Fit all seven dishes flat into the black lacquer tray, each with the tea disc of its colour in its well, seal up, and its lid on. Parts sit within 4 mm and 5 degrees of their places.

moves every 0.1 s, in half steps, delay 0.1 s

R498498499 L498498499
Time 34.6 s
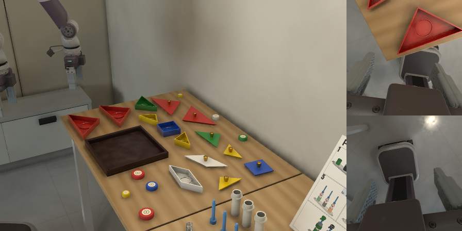C527 R360641553499600499494499400094e328521547 L400654642500600500494500400094e357541638

R498494499 L498494499
R498484499e500486500 L498482499e500486500
R497476500e504476501 L497474500e502476501
R497480500e504478501 L497478500e503480500
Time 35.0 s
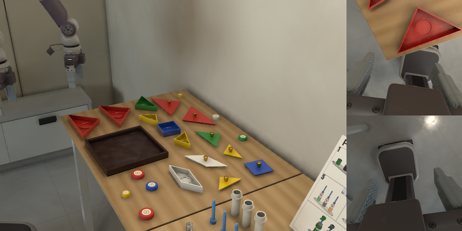C527 R360638553500600499494499400094e328520547 L400651642500600500494500400094e357539638

hold
hold
R498498499
hold
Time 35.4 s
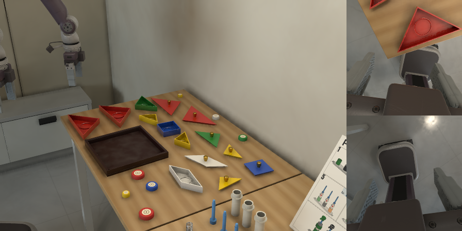C527 R360637553499600499494499400094e328518547 L400650642500600500494500400094e357537638

hold
L498498499 B501500501
B507498503
B516495506
R504500498 B526492509
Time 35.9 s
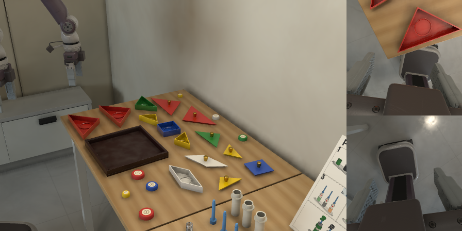C527 R360636553500600499495499400094e329518547 L400650642501600500495500400094e358537638

B535490513
B543488516
B549486519
B554485521
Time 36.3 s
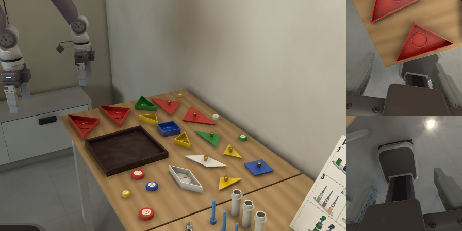C527 R376636551500600499498499400094e345518544 L413650641501600500498500400094e371537636

B559484522
B561484523
B562483524
B562483523
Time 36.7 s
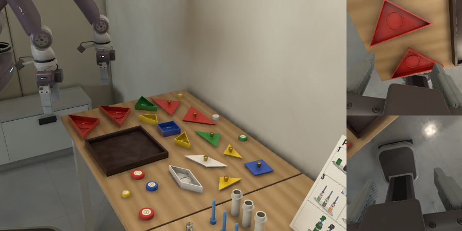C527 R404637550500600499505499400094e373518540 L434650642500600500505500400094e392537634

B559484522
B555485521
B550486519
B544487517
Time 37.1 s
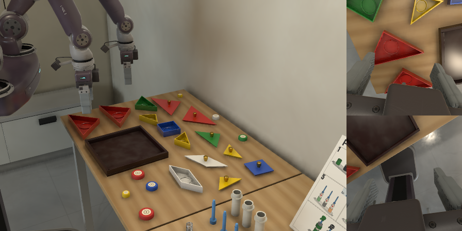C527 R432637550499600499512499401094e402517539 L456650644500600500512500401094e414537633

B537489514
B529492511
B519495507
B509497504
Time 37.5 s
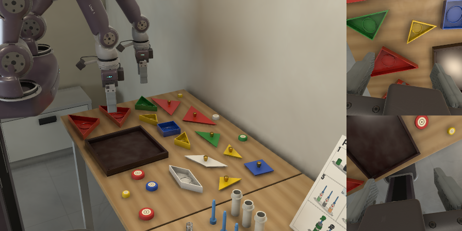C527 R450637551499600499516499401094e420517538 L470650646500600500516500401094e429536634

hold
hold
hold
hold
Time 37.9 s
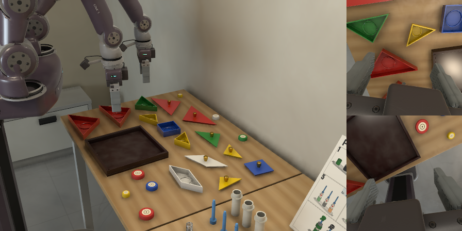C527 R452636552500600499517499401094e422517538 L471649647501600500517500401094e430536634

R506500495500504500500 L501504498500498500500
R515500472500520500500 L487520498500484500500
R529498445503540500460 L472536497499468502460
R542498424503564500460 L465548494500446503460
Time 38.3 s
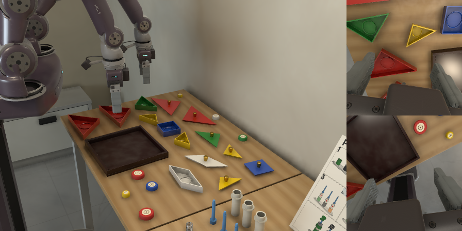C527 R454637549499600499511499401094e424518537 L470652647500600500522500402094e431538634

R548498412500582500460 L465552494502430501460
R553500405498590499462 L465552497501422498460
R555500402498592499500 L465552497501422498464
R555498399497592500500 L463554496500422500500
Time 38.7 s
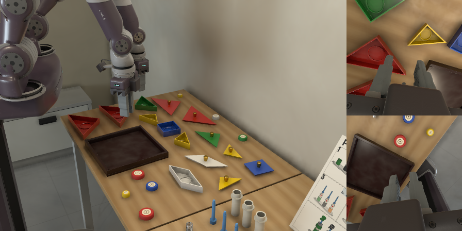C527 R464637531500600501455501411016e429519527 L463663646500600500566500424022e434544636

R556498397497590500500 L461558497500426500500
R556500400498582499500 L458564497503440500500
R552500407498570499500 L456564496503458500500
R541498426498548499500 L466552496500476500500
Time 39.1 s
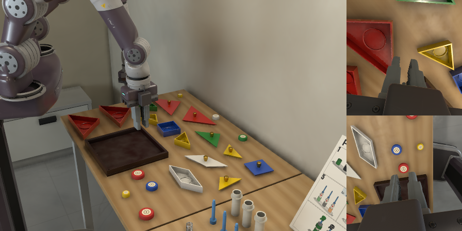C527 R477637510500600501410500457016e436523516 L455677645499600500595501469016e436553638

R528498451498524499500 L477534498498490499500
R513498475 L486516500
hold
hold
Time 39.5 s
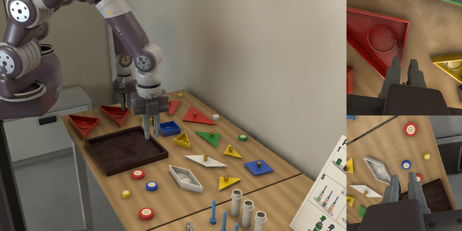C527 R484637498500600501402500479016e440527509 L450686645500600500598500480016e438559640

hold
hold
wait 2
R497496500 L497498500
hold
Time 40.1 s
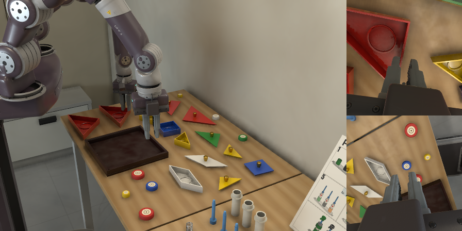C527 R484637498500600500402500479016e440527510 L450686645500600500598500480016e438559640

hold
hold
L496508502
L495520504
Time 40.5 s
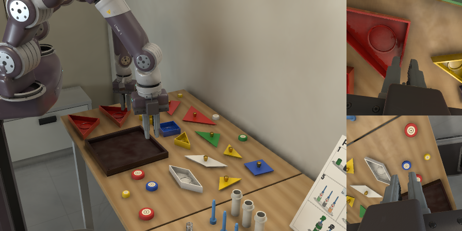C527 R484636498500600500402500479016e439526510 L450686645500600500598500480016e438559640

L495530504
L496534502
L499528502
L498518499
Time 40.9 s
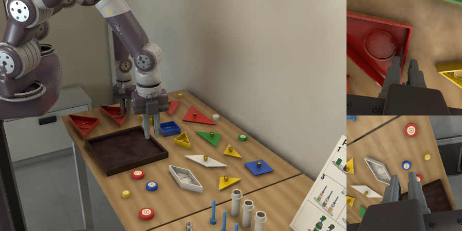C527 R484636498500600500402500479016e439526510 L449693645500600500598500480016e439565641

L497508498
hold
hold
L499498502500500500484
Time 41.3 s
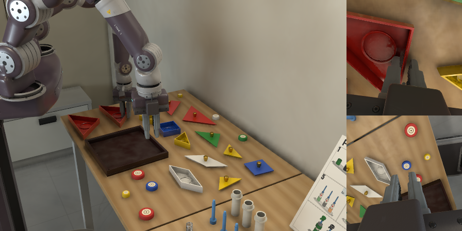C527 R484636498500600500402500479016e439526510 L449695645500600500598500480016e439568641

hold
hold
hold
hold
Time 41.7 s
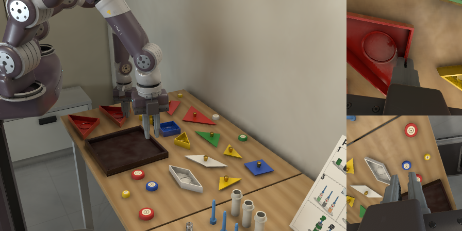C527 R484636498500600500402500479016e439526510 L449694645500600500598500480002e439568641

hold
L498470499
L502444497500504500500
R496498499 L519448484500520500500
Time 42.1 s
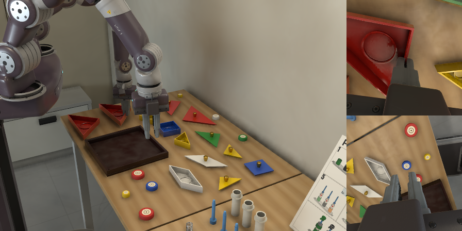C527 R484636498500600500402500479016e439526510 L449690645500600500598500479002e439566641

L535464468500540500500
L540478465500562500500
L537488465500578500500
L531494463499584502500
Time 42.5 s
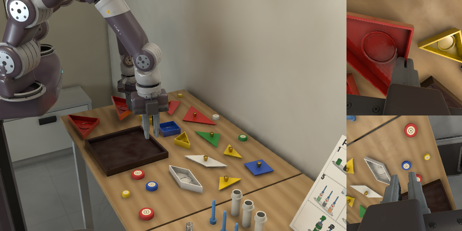C527 R484636498500600500402500479016e439526510 L457684639500600500584500445002e439558635

L527494463499586502500
R497498500 L523494460500586500500
L519496460500586500500
L517496458500586500500
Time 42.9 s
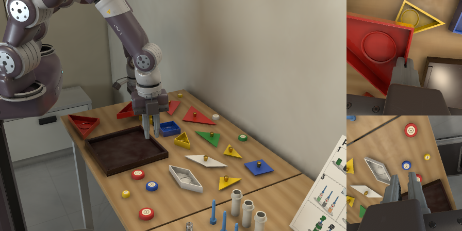C527 R484636498500600500402500479016e439526510 L463683630500600500532501405002e442559627

L516496457498584499500
L511498457498586499500
L509498457500586500500
L505496455500586500500
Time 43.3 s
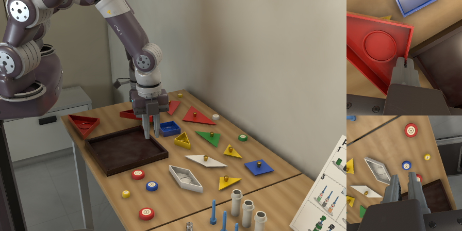C527 R484637498500600500402500479016e439526510 L467683621500600500467500406002e443559620

L502496455500586500500
L498498454500584500500
L495498455500584500500
L491498454498586499500
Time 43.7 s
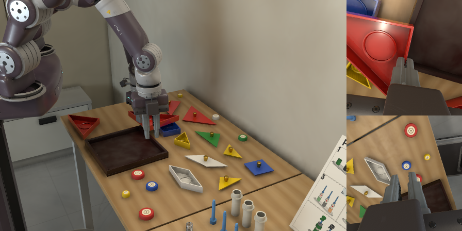C527 R484637498500600500402500479016e439526510 L467683610500600501416500446002e443560612

L486496454498586499500
L477496449500584500500
L469498446500576500500
L471502455498552499500
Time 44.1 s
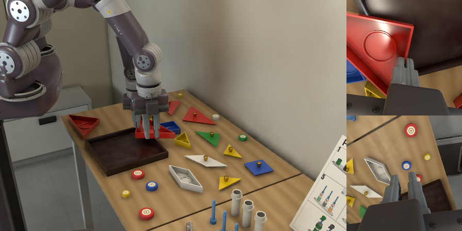C527 R484637498500600500402500479016e439526510 L464683599500600501400500508002e442559603

L475502470498528499500
L483500486
hold
hold
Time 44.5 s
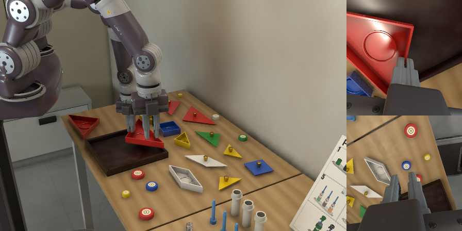C527 R484637498500600500402500479016e439526510 L460683593500600500404500527002e440559597

L499498502500500500500
hold
hold
L499502502
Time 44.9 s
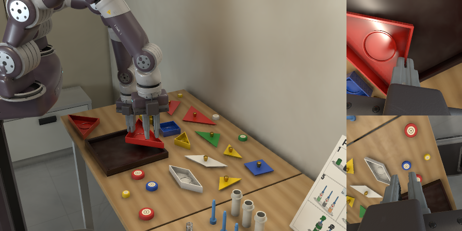C527 R484637498500600500402500479016e439526510 L460684593500600501404499527002e440559597

L500508500498500499500
L498514499
L498518499
L499524502
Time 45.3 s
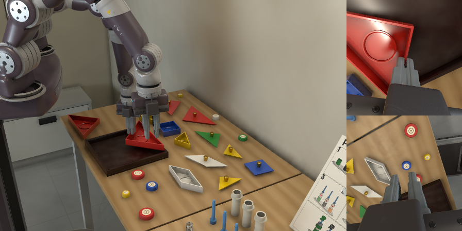C527 R484637498500600500402500479016e439526510 L460686592500600500404500527002e441561597

L498526503
L499522502
L497514500
L497510500
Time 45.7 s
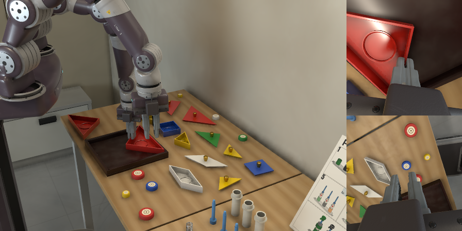C527 R484636498500600500402500479016e439526510 L460691592500600499404500527002e442566597

hold
hold
hold
L497486500
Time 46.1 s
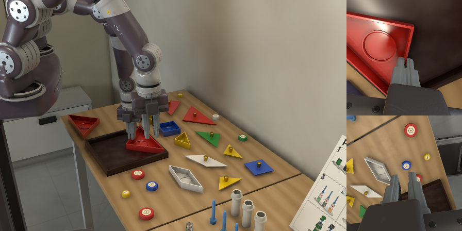C527 R484637498500600500402500479016e440527510 L460692592500600499404500527002e443567597

L497468500
Re500502500 L497458500e498462499
L497464500
L499478502
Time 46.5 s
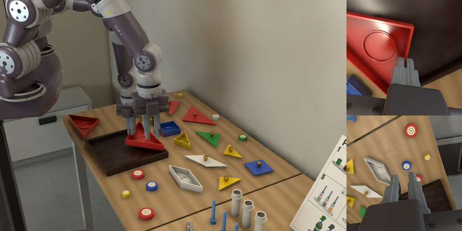C527 R484637498500600500402500479016e439527510 L460685592500600500404500527002e442561597

hold
hold
hold
L499502502
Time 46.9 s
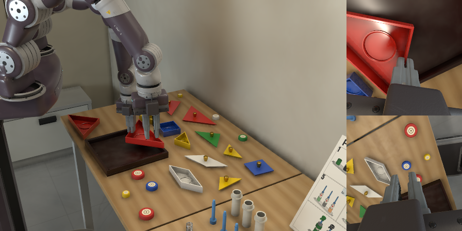C527 R484637498500600500402500479016e439527510 L460684592500600500404500527002e441559597

L499506502
L498512503
L496518502
L497524500
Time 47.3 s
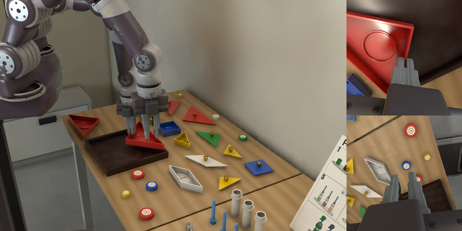C527 R484637498500600500402500479016e439527510 L460686593500600500404500527002e442561597

L500526500
L499522502
L499514502
L497508500
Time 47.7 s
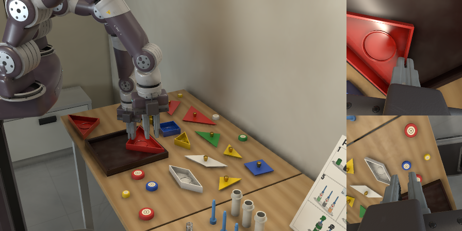C527 R484636498500600500402500479016e439527510 L460692592500600499404500527002e443566597

hold
hold
L496486502500498500500
L496468502
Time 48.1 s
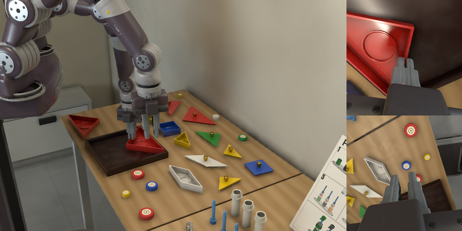C527 R484637498500600500402500479016e439527510 L460691593500600500404500527002e443566597

L499458502
L497464500
L497478500
hold
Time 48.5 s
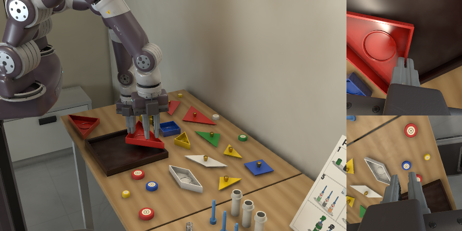C527 R484636498500600500402500479016e439527510 L460684592500600500404500526002e442560597

hold
hold
L499502502
L499506502
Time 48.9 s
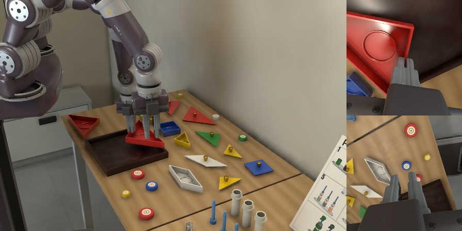C527 R484637498500600500402500479016e439527510 L460684592500600500404500526002e441559597

L499512502
L499518502
L499524502
L499526502
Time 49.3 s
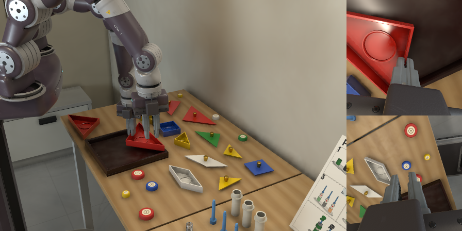C527 R484637498500600500402500479016e439527510 L460688593500600500404500527002e442562597

L497522500
L499516502
hold
hold
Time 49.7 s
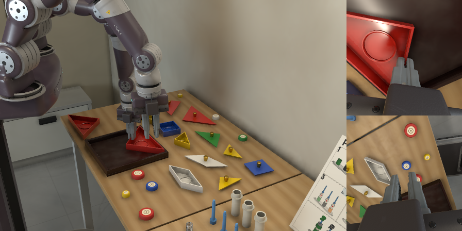C527 R483636498500600500402500479016e439527510 L460692592500600500404500527002e443566597

L498508503500500500500
hold
L498504503
L498488503
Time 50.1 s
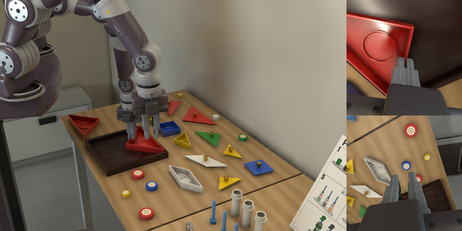C527 R484637498500600500402500479016e439527510 L460692592500600500404500527002e443567597

L498468503
L497458500
L497462500
L497478500
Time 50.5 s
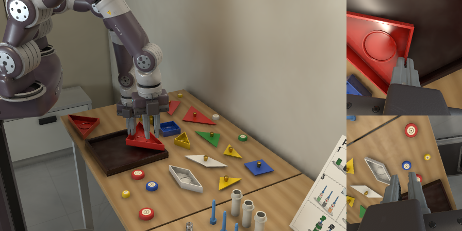C527 R484637498500600500402500479016e439527510 L460686593500600500404500527002e442562597

hold
hold
hold
hold
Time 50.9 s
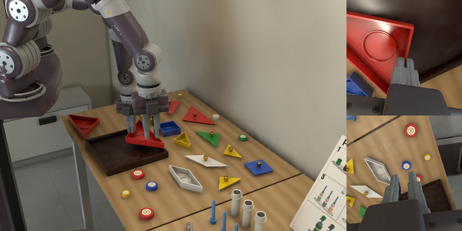C527 R484637498500600500402500479016e439527510 L460684593500600500404500527002e441559597

hold
L496496502
hold
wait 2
L499502502
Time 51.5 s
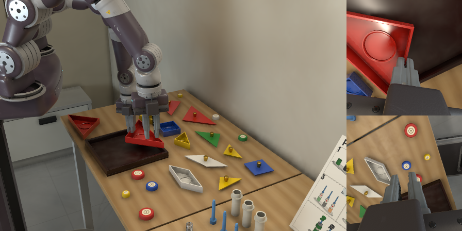C527 R484637498500600500402500479016e439527510 L460684593500600500404500527002e441559597

L497506500
L497512500
L499516502
L499520502
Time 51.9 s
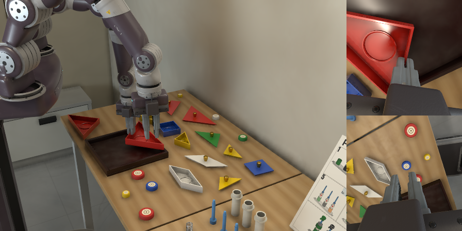C527 R484637498500600500402500479016e439527510 L460687593500600500404500527002e442561597

L499522502
L497520500
L497514500
hold
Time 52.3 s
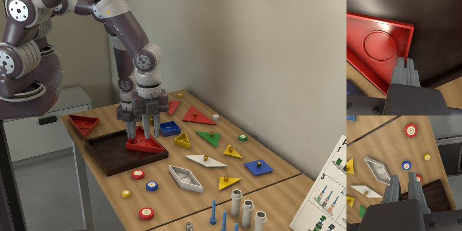C527 R484637498500600500402500479016e439527510 L460691593500600500404500527002e443566597

hold
hold
L499500502502500501510
hold
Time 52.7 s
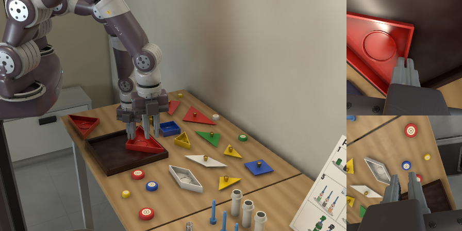C527 R484637498500600500402500479016e439527510 L460692593500600500404500527002e443566597

hold
hold
hold
hold
L497466500
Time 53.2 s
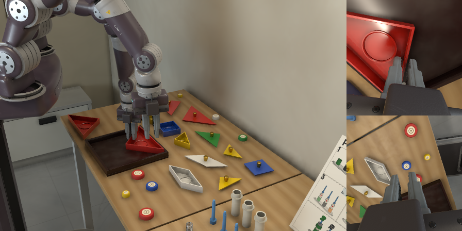C527 R484637498500600500402500479016e439527510 L460692593500600500404500527012e443567596

L498436506498498499500
L502448531500490500500
L508476562500480500504
L513492593500472500500
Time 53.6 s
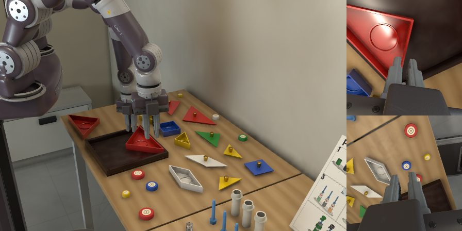C527 R484637498500600500402500479016e439527510 L460683595500600500403500524012e441558599

L516498612500466500500
L517502618500462500500
L516504619500462500500
L516502619503464500500
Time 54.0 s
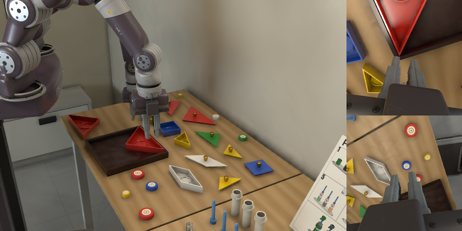C527 R484637498500600500402500479016e439527510 L464682618500600499400500499016e443558617

L516502619503464500500
L516504619502466501500
L517504620502468501500
L519504622501470498500
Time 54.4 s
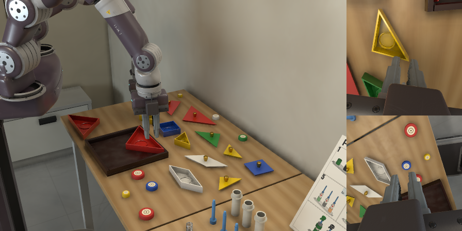C527 R484636498500600500402500479016e439527510 L467683644500600499404499473016e442561636

L519504619501472498500
L515504606503476500500
L513504593503480500500
L508506567503486500500
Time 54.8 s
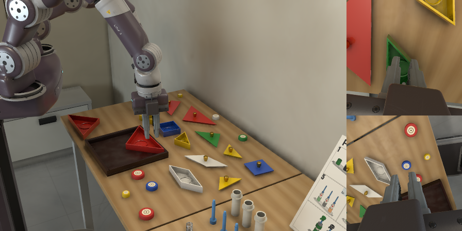C527 R484636498500600500402500479016e439527510 L471685669500600499411499454016e439567651

L505508541503492500500
L503506520
hold
hold
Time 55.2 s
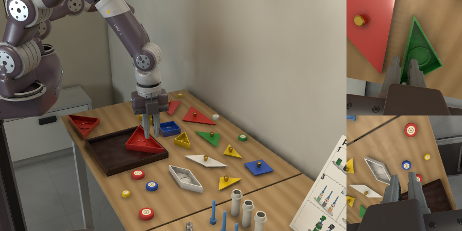C527 R484636498500600500402500479016e439527510 L472686679500600500415500447016e438572657

hold
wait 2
L500498497
hold
hold
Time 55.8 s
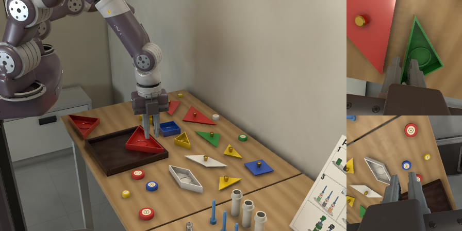C527 R484636498500600500402500479016e439527510 L473686679500600500415500447016e438572657

hold
L496506499
L494518501
L496528499500502500500
L498530499
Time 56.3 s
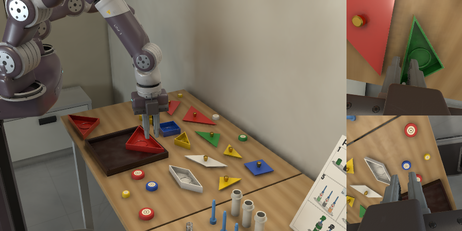C527 R484636498500600500402500479016e439527510 L472688679500600500415500447016e438574657

L498524499
L497516500
hold
hold
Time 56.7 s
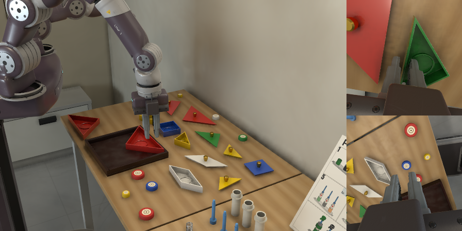C527 R484636498500600500402500479016e439527510 L472694679500600500414500448016e438579657

L498498499500500500484
hold
hold
hold
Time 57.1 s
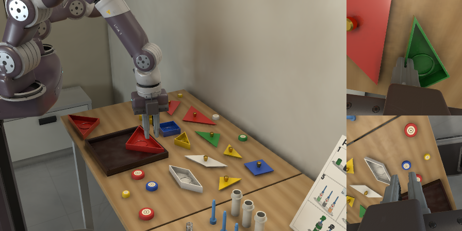C527 R484636498500600500402500479016e439527510 L472694679500600500414500448002e438580657

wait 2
L498468499
L497442493
L492444470500502500500
L487458439
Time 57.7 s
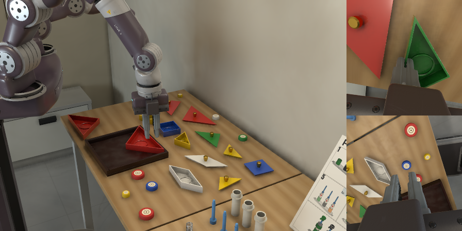C527 R484636498500600500402500479016e439527510 L472688679500600500414500448002e438574656

L478472406499494502500
L476484382499482502500
L473492373500470500500
L471494371498464499500
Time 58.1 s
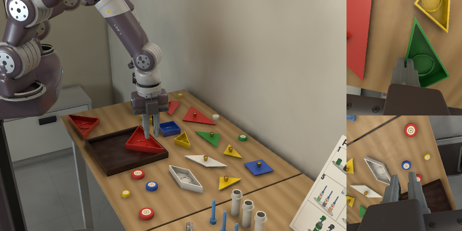C527 R484636498500600500402500479016e439527510 L469682660500600501418500443002e440563646

L471496371497464500500
L472498374499466502500
L473500373499468502500
L473500373497470500500
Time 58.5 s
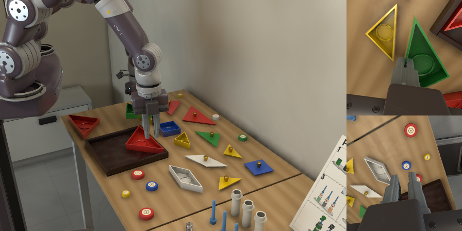C527 R484636498500600500402500479016e439527510 L463682632500600501435501424002e442558627

L470498373497472500500
L473498373498472499500
L473498373500472500500
L473498373499472502500
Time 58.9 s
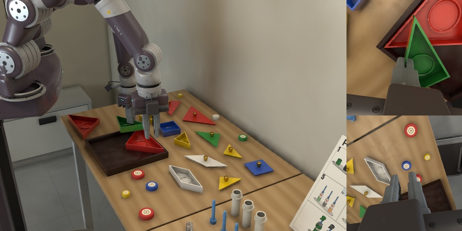C527 R484637498500600500402500479016e439527510 L458682604501600501454501411002e441557605

L474500374497472500500
L473500375497474500500
L476500382497484500500
L478502396
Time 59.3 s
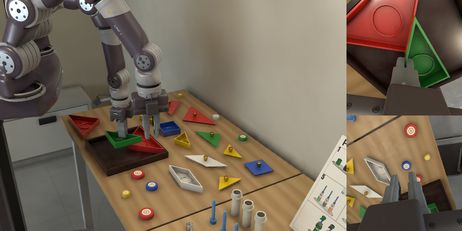C527 R484637498500600500402500479016e439527510 L453682576500600501473501404002e435557584

L483508424498500499500
L490510451498504499500
L493506478
hold
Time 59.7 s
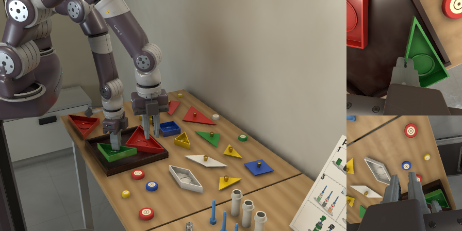C527 R484637498500600500402500479016e439527510 L449684558500600501474501404002e430561572

hold
hold
hold
hold
hold
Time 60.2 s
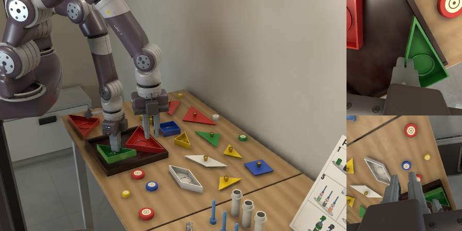C527 R484637498500600500402500479016e439527510 L449684557500600500473500404002e429561572

L498498503
hold
L499498502
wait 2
L499502502500502500500
L500508500
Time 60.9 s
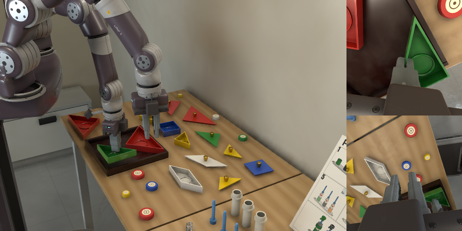C527 R484637498500600500402500479016e439527510 L450684558500600500473500404002e430561572

L500514500
L500518500
L497522500
L496526502
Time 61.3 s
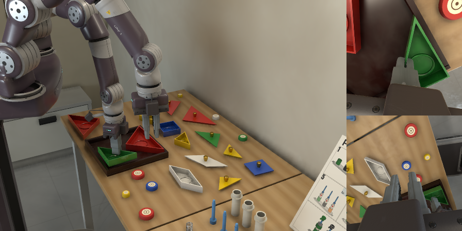C527 R484637498500600500402500479016e439527510 L450687557500600500472500404002e430564571

L499522502
L499514502
L499506502
hold
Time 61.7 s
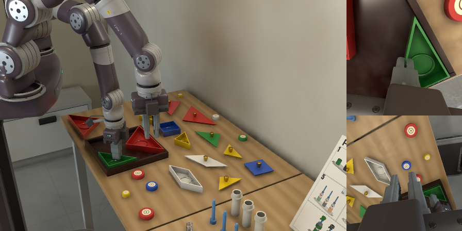C527 R484637498500600500402500479016e439527510 L450692558500600500472500404002e431569571

hold
L497500500500500500510
hold
L499498502
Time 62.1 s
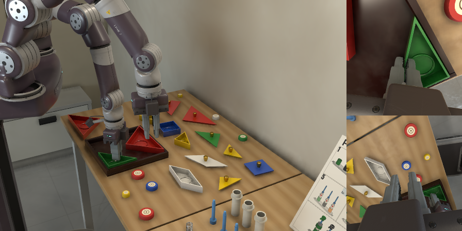C527 R484637498500600500402500479016e439527510 L450693558500600500472500404012e431569571

L499496502
hold
hold
hold
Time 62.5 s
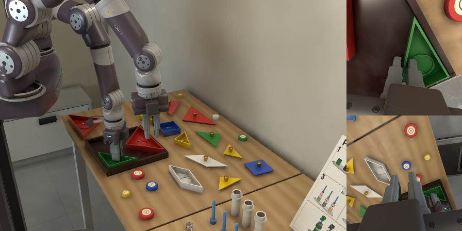C527 R484637498500600500402500479016e439527510 L450693557500600500472500404012e431569571

hold
R504512525500494500500 L497466500
R510526551500486500500 L497436505500498500500
R517538576498478499500 L490442532500490500500
R523548595498472499500 L482462563500478500504
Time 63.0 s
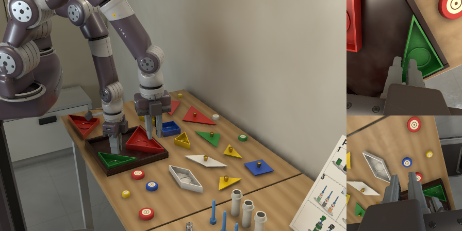C527 R486641505500600500404500472016e442528512 L450684558501600500474500403012e430562572

R526554605500470500500 L477470591499458502500
R525556606501470498500 L470474611500440503500
R525556606501472498500 L468476617502430501500
R525556606501472498500 L465476618503424500500
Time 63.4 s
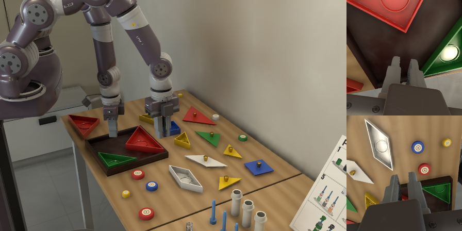C527 R492653527499600499413499451016e450538524 L444678579500600499509499400016e431553583

R526556605503472500500e519532536 L465476618502420501500e487476594
R526556605503474500500e520530531 L464480617500418500500e473480601
R527556607501476498500 L462482613500416500500
R528558609500476500500 L464482609502416501500
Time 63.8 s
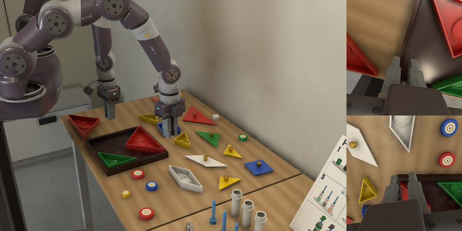C527 R498666550499600500424500435016e457550538 L438673604500600499564499423016e427547604

R525558606501478498500 L467484604502416501500
R527556603502480497500 L471484600502416501500
R524552593501482498500 L470484594504422501500
R519546580503484500500 L473484586504434501500
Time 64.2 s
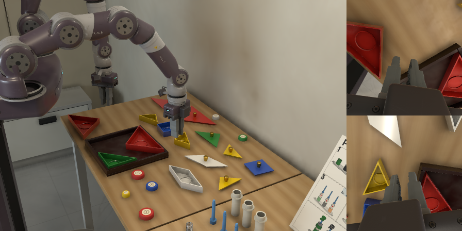C527 R504679573499600499435499424016e460568553 L432669627500600498597499476016e420543623

R514536556504488498500 L477488567502454501500
R509526536 L481494543502472501500
R504512515 L489498519
L495498504502496501500
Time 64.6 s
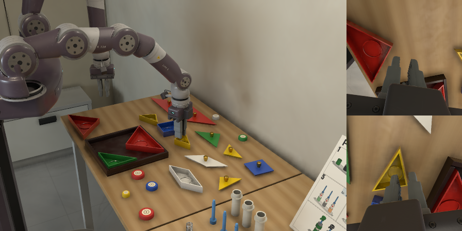C527 R507686584500600499441499420016e460583559 L428667640500600499600500506016e418540635

hold
hold
R498498499500498500500
hold
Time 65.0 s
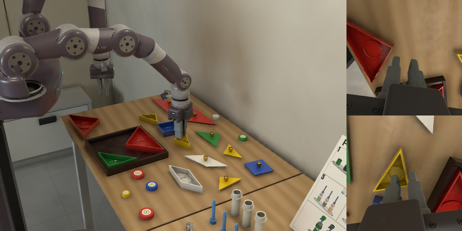C527 R507686584500600500441500419016e460584560 L428667641500600499600500507016e419540636

hold
L498500496
hold
hold
L498498499
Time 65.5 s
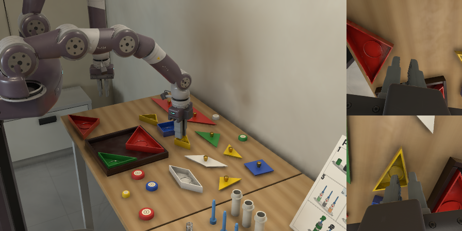C527 R507686584500600500441500419016e460584560 L428667640500600499600500507016e419540636

hold
R500504497
R500512493
R500522493
R498532496
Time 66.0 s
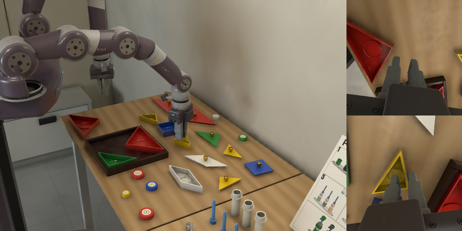C527 R507688583500600500441500419016e460585559 L428667640500600499600500507016e419540636

R498530499
R498522499
R498512499
R498502499501502498500
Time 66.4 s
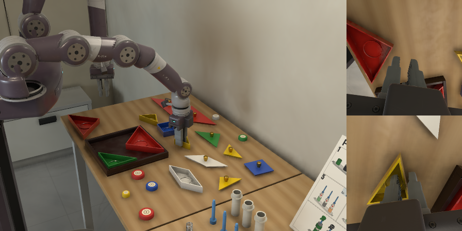C527 R507694583500600500441500419016e460592559 L428667640500600499600500507016e419540636

hold
R500498497500500500500
R500498497500500500484
hold
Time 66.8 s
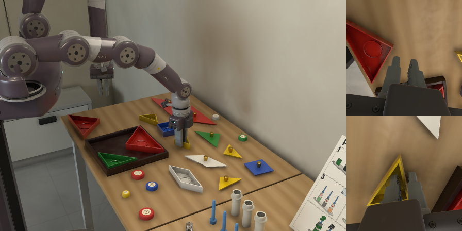C527 R507695583500600500441500419016e459593559 L428667640500600499600500507016e419540636

R497498498
hold
hold
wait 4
R498498496
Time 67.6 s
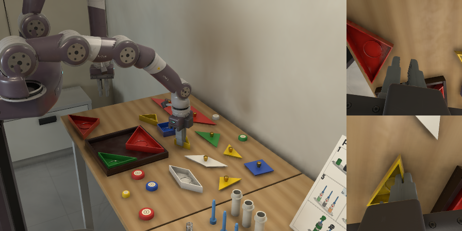C527 R507695583500600500441500420002e460592559 L428667640500600499600500507016e419540636

hold
hold
R498498499
R498494499
R498470499
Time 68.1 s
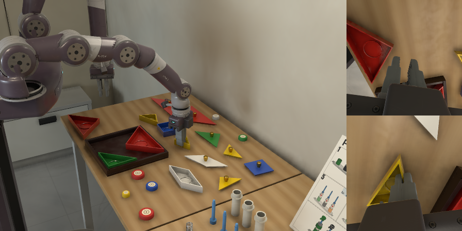C527 R507695583500600500440500420002e460592559 L428667640500600499600500507016e419540636

R495444497500502500500
R474442484500512500500
R450454470500530500500
R431470459499556502500
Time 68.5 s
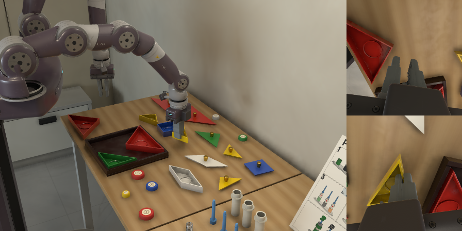C527 R504685581501600500435501424002e460580559 L428667640500600499600500507016e419540636

R422484454499580504500
R419494452500590503500
R420498450499592502500
R420500450499590502500
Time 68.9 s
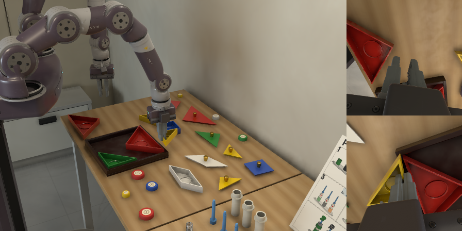C527 R487682571500600501404501473002e457565556 L428667640500600499600500507016e419540636

R425502454499584502500
R439506464499558502500
R459510475500530500500
R478506487
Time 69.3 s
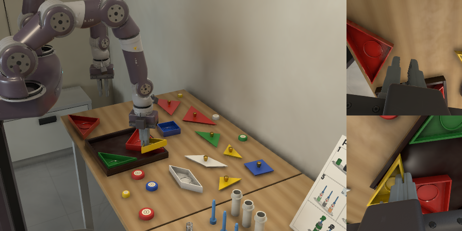C527 R473683563500600500403500525002e454559554 L428667640500600499600500507016e419540636

hold
hold
R500498500500500500500
R500500500
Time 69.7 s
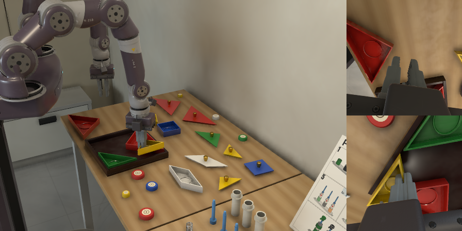C527 R471684562500600500404500527002e454559554 L428667640500600499600500507016e419540636

R499502504
R499506509
R498514506
R497520500
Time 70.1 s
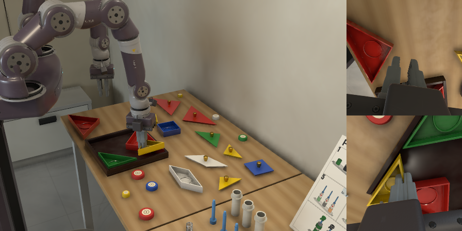C527 R471685563500600500404500527002e454560555 L428667640500600499600500507016e419540636

R498524499
R498526499
R498522499
R498516499
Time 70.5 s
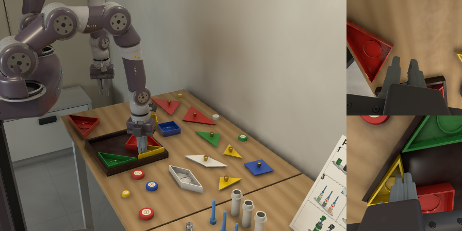C527 R471691563500600500404500527002e455566556 L428667640500600499600500507016e419540636

hold
R498500499
hold
hold
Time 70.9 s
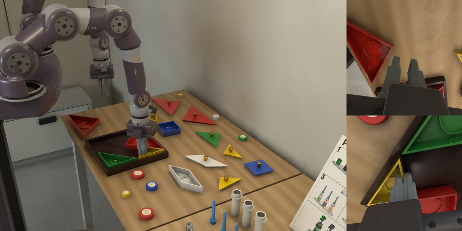C527 R471693563500600500404500527002e455568556 L428667640500600499600500507016e419540636

R498500499500500500511
hold
hold
hold
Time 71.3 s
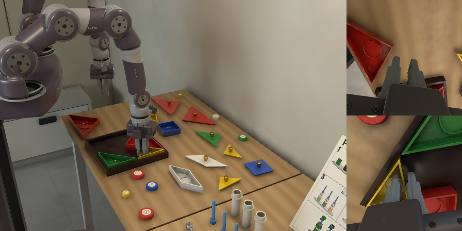C527 R471693563500600500404500527013e455568556 L428667640500600499600500507016e419540636

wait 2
R498464499
R500436503500498500500
R508448530500488500500
R518476562500476500503
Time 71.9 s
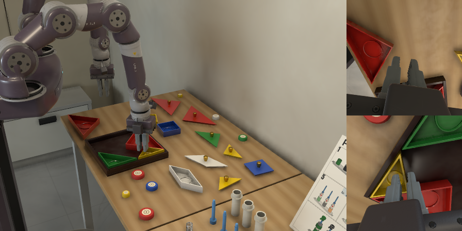C527 R471686564500600500404500527013e454561555 L428667640500600499600500507016e419540636

R528494591500462500500
R536500609502452501500
R535502616502448501500
R535504616502450501500
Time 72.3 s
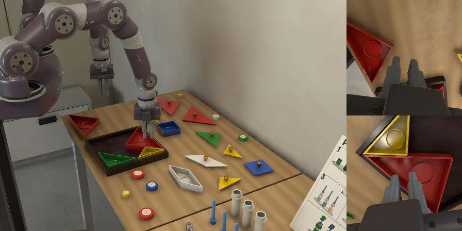C527 R478683582500600500400500500016e451564564 L428667640500600499600500507016e419540636

R532506606503456500500
R526506592503462500500
R520508566503476500500
R513510541503488500500
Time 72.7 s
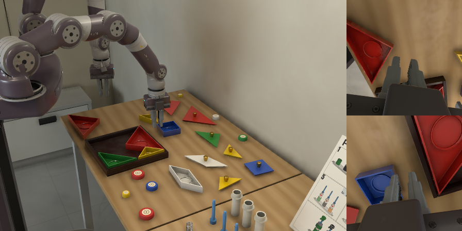C527 R485685605499600499405499467016e448577574 L428667640500600499600500507016e419540636

hold
R500500503
R498498499501500498500
R498498499
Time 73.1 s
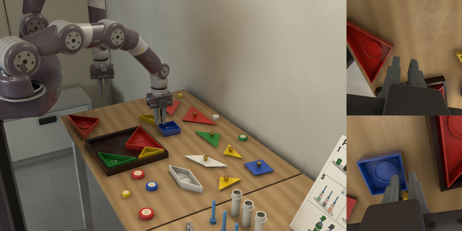C527 R487686611499600500407499462016e448583576 L428667640500600499600500507016e419540636

R500500497
R501508496
R501518496
R501526496501500498500
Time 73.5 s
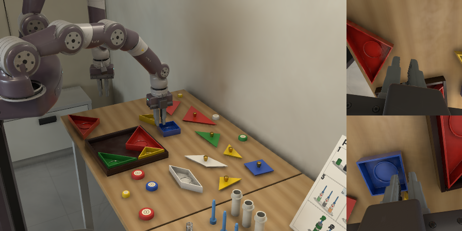C527 R487687610500600500407500462016e448584576 L428667640500600499600500507016e419540636

R500530497
R498524499
R498516499
R498508499
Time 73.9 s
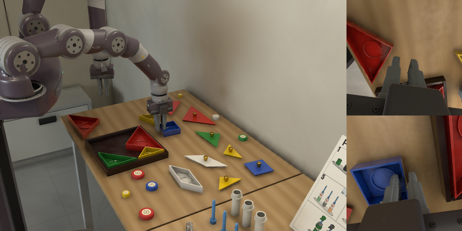C527 R487693610500600500407500462016e448590576 L428667640500600499600500507016e419540636

hold
hold
R498498496500500500484
hold
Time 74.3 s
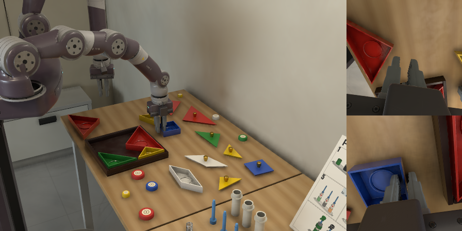C527 R487695610500600500407500462016e448591576 L428667640500600499600500507016e419540636

hold
hold
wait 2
R498468499
R496442495
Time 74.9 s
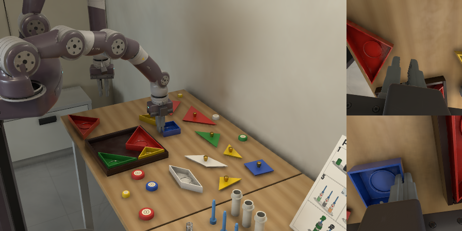C527 R487694610500600500407500462002e448591576 L428667640500600499600500507016e419540636

R480440473500506500500
R458454445500514500500
R435468419500530500500
R420482399499544502500
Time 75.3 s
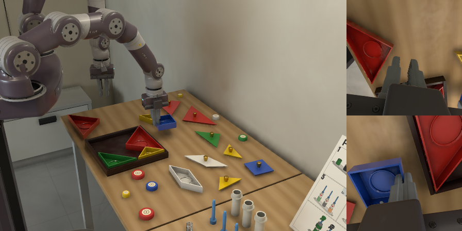C527 R481683603501600501405501470002e447574574 L428667640500600499600500507016e419540636

R412492389499552502500
R413498391499554502500
R418500398497552500500
R427502406497546500500
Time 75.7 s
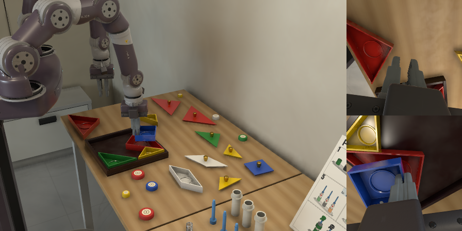C527 R462682580501600501400501508002e445559567 L428667640500600499600500507016e419540636

R444508431499532502500
R464510457499516502500
R483506478
R496502492500502500500
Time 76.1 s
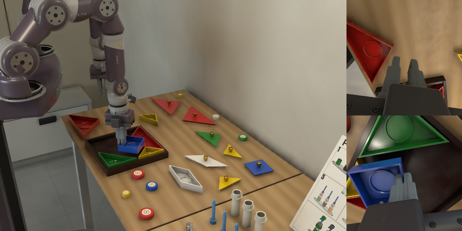C527 R452684567500600500404500527002e445557563 L428667640500600499600500507016e419540636

hold
hold
R496502499
R496506499
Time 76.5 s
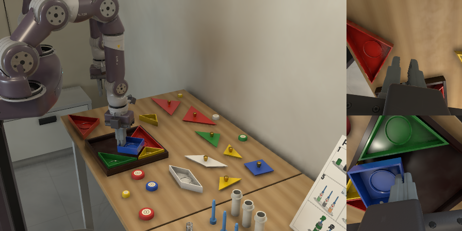C527 R452684567500600500404500527002e445557562 L428667640500600499600500507016e419540636

R498514499
R498520499
R498524499
R498526499
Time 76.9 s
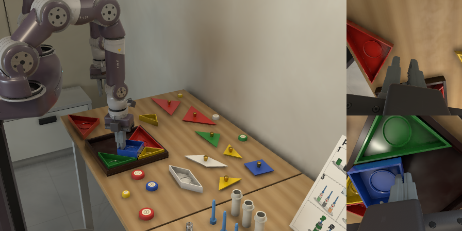C527 R451688567500600500404500527002e446561563 L428667640500600499600500507016e419540636

R498520499
R498514499
R498508499
hold
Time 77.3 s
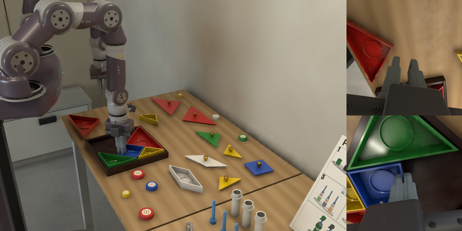C527 R451693567500600500404500527002e447565564 L428667640500600499600500507016e419540636

hold
R498498499500500500510
hold
hold
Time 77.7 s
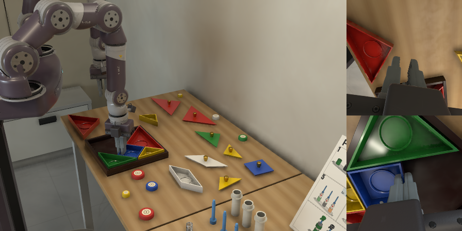C527 R451693567500600500404500528012e447566564 L428667640500600499600500507016e419540636

hold
hold
hold
R500466497 L490512483501506498500
R503436495 L479530463501514498500
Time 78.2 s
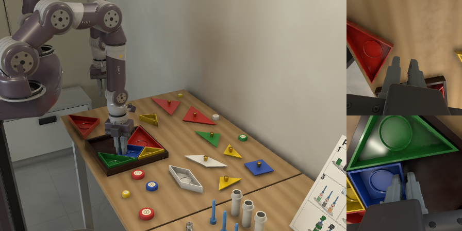C527 R451693567500600500404500528012e447566564 L428667640500600499600500507016e419540636

R520440475 L468546445501522498500
R540456455500498500504 L462554436500528500500
R551470446499490502500 L468546445500526500500
R553478447499482502500 L477534459500522500500
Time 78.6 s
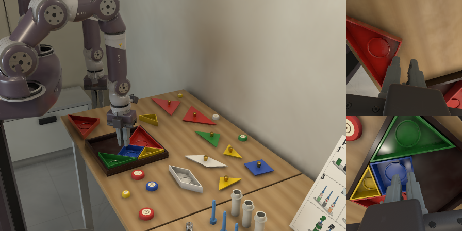C527 R456681562501600500404501527016e448555557 L422677630500600500600500491016e414550627

R553480449500478500500 L483528468500520500500
R562476441500472500500 L484524474498516499500
R576472421500462500500 L486524478498512499500e514522488
R585470411500454500500 L492518484498508499500e519518494
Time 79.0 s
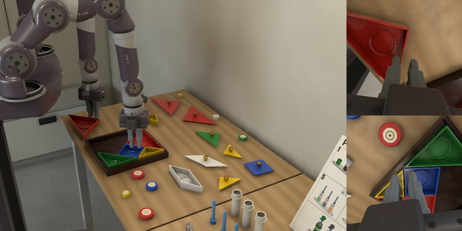C527 R469676550500600500401500510016e453551545 L418684622499600501597501476016e411557620

R591470407498450499500 L496508492e507508497
R587470412500454497500 Le502500501
R578472418498462499500
R565476433498476499500 L497498500
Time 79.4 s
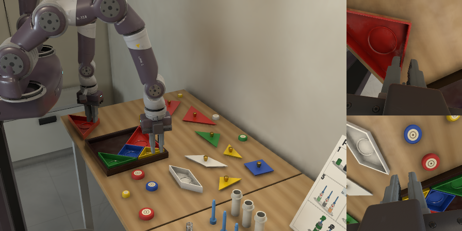C527 R488670531500600501403500476016e458550528 L417687620500600500596500473016e414559619

R545484454
R527490473498500499500
R511494488
hold
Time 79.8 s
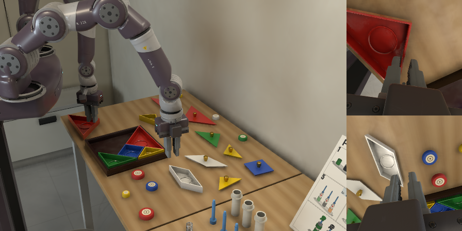C527 R499667520500600501406500466016e460552521 L417686620500600500596500473016e414559619

hold
hold
hold
R499500502
R498500503 L499498502
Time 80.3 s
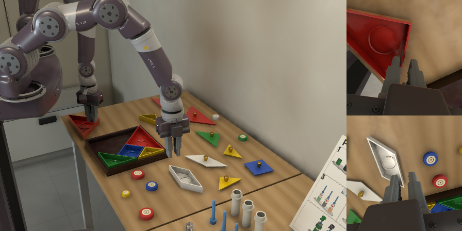C527 R499666520500600500406500466016e460552521 L417686620500600500596500473016e414559619

hold
hold
hold
L497508500
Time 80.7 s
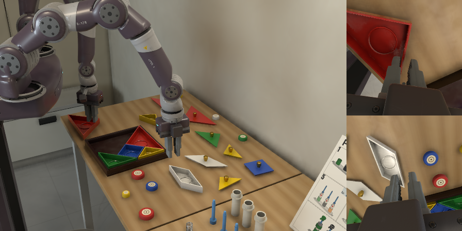C527 R499667520500600500406500466016e460552521 L417686620500600500596500473016e414559620

L497520500498502499500e517520504
Re502502501 L497528500e524530505
L499530502e529532504
L497524500
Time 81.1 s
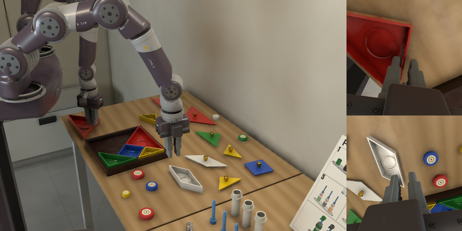C527 R499667520500600500406500466016e460552521 L417691620500600500596500472016e417563620

L498516499
L500508500
L497502500
hold
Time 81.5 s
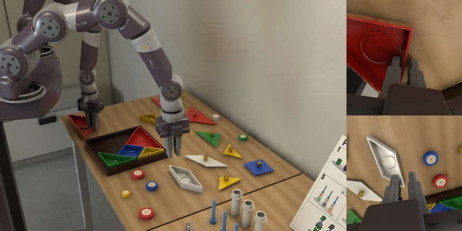C527 R499667520500600500406500466016e460552521 L417695620500600500596500472016e420568621

L497498500500500500484
hold
hold
hold
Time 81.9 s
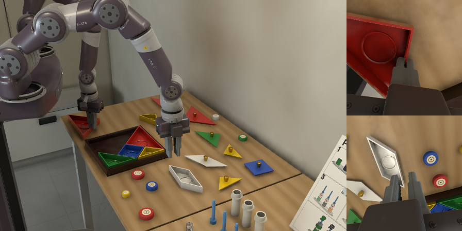C527 R499667520500600500406500466016e460552521 L417695620500600500596500472002e420568621

hold
hold
Re499502502 L500470500e512472501
Re498502499 L501442496500502500500e508444496
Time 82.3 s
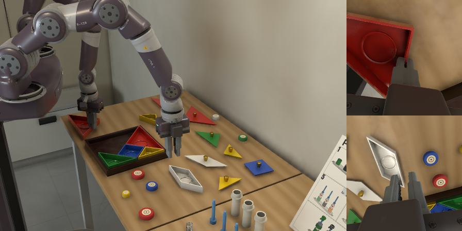C527 R499667520500600500406500466016e460552521 L417694620500600500596500472002e420568621

L511444478500520500500
L522458459500542500500
L530474448500564500500
L536486442500580500500
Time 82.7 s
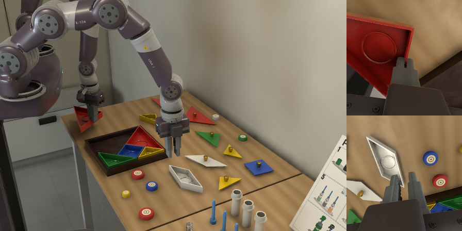C527 R499667520500600500406500466016e459552521 L420683614501600500588499452002e420557615

L536492439499586502500
L537494438499586502500
L539498435500588500500
L539498435500588500500
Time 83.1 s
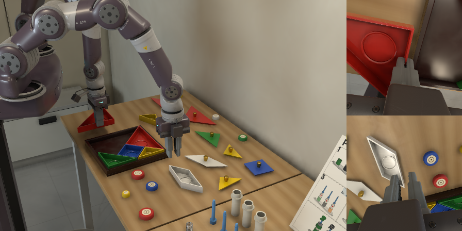C527 R499667520500600500406500466016e459552521 L429682600500600500541500409002e420555604

L539500432498586499500
R500498500 L539502432498578499500
L531508446500554500500
L520510465500530500500
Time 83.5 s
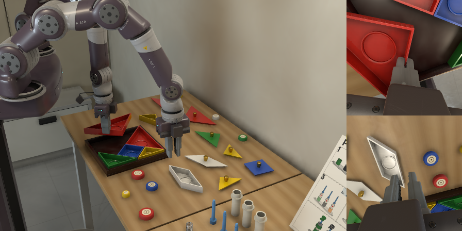C527 R499667520500600500406500466016e459552521 L438683586500600500482500402002e427556591

L507506483498514499500
hold
hold
hold
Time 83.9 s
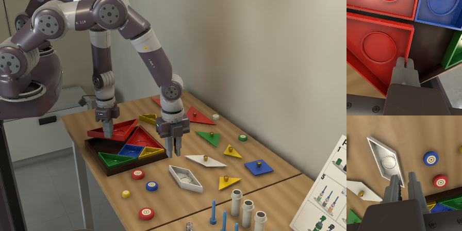C527 R499667520500600500406500466016e459552521 L439684582500600499472499404002e431557586

L502502501
L504506501503500500500
L503512500
L500518500
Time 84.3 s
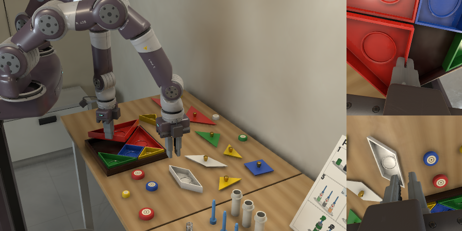C527 R499667520500600500406500466016e459552521 L440686582500600500472500404002e431559586

L499522502
L499524502
L497520500
L500514500
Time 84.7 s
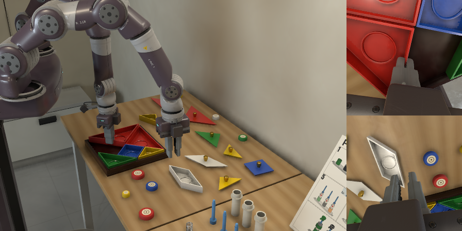C527 R499667520500600500406500466016e459552521 L440691582500600500472500404002e430564586

L500506500
hold
hold
L499500502500500500510
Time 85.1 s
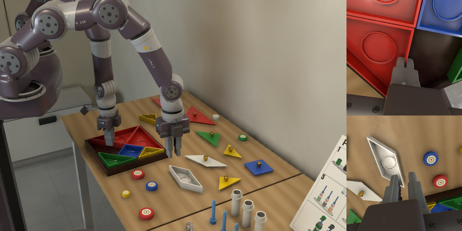C527 R499667520500600500406500466016e459552521 L440693582500600500472500404002e430566586

L499498502
hold
hold
hold
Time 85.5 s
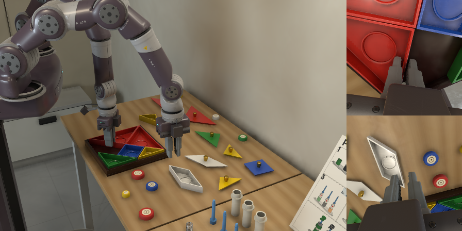C527 R499667520500600500406500466016e459552521 L440693582500600500472500404012e431566586

hold
L497466500
L501438506
L514450529500496500500
L531476556500494500504
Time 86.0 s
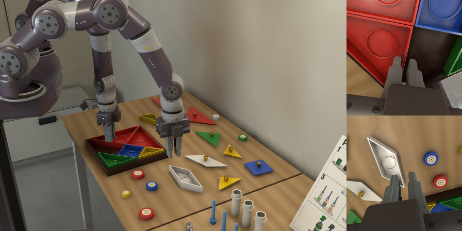C527 R499667520500600500406500466016e459552521 L441686582500600500472500404012e430559587

L548492581500504500500
L557498592500516500500
L547500575500516500500
L531500549502512501500
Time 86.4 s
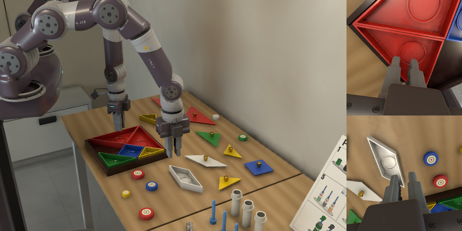C527 R499667520500600500406500466016e459552521 L450683598500600500469500405016e440556600

L524498535502510501500
L524498532500510500500
L524500535501510498500
L525500540500512500500
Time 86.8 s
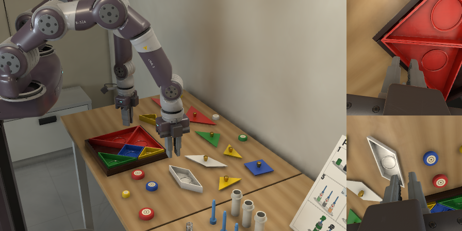C527 R499666520500600500406500466016e459552521 L456683607500600500461500408016e446557608

L538500561500518500500
L552502582500526500500
L558504588497528500500
L554504583498524499500
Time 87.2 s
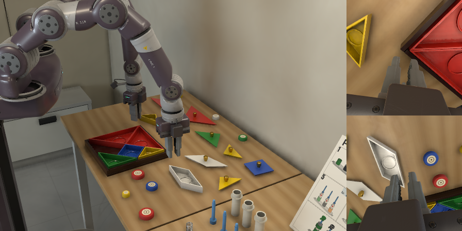C527 R499667520500600500406500466016e459552521 L464684621500600501448501414016e449558619

L540506565501514498500
L524508542
L510506520
L504500505
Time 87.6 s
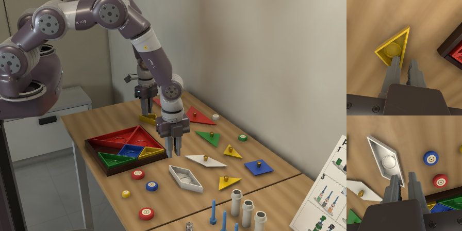C527 R499667520500600500406500466016e459552521 L473686635500600500439500421016e449563630

hold
hold
L498508496500500500500
L499520492
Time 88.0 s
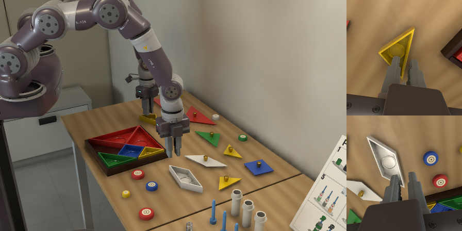C527 R499667520500600500406500466016e459552521 L474686636500600500439500421016e449563630

L499528492
L500530497
L497526500
L497516500
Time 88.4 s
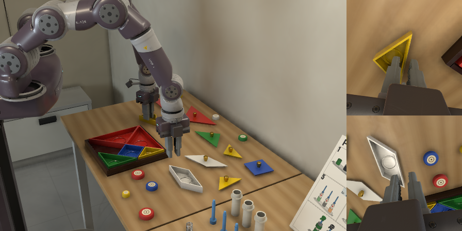C527 R499667520500600500406500466016e459552521 L474692634500600500439500421016e450569629

L497506500
hold
L498498499
L498498499500500500484
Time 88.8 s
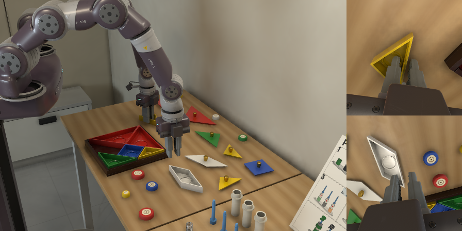C527 R499667520500600500406500466016e459552521 L474695634500600500439500421016e451571630

hold
hold
hold
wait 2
L497470500
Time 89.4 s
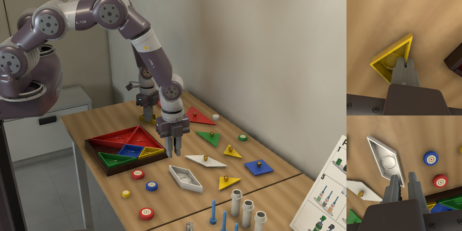C527 R499667520500600500406500466016e459552521 L474694634500600500439500421002e451571630

L496442495
L484442471500504500500
L469456441
L453472410499494502500
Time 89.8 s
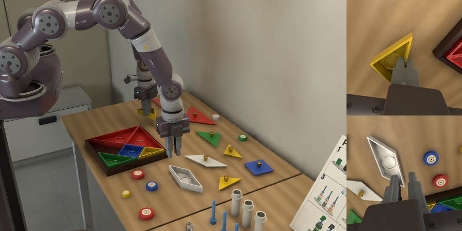C527 R499666520500600500406500466016e459552521 L472685630501600500438501422002e449562627

L444484389499488502500
L438492380500502500500
L438496377500522500500
L438500380499532502500
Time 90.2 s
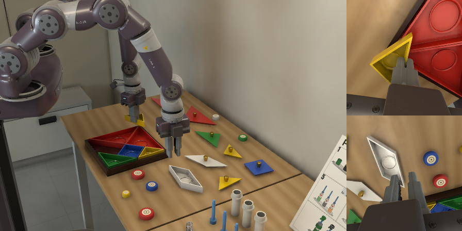C527 R499667520500600500406500466016e459552521 L460681605500600501438501422002e447556609

L439500385499536502500
L440502391500538500500
L444504399500536500500
L457508425500528500500
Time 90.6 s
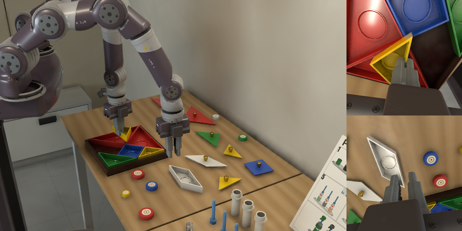C527 R499667520500600500406500466016e459552521 L448682580500600500419500441002e441555586

L474510454500518500500
L488508479
L495502494
L497500500498502499500
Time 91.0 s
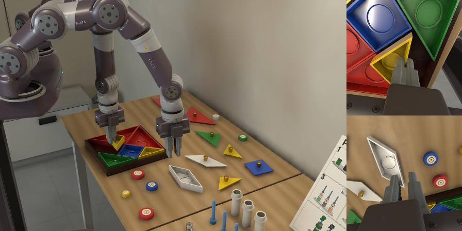C527 R499667520500600500406500466016e459552521 L444684571499600500413500451002e436557575

hold
hold
L498502499
L498506499500500500500
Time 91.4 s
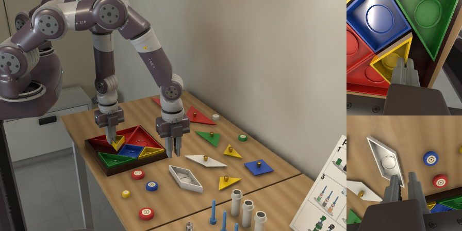C527 R499667520500600500406500466016e459552521 L443684571500600500413500451002e436557575

L499514502
L498520503
L498524503
L499526502
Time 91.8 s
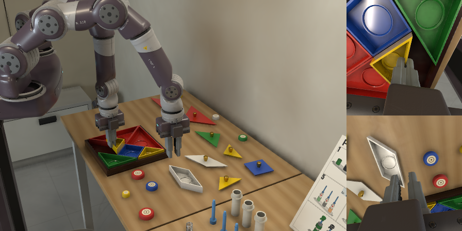C527 R499667520500600500406500466016e459552521 L444688571500600500413500451002e437560574

L497522500
L497516500
hold
hold
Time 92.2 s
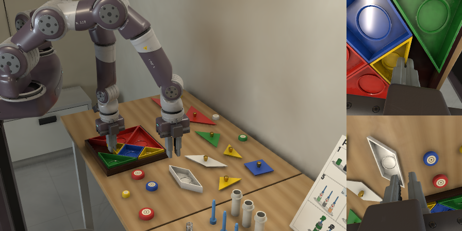C527 R499667520500600500406500466016e459552521 L443693571500600500413500451002e438565574

hold
L499500502500500500511
hold
L499498502
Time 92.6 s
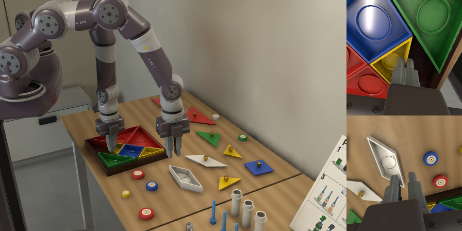C527 R499667520500600500406500466016e459552521 L444693570500600500413500451013e438565574

hold
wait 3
R503522507 L497466500
R509550511500498500500 L498436506
R514568515 L508442530500494500500
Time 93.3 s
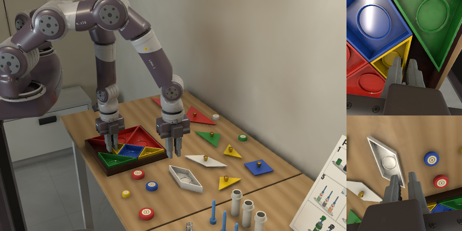C527 R499669520500600500406500466016e460554521 L444690570500600500413500451013e437563574

R516574516498496499500 L521462559500490500519
R512560514 L533472588
R506540509 L539474604
R499520504 L543474612500504500500
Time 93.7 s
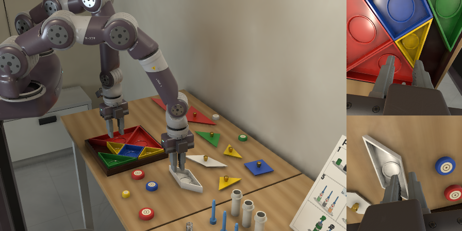C527 R503684523499600500407499464016e465568524 L448680582500600500415500448032e440553585

R497504500501500498500 L545476613500506500500
L546476614500508500500
L546476614500510500500
R499498502 L546476614500512500500
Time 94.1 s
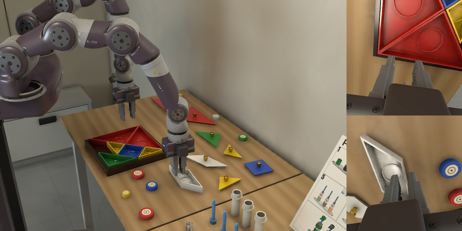C527 R503686523500600500407500464016e465570523 L457675607500600500413500451032e444549608

L545478616500514500500
L545478616500516500500
L544478615503516500500
L539480607503512500500
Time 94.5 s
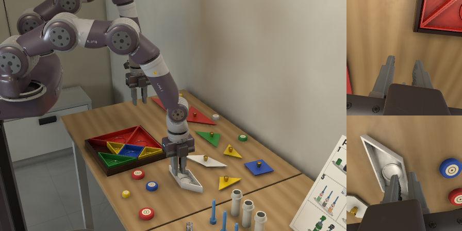C527 R503686524500600500407500464016e465570523 L467671632500600499408499461032e443547628

L534482593
L526486570501498498500
L516490546503494500500
L508494523
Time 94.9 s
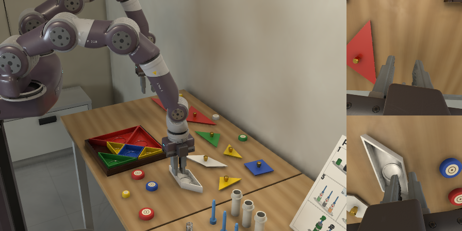C527 R503686524500600500407500464016e465570523 L474667652500600499406500465032e441549640

hold
hold
hold
hold
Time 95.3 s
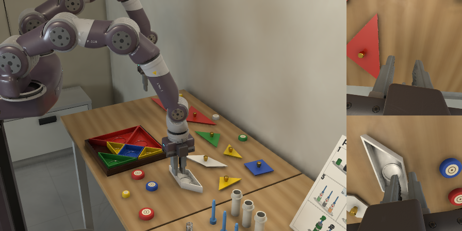C527 R503686524500600500407500464016e465570523 L476667655500600500407500463032e441550641

R497506500
R496514502500498500500
R499520502
R497522500
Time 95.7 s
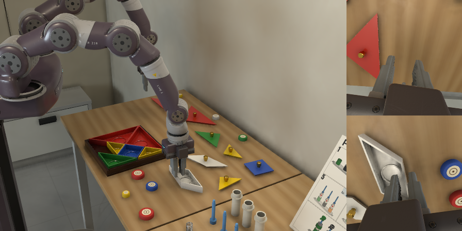C527 R503688524500600500407500463016e465572524 L476667655500600500407500463032e441550641

R497520500
R498512499
R498504499
hold
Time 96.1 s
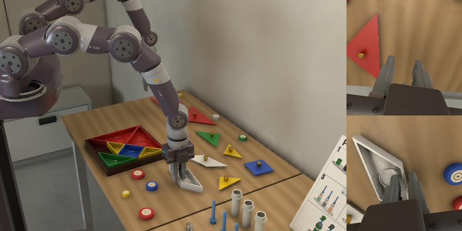C527 R503693524500600500407500463016e466576524 L476667655500600500407500463032e441550641

R497498500500500500484
hold
hold
hold
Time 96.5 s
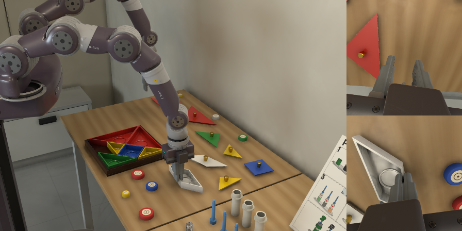C527 R503693524500600500407500463002e466576524 L476667655500600500407500463032e441550641

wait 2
R498470499
R494442501
R475442514500498500500
R449456530500496500500
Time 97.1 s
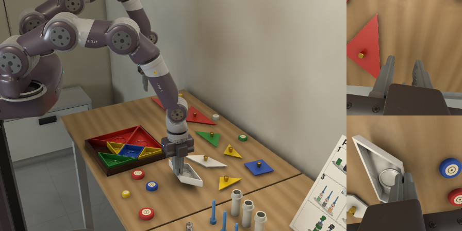C527 R502685524500600500407500463002e465570524 L476667655500600500407500463032e441550641

R424470544500500500500
R403482556500506500500
R393492561500510500500
R390496564500510503500
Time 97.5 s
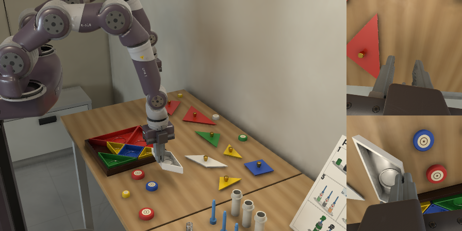C527 R485680535501600500407501464002e460558531 L476667655500600500407500463032e441550641

R390498564500508503500
R392500563500506500500
R392500563500502500500e471492575 Le501502498
R393498561499498502500e462494581
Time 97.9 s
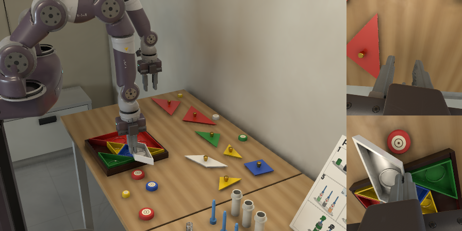C527 R461680549501600500405501469002e453553544 L476667655500600500407500463032e441550641

R393498564500492500500e445500584
R395500565502488501500e437502585
R402502558502484501500
R414504549502480501500
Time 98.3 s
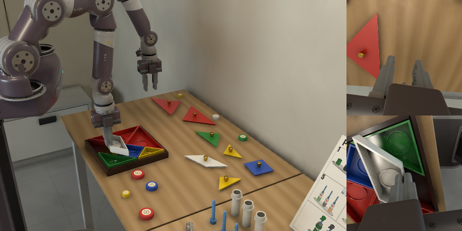C527 R438680563501600499407500463002e442553563 L476667655500600500407500463032e441550641

R438506535502480501500
R462508519502484501500
R481508509
hold
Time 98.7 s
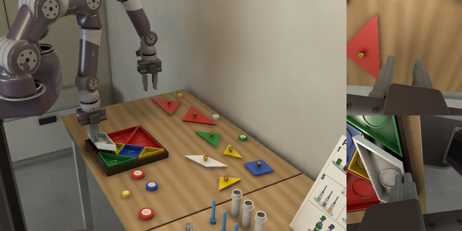C527 R427682570501600499413500451002e430555575 L476667655500600500407500463032e441550641

R498498499
hold
hold
hold
hold
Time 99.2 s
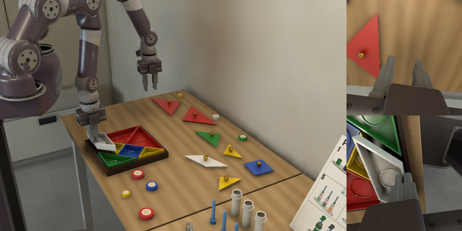C527 R426682570500600500413500451002e430555575 L476667655500600500407500463032e441550641

R498500496
hold
R500498497
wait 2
R500502497
R500508497
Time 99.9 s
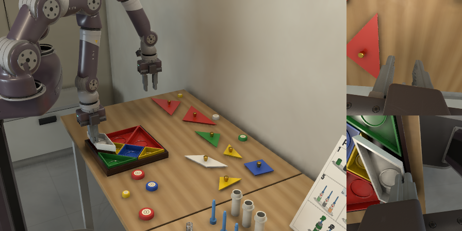C527 R426682570500600500413500451002e430555575 L476667655500600500407500463032e441550641

R498514499
R500518500
R498524499
R498526499
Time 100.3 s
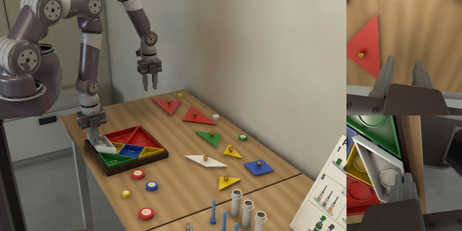C527 R427685569500600499413500451002e431559576 L476667655500600500407500463032e441550641

R500522497
R500514497
R497506498
hold
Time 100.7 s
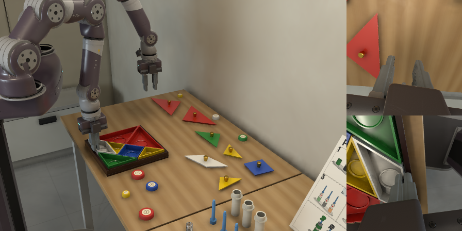C527 R427690570500600500413500451002e432564577 L476667655500600500407500463032e441550641

R498500499
R498500499500500500500
hold
hold
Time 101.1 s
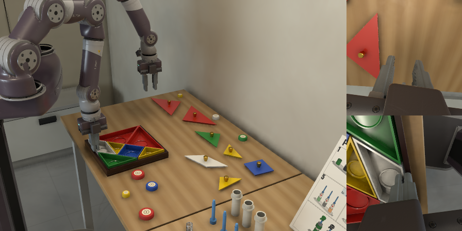C527 R427690570500600500413500452002e432564577 L476667655500600500407500463032e441550641

R500500497500500500510
hold
hold
R498498499
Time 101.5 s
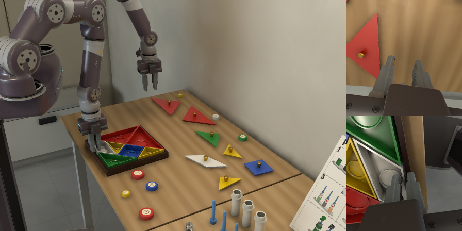C527 R427691569500600500413500452012e433564577 L476667655500600500407500463032e441550641

hold
hold
R498466499
R500438493
R516450464500508500500
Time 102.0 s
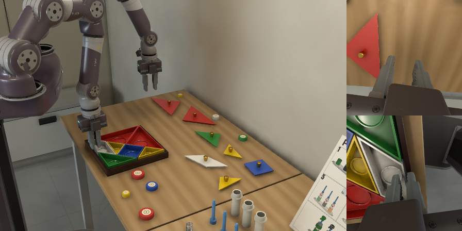C527 R427686570500600500413500451012e432561576 L476667655500600500407500463032e441550641

R536478432500514500525
R553496405498512499500
R563502388498504499500
R564506379
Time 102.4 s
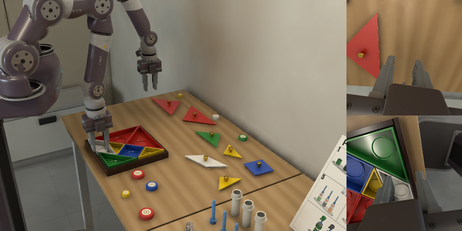C527 R436681554500600501409500458037e441555562 L476667655500600500407500463032e441550641

R564508376498498499500 L497496498
R564508379498494499500
R562510382498490499500
R559514390497488498500
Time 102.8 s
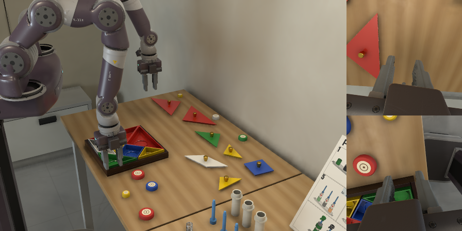C527 R450683528500600502411500455037e455556531 L476666655500600500407500463032e441550641

R552518402496490499500
R538522429
R523522460498500499500
R509514484
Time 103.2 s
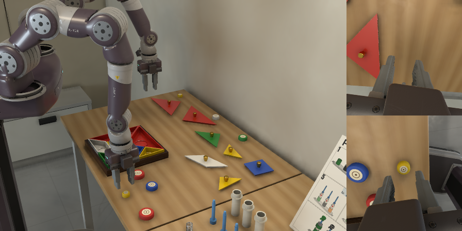C527 R460688510499600501413500450037e457560511 L476666655500600500407500463032e441550641

R501504496498502499500
hold
hold
hold
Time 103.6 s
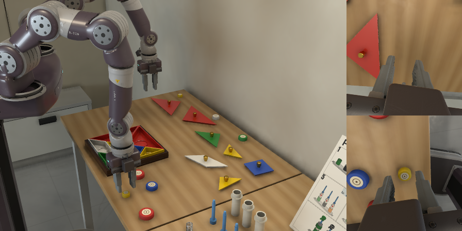C527 R461689509500600500413500451037e458562509 L476666655500600500407500463032e441550641

hold
R498506503
R497512505
R496518502
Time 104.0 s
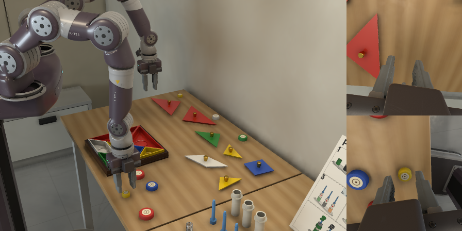C527 R461691509500600500413500451037e458563510 L476666655500600500407500463032e441550641

R497522500
R497518500
R497512500
hold
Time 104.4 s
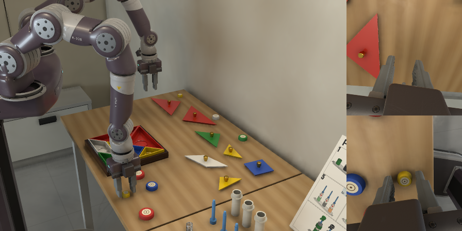C527 R461695510500600500413500451037e459567510 L476666655500600500407500463032e441550641

hold
R498498499500500500485
hold
hold
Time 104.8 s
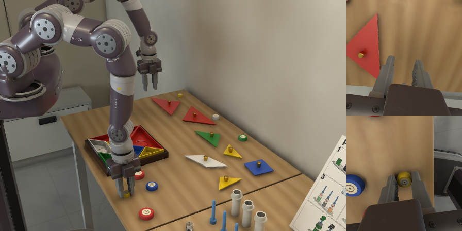C527 R461695509500600500413500451024e459568510 L476666655500600500407500463032e441550641

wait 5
R498498503
hold
hold
hold
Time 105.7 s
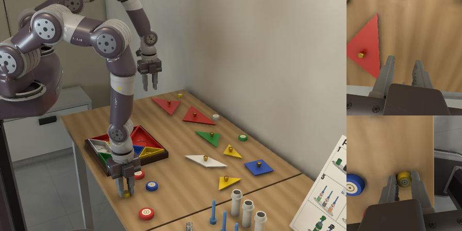C527 R461695510500600500413500451024e459568510 L476666655500600500407500463032e441550641

R498470499
R498442503500498500500
R492442529500492500500
R484458560500488500500
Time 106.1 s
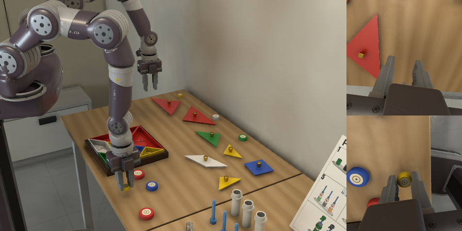C527 R460688511500600500414500450024e458562511 L476666655500600500407500463032e441550641

R478474593
R475484615500500500500
R472492625501506498500e489494622 Le500502500
R468496627503506500500
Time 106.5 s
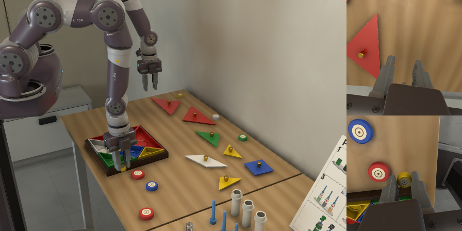C527 R456683532500600499415500447024e456556529 L476667655500600500407500463032e441550641

R470498626504506501500
R472498625503508500500
R474500616502508501500
R474504602
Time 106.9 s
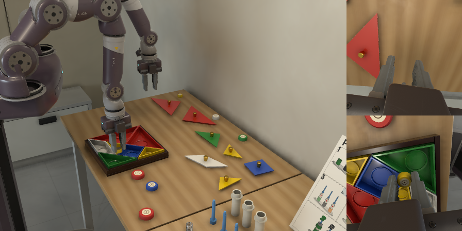C527 R450682559501600499412500452024e448555556 L476666655500600500407500463032e441550641

R482508573503500500500
R490508545503496500500
R497504522
hold
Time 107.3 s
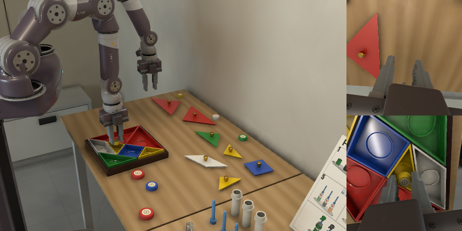C527 R446684573500600500413500451024e441557568 L476667655500600500407500463032e441550641

R500498500
hold
hold
R501502498
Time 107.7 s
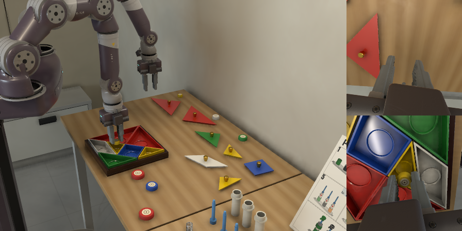C527 R446684573500600500413500451024e440558569 L476667655500600500407500463032e441550641

R502508497
R501514496
R498518496
R498516499
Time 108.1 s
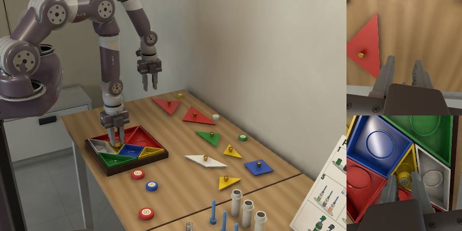C527 R447687573500600500413500451024e441559569 L476667655500600500407500463032e441550641

R498510499
R498504499
hold
hold
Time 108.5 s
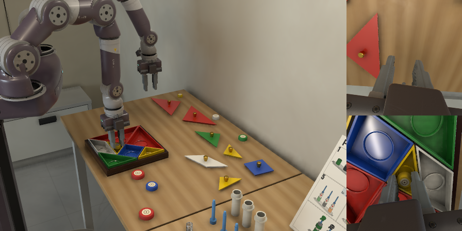C527 R447689573500600500413500451024e442562569 L476667655500600500407500463032e441550641

hold
hold
R500498497
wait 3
R500498497500500500507
hold
hold
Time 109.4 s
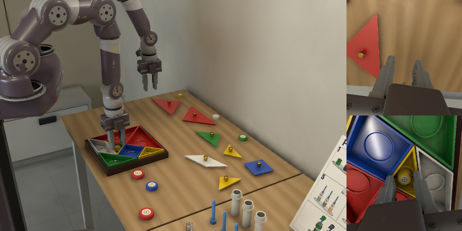C527 R447689573500600500413500451031e442562569 L476667655500600500407500463032e441550641

hold
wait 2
R507486473500506500500
R518476444500512500527
R530478413500512500500
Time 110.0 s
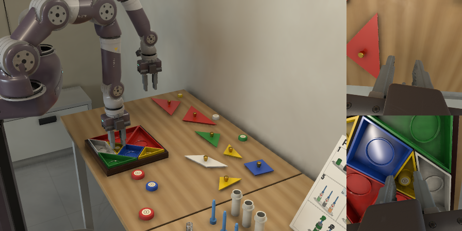C527 R448687569500600500411500454031e443561567 L476667655500600500407500463032e441550641

R538486387500508500500
R540494374
R540498374
R542498375
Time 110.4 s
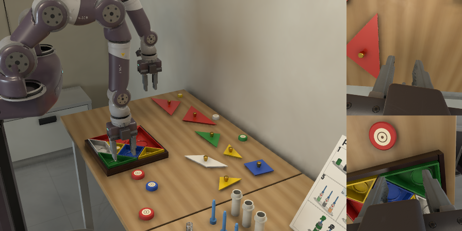C527 R457685545500600501409500458058e452558547 L476667655500600500407500463032e441550641

R542498375
R542500375498496499500
R545500375498492499500e491510395 Le500500500
R548498374500490500500e479512402 Le500500500
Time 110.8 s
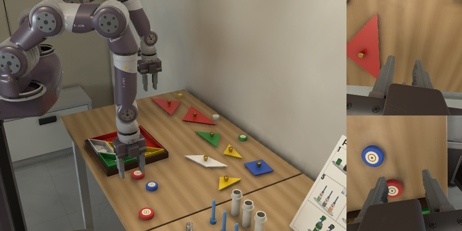C527 R466685518500600500410500456058e458558522 L476666655500600500407500463032e441550641

R547498376500488500500
R539504383498490499500
R533510398498494499500
R524516429
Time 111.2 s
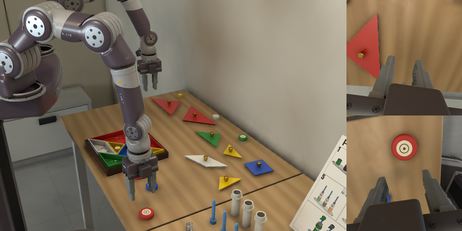C527 R476686493500600501413500450058e455561501 L476666655500600500407500463032e441550641

R513520458498502499500
R506512482
R501502496
hold
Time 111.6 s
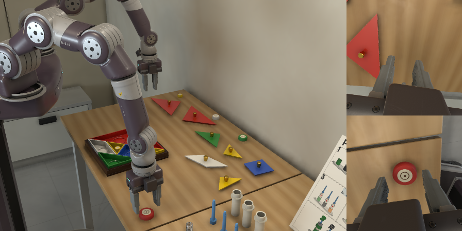C527 R479689485500600501413500451058e455567494 L476666655500600500407500463032e441550641

hold
hold
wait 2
R498498503
hold
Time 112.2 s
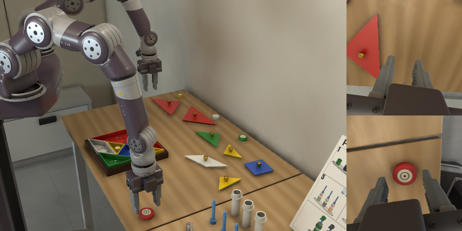C527 R479689485500600501413500451058e455567494 L476666655500600500407500463032e441550641

hold
hold
R496508502
R495516504
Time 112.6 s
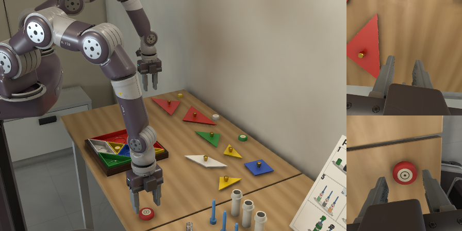C527 R478689485500600500413500451058e455567495 L476666655500600500407500463032e441550641

R498522503
R500524500
R498520499
R497514500
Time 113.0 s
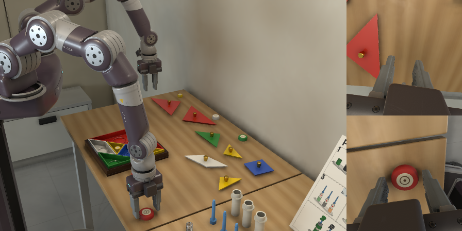C527 R478695485500600501413500451058e456571494 L476666655500600500407500463032e441550641

hold
hold
R499498502499500502485
hold
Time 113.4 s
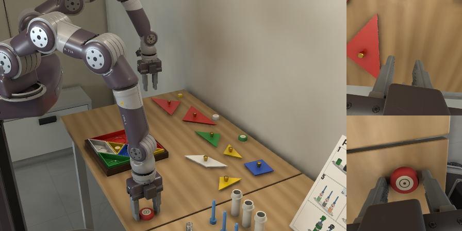C527 R478696485500600500413500451057e456573494 L476666655500600500407500463032e441550641

hold
hold
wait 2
R497470500
R497442505
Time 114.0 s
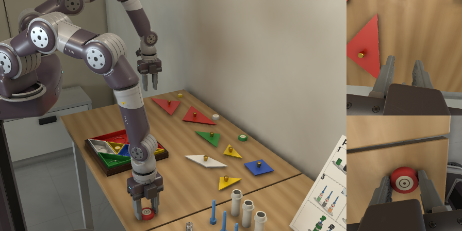C527 R478696486499600500413499451045e457573495 L476666655500600500407500463032e441550641

R495442531498494499500
R492458566500490500500
R490472601
R487484626
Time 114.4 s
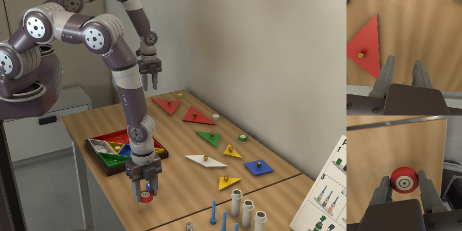C527 R477685495500600500415500447045e456562500 L476666655500600501407500463032e441550641

R484494636500502500500
R483498638501504498500
R484498636503504500500
R481500637502504501500
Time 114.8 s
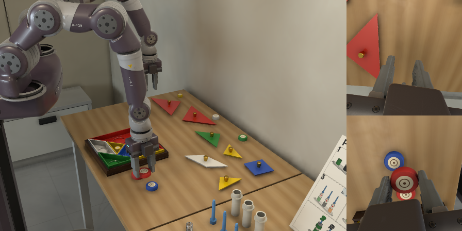C527 R474684524500600499414500449045e457559522 L476667655500600500407500463032e441550641

R483500638502504501500
R485498639503504500500
R483498638503506500500
R484500636503506500500
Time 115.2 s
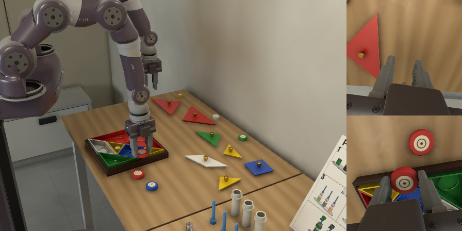C527 R471684554500600499413500451045e454559545 L476667655500600500407500463032e441550641

R484502626503504502500
R486502613
R490506583503498500500
R492510553503494500500
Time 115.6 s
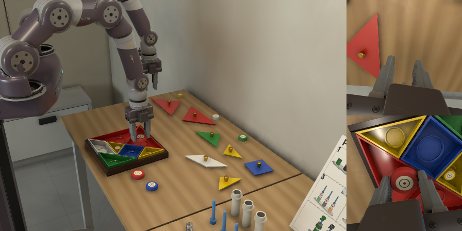C527 R468684580500600499412499453045e447562563 L476667655500600500407500463032e441550641

R496508527
hold
hold
hold
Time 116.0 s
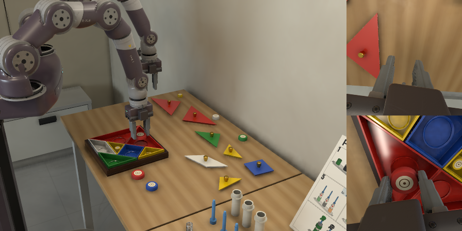C527 R468686585500600500413500451045e445565567 L476667655500600500407500463032e441550641

hold
hold
R498498496
R499498494
hold
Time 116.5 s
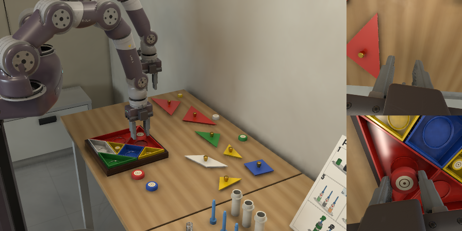C527 R468686584500600500413500451045e445565567 L476667655500600500407500463032e441550641

hold
hold
R498504499
R498512499
R498522499
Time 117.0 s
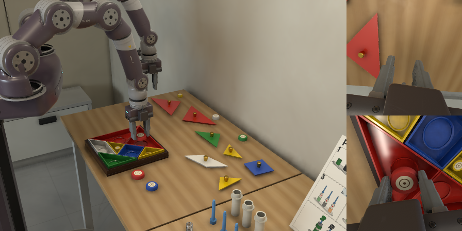C527 R468687584500600500413500451045e446565567 L476667655500600500407500463032e441550641

R498528499
R500526497
R500518497
R497510498
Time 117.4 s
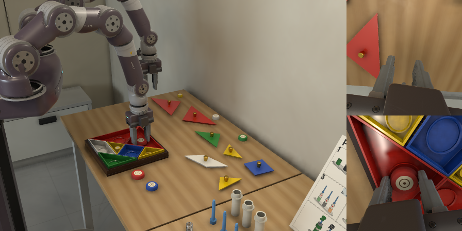C527 R468693584500600500413499451045e447570568 L476667655500600500407500463032e441550641

hold
hold
R498500499500500500503
hold
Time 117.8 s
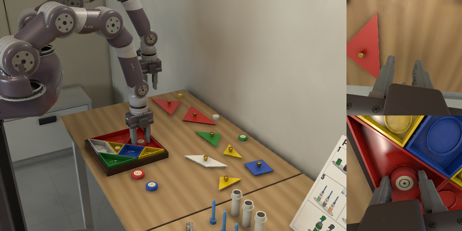C527 R468693584500600500413500451045e447571568 L476667655500600500407500463032e441550641

hold
hold
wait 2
R498464496
R500436493500498500500
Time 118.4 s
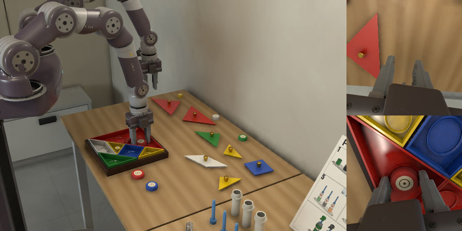C527 R468693584500600500413500451048e447572568 L476667655500600500407500463032e441550641

R505448469500488500500
R509474443500476500504
R513490430500454500500
R514496429500434500500
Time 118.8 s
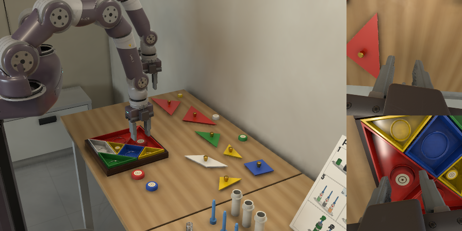C527 R469684578500600500418500443052e447562563 L475667655500600500407500463032e441550641

R516498418498430499500
R517500404498436499500
R520500389498454499500
R523502381498472499500
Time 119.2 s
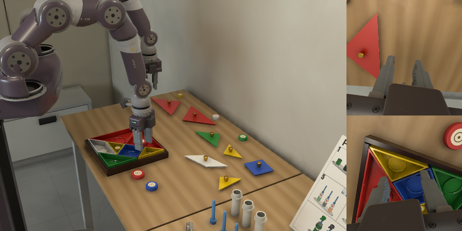C527 R473684560500600500454500411052e452560551 L476667655500600500407500463032e441550641

R522504376498480499500
R521506377498484499500
R520508389498488499500
R517512407498492499500
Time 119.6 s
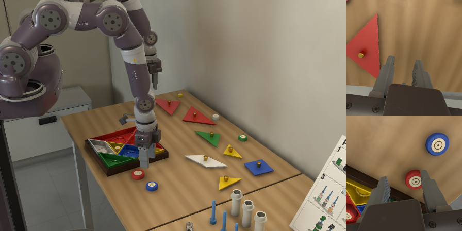C527 R478685535500600501471501404052e457560532 L476667655500600500407500463032e441550641

R512518435498498499500
R505522462497504500500
R503512482
hold
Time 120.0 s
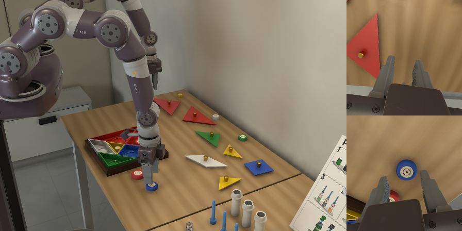C527 R481689520500600501474500404052e459565520 L476666655500600500407500463032e441550641

hold
hold
hold
hold
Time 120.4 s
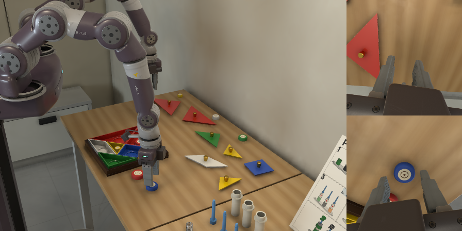C527 R481689519500600500473500404052e460565520 L476666655500600500407500463032e441550641

R497508500
R497516500
R497524500
R498526499
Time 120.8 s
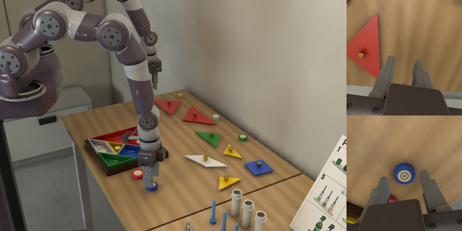C527 R481691519500600500473500404052e460567520 L476666655500600500407500463032e441550641

R498522499
R498514499501500498500
hold
hold
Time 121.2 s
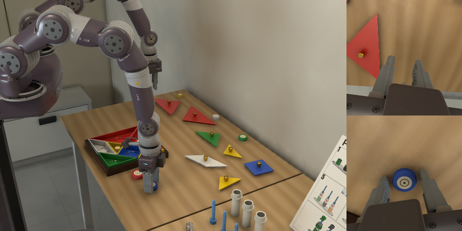C527 R481696519500600500473500404052e461572520 L476666655500600500407500463032e441550641

hold
R497498500500500500485
hold
hold
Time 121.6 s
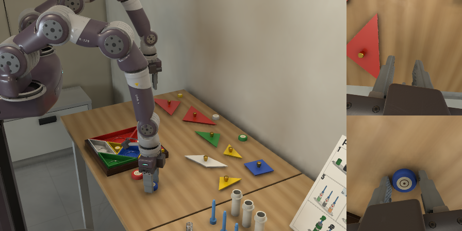C527 R481696519500600500473500404039e461572520 L476666655500600500407500463032e441550641

hold
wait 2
R498470499
R498442503
R486442527500496500500
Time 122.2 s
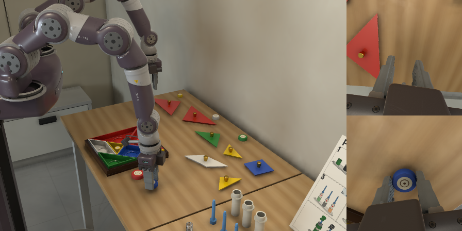C527 R481692519500600500473500404039e461569520 L476667655500600500407500463032e441550641

R473458555500492500500
R462474584500498500500
R452484606502506501500
R447492617502506501500
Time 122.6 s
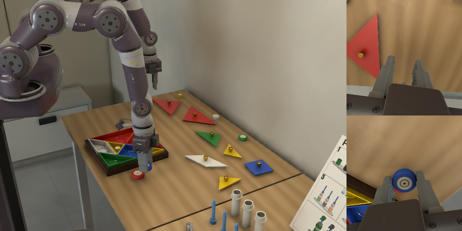C527 R475684533501600500475500403039e457560529 L476666655500600500407500463032e441550641

R448498615500506500500
R451500607
R456502594502502501500
R467506567502498501500
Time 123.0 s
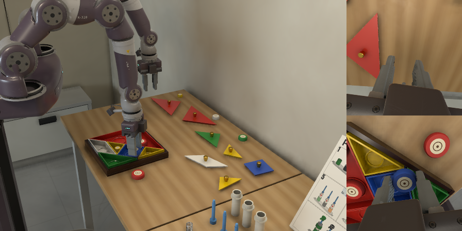C527 R464684557501600499471500404039e451558549 L476667655500600500407500463032e441550641

R480510542502496501500
R491508520
hold
hold
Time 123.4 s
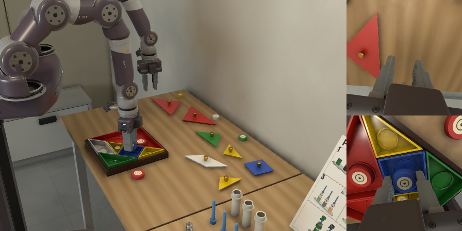C527 R460686565500600500473500404039e448560558 L476667655500600500407500463032e441550641

hold
R498504499
R497512498
R497522498
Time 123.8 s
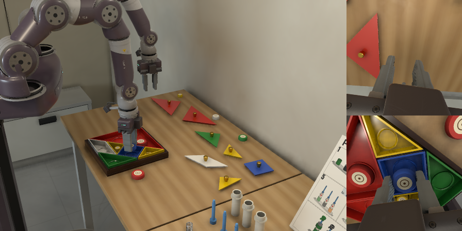C527 R460686565500600500473500404039e448560558 L476667655500600500407500463032e441550641

R498528499
R498526499
R498520499
R498510499
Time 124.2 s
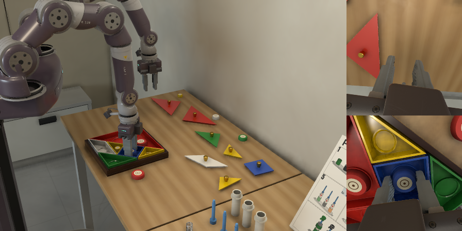C527 R460692565500600500473500404039e449566558 L476667655500600500407500463032e441550641

hold
hold
R498498499501500498504
hold
hold
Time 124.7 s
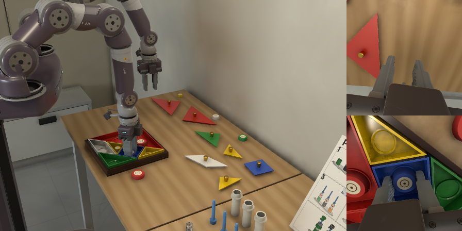C527 R460693565500600500473500404041e449567558 L476667655500600500407500463032e441550641

hold
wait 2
R498466499
R500438493
R505448472500506500500
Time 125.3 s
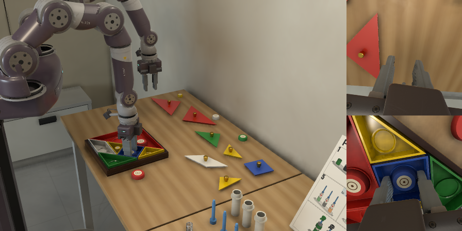C527 R460690565500600501473501404043e449564558 L476667655500600500407500463032e441550641

R512474445499514502515
R522494417499522502500
R526504401500524500500
R524510404500522500500
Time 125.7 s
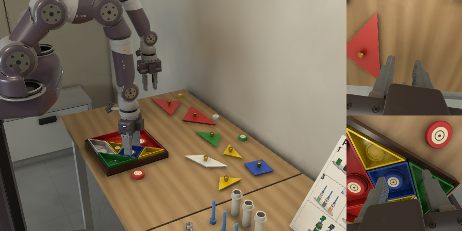C527 R463684554500600500463500407058e451558549 L475667655500600500407500463032e441550641

R519516418500520500500
R509522445498514499500
R504524471498508499500
R501514488
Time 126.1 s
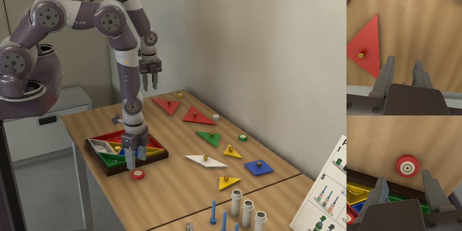C527 R468687537500600501451500413058e455561535 L476666655500600500407500463032e441550641

hold
hold
hold
R498508499
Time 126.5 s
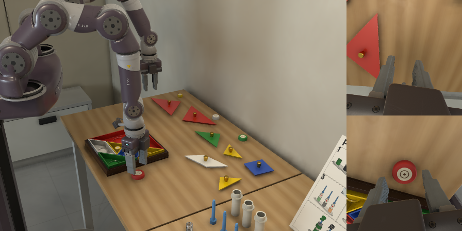C527 R468689536500600500449500414058e457563534 L476667655500600500407500463032e441550641

R498516499
R498522499
R498526499
R500522500
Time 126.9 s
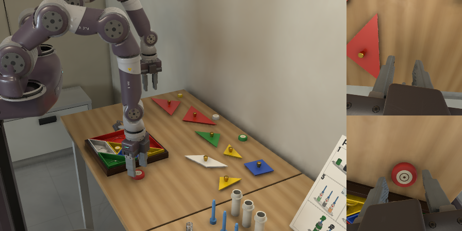C527 R468692536500600500449500414058e458566534 L476667655500600500407500463032e441550641

R498514499
R498506499
hold
hold
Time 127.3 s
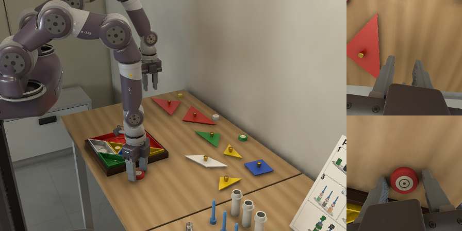C527 R468696536500600500449500414058e458570534 L476667655500600500407500463032e441550641

R497498500500500500485
hold
R500498500
hold
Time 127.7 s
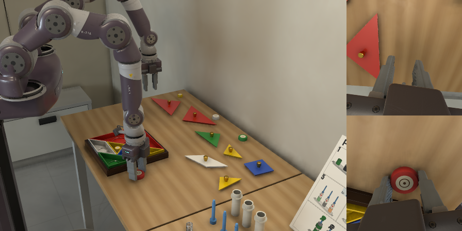C527 R468696536500600500449500414045e458570535 L476667655500600500407500463032e441550641

R498498499
hold
hold
R498470499
R498442503
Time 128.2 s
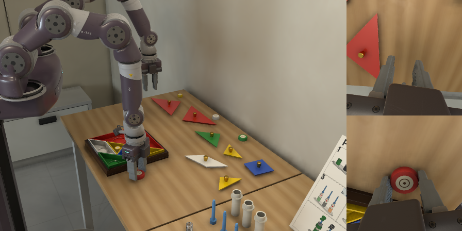C527 R468696536500600500449500414045e458570534 L476667655500600500407500463032e441550641

R488444524501496498500
R477458550500494500500
R467472577502506501500
R461484600502520501500
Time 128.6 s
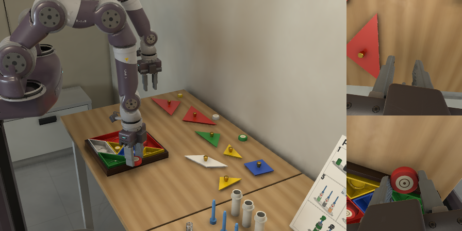C527 R465685543501600500451501413045e454559539 L476666655500600500407500463032e441550641

R456492611500526500500
R454496612500524500500
R456498614
R457498612502496501500
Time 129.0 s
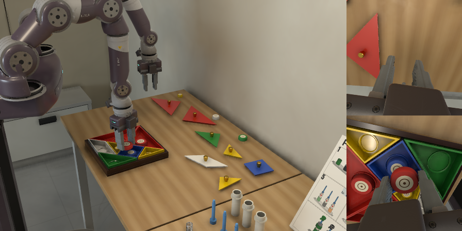C527 R455684567501600500437500422045e449557560 L476667655500600500407500463032e441550641

R460498604502486501500e464502585 Le500502500
R467500592502480501500e466506569 Le498502499
R476506564502482501500e470512542
R488506541500490500500e479512522
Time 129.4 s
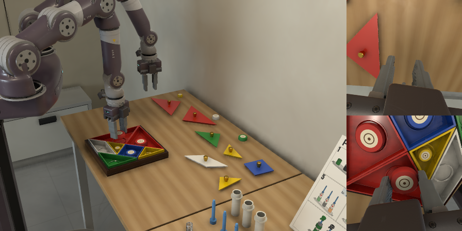C527 R447684587500600500446500416045e440558578 L476667655500600500407500463032e441550641

R497504522500496500500
hold
hold
hold
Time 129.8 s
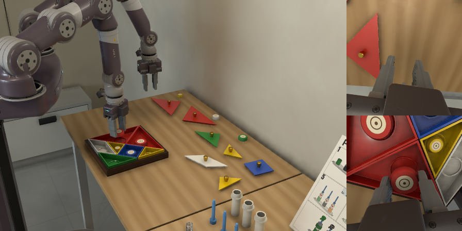C527 R446686591500600500448500415045e438559581 L476667655500600500407500463032e441550641

R498504499
R498512499
R500522497
R500530497
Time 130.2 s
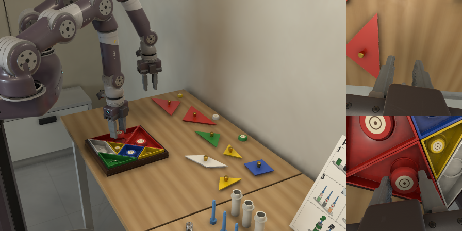C527 R446688591500600500448500414045e438561582 L476667655500600500407500463032e441550641

R498526499
R498518499
R498510499
hold
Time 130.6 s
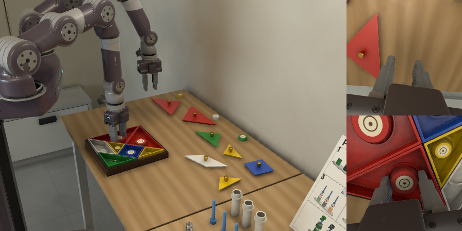C527 R446693591500600500448500415045e439566583 L476667655500600500407500463032e441550641

hold
R500498497500500500503
hold
hold
R498498499
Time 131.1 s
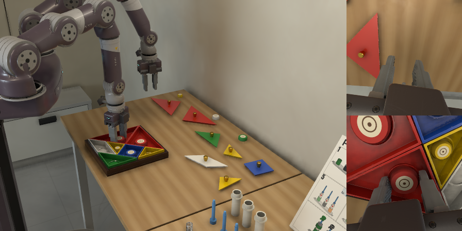C527 R446693591500600500448500415048e439567583 L476667655500600500407500463032e441550641

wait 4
R498466499 L516512516498496499500
R502436497 L535528537498494499500
R519440480500504500500 L551544559500492500500
R539456459500506500484 L562554571501490498500
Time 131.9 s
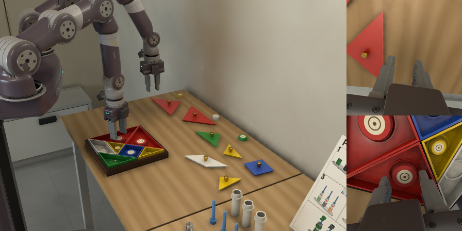C527 R446686591500600500448500415048e438560581 L479670659500600499408500461032e442555644

R560464440500502500500 L565556571501492498500
R578468425500494500500 L560550565501494498500
R584472417498490499500 L542538545502494497500
R584472417498488499500 L525526527502496497500
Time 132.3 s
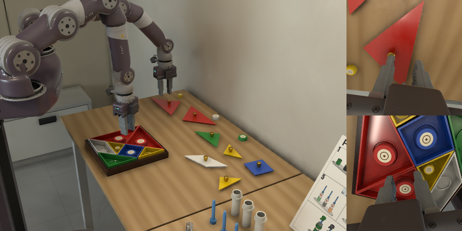C527 R459678579500600501448501415032e446553569 L493682675499600499410499455032e445580651

R583472414498488499500 L511512513
R585474415498486499500
R586474417500484500500
R585474418500484500500
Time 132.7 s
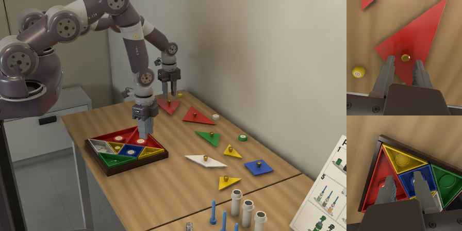C527 R478672562500600501456501410032e455550552 L496685679500600500411500454032e444589652

R578476425498488499500
R565480436
R549484452498500499500
R532488466498504499500
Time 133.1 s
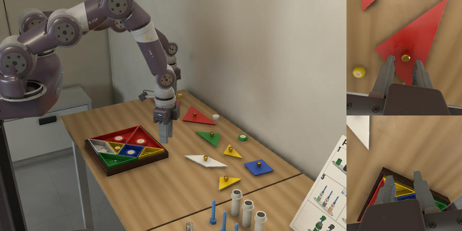C527 R495668546500600501464501407032e460550538 L496685679500600500411500454032e444589652

R514494483
R503498495
hold
hold
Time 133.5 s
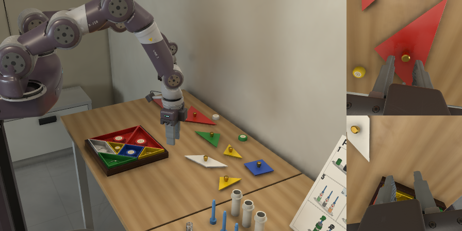C527 R499666541500600500462500408032e461551535 L496685679500600500411500454032e444589652

hold
hold
L497496498
hold
L497496498
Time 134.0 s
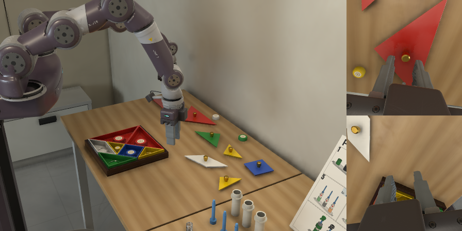C527 R499666541500600500462500408032e461551535 L496685679500600500411500454032e444589652

hold
hold
L495508497
L493520495
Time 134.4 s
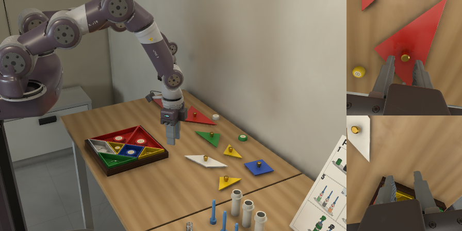C527 R499666542500600500462500408032e461551535 L496685678500600500411500454032e444588652

L495528497
L497530498
L497526498
L498518499
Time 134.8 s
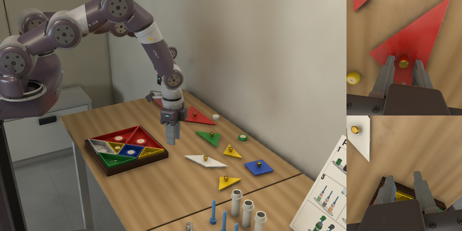C527 R499666542500600500462500408032e461551535 L495691678500600500411500454032e444595651

hold
hold
L497498498500500500468
hold
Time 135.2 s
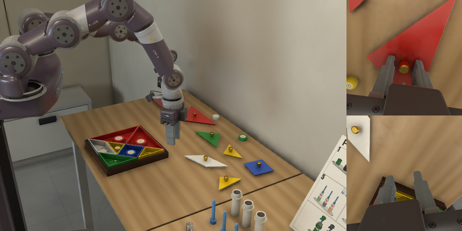C527 R499666542500600500462500408032e461551535 L495694678500600500411500454032e443598651

hold
hold
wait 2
L497468498
L495442494500502500500
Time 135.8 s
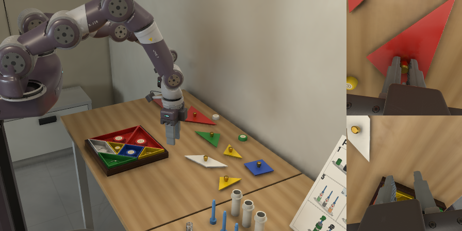C527 R499666542500600500462500408032e461551535 L495694678500600500411500454015e443599651

L484436471500506500500
L464450440502514501500
L446466410502530501500
L434480389499544502500
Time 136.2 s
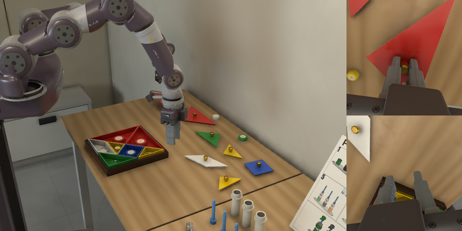C527 R499666542500600500462500408032e461551535 L492684672501600500409501459015e446578649

L430490381499554502500
L430494381499560502500
L430496381499562502500
L431496382499564502500
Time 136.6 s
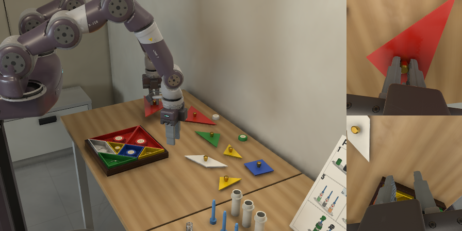C527 R499666541500600500462500408032e461551535 L478681647501600501400501496015e446562637

L431496382499566502500
L430498381499568502500
L430498381499570502500
L431498382499572502500
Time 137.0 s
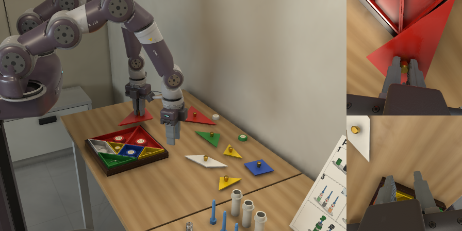C527 R499666541500600500462500408032e461551535 L464681621501600501410500544015e446556619

Re500502500 L436500390499566502500e495496403
L441504404500558500500e492502408
Re501502498 L453510432500540500500e495510428
L469512461500524500500
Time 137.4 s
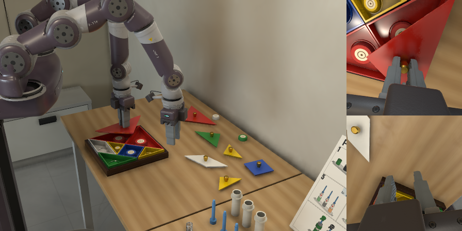C527 R499666541500600500462500408032e461551535 L451682597500600500442500581015e444555598

L487508481
hold
hold
hold
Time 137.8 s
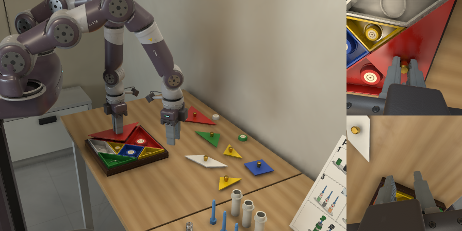C527 R500666541500600500462500408032e461551535 L447684591500600500451500587015e443556592

hold
hold
L499498502
hold
L499498502
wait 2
L496500502
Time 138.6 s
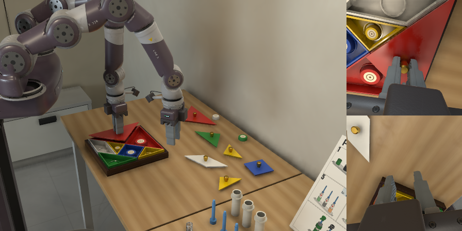C527 R499666541500600500462500408032e461551535 L448684591500600500451500587015e443557592

L496506502500502500500
L498510503
L499510502
L497510500
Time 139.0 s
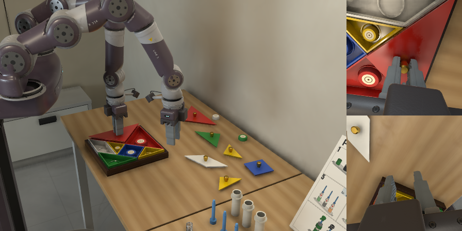C527 R499666541500600500462500408032e461551535 L447686591500600500452500587015e444558592

L497508500
hold
hold
hold
L497500500500500500512
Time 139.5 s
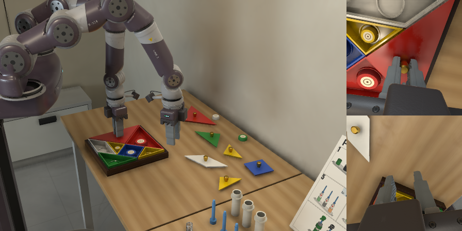C527 R499666541500600500462500408032e461551535 L447687591500600500452500587015e445560592

hold
hold
hold
hold
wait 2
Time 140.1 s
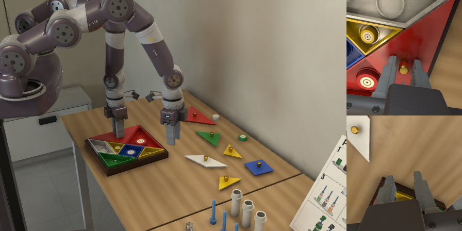C527 R499666541500600500462500408032e461551535 L447688591500600500452500587027e445560592

hold
L499480502
L499464502
L497454500
L497452500
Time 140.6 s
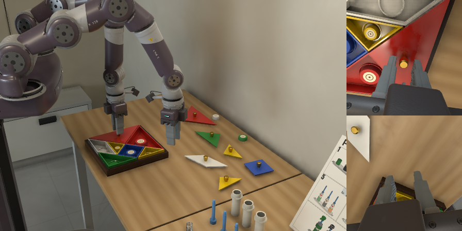C527 R499666541500600500462500408032e461551535 L447683591500600500452500587027e443556592

L497460500
L497474500
L500486500
hold
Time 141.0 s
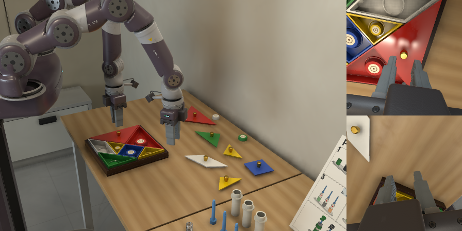C527 R499666541500600500462500408032e461551535 L447675591500600500452500587027e440548593

hold
hold
B503499502
B511497507
L499500502 B523493515
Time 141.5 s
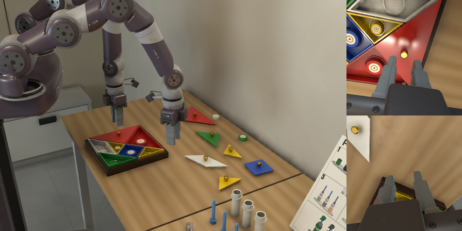C527 R500666541500600500462500407032e462551535 L448675591500600500451500587027e440548593

B535490522
L507502500500500500500 B545488528
B551487532
B554486535
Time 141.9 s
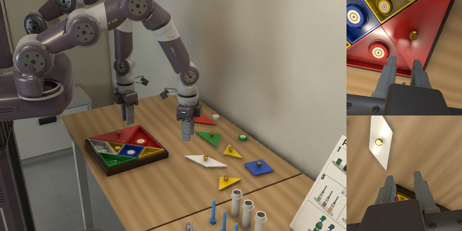C527 R515666548501600500468500405032e478551540 L460675595500600500446500584027e453548597

B554485535
B551486533
B545488529
B537490523
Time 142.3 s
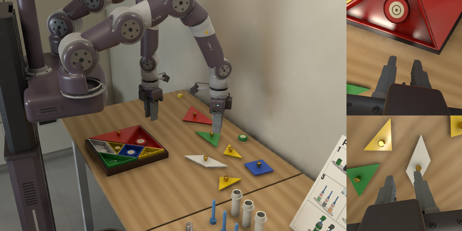C527 R542667563500600500478500402032e504551550 L482675603500600500437500578027e474548604

B526493516
B514496509
hold
hold
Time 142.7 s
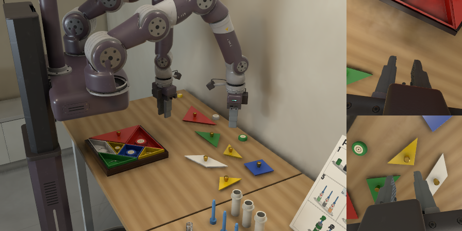C527 R554667571500600500483500401032e517550557 L492675608500600500433500575027e484548608

hold
hold
hold
hold
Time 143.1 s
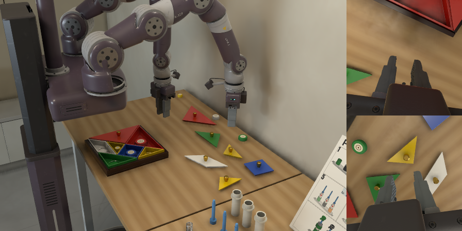C527 R553666571500600500483500401032e518551556 L491675608500600500433500575027e484548608

hold
hold
hold
hold
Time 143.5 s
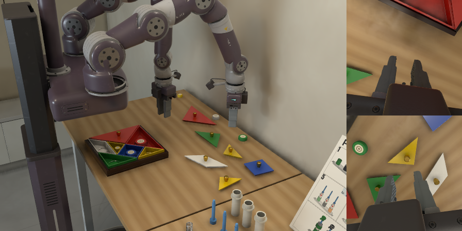C527 R554666571500600500483500401032e518551556 L492675608500600500433500575027e484548608

R488492472500506500500 L520502524500488500500
R475482438500514500500 L542504547500472500505
R464474408500520500500 L563506570500454500500
R456468385499526502500 L577510584500440500500
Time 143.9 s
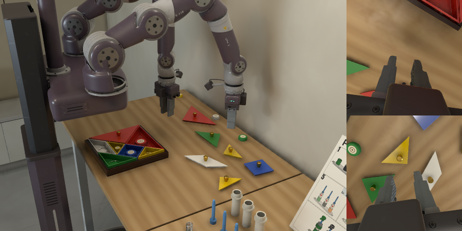C527 R551665564500600500478500402032e517547553 L496676613500600500426500568029e485549613

R453466376499532502500 L584512592501436498500
R452466375497536500500 L585512595501440498500
R452466375497538500500 L579518588503446500500
R452466375499540502500 L568526578503454500500
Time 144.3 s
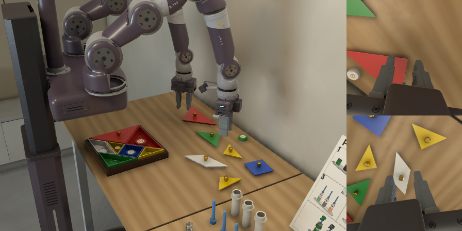C527 R542658539500600501457501410032e514536536 L514678633499600499404500528032e488556628

R452466375499542502500 L544530551501470498500
R452466375497544500500 L523530526502486497500
R450466374497544500500 L507518510
R450466376499544502500 L500506503501500498500
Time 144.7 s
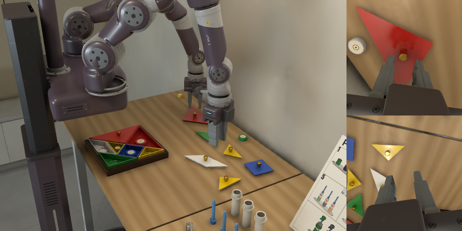C527 R532651512500600501431501427032e507528517 L525685645499600500400499505032e490567635

R453468383499544502500
R459470395497540500500
R468476421497530500500
R478484448499518502500
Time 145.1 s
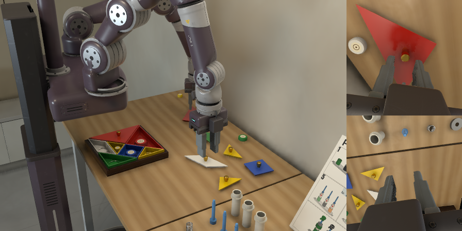C527 R522645487501600501412501453032e496524501 L525686645500600500400500505032e490569635

R490490473497510500500
R496496492497504500500
hold
R497498500
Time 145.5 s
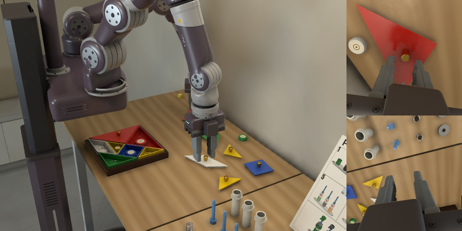C527 R520643480500600500408500461032e493523498 L525686645500600500400500505032e490569635

hold
hold
hold
R498496503
hold
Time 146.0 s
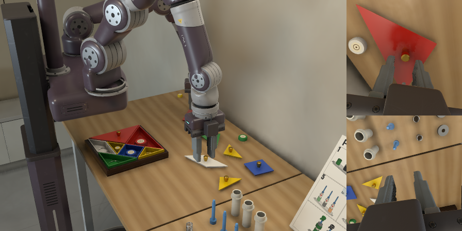C527 R520643480500600500408500461032e493523498 L525686645500600500400500505032e490569635

R496498502
hold
hold
L496508499
L494520498
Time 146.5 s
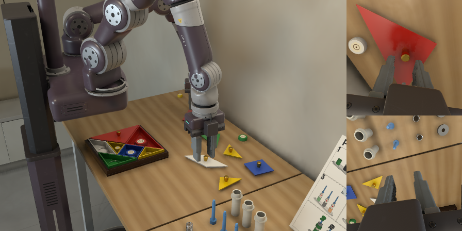C527 R520643480500600500408500461032e493523498 L525686645500600500400500505032e490569635

L494528498
L496532499
L497526500
L497516500
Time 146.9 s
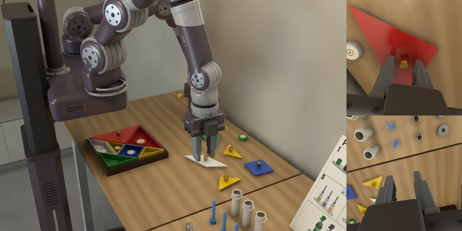C527 R520643480500600500408500461032e493523498 L524692645500600500400500505032e491574635

L499508502
hold
hold
L497498500500500500468
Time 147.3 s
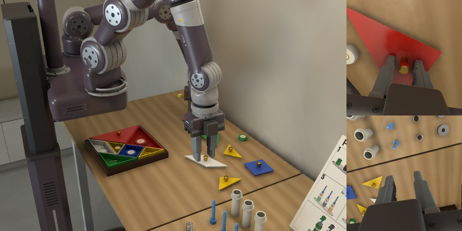C527 R520643480500600500408500461032e493523498 L524694645500600500400500505032e491576635

hold
hold
hold
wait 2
L497468500
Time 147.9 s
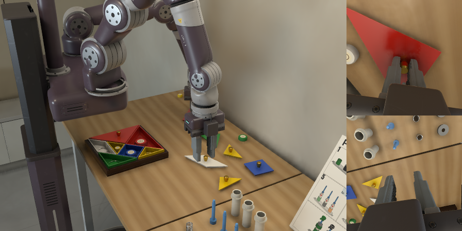C527 R520643480500600500408500461032e493523498 L524694645500600500400500505015e491576635

L496440499
L488430489500502500500
L473434473500504500500
L450444450500504500500
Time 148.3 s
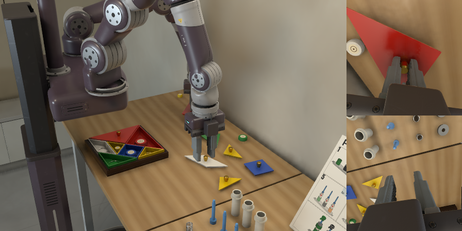C527 R520643480500600500408500461032e493523498 L523685644500600500400500506015e489566634

L429460427
L415476415499494502500
L413488411499486502500
L413494411499484502500
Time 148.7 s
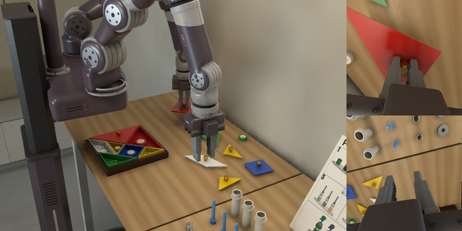C527 R519643480500600500408500461032e493523498 L510676629501600501400501505015e486553625

L412498413499486502500
L412498413500490500500
L412498413500494500500
L413500411
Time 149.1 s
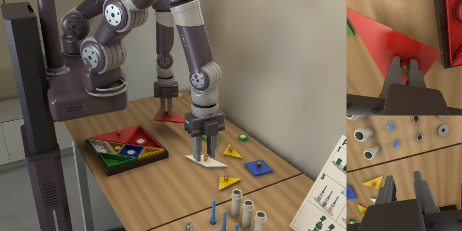C527 R520643480500600500408500461032e493523498 L492676609501600500400501495015e484549609

L415504413
L422514423499508502500
L435522436499516502500
L461530462497512500500
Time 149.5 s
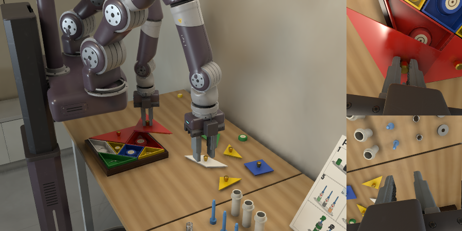C527 R519643480500600500408500461032e493523498 L474677590501600501400501496015e478550588

L485532487
L496522499
hold
L497498500500502500500
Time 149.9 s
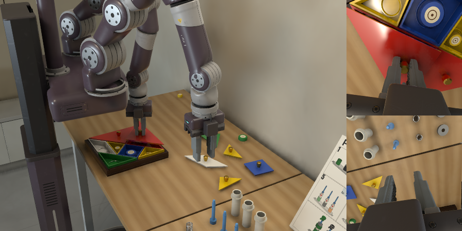C527 R519643480500600500408500461032e493523498 L469684585500600500400500501015e477557580

hold
hold
L499502502
L499506502
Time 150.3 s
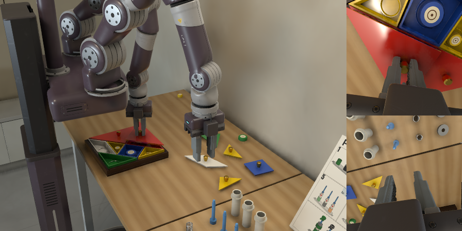C527 R519643480500600500408500461032e493523498 L469684585500600500400500502015e477557580

L499510502
L500510500
L500510500
L497508500
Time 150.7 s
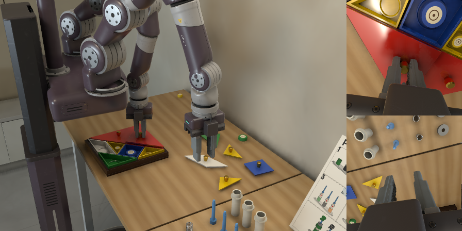C527 R519643480500600500408500461032e493523498 L469686585500600500400500502015e478560580

L497504500
hold
hold
L499498502500500500512
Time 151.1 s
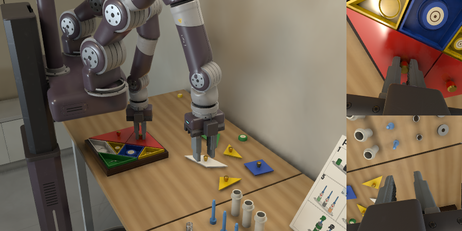C527 R519643480500600500408500461032e493523498 L469688585500600500400500502015e478561580

hold
hold
hold
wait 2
L497466500
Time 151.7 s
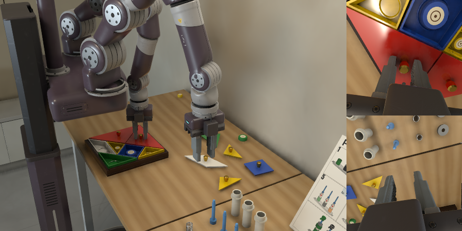C527 R519643480500600500408500461032e493523498 L470687585500600500400500502027e478561580

L498438506500498500500
L509450536500486500500
L522474569500472500510
L532490599500464500500
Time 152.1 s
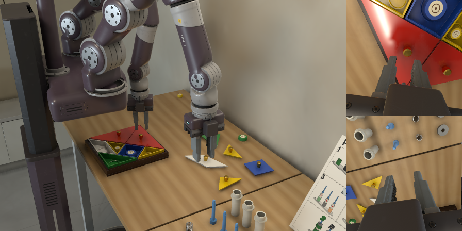C527 R519643480500600500408500461032e493523498 L471678590500600500400500495030e477552585

L539496618500462500500
L542500628503464500500
L542502628503468500500
L540502627503474500500
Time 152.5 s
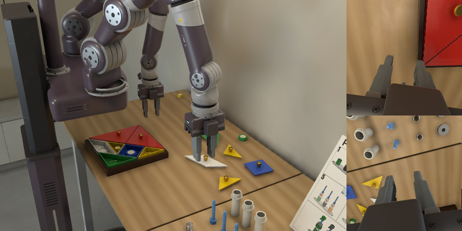C527 R520643480500600500408500461032e493523498 L480677616500600499405500468037e483550612

L540500627501478498500
L543500626501482498500
Re500498500 L543502626503486500500e473512586
L546500626500490500500e473518579
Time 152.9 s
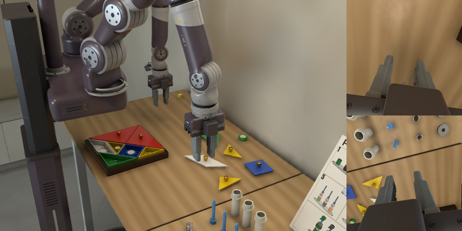C527 R519643480500600500408500461032e493523498 L489678643500600500411500454037e481551638

L548498630e477522577
L542502631e483528569
Re502500501 L542504631e483538562
L542506631503502500500
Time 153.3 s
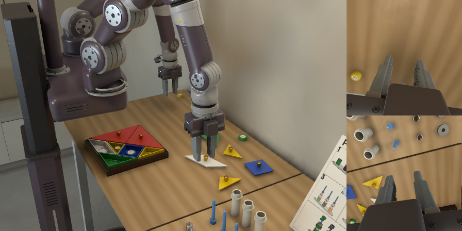C527 R520643480500600500408500461032e493523498 L498678671500600499412499452037e476556655

L542510628
L538522615
L531536598501498498500
L518542564502496497500
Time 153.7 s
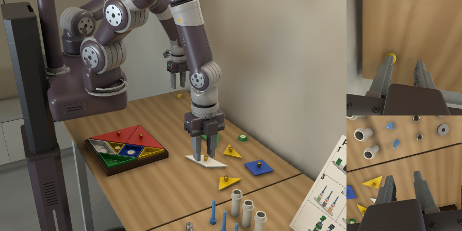C527 R519643480500600500408500461032e493523498 L507682697499600499412499452037e473570666

L508540530
L503524510
L499508502503500500500
hold
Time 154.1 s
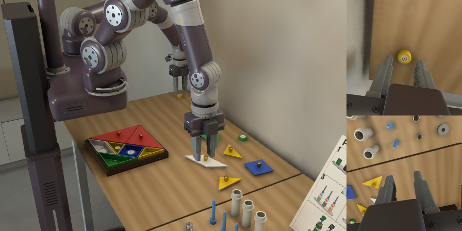C527 R519643480500600500408500461032e493523498 L509689703500600500413500451037e472583670

L500498500
L500500500
L498506499
L498512499
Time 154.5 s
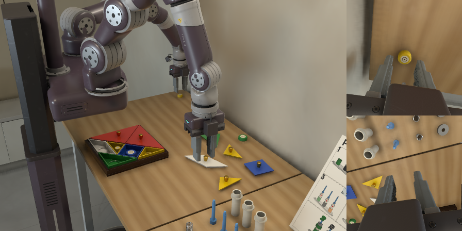C527 R519643480500600500408500461032e493523498 L509689703500600500413500451037e472583669

L497518500
L497522500
L498518499
L498512499
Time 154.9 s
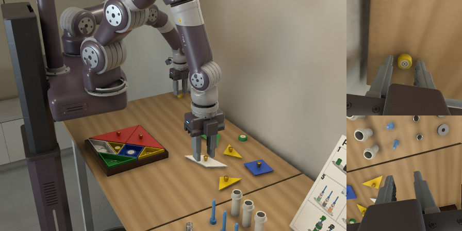C527 R519643480500600500408500461032e493523498 L509694703500600500413500451037e472587669

hold
L497500500
L497500500500500500485
hold
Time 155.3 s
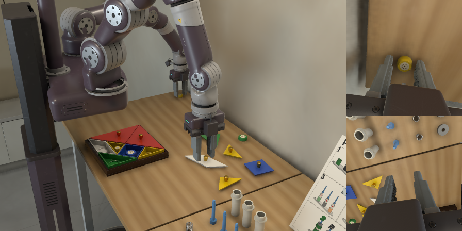C527 R519643480500600500408500461032e493523498 L509695703500600500413500451036e472589669

L498498499
hold
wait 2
L497470500
L497440498
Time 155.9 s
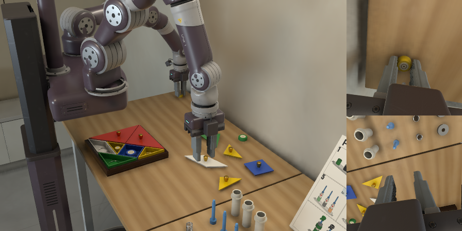C527 R519643480500600500408500461032e493523498 L509695703500600500413500451024e472589669

L494428481500502500500
L490434459500504500500
L482448426500506500500
L472462394
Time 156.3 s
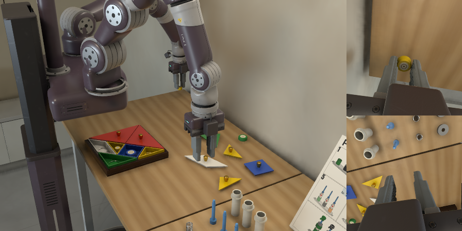C527 R519643480500600500408500461032e493523498 L508682699500600501412501452024e473573667

L468478379499496502500
L469488375497486500500
L469496375497482500500
L469498375499482502500
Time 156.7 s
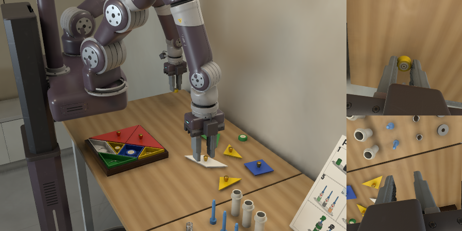C527 R519643480500600500408500461032e493523498 L503677674501600501414501449024e475557656

L469498375499484502500
L468500376497488500500
L466500375497490500500
L468498376499492502500
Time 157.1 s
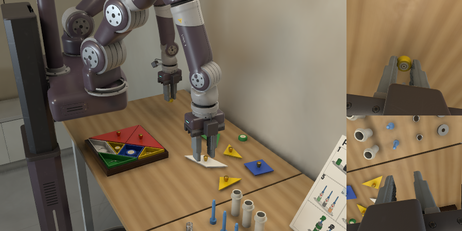C527 R520643480500600500408500461032e493523498 L497677647500600501420501440024e479552640

L468498376
Re502500501 L469500378500498500500e495498396
Re502500501 L469500378500500500500e476502392
Re502500501 L472498377500502500500e459502392
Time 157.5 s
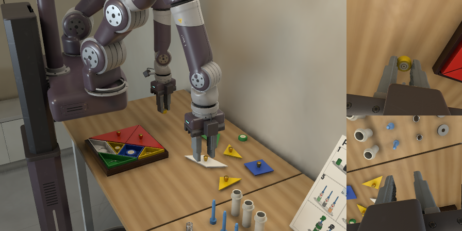C527 R520643480500600500408500461032e493523498 L490677619500600500423500436024e482550619

L475496377500504500500e458502394
Re501502498 L475496377500504500500e453502398
Re502500501 L475500377500508500500e446506403
L477502378500512500500e448510407
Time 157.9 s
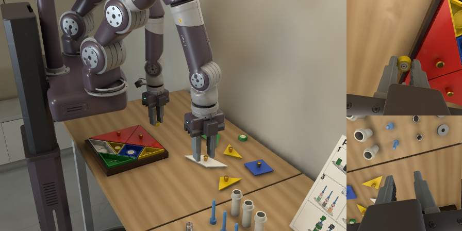C527 R519643480500600500408500461032e493523498 L484677592500600500421500438024e475551595

L478510386500518500500e459518417
L476520402498522499500
L484530440497516500500
L493534475497508500500
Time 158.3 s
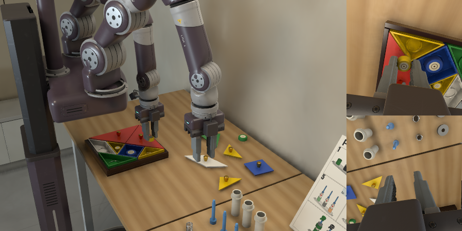C527 R519643480500600500408500461032e493523499 L479680568500600501414501448024e466554577

L497522493
hold
hold
hold
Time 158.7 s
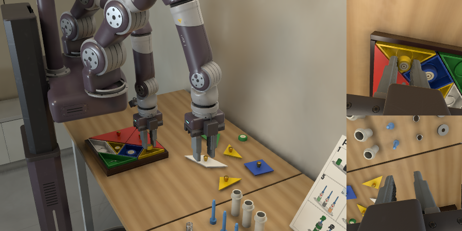C527 R520643480500600500408500461032e493523499 L478685564500600500413500451024e466559574

L496502502
L496508502
L496514502
L499518502
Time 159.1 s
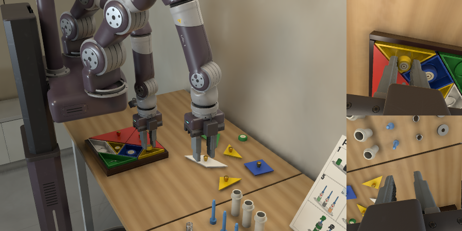C527 R519643480500600500408500461032e493523499 L478685565500600500413500451024e466560573

L499516502
L497512500
hold
hold
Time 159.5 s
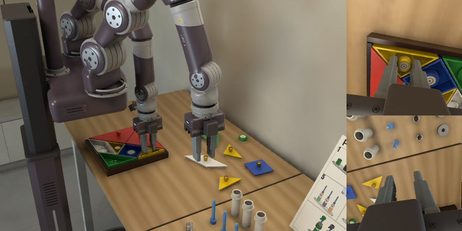C527 R519643480500600500408500461032e493523499 L478689565500600500413500451024e467563573

hold
L497502500500500500507
L497500500
hold
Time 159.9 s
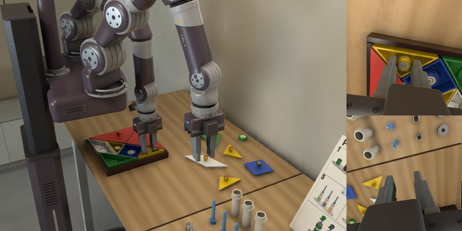C527 R519643480500600500408500461032e493523499 L478688565500600501413500451031e467563573

hold
hold
hold
R507508527500490500500 L499468502
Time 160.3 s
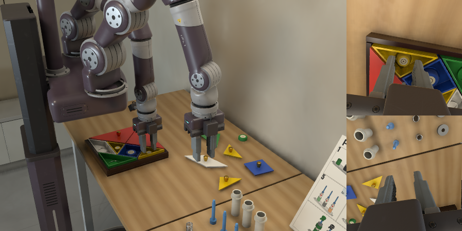C527 R519643480500600500408500461032e493523499 L478689564500600500413500451031e467563573

R519520556500480500500 L503438507500498500500
R529530584500470500500 L515440528500486500500
R535538603500464500500 L529456552500472500513
R539542611500460500500 L546468580499452502500
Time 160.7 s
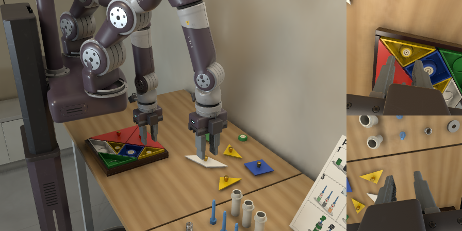C527 R523647490500600500414500448032e499525504 L479679567500600500415501447031e466554576

R539542614501458498500 L558476598500434500500
R540544617501458498500 L562480606500426500500
R539544614501460498500 L563482608500426500500
R539542614503462500500 L564484610503428500500
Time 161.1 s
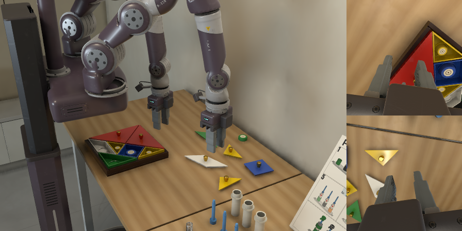C527 R532657514500600499434499425032e511533519 L491674586500600499446499416044e473549593

R538542613503464500500 L564486610503428500500
R539544614501464498500 L563486608503430500500
R538544615501466498500 L563486608503434500500
R538544615503470500500 L564486610503436500500
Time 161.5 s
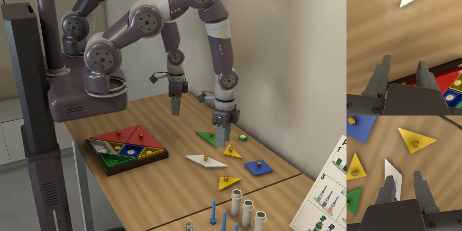C527 R542667539499600499457499410032e518543537 L505671610500600499497499400044e478549612

R537546610503472500500 L563486608503440500500
R532550599504476498500 L559486601501450498500
R527550583504480498500 L551488588501462498500
R518544554501488498500 L538490567503474500500
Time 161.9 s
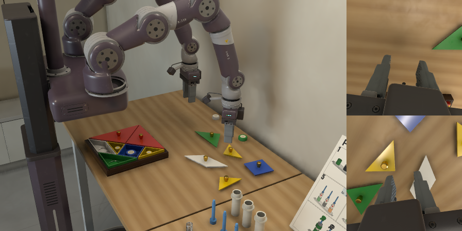C527 R550677562499600499477499403032e521557553 L519668634500600499540499408044e481552627

R507536527501494498500 L525492545503486500500
R503520510 L512494521
R499506502
hold
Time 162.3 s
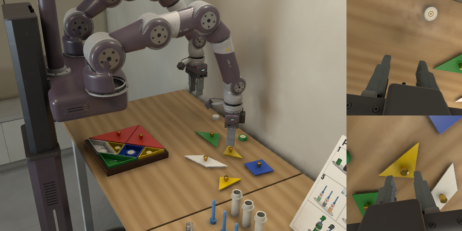C527 R553685570500600500483499401032e522566558 L525667644500600499551500414044e482555633

hold
R500508500
R501520498 L499498502
R501528498
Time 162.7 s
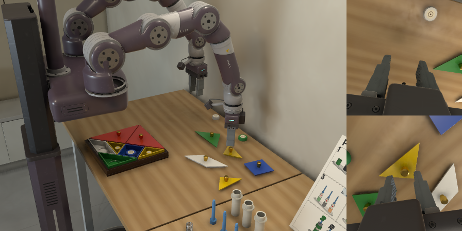C527 R553686570500600500483500401032e522567558 L525667644500600500551500414044e482555633

R500532497
R498528499
R497518500
hold
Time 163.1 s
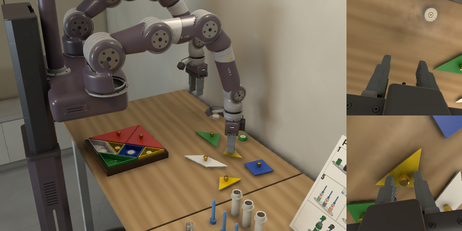C527 R553693569500600500483500401032e523573558 L525667644500600500551500414044e482555633

hold
R498498499
R498498499500500500468
hold
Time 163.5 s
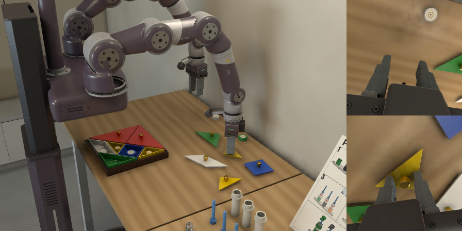C527 R553694570500600500483500401032e524574558 L525667644500600500551500414044e482555633

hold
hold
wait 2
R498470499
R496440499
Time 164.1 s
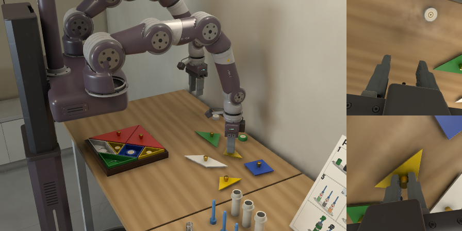C527 R553694570500600500483500401015e524574558 L525667644500600500551500414044e482555633

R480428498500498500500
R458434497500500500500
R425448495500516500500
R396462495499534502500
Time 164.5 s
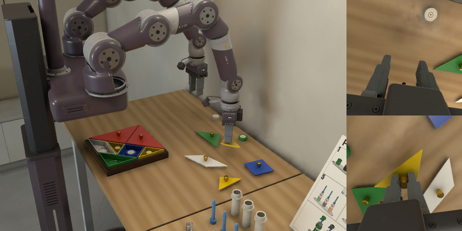C527 R549681569501600500483500401015e520560558 L525667644500600500551500414044e482555633

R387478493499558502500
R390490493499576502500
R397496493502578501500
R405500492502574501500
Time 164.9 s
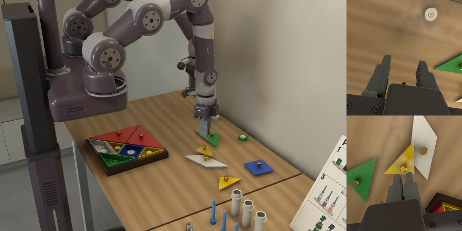C527 R526675568501600500446500416000e513550562 L525667644500600500551500414044e482555633

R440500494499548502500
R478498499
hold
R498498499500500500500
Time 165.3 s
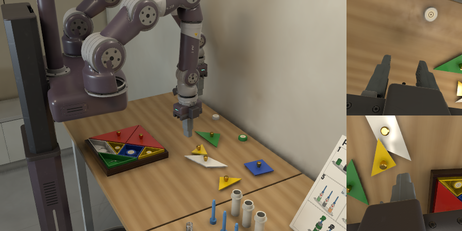C527 R513675567500600500420500440000e509548565 L525667644500600500551500414044e482555633

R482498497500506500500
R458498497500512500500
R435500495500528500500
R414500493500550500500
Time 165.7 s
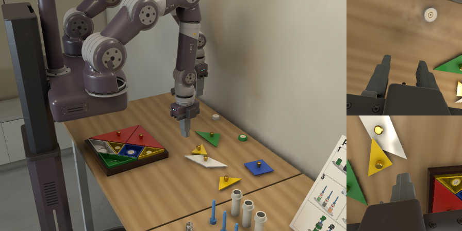C527 R509675567500600500417500444000e508548567 L525667644500600500551500414044e482555633

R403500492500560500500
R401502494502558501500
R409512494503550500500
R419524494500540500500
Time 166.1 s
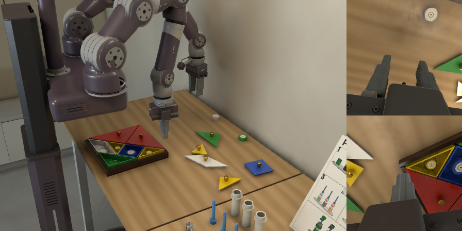C527 R489676565500600500402500481000e499551577 L525667644500600500551500414044e482555633

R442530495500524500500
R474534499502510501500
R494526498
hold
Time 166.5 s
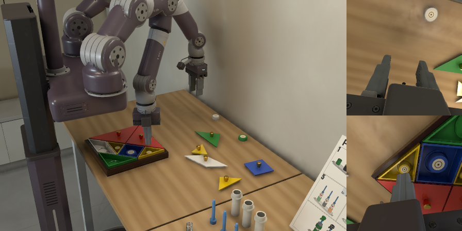C527 R476682565500600500400500502000e491561587 L525667645500600500551500414044e482555633

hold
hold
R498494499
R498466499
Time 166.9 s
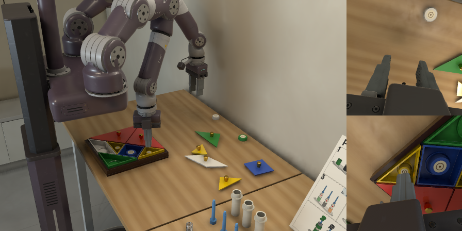C527 R476684565500600500400500502000e492562587 L525667644500600500551500414044e482555633

R504442501500498500500
R528454505498490499500
R557480509495478497532
R572498512491456496500
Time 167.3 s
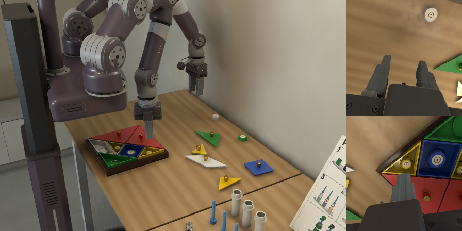C527 R479675565500600500400500498000e492552582 L525667644500600500551500414044e482555633

R578504514491434496500
R578506514490424497500
R577508513488422496500
R572510512487422498500
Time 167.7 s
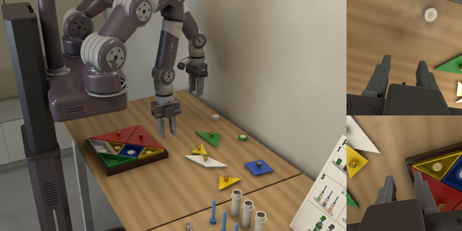C527 R496676568504600495411501455032e499549577 L525667644500600500551500414044e482555633

R571510511486424500500
R571516511487434501500
R571522511490448500500
R559526510493466500500
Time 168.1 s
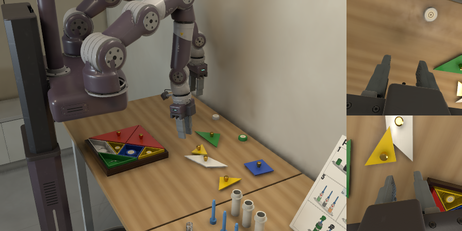C527 R513679571509599489447495415032e505552576 L525667644500600500551500414044e482555633

R537530507
R518522503
R506508502
R500500500
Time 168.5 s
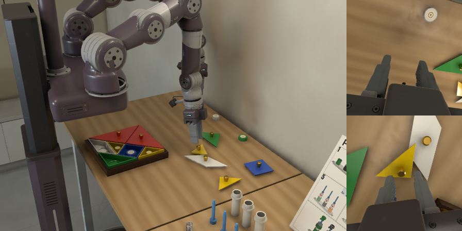C527 R522685573510599487461492408032e510559576 L525667644500600500551500414044e482555633

hold
hold
R497500498499500494500
R494500501498498489500
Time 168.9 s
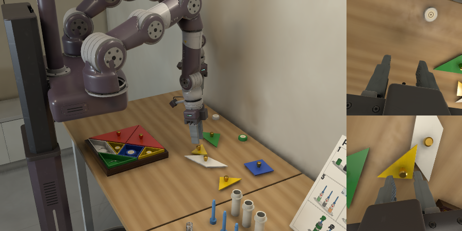C527 R522685573511599487461493408032e510559576 L525667644500600500551500414044e482555633

R496506502496498488500
R500514500497500490500
R504524498499500494500
R505532493
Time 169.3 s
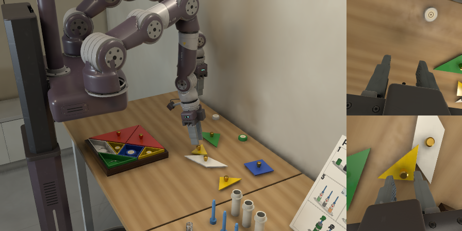C527 R522687573518597486461494408032e508561579 L525667644500600500551500414044e482555633

R505530493
R503520495
R500510497
R498502499
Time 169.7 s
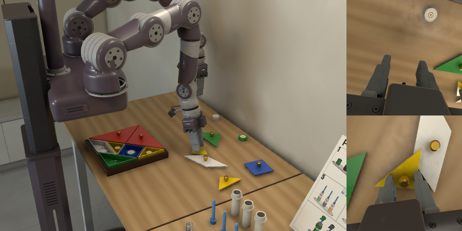C527 R523693572519597485461494408032e510567579 L525667644500600500551500414044e482555633

hold
R498498499500500500468
hold
hold
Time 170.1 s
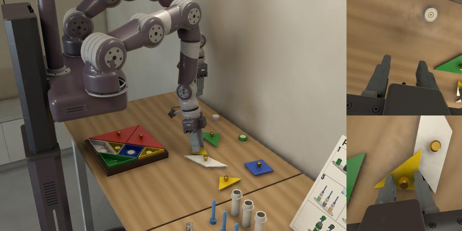C527 R523693572519597485461494408027e510568579 L525667644500600500551500414044e482555633

R498498499
hold
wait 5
R500470497
R495442497
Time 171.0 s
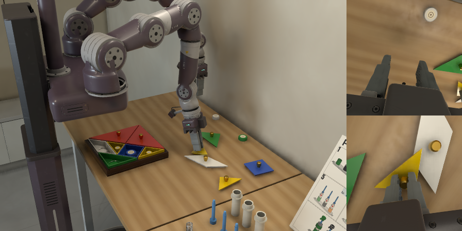C527 R523693572519597485461494408015e510568579 L525667644500600500551500414044e482555633

R479432495500498500500
R460436491500500500500
R439452486504518501500
R423470484512540501500
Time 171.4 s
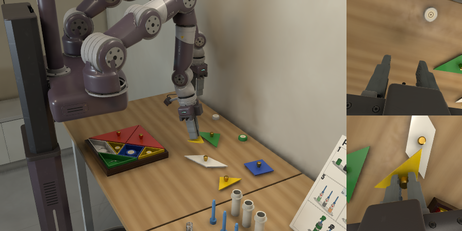C527 R518679572519597486459495409015e506555578 L525667644500600500551500414044e482555633

R418484484516558502500
R420492485519570504500
R422498486518574506500
R422500486518574506500
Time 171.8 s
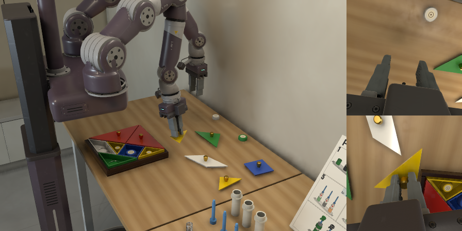C527 R501676569512599491423504436015e500550580 L525667644500600500551500414044e482555633

R422502486515572506500
R420506488513570509500
R423514487510560510500
R429522486509548509500
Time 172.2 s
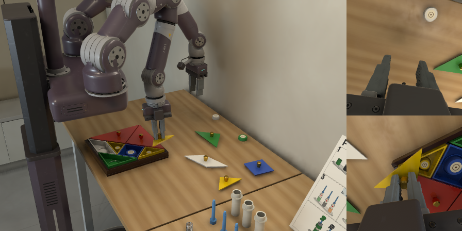C527 R485677566504600497401504484015e495552582 L525667644500600500551500414044e482555633

R453532491507530505500
R479534495
R492522497
hold
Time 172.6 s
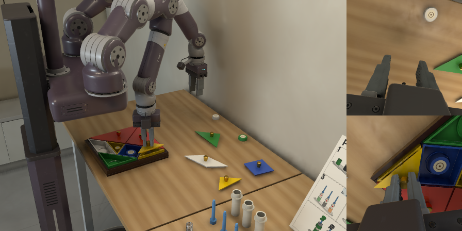C527 R476684564501600500400501502015e492562587 L525667644500600500551500414044e482555633

hold
hold
R500502500
R500506500500500503500
R500510500
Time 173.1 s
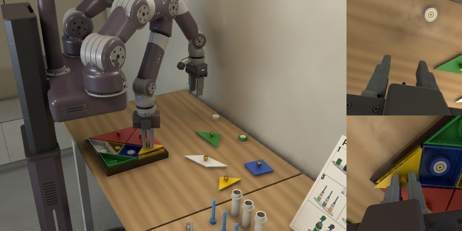C527 R476684565501600500400501502015e492563588 L525667644500600500551500414044e482555633

R498510499
R498510499
R498508499501500498500
hold
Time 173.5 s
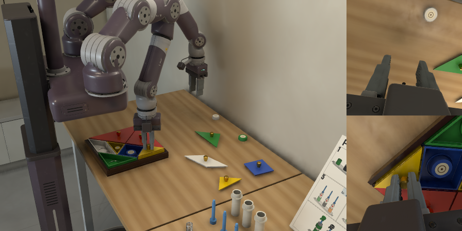C527 R476687565499600500400499502015e493566588 L525667644500600500551500414044e482555633

hold
R498500499
hold
R498500499500500500512
hold
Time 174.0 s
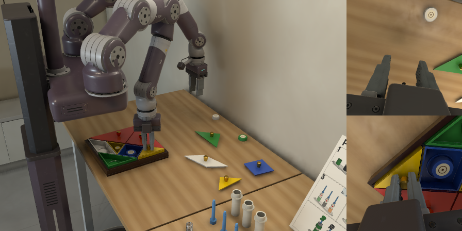C527 R476687565500600500400500502016e493567588 L525667644500600500551500414044e482555633

hold
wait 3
R498466499e498466499 Le498502499
R504438501
R532448510
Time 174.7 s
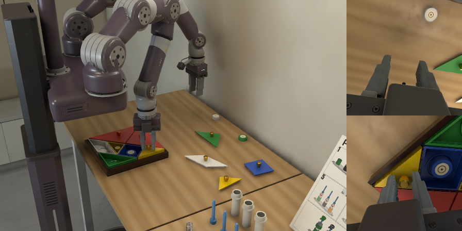C527 R476684565500600500400500502027e493564588 L525667644500600500551500414044e482555633

R564474521500496500522
R591490531500470500500
R605498535500440500500
R609500536500422500500
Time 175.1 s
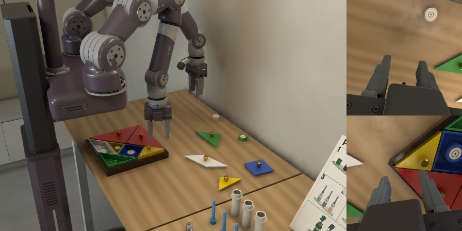C527 R489677569500600500400500492049e499552579 L525667644500600500551500414044e482556633

R608500535500416500500
R605500535500414497500
R605500535500412497500
R604500537501412498500
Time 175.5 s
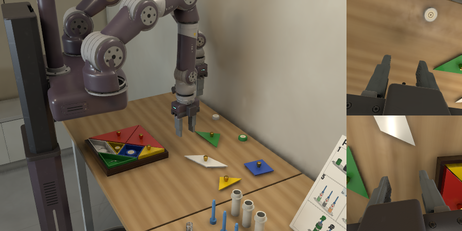C527 R513678577500600500424500435049e507551572 L525667644500600500551500414044e482555633

R602500536503412500500
R599500534501410498500
R599502534500410497500
R599506534500410497500
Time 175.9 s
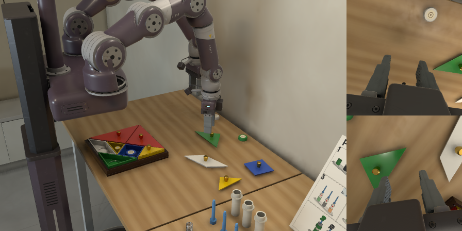C527 R537678585499600500481500402049e513557569 L525667644500600500551500414044e482555633

R597510532501414498500
R593524532501436498500
R585538529501460498500
R553542518502482497500
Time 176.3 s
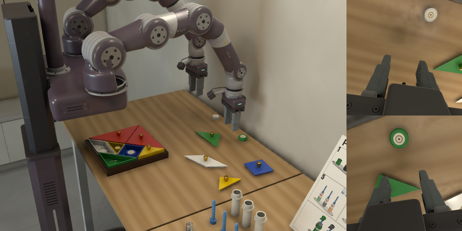C527 R559681592499600500539500408049e518572569 L525667644500600500551500414044e482555633

R521538508
R505524503
R499508502500500497500
hold
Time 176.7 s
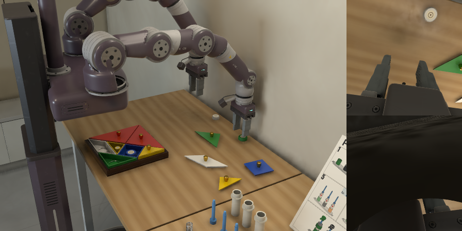C527 R567689594499600500546500411049e520587568 L525667644500600500551500414044e482555633

hold
R503508500
R507516500
R504522501
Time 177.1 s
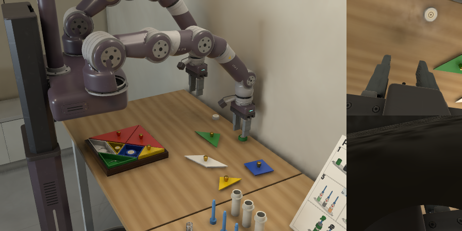C527 R567690595500600500547500412049e519589568 L525667644500600500551500414044e482555633

R500526500
R497522498
R497512498
R498504499
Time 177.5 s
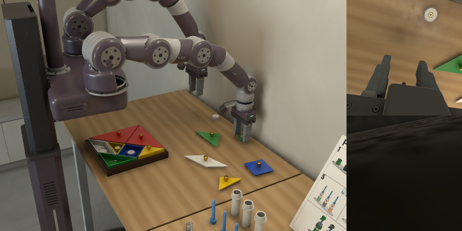C527 R568696595500600500546500411049e519597567 L525667644500600500551500414044e482555633

hold
hold
R496498499500500500485
hold
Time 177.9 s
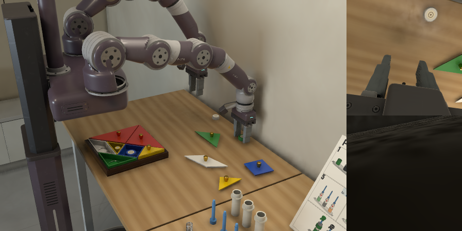C527 R568696595500600500546500411049e519598567 L525667644500600500551500414044e482555633

hold
R498498499500500500497
hold
hold
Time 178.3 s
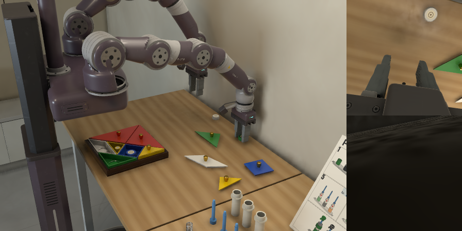C527 R568696595500600500546500411035e518598567 L525667644500600500551500414044e482555633

hold
R497468498
R495440497500498500500
R489424492500486500500
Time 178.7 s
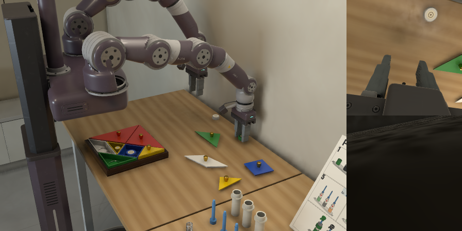C527 R568694595500600500546500411035e519595568 L525667644500600500551500414044e482555633

R477424481500470500500 L501500498
R461432465500446500500 L520512497500502500500
R446448452500424500500 L542526496500504500500
R439464444498414499500 L566542493501504498500
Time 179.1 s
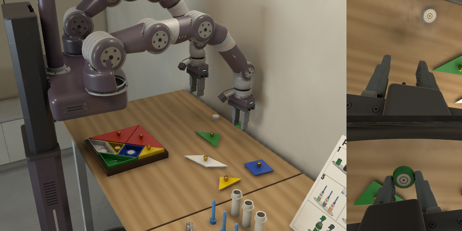C527 R563679591500600500566500425035e519572567 L527668644500600500550500414044e483558632

R435478439498412499500 L582556492501506498500
R431486439497410500500 L571566494
R431490439497410500500 L547570496
R429494437497410500500 L523558499500502497500
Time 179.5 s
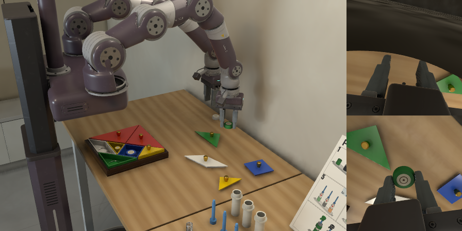C527 R550674578501600501598499481035e517556562 L542680643499600500547501412044e490578631

R428496436497412500500 L508540499
R428494436497412500500 L501520498
R428496436498412499500
R428496436498412499500
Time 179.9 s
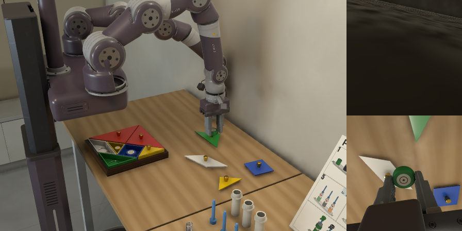C527 R534673565501600500588499547035e515549557 L546689643499600500546500411044e490591631

R428496436497414500500
R426496435499428502500
R429496437499446502500
R443496449497472500500 L497498500
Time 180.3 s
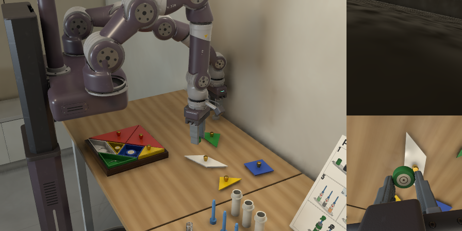C527 R519672551500600501544499590035e513545549 L546689643500600500546500411044e490591631

R459496464
R478498482
R493498495500504500500
hold
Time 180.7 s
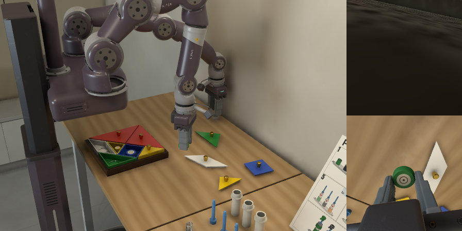C527 R509672543500600500533499595035e512545544 L546689643500600500546500411044e490591631

hold
hold
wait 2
R499500502
hold
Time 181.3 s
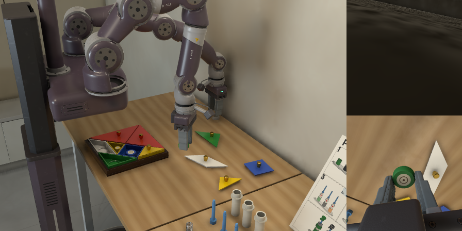C527 R510672543500600501534499594035e512545544 L546689643500600500546500411044e490591631

hold
R497498500
hold
L497482500
L497454500
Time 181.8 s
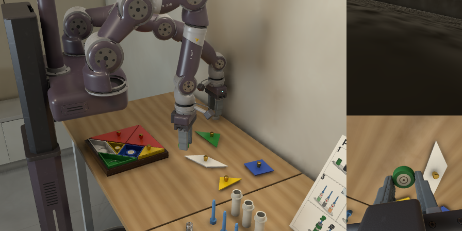C527 R510672543500600501534499594035e512545544 L546689643500600500546500411044e490591631

L497430500
L496418499
L496422499
L498434499
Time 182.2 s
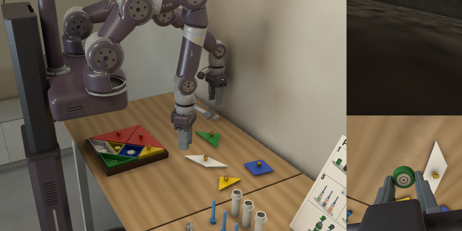C527 R510672543500600501534499594035e512545544 L546674643501600500546500411044e490578631

L497456500
L497480500
hold
hold
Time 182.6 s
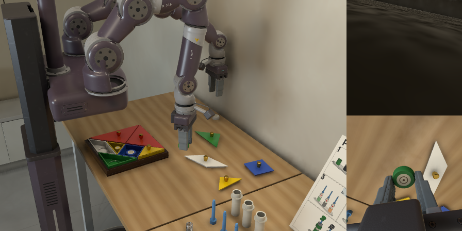C527 R510672543500600501534499594035e512545544 L546667643500600500546500411044e489570631

L497526500
L497556500
L499578502
L499586502
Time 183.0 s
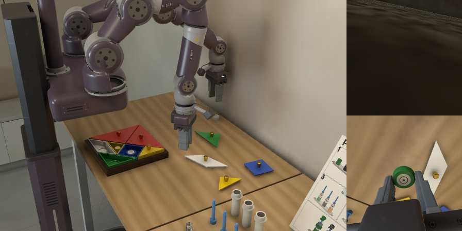C527 R510672543500600501534499594035e512545544 L546675643500600500546500411044e490576631

L497572500
L497546500
L497522500
hold
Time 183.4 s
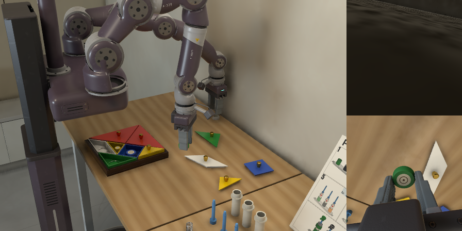C527 R510672543500600501534499594035e512545544 L546689643499600500546500411044e490590631

hold
L498498499
L498500499
L502506501
L504514505
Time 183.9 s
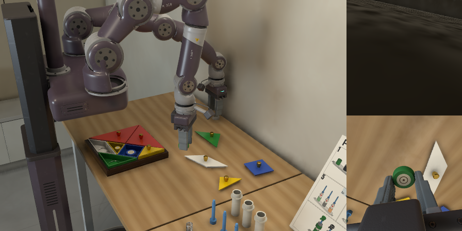C527 R510672543500600501534499594035e512545544 L546690643500600500546500411044e490592631

L502522504
L499526502
L497522500
L497512500
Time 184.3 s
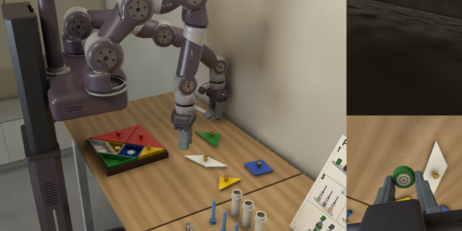C527 R510672543500600501534499594035e512545544 L547694644500600500546500411044e490599631

L497504500
L498500499
hold
L497498500500500500497
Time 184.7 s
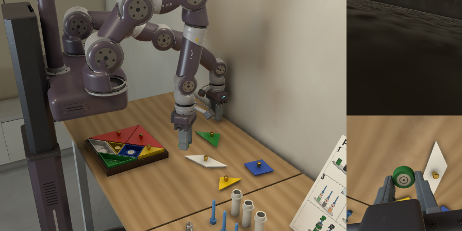C527 R510672543500600501534499594035e512545544 L547696644500600500546500411044e489602631

hold
L497498500500500500497
hold
L497496498501500498497
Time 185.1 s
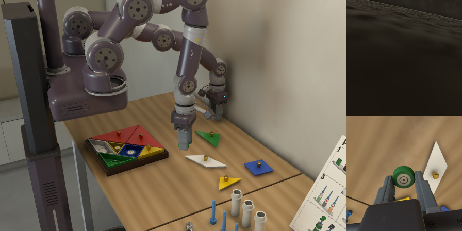C527 R510672543500600501534499594035e512545544 L547696644500600500546500411038e489602631

hold
L497498500500500500497
hold
L497498500500500500497
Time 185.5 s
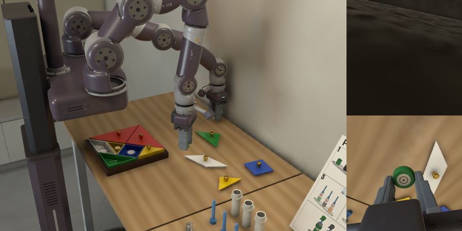C527 R510672543500600501534499594035e512545544 L547696643500600500546500411032e489602631

hold
hold
L496468499
L494438498
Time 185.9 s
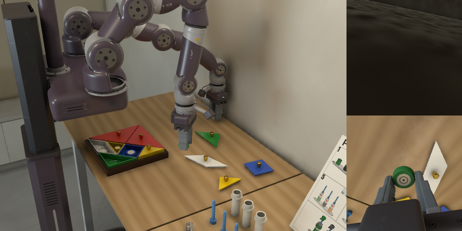C527 R510672543500600501534499594035e512545544 L547696644500600500546500411031e489602631

L484424491500502500500
L465424480500506500500
L432432461499514502500
L400448444499522502500
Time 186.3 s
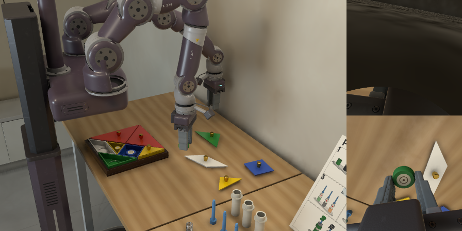C527 R510672543500600501534500594035e512545544 L542680640501600500543500410031e490581630

L384470435500526503500
L378486433500526503500
L378494433499528502500
L379498431499532502500
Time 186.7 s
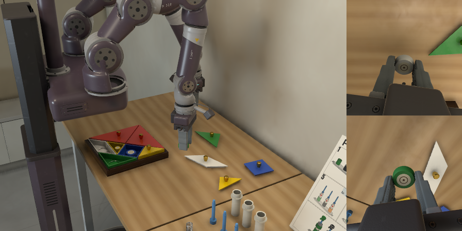C527 R509672543500600501534499594035e512545544 L518675626501600501526500403031e483559623

L379500431500536503500
L378498433500536503500
L385498438499536502500
L397498444499534502500
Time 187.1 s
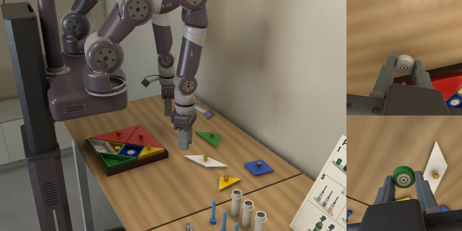C527 R510672543500600501534500594035e512545544 L493675611501600501500501400031e476551613

L421500459499526502500
L445500471499518502500
R499498502 L469502485
hold
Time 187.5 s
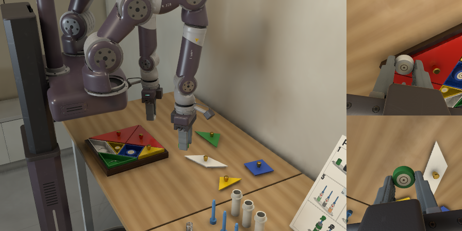C527 R509672543500600501534499594035e512545544 L479675602500600500482500402031e468549605

hold
hold
hold
hold
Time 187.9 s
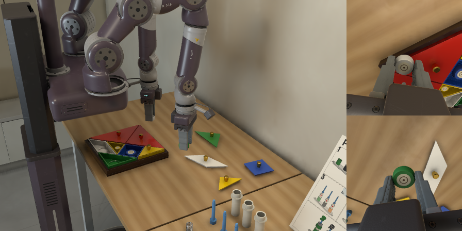C527 R510672543500600501534499594035e512545544 L478675602500600500482500402031e469549604

B499499503
L497498500 B494496511
B488491523
B483485536
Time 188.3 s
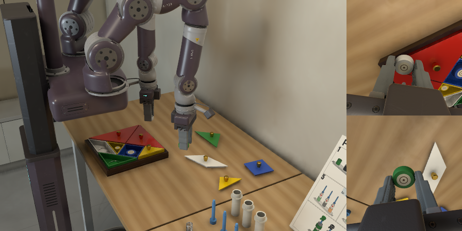C527 R509672544500600500532500595035e512545544 L476675602500600500485500401031e467549604

B478480547
B473477556
B470474564
B468471570
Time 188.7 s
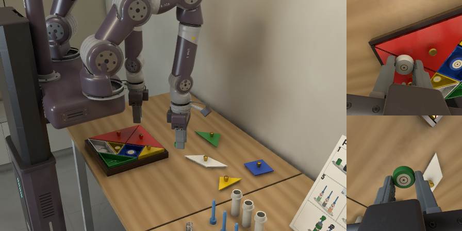C527 R505672545500600501517499599035e509545546 L464675598500600500500500400031e456549599

B466469574
B465468576
B465468575
B466469572
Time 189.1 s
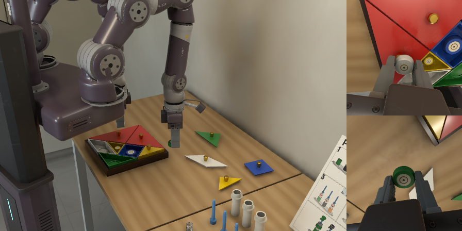C527 R500672547500600500494500600035e503545548 L448675589500600500523500403031e441549588

B469472568
B472475562
B476479552
B480483542
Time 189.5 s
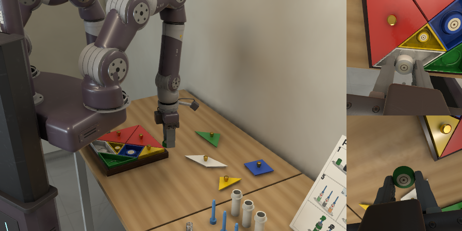C527 R495672547500600501474499597035e498545549 L436675578500600500542500409031e428549575

B485487531
B491492519
hold
hold
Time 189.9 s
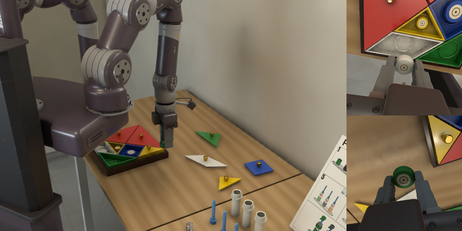C527 R494672547500600501467499594035e495545549 L432675572500600500549500413031e423549568

hold
hold
hold
L498502496
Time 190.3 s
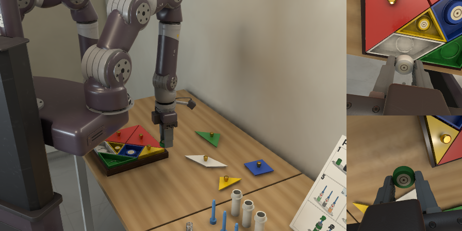C527 R494672547500600500467500594035e495545549 L432675573500600500549500413031e423549568

L504522498
L508542499500502500500
Re502500501 L504546498e502548497
L501536498
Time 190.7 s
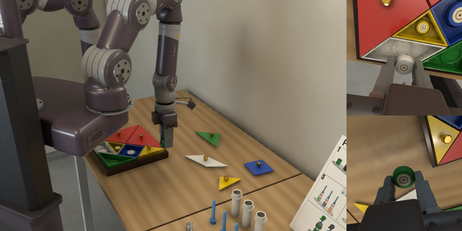C527 R494672547500600501467499594035e495545549 L433682573500600500548500412031e425554568

L498518499
hold
hold
hold
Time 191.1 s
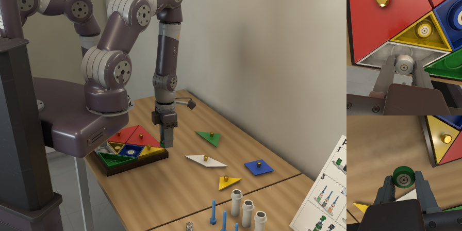C527 R494672547500600501467499594035e495545550 L433685573500600500548500412031e425559568

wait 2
L496506502
L495512507
L497522505
L494530501
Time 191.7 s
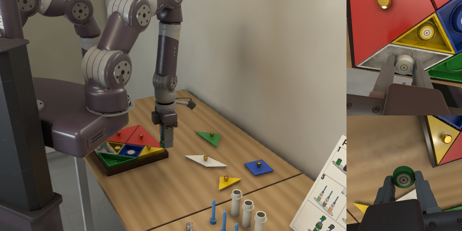C527 R494672547500600501467499594035e495545550 L433688574500600500548500412031e425560569

L498528499
L498520499
L498508499
hold
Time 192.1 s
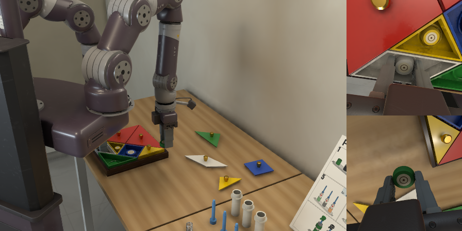C527 R494672547500600501467499594035e495545550 L433693574500600500548500412031e425566569

hold
L500498500501500498503
hold
hold
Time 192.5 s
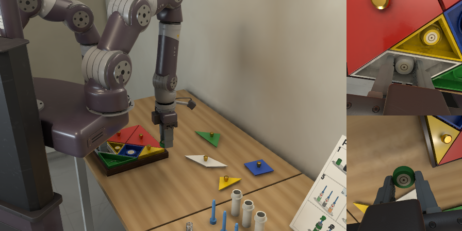C527 R494672547500600501467499594035e495545550 L433693574500600500548500412034e424567569

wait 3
L497466498
L496434499e473442486
L489426509
R493498500500498500500 L477430523499498502500
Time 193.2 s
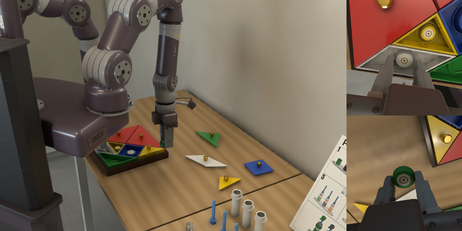C527 R494672547500600500467499594035e495545550 L433686574501600501548500412034e421560567

R469502502500486500500 L460430543499500502500
R437506506500470497500 L444428561500504500500
R403508512500450497500 L432430572
R380512513500434500500 L428436577
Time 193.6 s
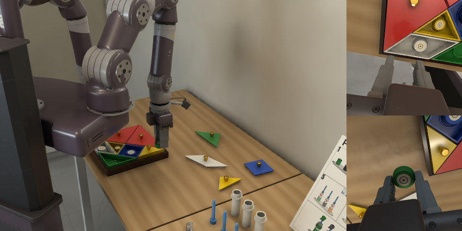C527 R487673548500600500456500590035e490546554 L425671583501600500547500412034e411546571

R370514513500424500500 L427440578500502503500
R370518513502422501500 L426440580500504503500
R383526513500430503500 L426442580500504503500e436466511
R401532508500440503500 L428442577500504503500e441474507
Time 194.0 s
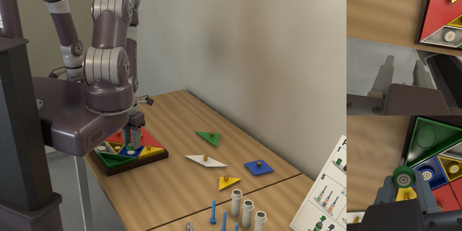C527 R460677551501600500416501555035e460551564 L409657600501600500546499411034e395535577

R439536506500464503500 L436446570
R474536501500486503500 L445452564502498501500
R496524499500496503500 L459466547500494503500
L474476530500492503500
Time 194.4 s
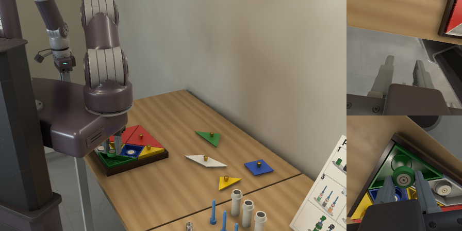C527 R446684552501600500404501528035e442559566 L394646615501600500545499411034e384530579

L487486515
hold
hold
L500498497
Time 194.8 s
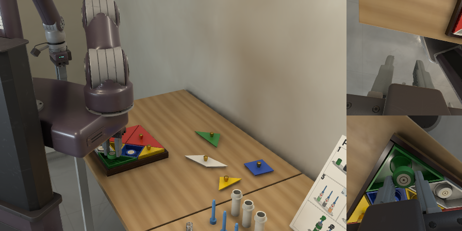C527 R446686553500600500404500528035e443560566 L391643620500600500548500412034e382529579

hold
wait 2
R502500497 L502498497
hold
hold
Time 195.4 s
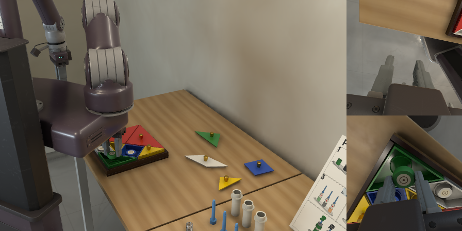C527 R446686553500600500404500528035e443560566 L391643620500600500548500412034e382529579

R500498497
hold
R502502494
R506508492
R506516492
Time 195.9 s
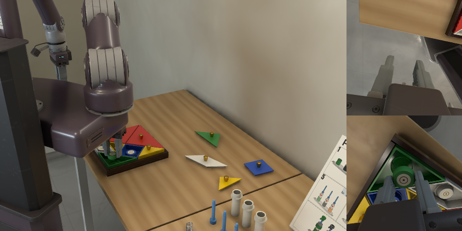C527 R446686552500600500404500528035e443560566 L391643620500600500548500412034e382529579

R503526495
R502530497
R500524497
R500514497
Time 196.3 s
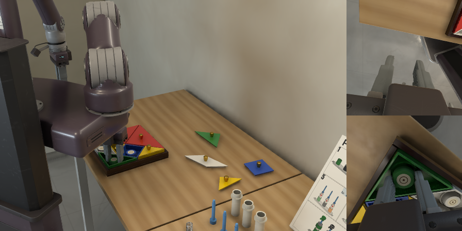C527 R447692551500600500404500528035e444566568 L391643620500600500548500412034e382529579

hold
hold
hold
R501500498500500500504
hold
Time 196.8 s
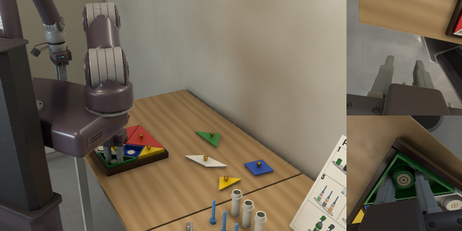C527 R447693551500600500404500528035e443568568 L391643620500600500548500412034e382529579

R500498497
hold
hold
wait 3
R501466498
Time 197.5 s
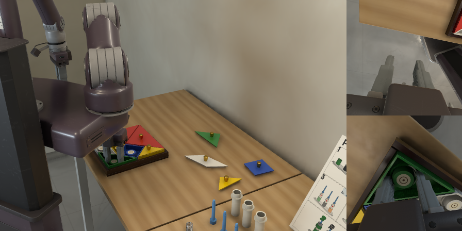C527 R447693551500600500404500528039e443568568 L391643620500600500548500412034e382529579

R505436496500502500500
R525438489500514500500
R552454483500528500493
R585470474500550500500
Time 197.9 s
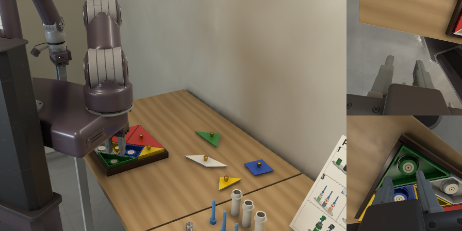C527 R451682550500600500406500535039e447558566 L390643620500600500548500412034e382529579

R609482467500568500500
R620492463500578500500
R621496461500582497500
R618498461500582497500
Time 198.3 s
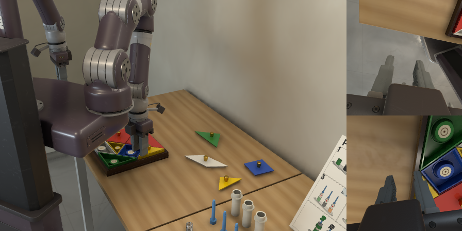C527 R474679544499600500435499576032e476554562 L391643620500600500548500412034e382529579

R618498461500578497500
R618498461500572497500
R619498464498566499500
R620498465498562499500
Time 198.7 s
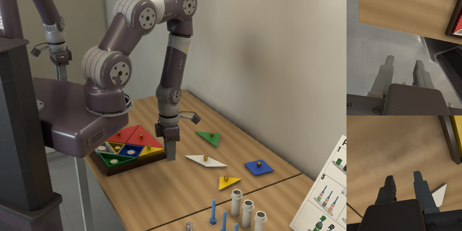C527 R499679536499600501486499599032e504553545 L391643620500600500548500412034e382529579

R619500464500556497500
R616502465500548497500
R615504466498542499500
R604510471500534500500
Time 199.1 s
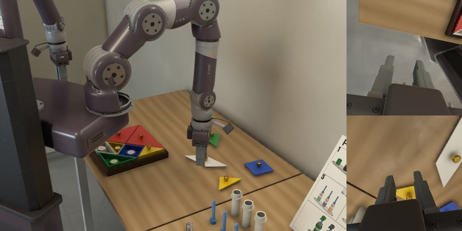C527 R525679529500600500525500597032e518552528 L391643620500600500548500412034e382529579

R589516475501524498500
R560524481500514497500
R531526488500506497500
R512516494
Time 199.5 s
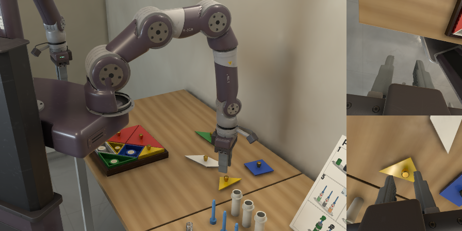C527 R542684524499600500540500592032e526558520 L391643620500600500548500412034e382529579

hold
hold
hold
hold
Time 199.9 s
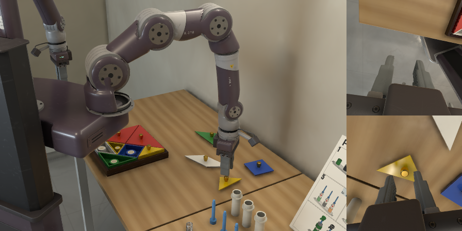C527 R543685524500600500540500591032e527560519 L391643620500600500548500412034e382529579

hold
R497498500
hold
hold
hold
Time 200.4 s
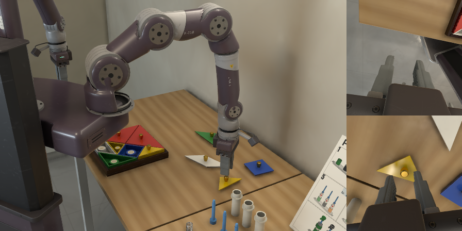C527 R543685524500600500540500592032e527560519 L391643620500600500548500412034e382529579

R498508499500502500500
R498520499
R498530499
R498534499
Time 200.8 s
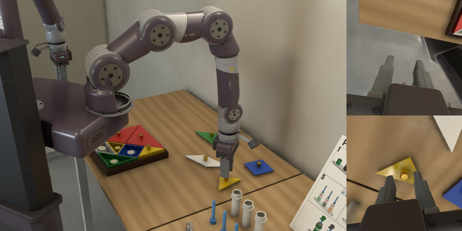C527 R543688524500600500541500591032e527562520 L391643620500600500548500412034e382529579

R498528499
R497516498
R498506499
hold
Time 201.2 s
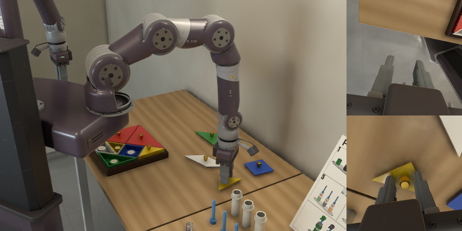C527 R543694524500600500541500591032e529568520 L391643620500600500548500412034e382529579

hold
R498498499500500500468
hold
hold
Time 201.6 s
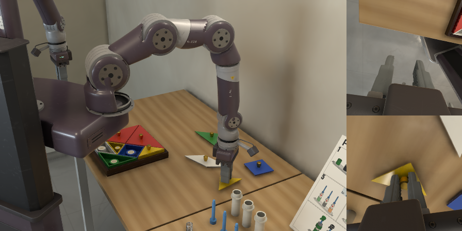C527 R543694524500600500541500591015e529569520 L391643620500600500548500412034e382529579

hold
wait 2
R498468499
R494440501
R480430508500496500500
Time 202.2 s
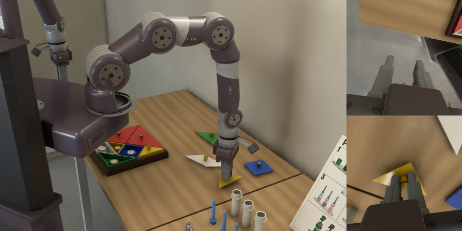C527 R543690524500600500541500591015e528566520 L391643620500600500548500412034e382529579

R461432517500494500500
R431446535500500500500
R405462548499512502500
R398478550500534503500
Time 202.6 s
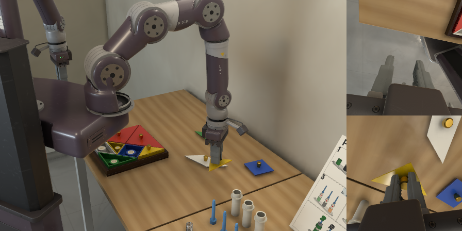C527 R532677530501600500541500591015e521552523 L391643619500600500548500412034e382529579

R402490548500556500500
R406496546500566500500
R410496547502566501500
R409496546503562502500
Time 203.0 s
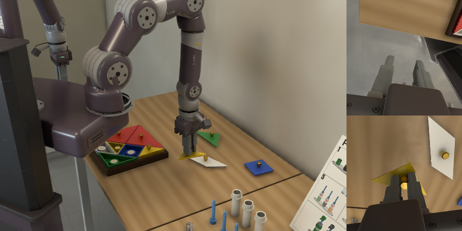C527 R511676540501600499574500567015e509549537 L391643620500600500548500412034e382529579

R409498546503562502500
R410498547502560501500
R410498547502558501500
R408500547500556503500
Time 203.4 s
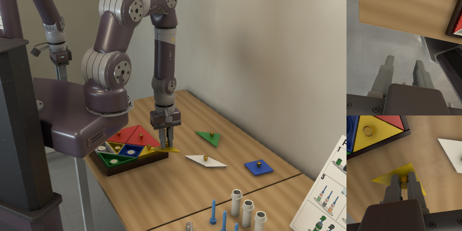C527 R491675550501600500596499527015e491548546 L391643620500600500548500412034e382529579

R408498547500556503500
R409498546503558502500
R408498547503560502500
R408498550500560503500
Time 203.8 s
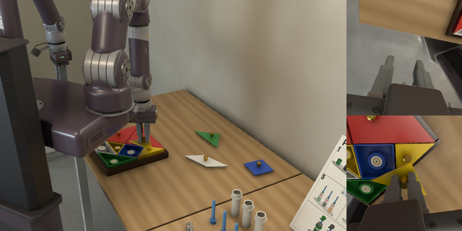C527 R471676559501600500599499484015e471549553 L391643620500600500548500412034e382529579

R408502553500558503500
R407510552502542504500
R413518546502524504500
R444528531e454530524
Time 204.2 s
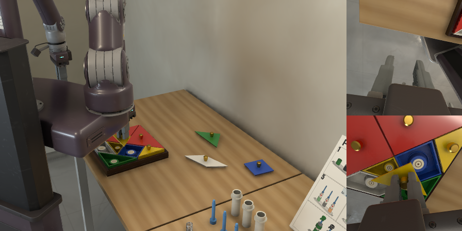C527 R452678570501600500587499451015e454551561 L391643620500600500548500412034e382529579

R476532513
R494522505502500501500e496524499
Re494504540
Re494496540
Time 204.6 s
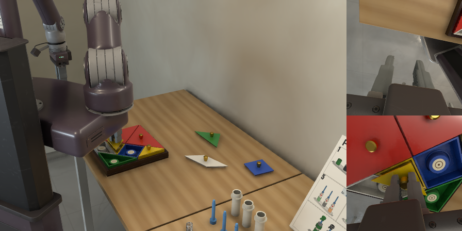C527 R446683573500600500586500449015e447557564 L391643620500600500548500412034e382529579

Re495496538
Re495496538
Re495496538
R502498497e497496539
R503498495e501500498
Re497496539
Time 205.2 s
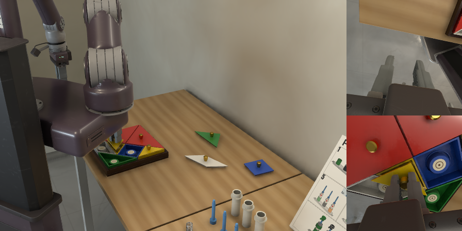C527 R446683573500600500586500449015e447557564 L391643620500600500548500412034e382529580

Re495496541
Re495496541
Re495496541
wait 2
R502502497
R505506496
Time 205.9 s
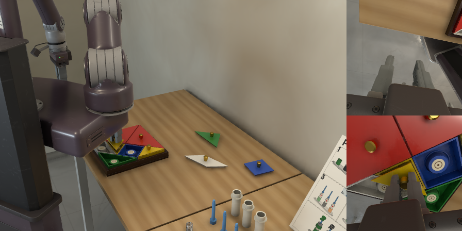C527 R447683573500600500586500449015e448557564 L391643620500600500548500412034e382529579

R504510498
R502512497
R500512497
R501508498
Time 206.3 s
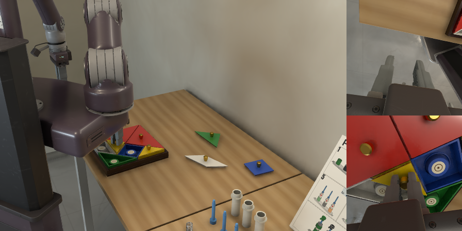C527 R447686572500600500586500449015e448559564 L391643620500600500548500412034e382529579

R501504498
hold
hold
R500500497502500501512
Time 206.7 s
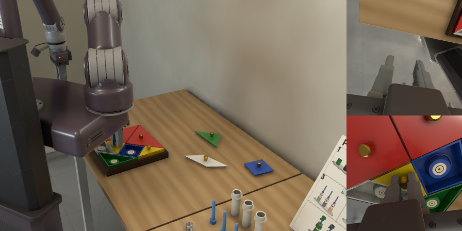C527 R447687572500600500586500449015e448561564 L391643620500600500548500412034e382529579

R500498497
hold
hold
hold
hold
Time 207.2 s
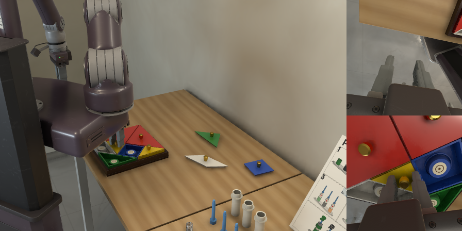C527 R447687572500600500586500449027e448561563 L391643620500600500548500412034e382529579

R501466498
R507438500500502500500
R534448507500508500500
R564476514498512499505
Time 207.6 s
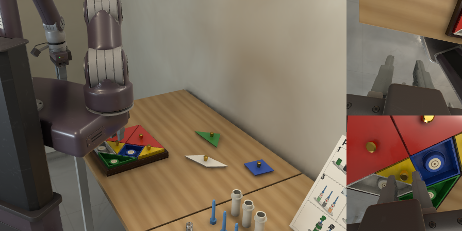C527 R449679573499600501585501447027e449554563 L391643620500600500548500412034e382529579

R578492518498506499500
R578498518500496500500
R576500517501492498500
R568500514501492498500
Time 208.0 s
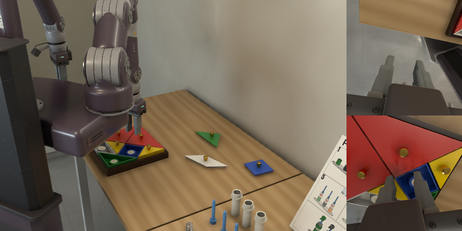C527 R465677578499600500584501446032e462551567 L391643620500600500548500412034e382529580

R559502510501490498500
R555502509500490497500
R555502509500490497500
R558502512500490497500
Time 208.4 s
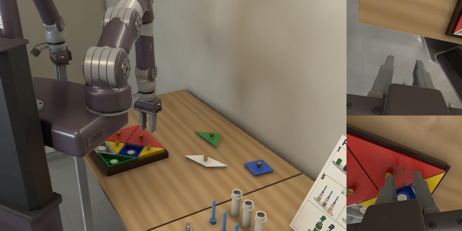C527 R478677582499600501588501452032e474551569 L391643620500600500548500412034e382529579

R580502518500484497500
R610500529500474500500
R624502532500468500500
R626502533501466498500
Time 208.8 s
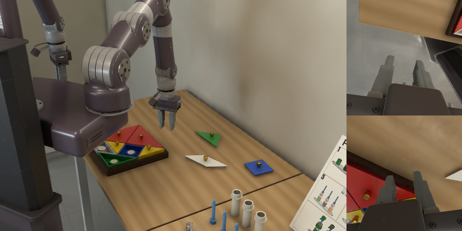C527 R498678587499600500594501466032e486554566 L391643620500600500548500412034e382529579

R625502535501462498500
R622504535501460498500
R613512531501468498500
R601518527501476498500
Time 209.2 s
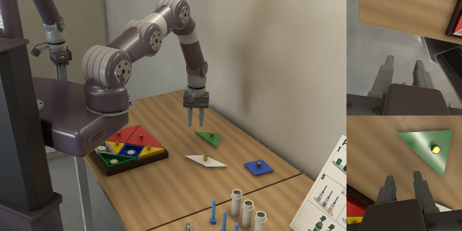C527 R525679594499600499600501494032e500564562 L391643620500600500548500412034e382529579

R569524520502486497500
R536528511
R514518505
R502506501
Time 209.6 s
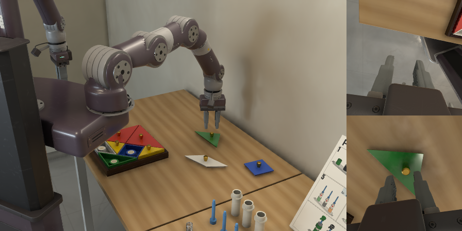C527 R538685598500600499600500502032e507577560 L391643620500600500548500412034e382529579

hold
hold
hold
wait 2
R497498500
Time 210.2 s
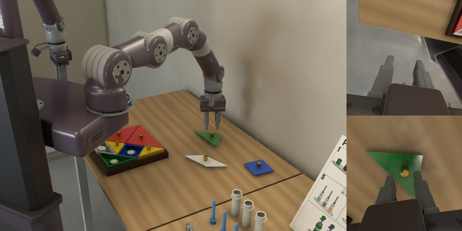C527 R538686598500600500600500502032e507579560 L391643620500600500548500412034e382529579

hold
hold
hold
R501508498
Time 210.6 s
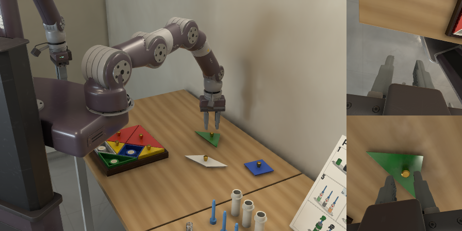C527 R538686598500600500600500502032e507579560 L391643620500600500548500412034e382529579

R504520498500498503500
R502530497
R500532497
R498526499
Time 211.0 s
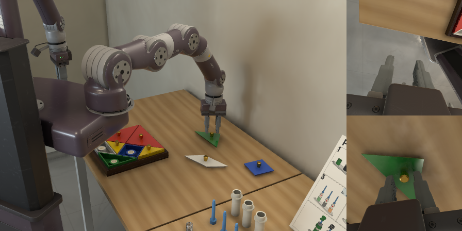C527 R539691598499600500600501503032e508584560 L391643620500600500548500412034e382529579

R498518499
hold
hold
hold
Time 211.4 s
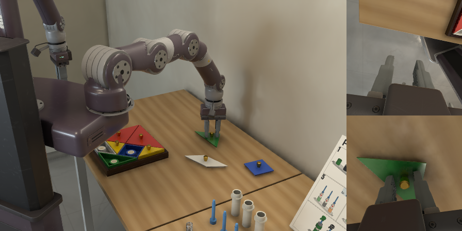C527 R539694598499600500600501503032e508588560 L391643620500600500548500412034e382529579

R498498499501500498469
hold
hold
hold
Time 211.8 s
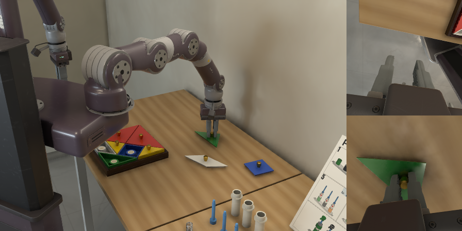C527 R539694598500600500600500503015e507588560 L391643620500600500548500412034e382529579

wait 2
R501468498
R498440496
R481428489
R459430478
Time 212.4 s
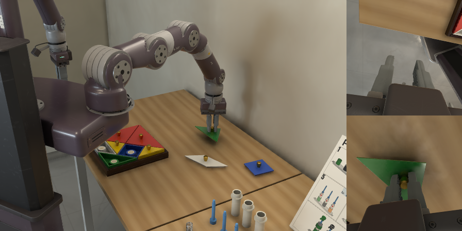C527 R538687598500600501600500503015e508581560 L391643620500600500548500412034e382529579

R429442462497514500500
R404460449496536502500
R402478448498562503500
R410490451499582502500
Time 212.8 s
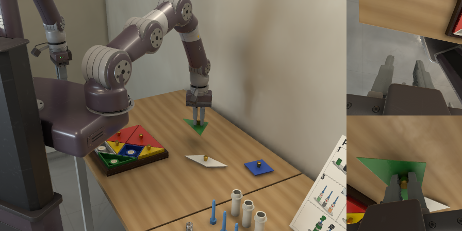C527 R522676590500600501599500484015e502561560 L391643620500600500548500412034e382529579

R415496454499590502500
R416498455499590502500
R415498454499590502500
R415498454499588502500
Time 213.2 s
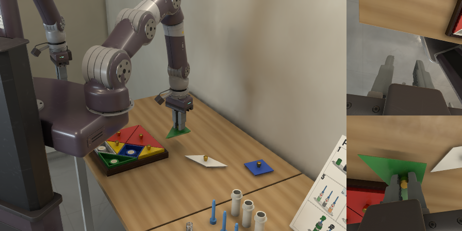C527 R503675580500600500567500426015e494552561 L391643620500600500548500412034e382529579

R426498459500576503500
R438498466500562503500
R445498471499558502500
R439498469499562502500
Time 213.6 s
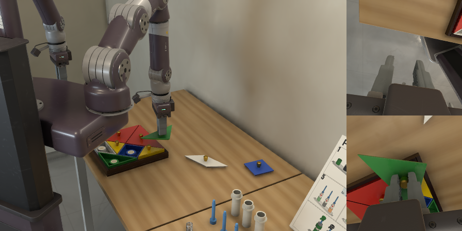C527 R488675572500600500519500402015e485549563 L391643620500600500548500412034e382529579

R429496462502568501500
R421496456502572501500
R413498453500576503500
R414498456500572503500
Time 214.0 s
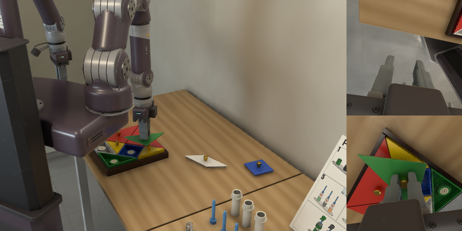C527 R472675563501600500466500406015e472549557 L391643620500600500548500412034e382529579

R415500457500568503500
R414508456500552503500
R409516455500530503500
R431526466
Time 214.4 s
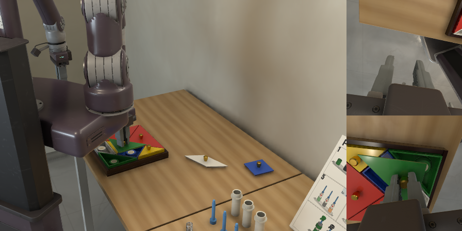C527 R453677554501600500429501430015e455550546 L391643620500600500548500412034e382529580

R467534481
R489526495
hold
R500500500500498500500
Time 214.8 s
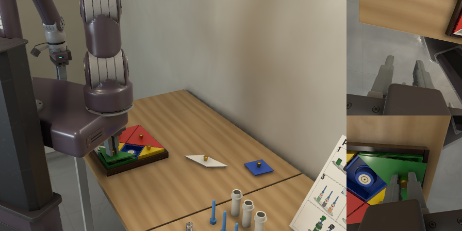C527 R446683550500600500427500431015e448557541 L391643620500600500548500412034e382529580

hold
hold
R501498498500494500500
R504498498500488500500
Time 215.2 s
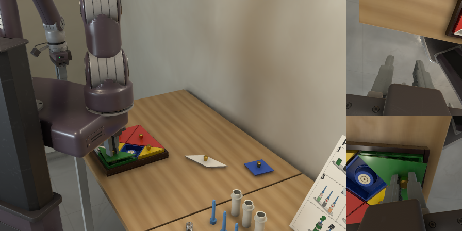C527 R446683550500600500428500431015e448557542 L391643620500600500548500412034e382529580

R504502498500488500500
R502506497500492500500
R501510496
R500512497
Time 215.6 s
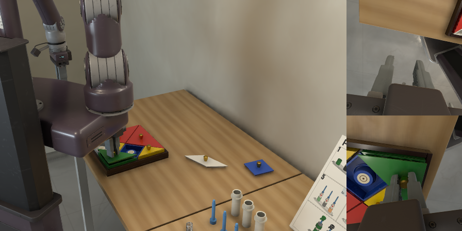C527 R447685550500600500433500425015e448558542 L391643620500600500548500412034e382529580

R501512498
R501510498
hold
hold
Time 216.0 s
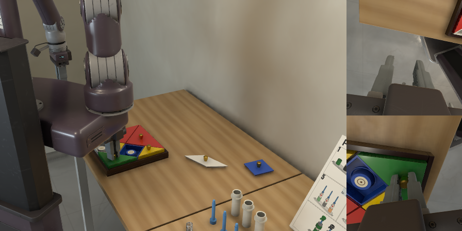C527 R447687550500600500433500425015e448561542 L391643620500600500548500412034e382529580

R500500500502500501512
R500498500
hold
hold
hold
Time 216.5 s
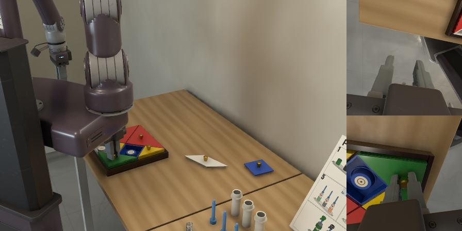C527 R447687550499600500433500425015e449561541 L391643620500600500548500412034e382529580

hold
R500498497
hold
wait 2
R501466498
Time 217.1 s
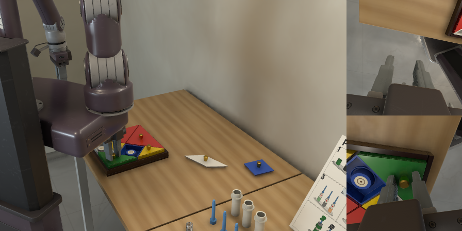C527 R447687550499600500433500425027e449560541 L391643620500600500548500412034e382529580

R507438497500502500500
R537450497500516500500
R575474495498528499505
R608490493498530499500
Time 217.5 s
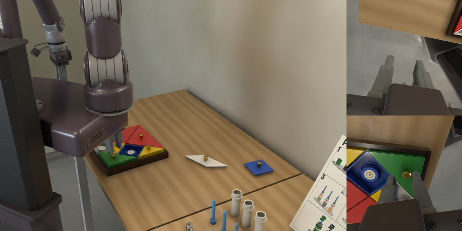C527 R450678550499600501430500429027e452552540 L391643620500600500548500412034e382529580

R629498491500526497500
R636502491500518497500
R637502490500510497500
R637504490500502497500
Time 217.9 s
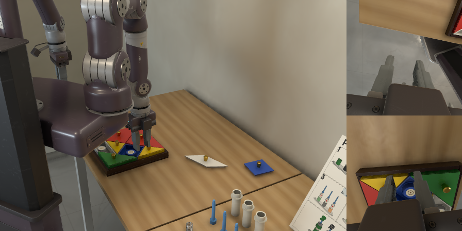C527 R476677549499600500418499443032e473550540 L391643620500600500548500412034e382529580

R635504490500494497500
R626504489500488497500
R617502490500486497500
R609502492500482497500
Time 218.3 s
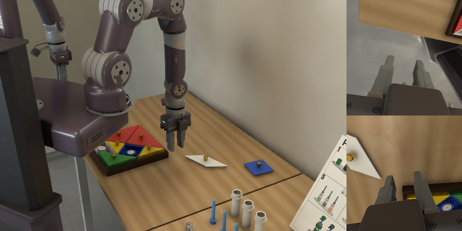C527 R505677548498600500420499440032e498551540 L391643620500600500548500412034e382529579

R602504491500480497500
R599504492500478497500
R610504490500472497500
R625504490500466497500
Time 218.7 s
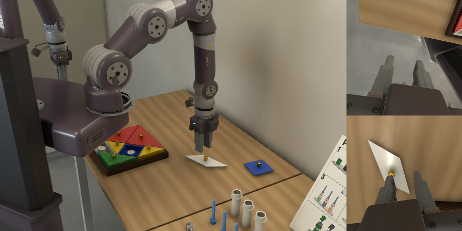C527 R528678547499600500429499429032e516552538 L391643620500600500548500412034e382529579

R633502492501462498500
R633504492501462498500
R625510493500470497500
R612518494500480497500
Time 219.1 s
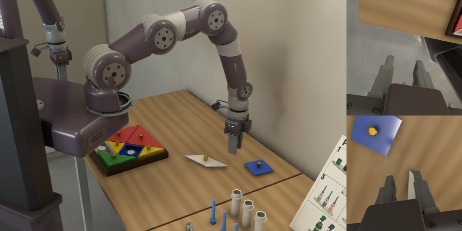C527 R556679545499600501451500413032e526561531 L391643620500600500548500412034e382529579

R577526496501490498500
R541530497
R517518500
hold
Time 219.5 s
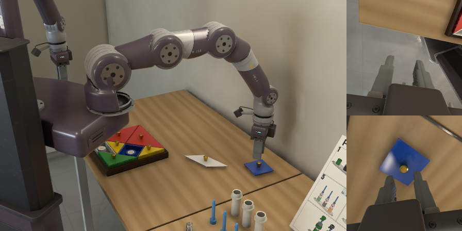C527 R574685545498600500459500409032e531576527 L391643620500600500548500412034e382529579

R498500499
hold
hold
R498506496
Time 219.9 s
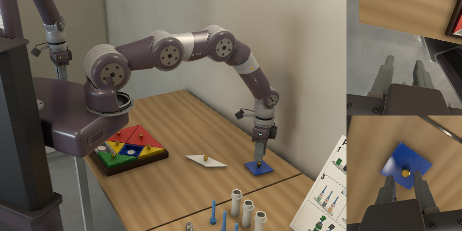C527 R575686545499600500459500409032e531577527 L391643620500600500548500412034e382529579

R497516493500502497500
R498528496
R498532499
R498528499
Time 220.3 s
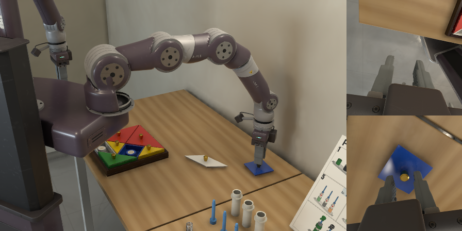C527 R575690544500600500458500409032e531580527 L391643620500600500548500412034e382529579

R498518499
R498508499
hold
hold
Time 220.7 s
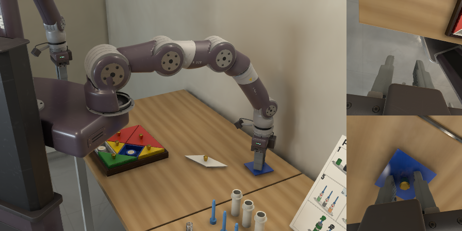C527 R575695544500600500458500409032e531585527 L391643620500600500548500412034e382529579

R498496499500500500468
hold
hold
hold
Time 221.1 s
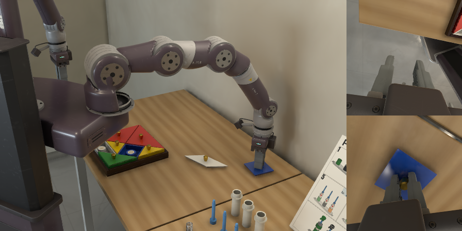C527 R575695544500600500458500409015e531585527 L391643620500600500548500412034e382529579

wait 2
R497468500
R493440500
R479428502500498500500
R457430506499496502500
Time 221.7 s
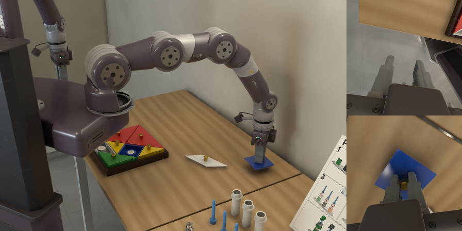C527 R574687544501600500458501409015e531579527 L391643620500600500548500412034e382529579

R419444514499500502500
R388462519499508502500
R374478521499522502500
R371490523500538503500
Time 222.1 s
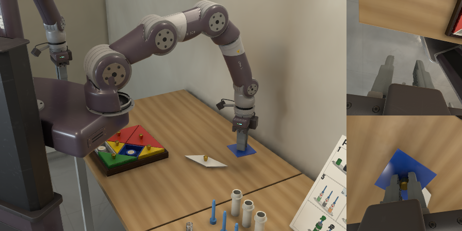C527 R556677547501600500455500411015e525561531 L391643620500600500548500412034e382529579

R369496522502544501500
R370498520500542500500
R369498522500540503500
R368498524500538503500
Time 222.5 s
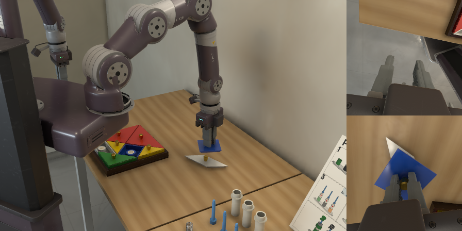C527 R528676553501600500430501429015e514552540 L391643620500600500548500412034e382529579

R369498522499534502500
R372498522500530500500
R372498524500526500500
R371496526500522503500
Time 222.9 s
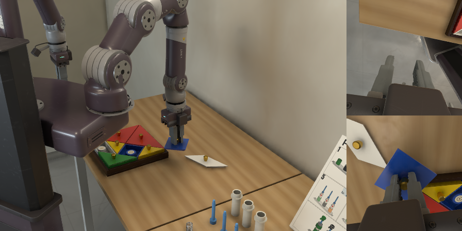C527 R499676557501600500415501448015e499549553 L391643620500600500548500412034e382529579

R371500523500518503500
R373504523502512501500
R384512521502500501500
R400522517500490503500
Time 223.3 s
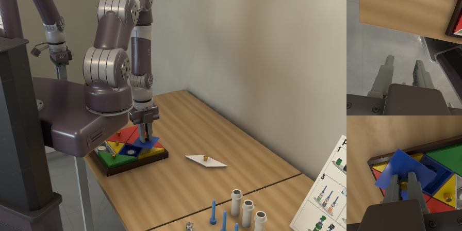C527 R472677563502600500410502457015e474550562 L391643620500600500548500412034e382529579

R437532509500490503500
R475534504
R494522501
Re505508528
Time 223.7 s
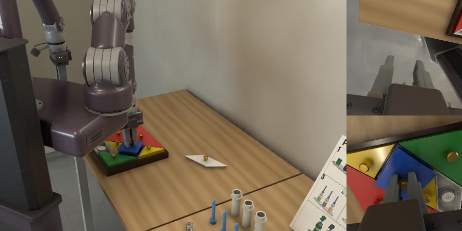C527 R460684565501600500412501452015e460556566 L391643620500600500548500412034e382529579

hold
hold
R501502498
R502506497
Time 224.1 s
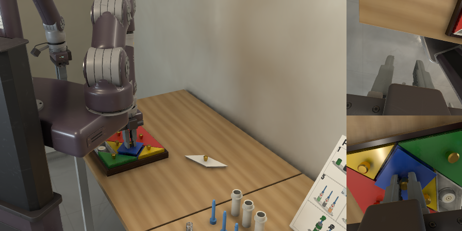C527 R460684565501600500412501452015e460557567 L391643620500600500548500412034e382529579

R502508497
R501510498
R501510498
R500506497
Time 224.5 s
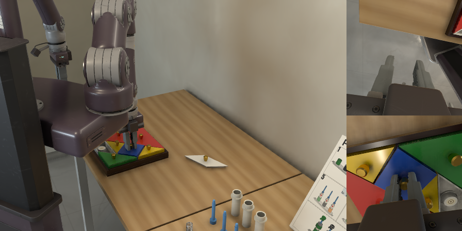C527 R461687564501600500412500452015e460560567 L391643620500600500548500412034e382529579

R500502497
hold
hold
R500500497499500502512
hold
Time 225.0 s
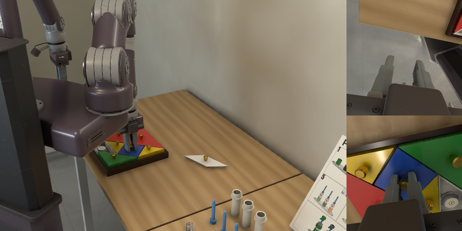C527 R461688564501600500412501452015e460561568 L391643620500600500548500412034e382529579

hold
R500498500
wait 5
R502500497
hold
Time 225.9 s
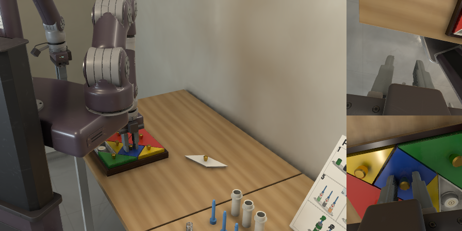C527 R461688565500600499412500452027e461561568 L391643620500600500548500412034e382529579

hold
R500498497
hold
R500492497
R501466498
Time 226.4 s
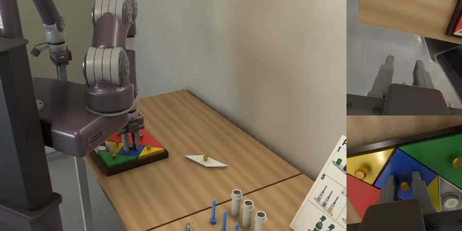C527 R461688564500600499412500452027e461561568 L391643620500600500548500412034e382529579

R507442497
R532452493
R563474488500496500505
R588490487500476500500
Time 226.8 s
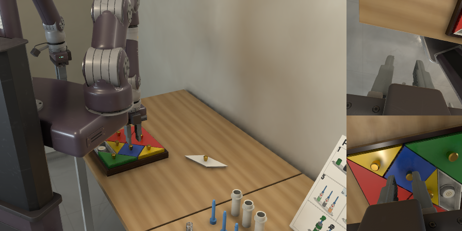C527 R466678564500600500412500452029e464552564 L390643620500600500548500412034e382529579

R599498485500454500500
R602502481500442500500
R599502482500440497500
R600500483500438497500
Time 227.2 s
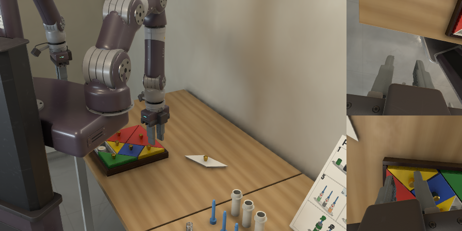C527 R487678561499600500434499425032e483551559 L391643620500600500548500412034e382529580

R602500484501438498500
R610506483501450498500
R619508484498466499500
R617512487500478500500
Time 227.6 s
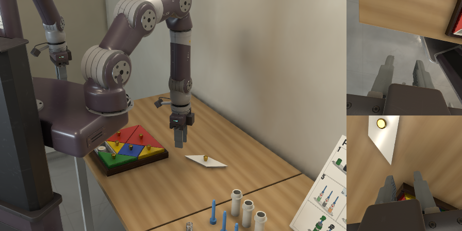C527 R509679557500600500469500405032e501552551 L391643620500600500548500412034e382529579

R601518489502486501500
R567526489
R533528492500498497500
R512518496
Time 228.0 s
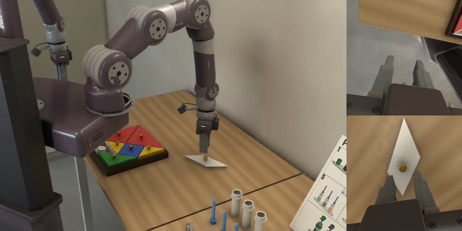C527 R528684555499600500477500403032e514558544 L391643619500600500548500412034e382529579

hold
hold
hold
hold
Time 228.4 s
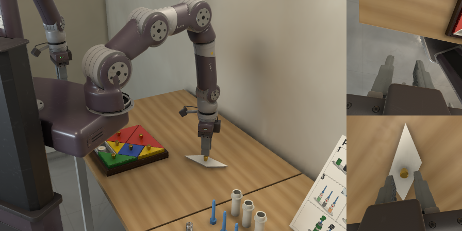C527 R529686555500600500477500403032e515561544 L391643620500600500548500412034e382529579

hold
R498508499
R497520500
R497530500
R500532500
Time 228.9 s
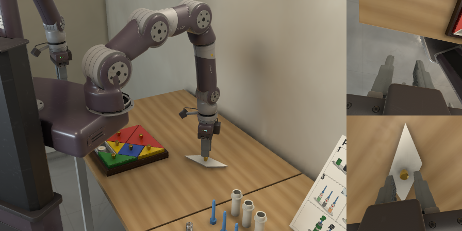C527 R529688555500600500477500403032e515563545 L391643620500600500548500412034e382529579

R498526499
R498516499
R498506499
hold
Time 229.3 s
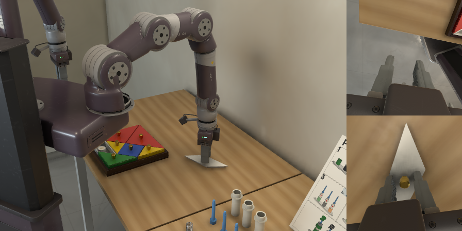C527 R529694555500600500477500403032e516569546 L391643620500600500548500412034e382529579

hold
R500498497500502500468
hold
hold
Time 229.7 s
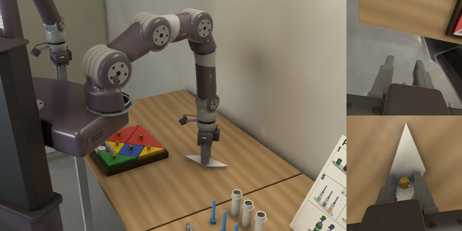C527 R529694555500600500477500403017e516569545 L391643620500600500548500412034e382529579

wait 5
R497498500
hold
hold
hold
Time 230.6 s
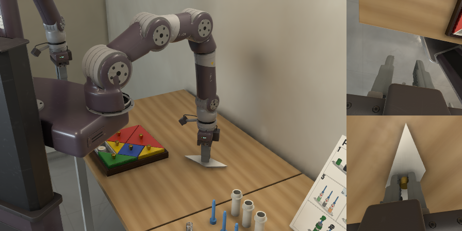C527 R529694555500600500476500403015e516569546 L391643620500600500548500412034e382529579

R498470499
R496440499500498500500
R482430502500494500500
R459434505500492500500
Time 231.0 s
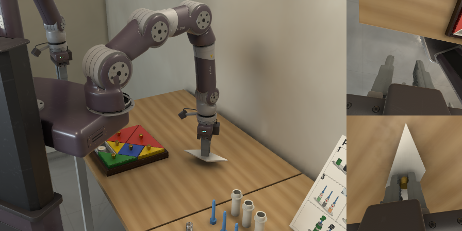C527 R528686555500600500478500403015e515563545 L391643620500600500548500412034e382529579

R426448514500492500500
R396462519499494502500
R379478522499506502500
R374490521500520500500
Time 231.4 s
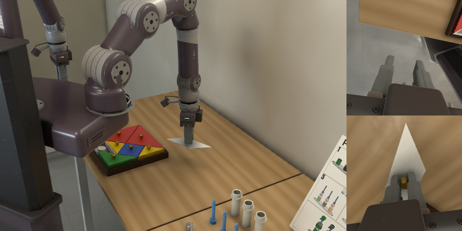C527 R510676559500600500482500402015e504551549 L391643620500600500548500412034e382529579

R376496522500526500500
R377496525500524503500
R375496524500522503500
R375496524500520503500
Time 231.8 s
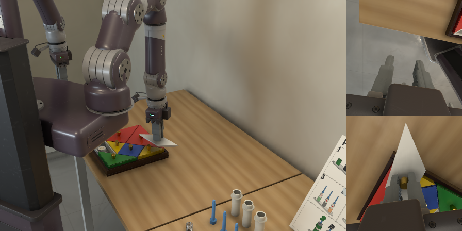C527 R483676563501600500465500406015e483549558 L391643620500600500548500412034e382529579

R375496527500520503500
R377496528500520503500
R375498527500520503500
R375502527500518503500
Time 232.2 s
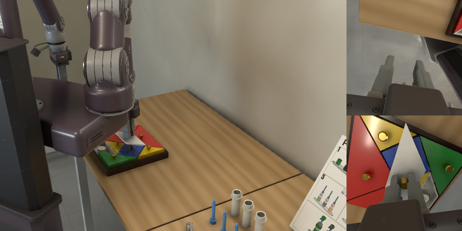C527 R456676568501600500451500413015e458549561 L391643620500600500548500412034e382529579

R387512525
R404520520500498503500
R442528513
R477532505502496501500
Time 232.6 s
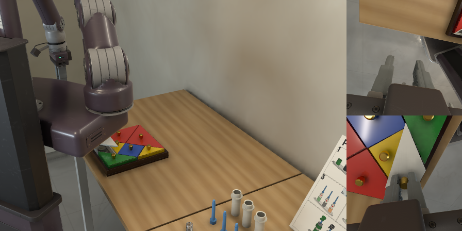C527 R434680572501600499448500415015e437552565 L391643620500600500548500412034e382529579

R493520503
hold
hold
hold
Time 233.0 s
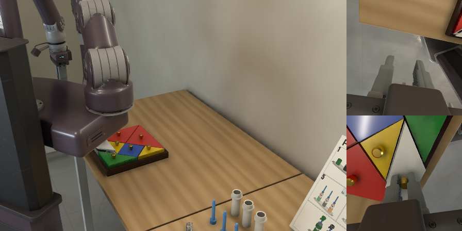C527 R432684573500600500449500414015e434557565 L391643620500600500548500412034e382529579

R504502498
R506506499
R504510498
R502512497
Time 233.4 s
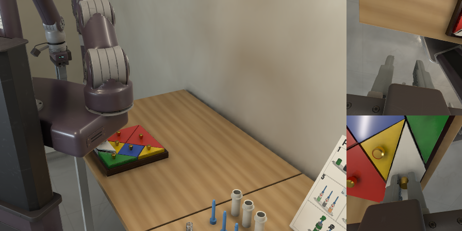C527 R433685573500600500449500414015e435558565 L391643620500600500548500412034e382529580

R500510497
R500508497
hold
R501500498
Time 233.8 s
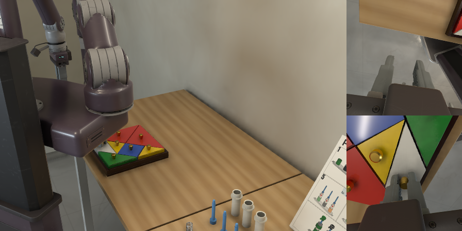C527 R433687573500600500449500414015e435561565 L391643620500600500548500412034e382529579

hold
hold
R501500498502502501512
hold
R501500498500500500500
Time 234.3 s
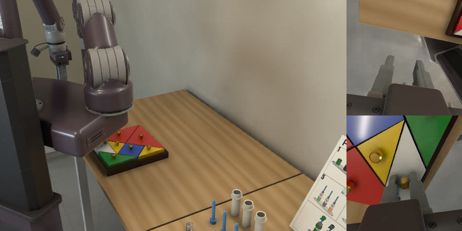C527 R433687573500600500448500415027e435561564 L391643620500600500548500412034e382529580

R500498500
hold
hold
hold
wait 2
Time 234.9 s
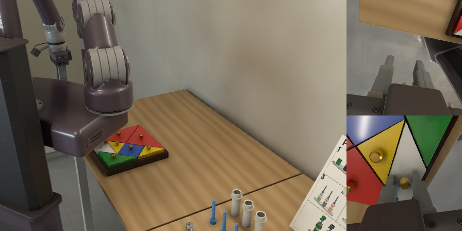C527 R433687573500600500448500415027e435561565 L391643620500600500548500412034e382529579

R502498497
hold
hold
R502466497
R502434497
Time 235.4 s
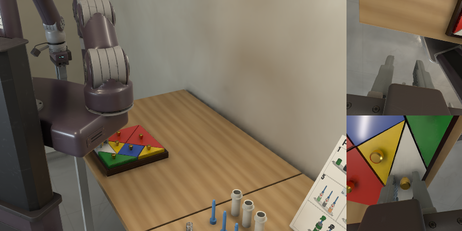C527 R433687573500600500448500415027e435561564 L391643620500600500548500412034e382529580

R506424495500502500500
R516428487500506500533
R542428476500514500500
R569430465500522500500
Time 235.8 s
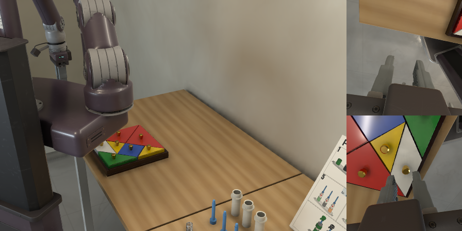C527 R434672572500600501446500416042e437546563 L391643620500600500548500412034e382529579

R588444455498530499500
R599462448498538499500
R605474445498544499500
R604482444498546499500
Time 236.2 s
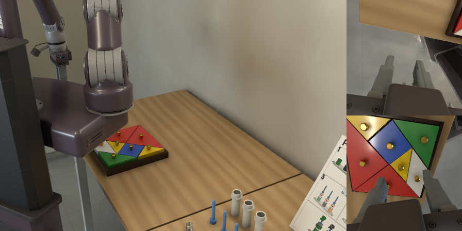C527 R452660565500600500429500429060e453533555 L391643620500600500548500412034e382529580

R595486450498544499500
R581490455500542497500
R559494466500532497500
R539496476500522497500
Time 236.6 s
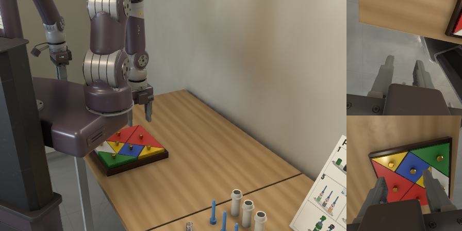C527 R472656555499600500410499456060e470529545 L391643620500600500548500412034e382529580

R520498485
R506500492498504499500
hold
hold
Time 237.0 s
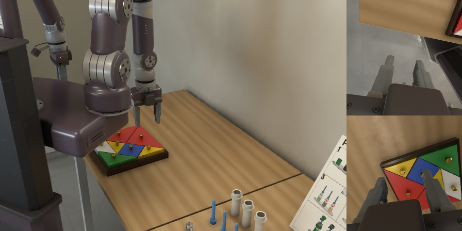C527 R478655552500600500406500465060e474529544 L391643620500600500548500412034e382529580

hold
hold
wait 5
R498498496
hold
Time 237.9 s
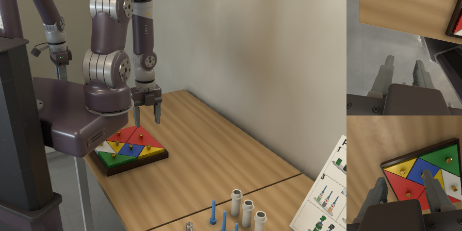C527 R478655552500600500406500466060e475529544 L391643620500600500548500412034e382529580

hold
hold
hold
hold
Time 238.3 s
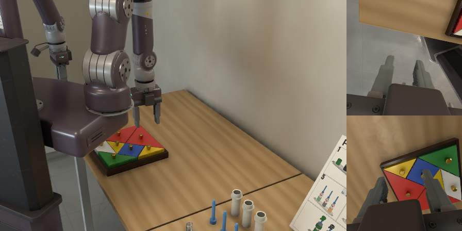C527 R477655552500600500406500466060e474529544 L391643620500600500548500412034e382529580

hold
hold
hold
hold
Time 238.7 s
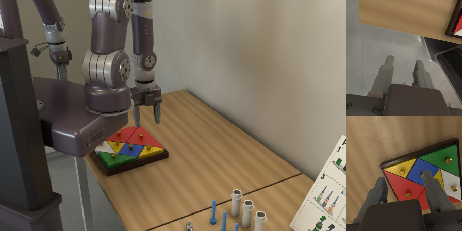C527 R477655552500600500406500466060e474529544 L391643620500600500548500412034e382529580

done
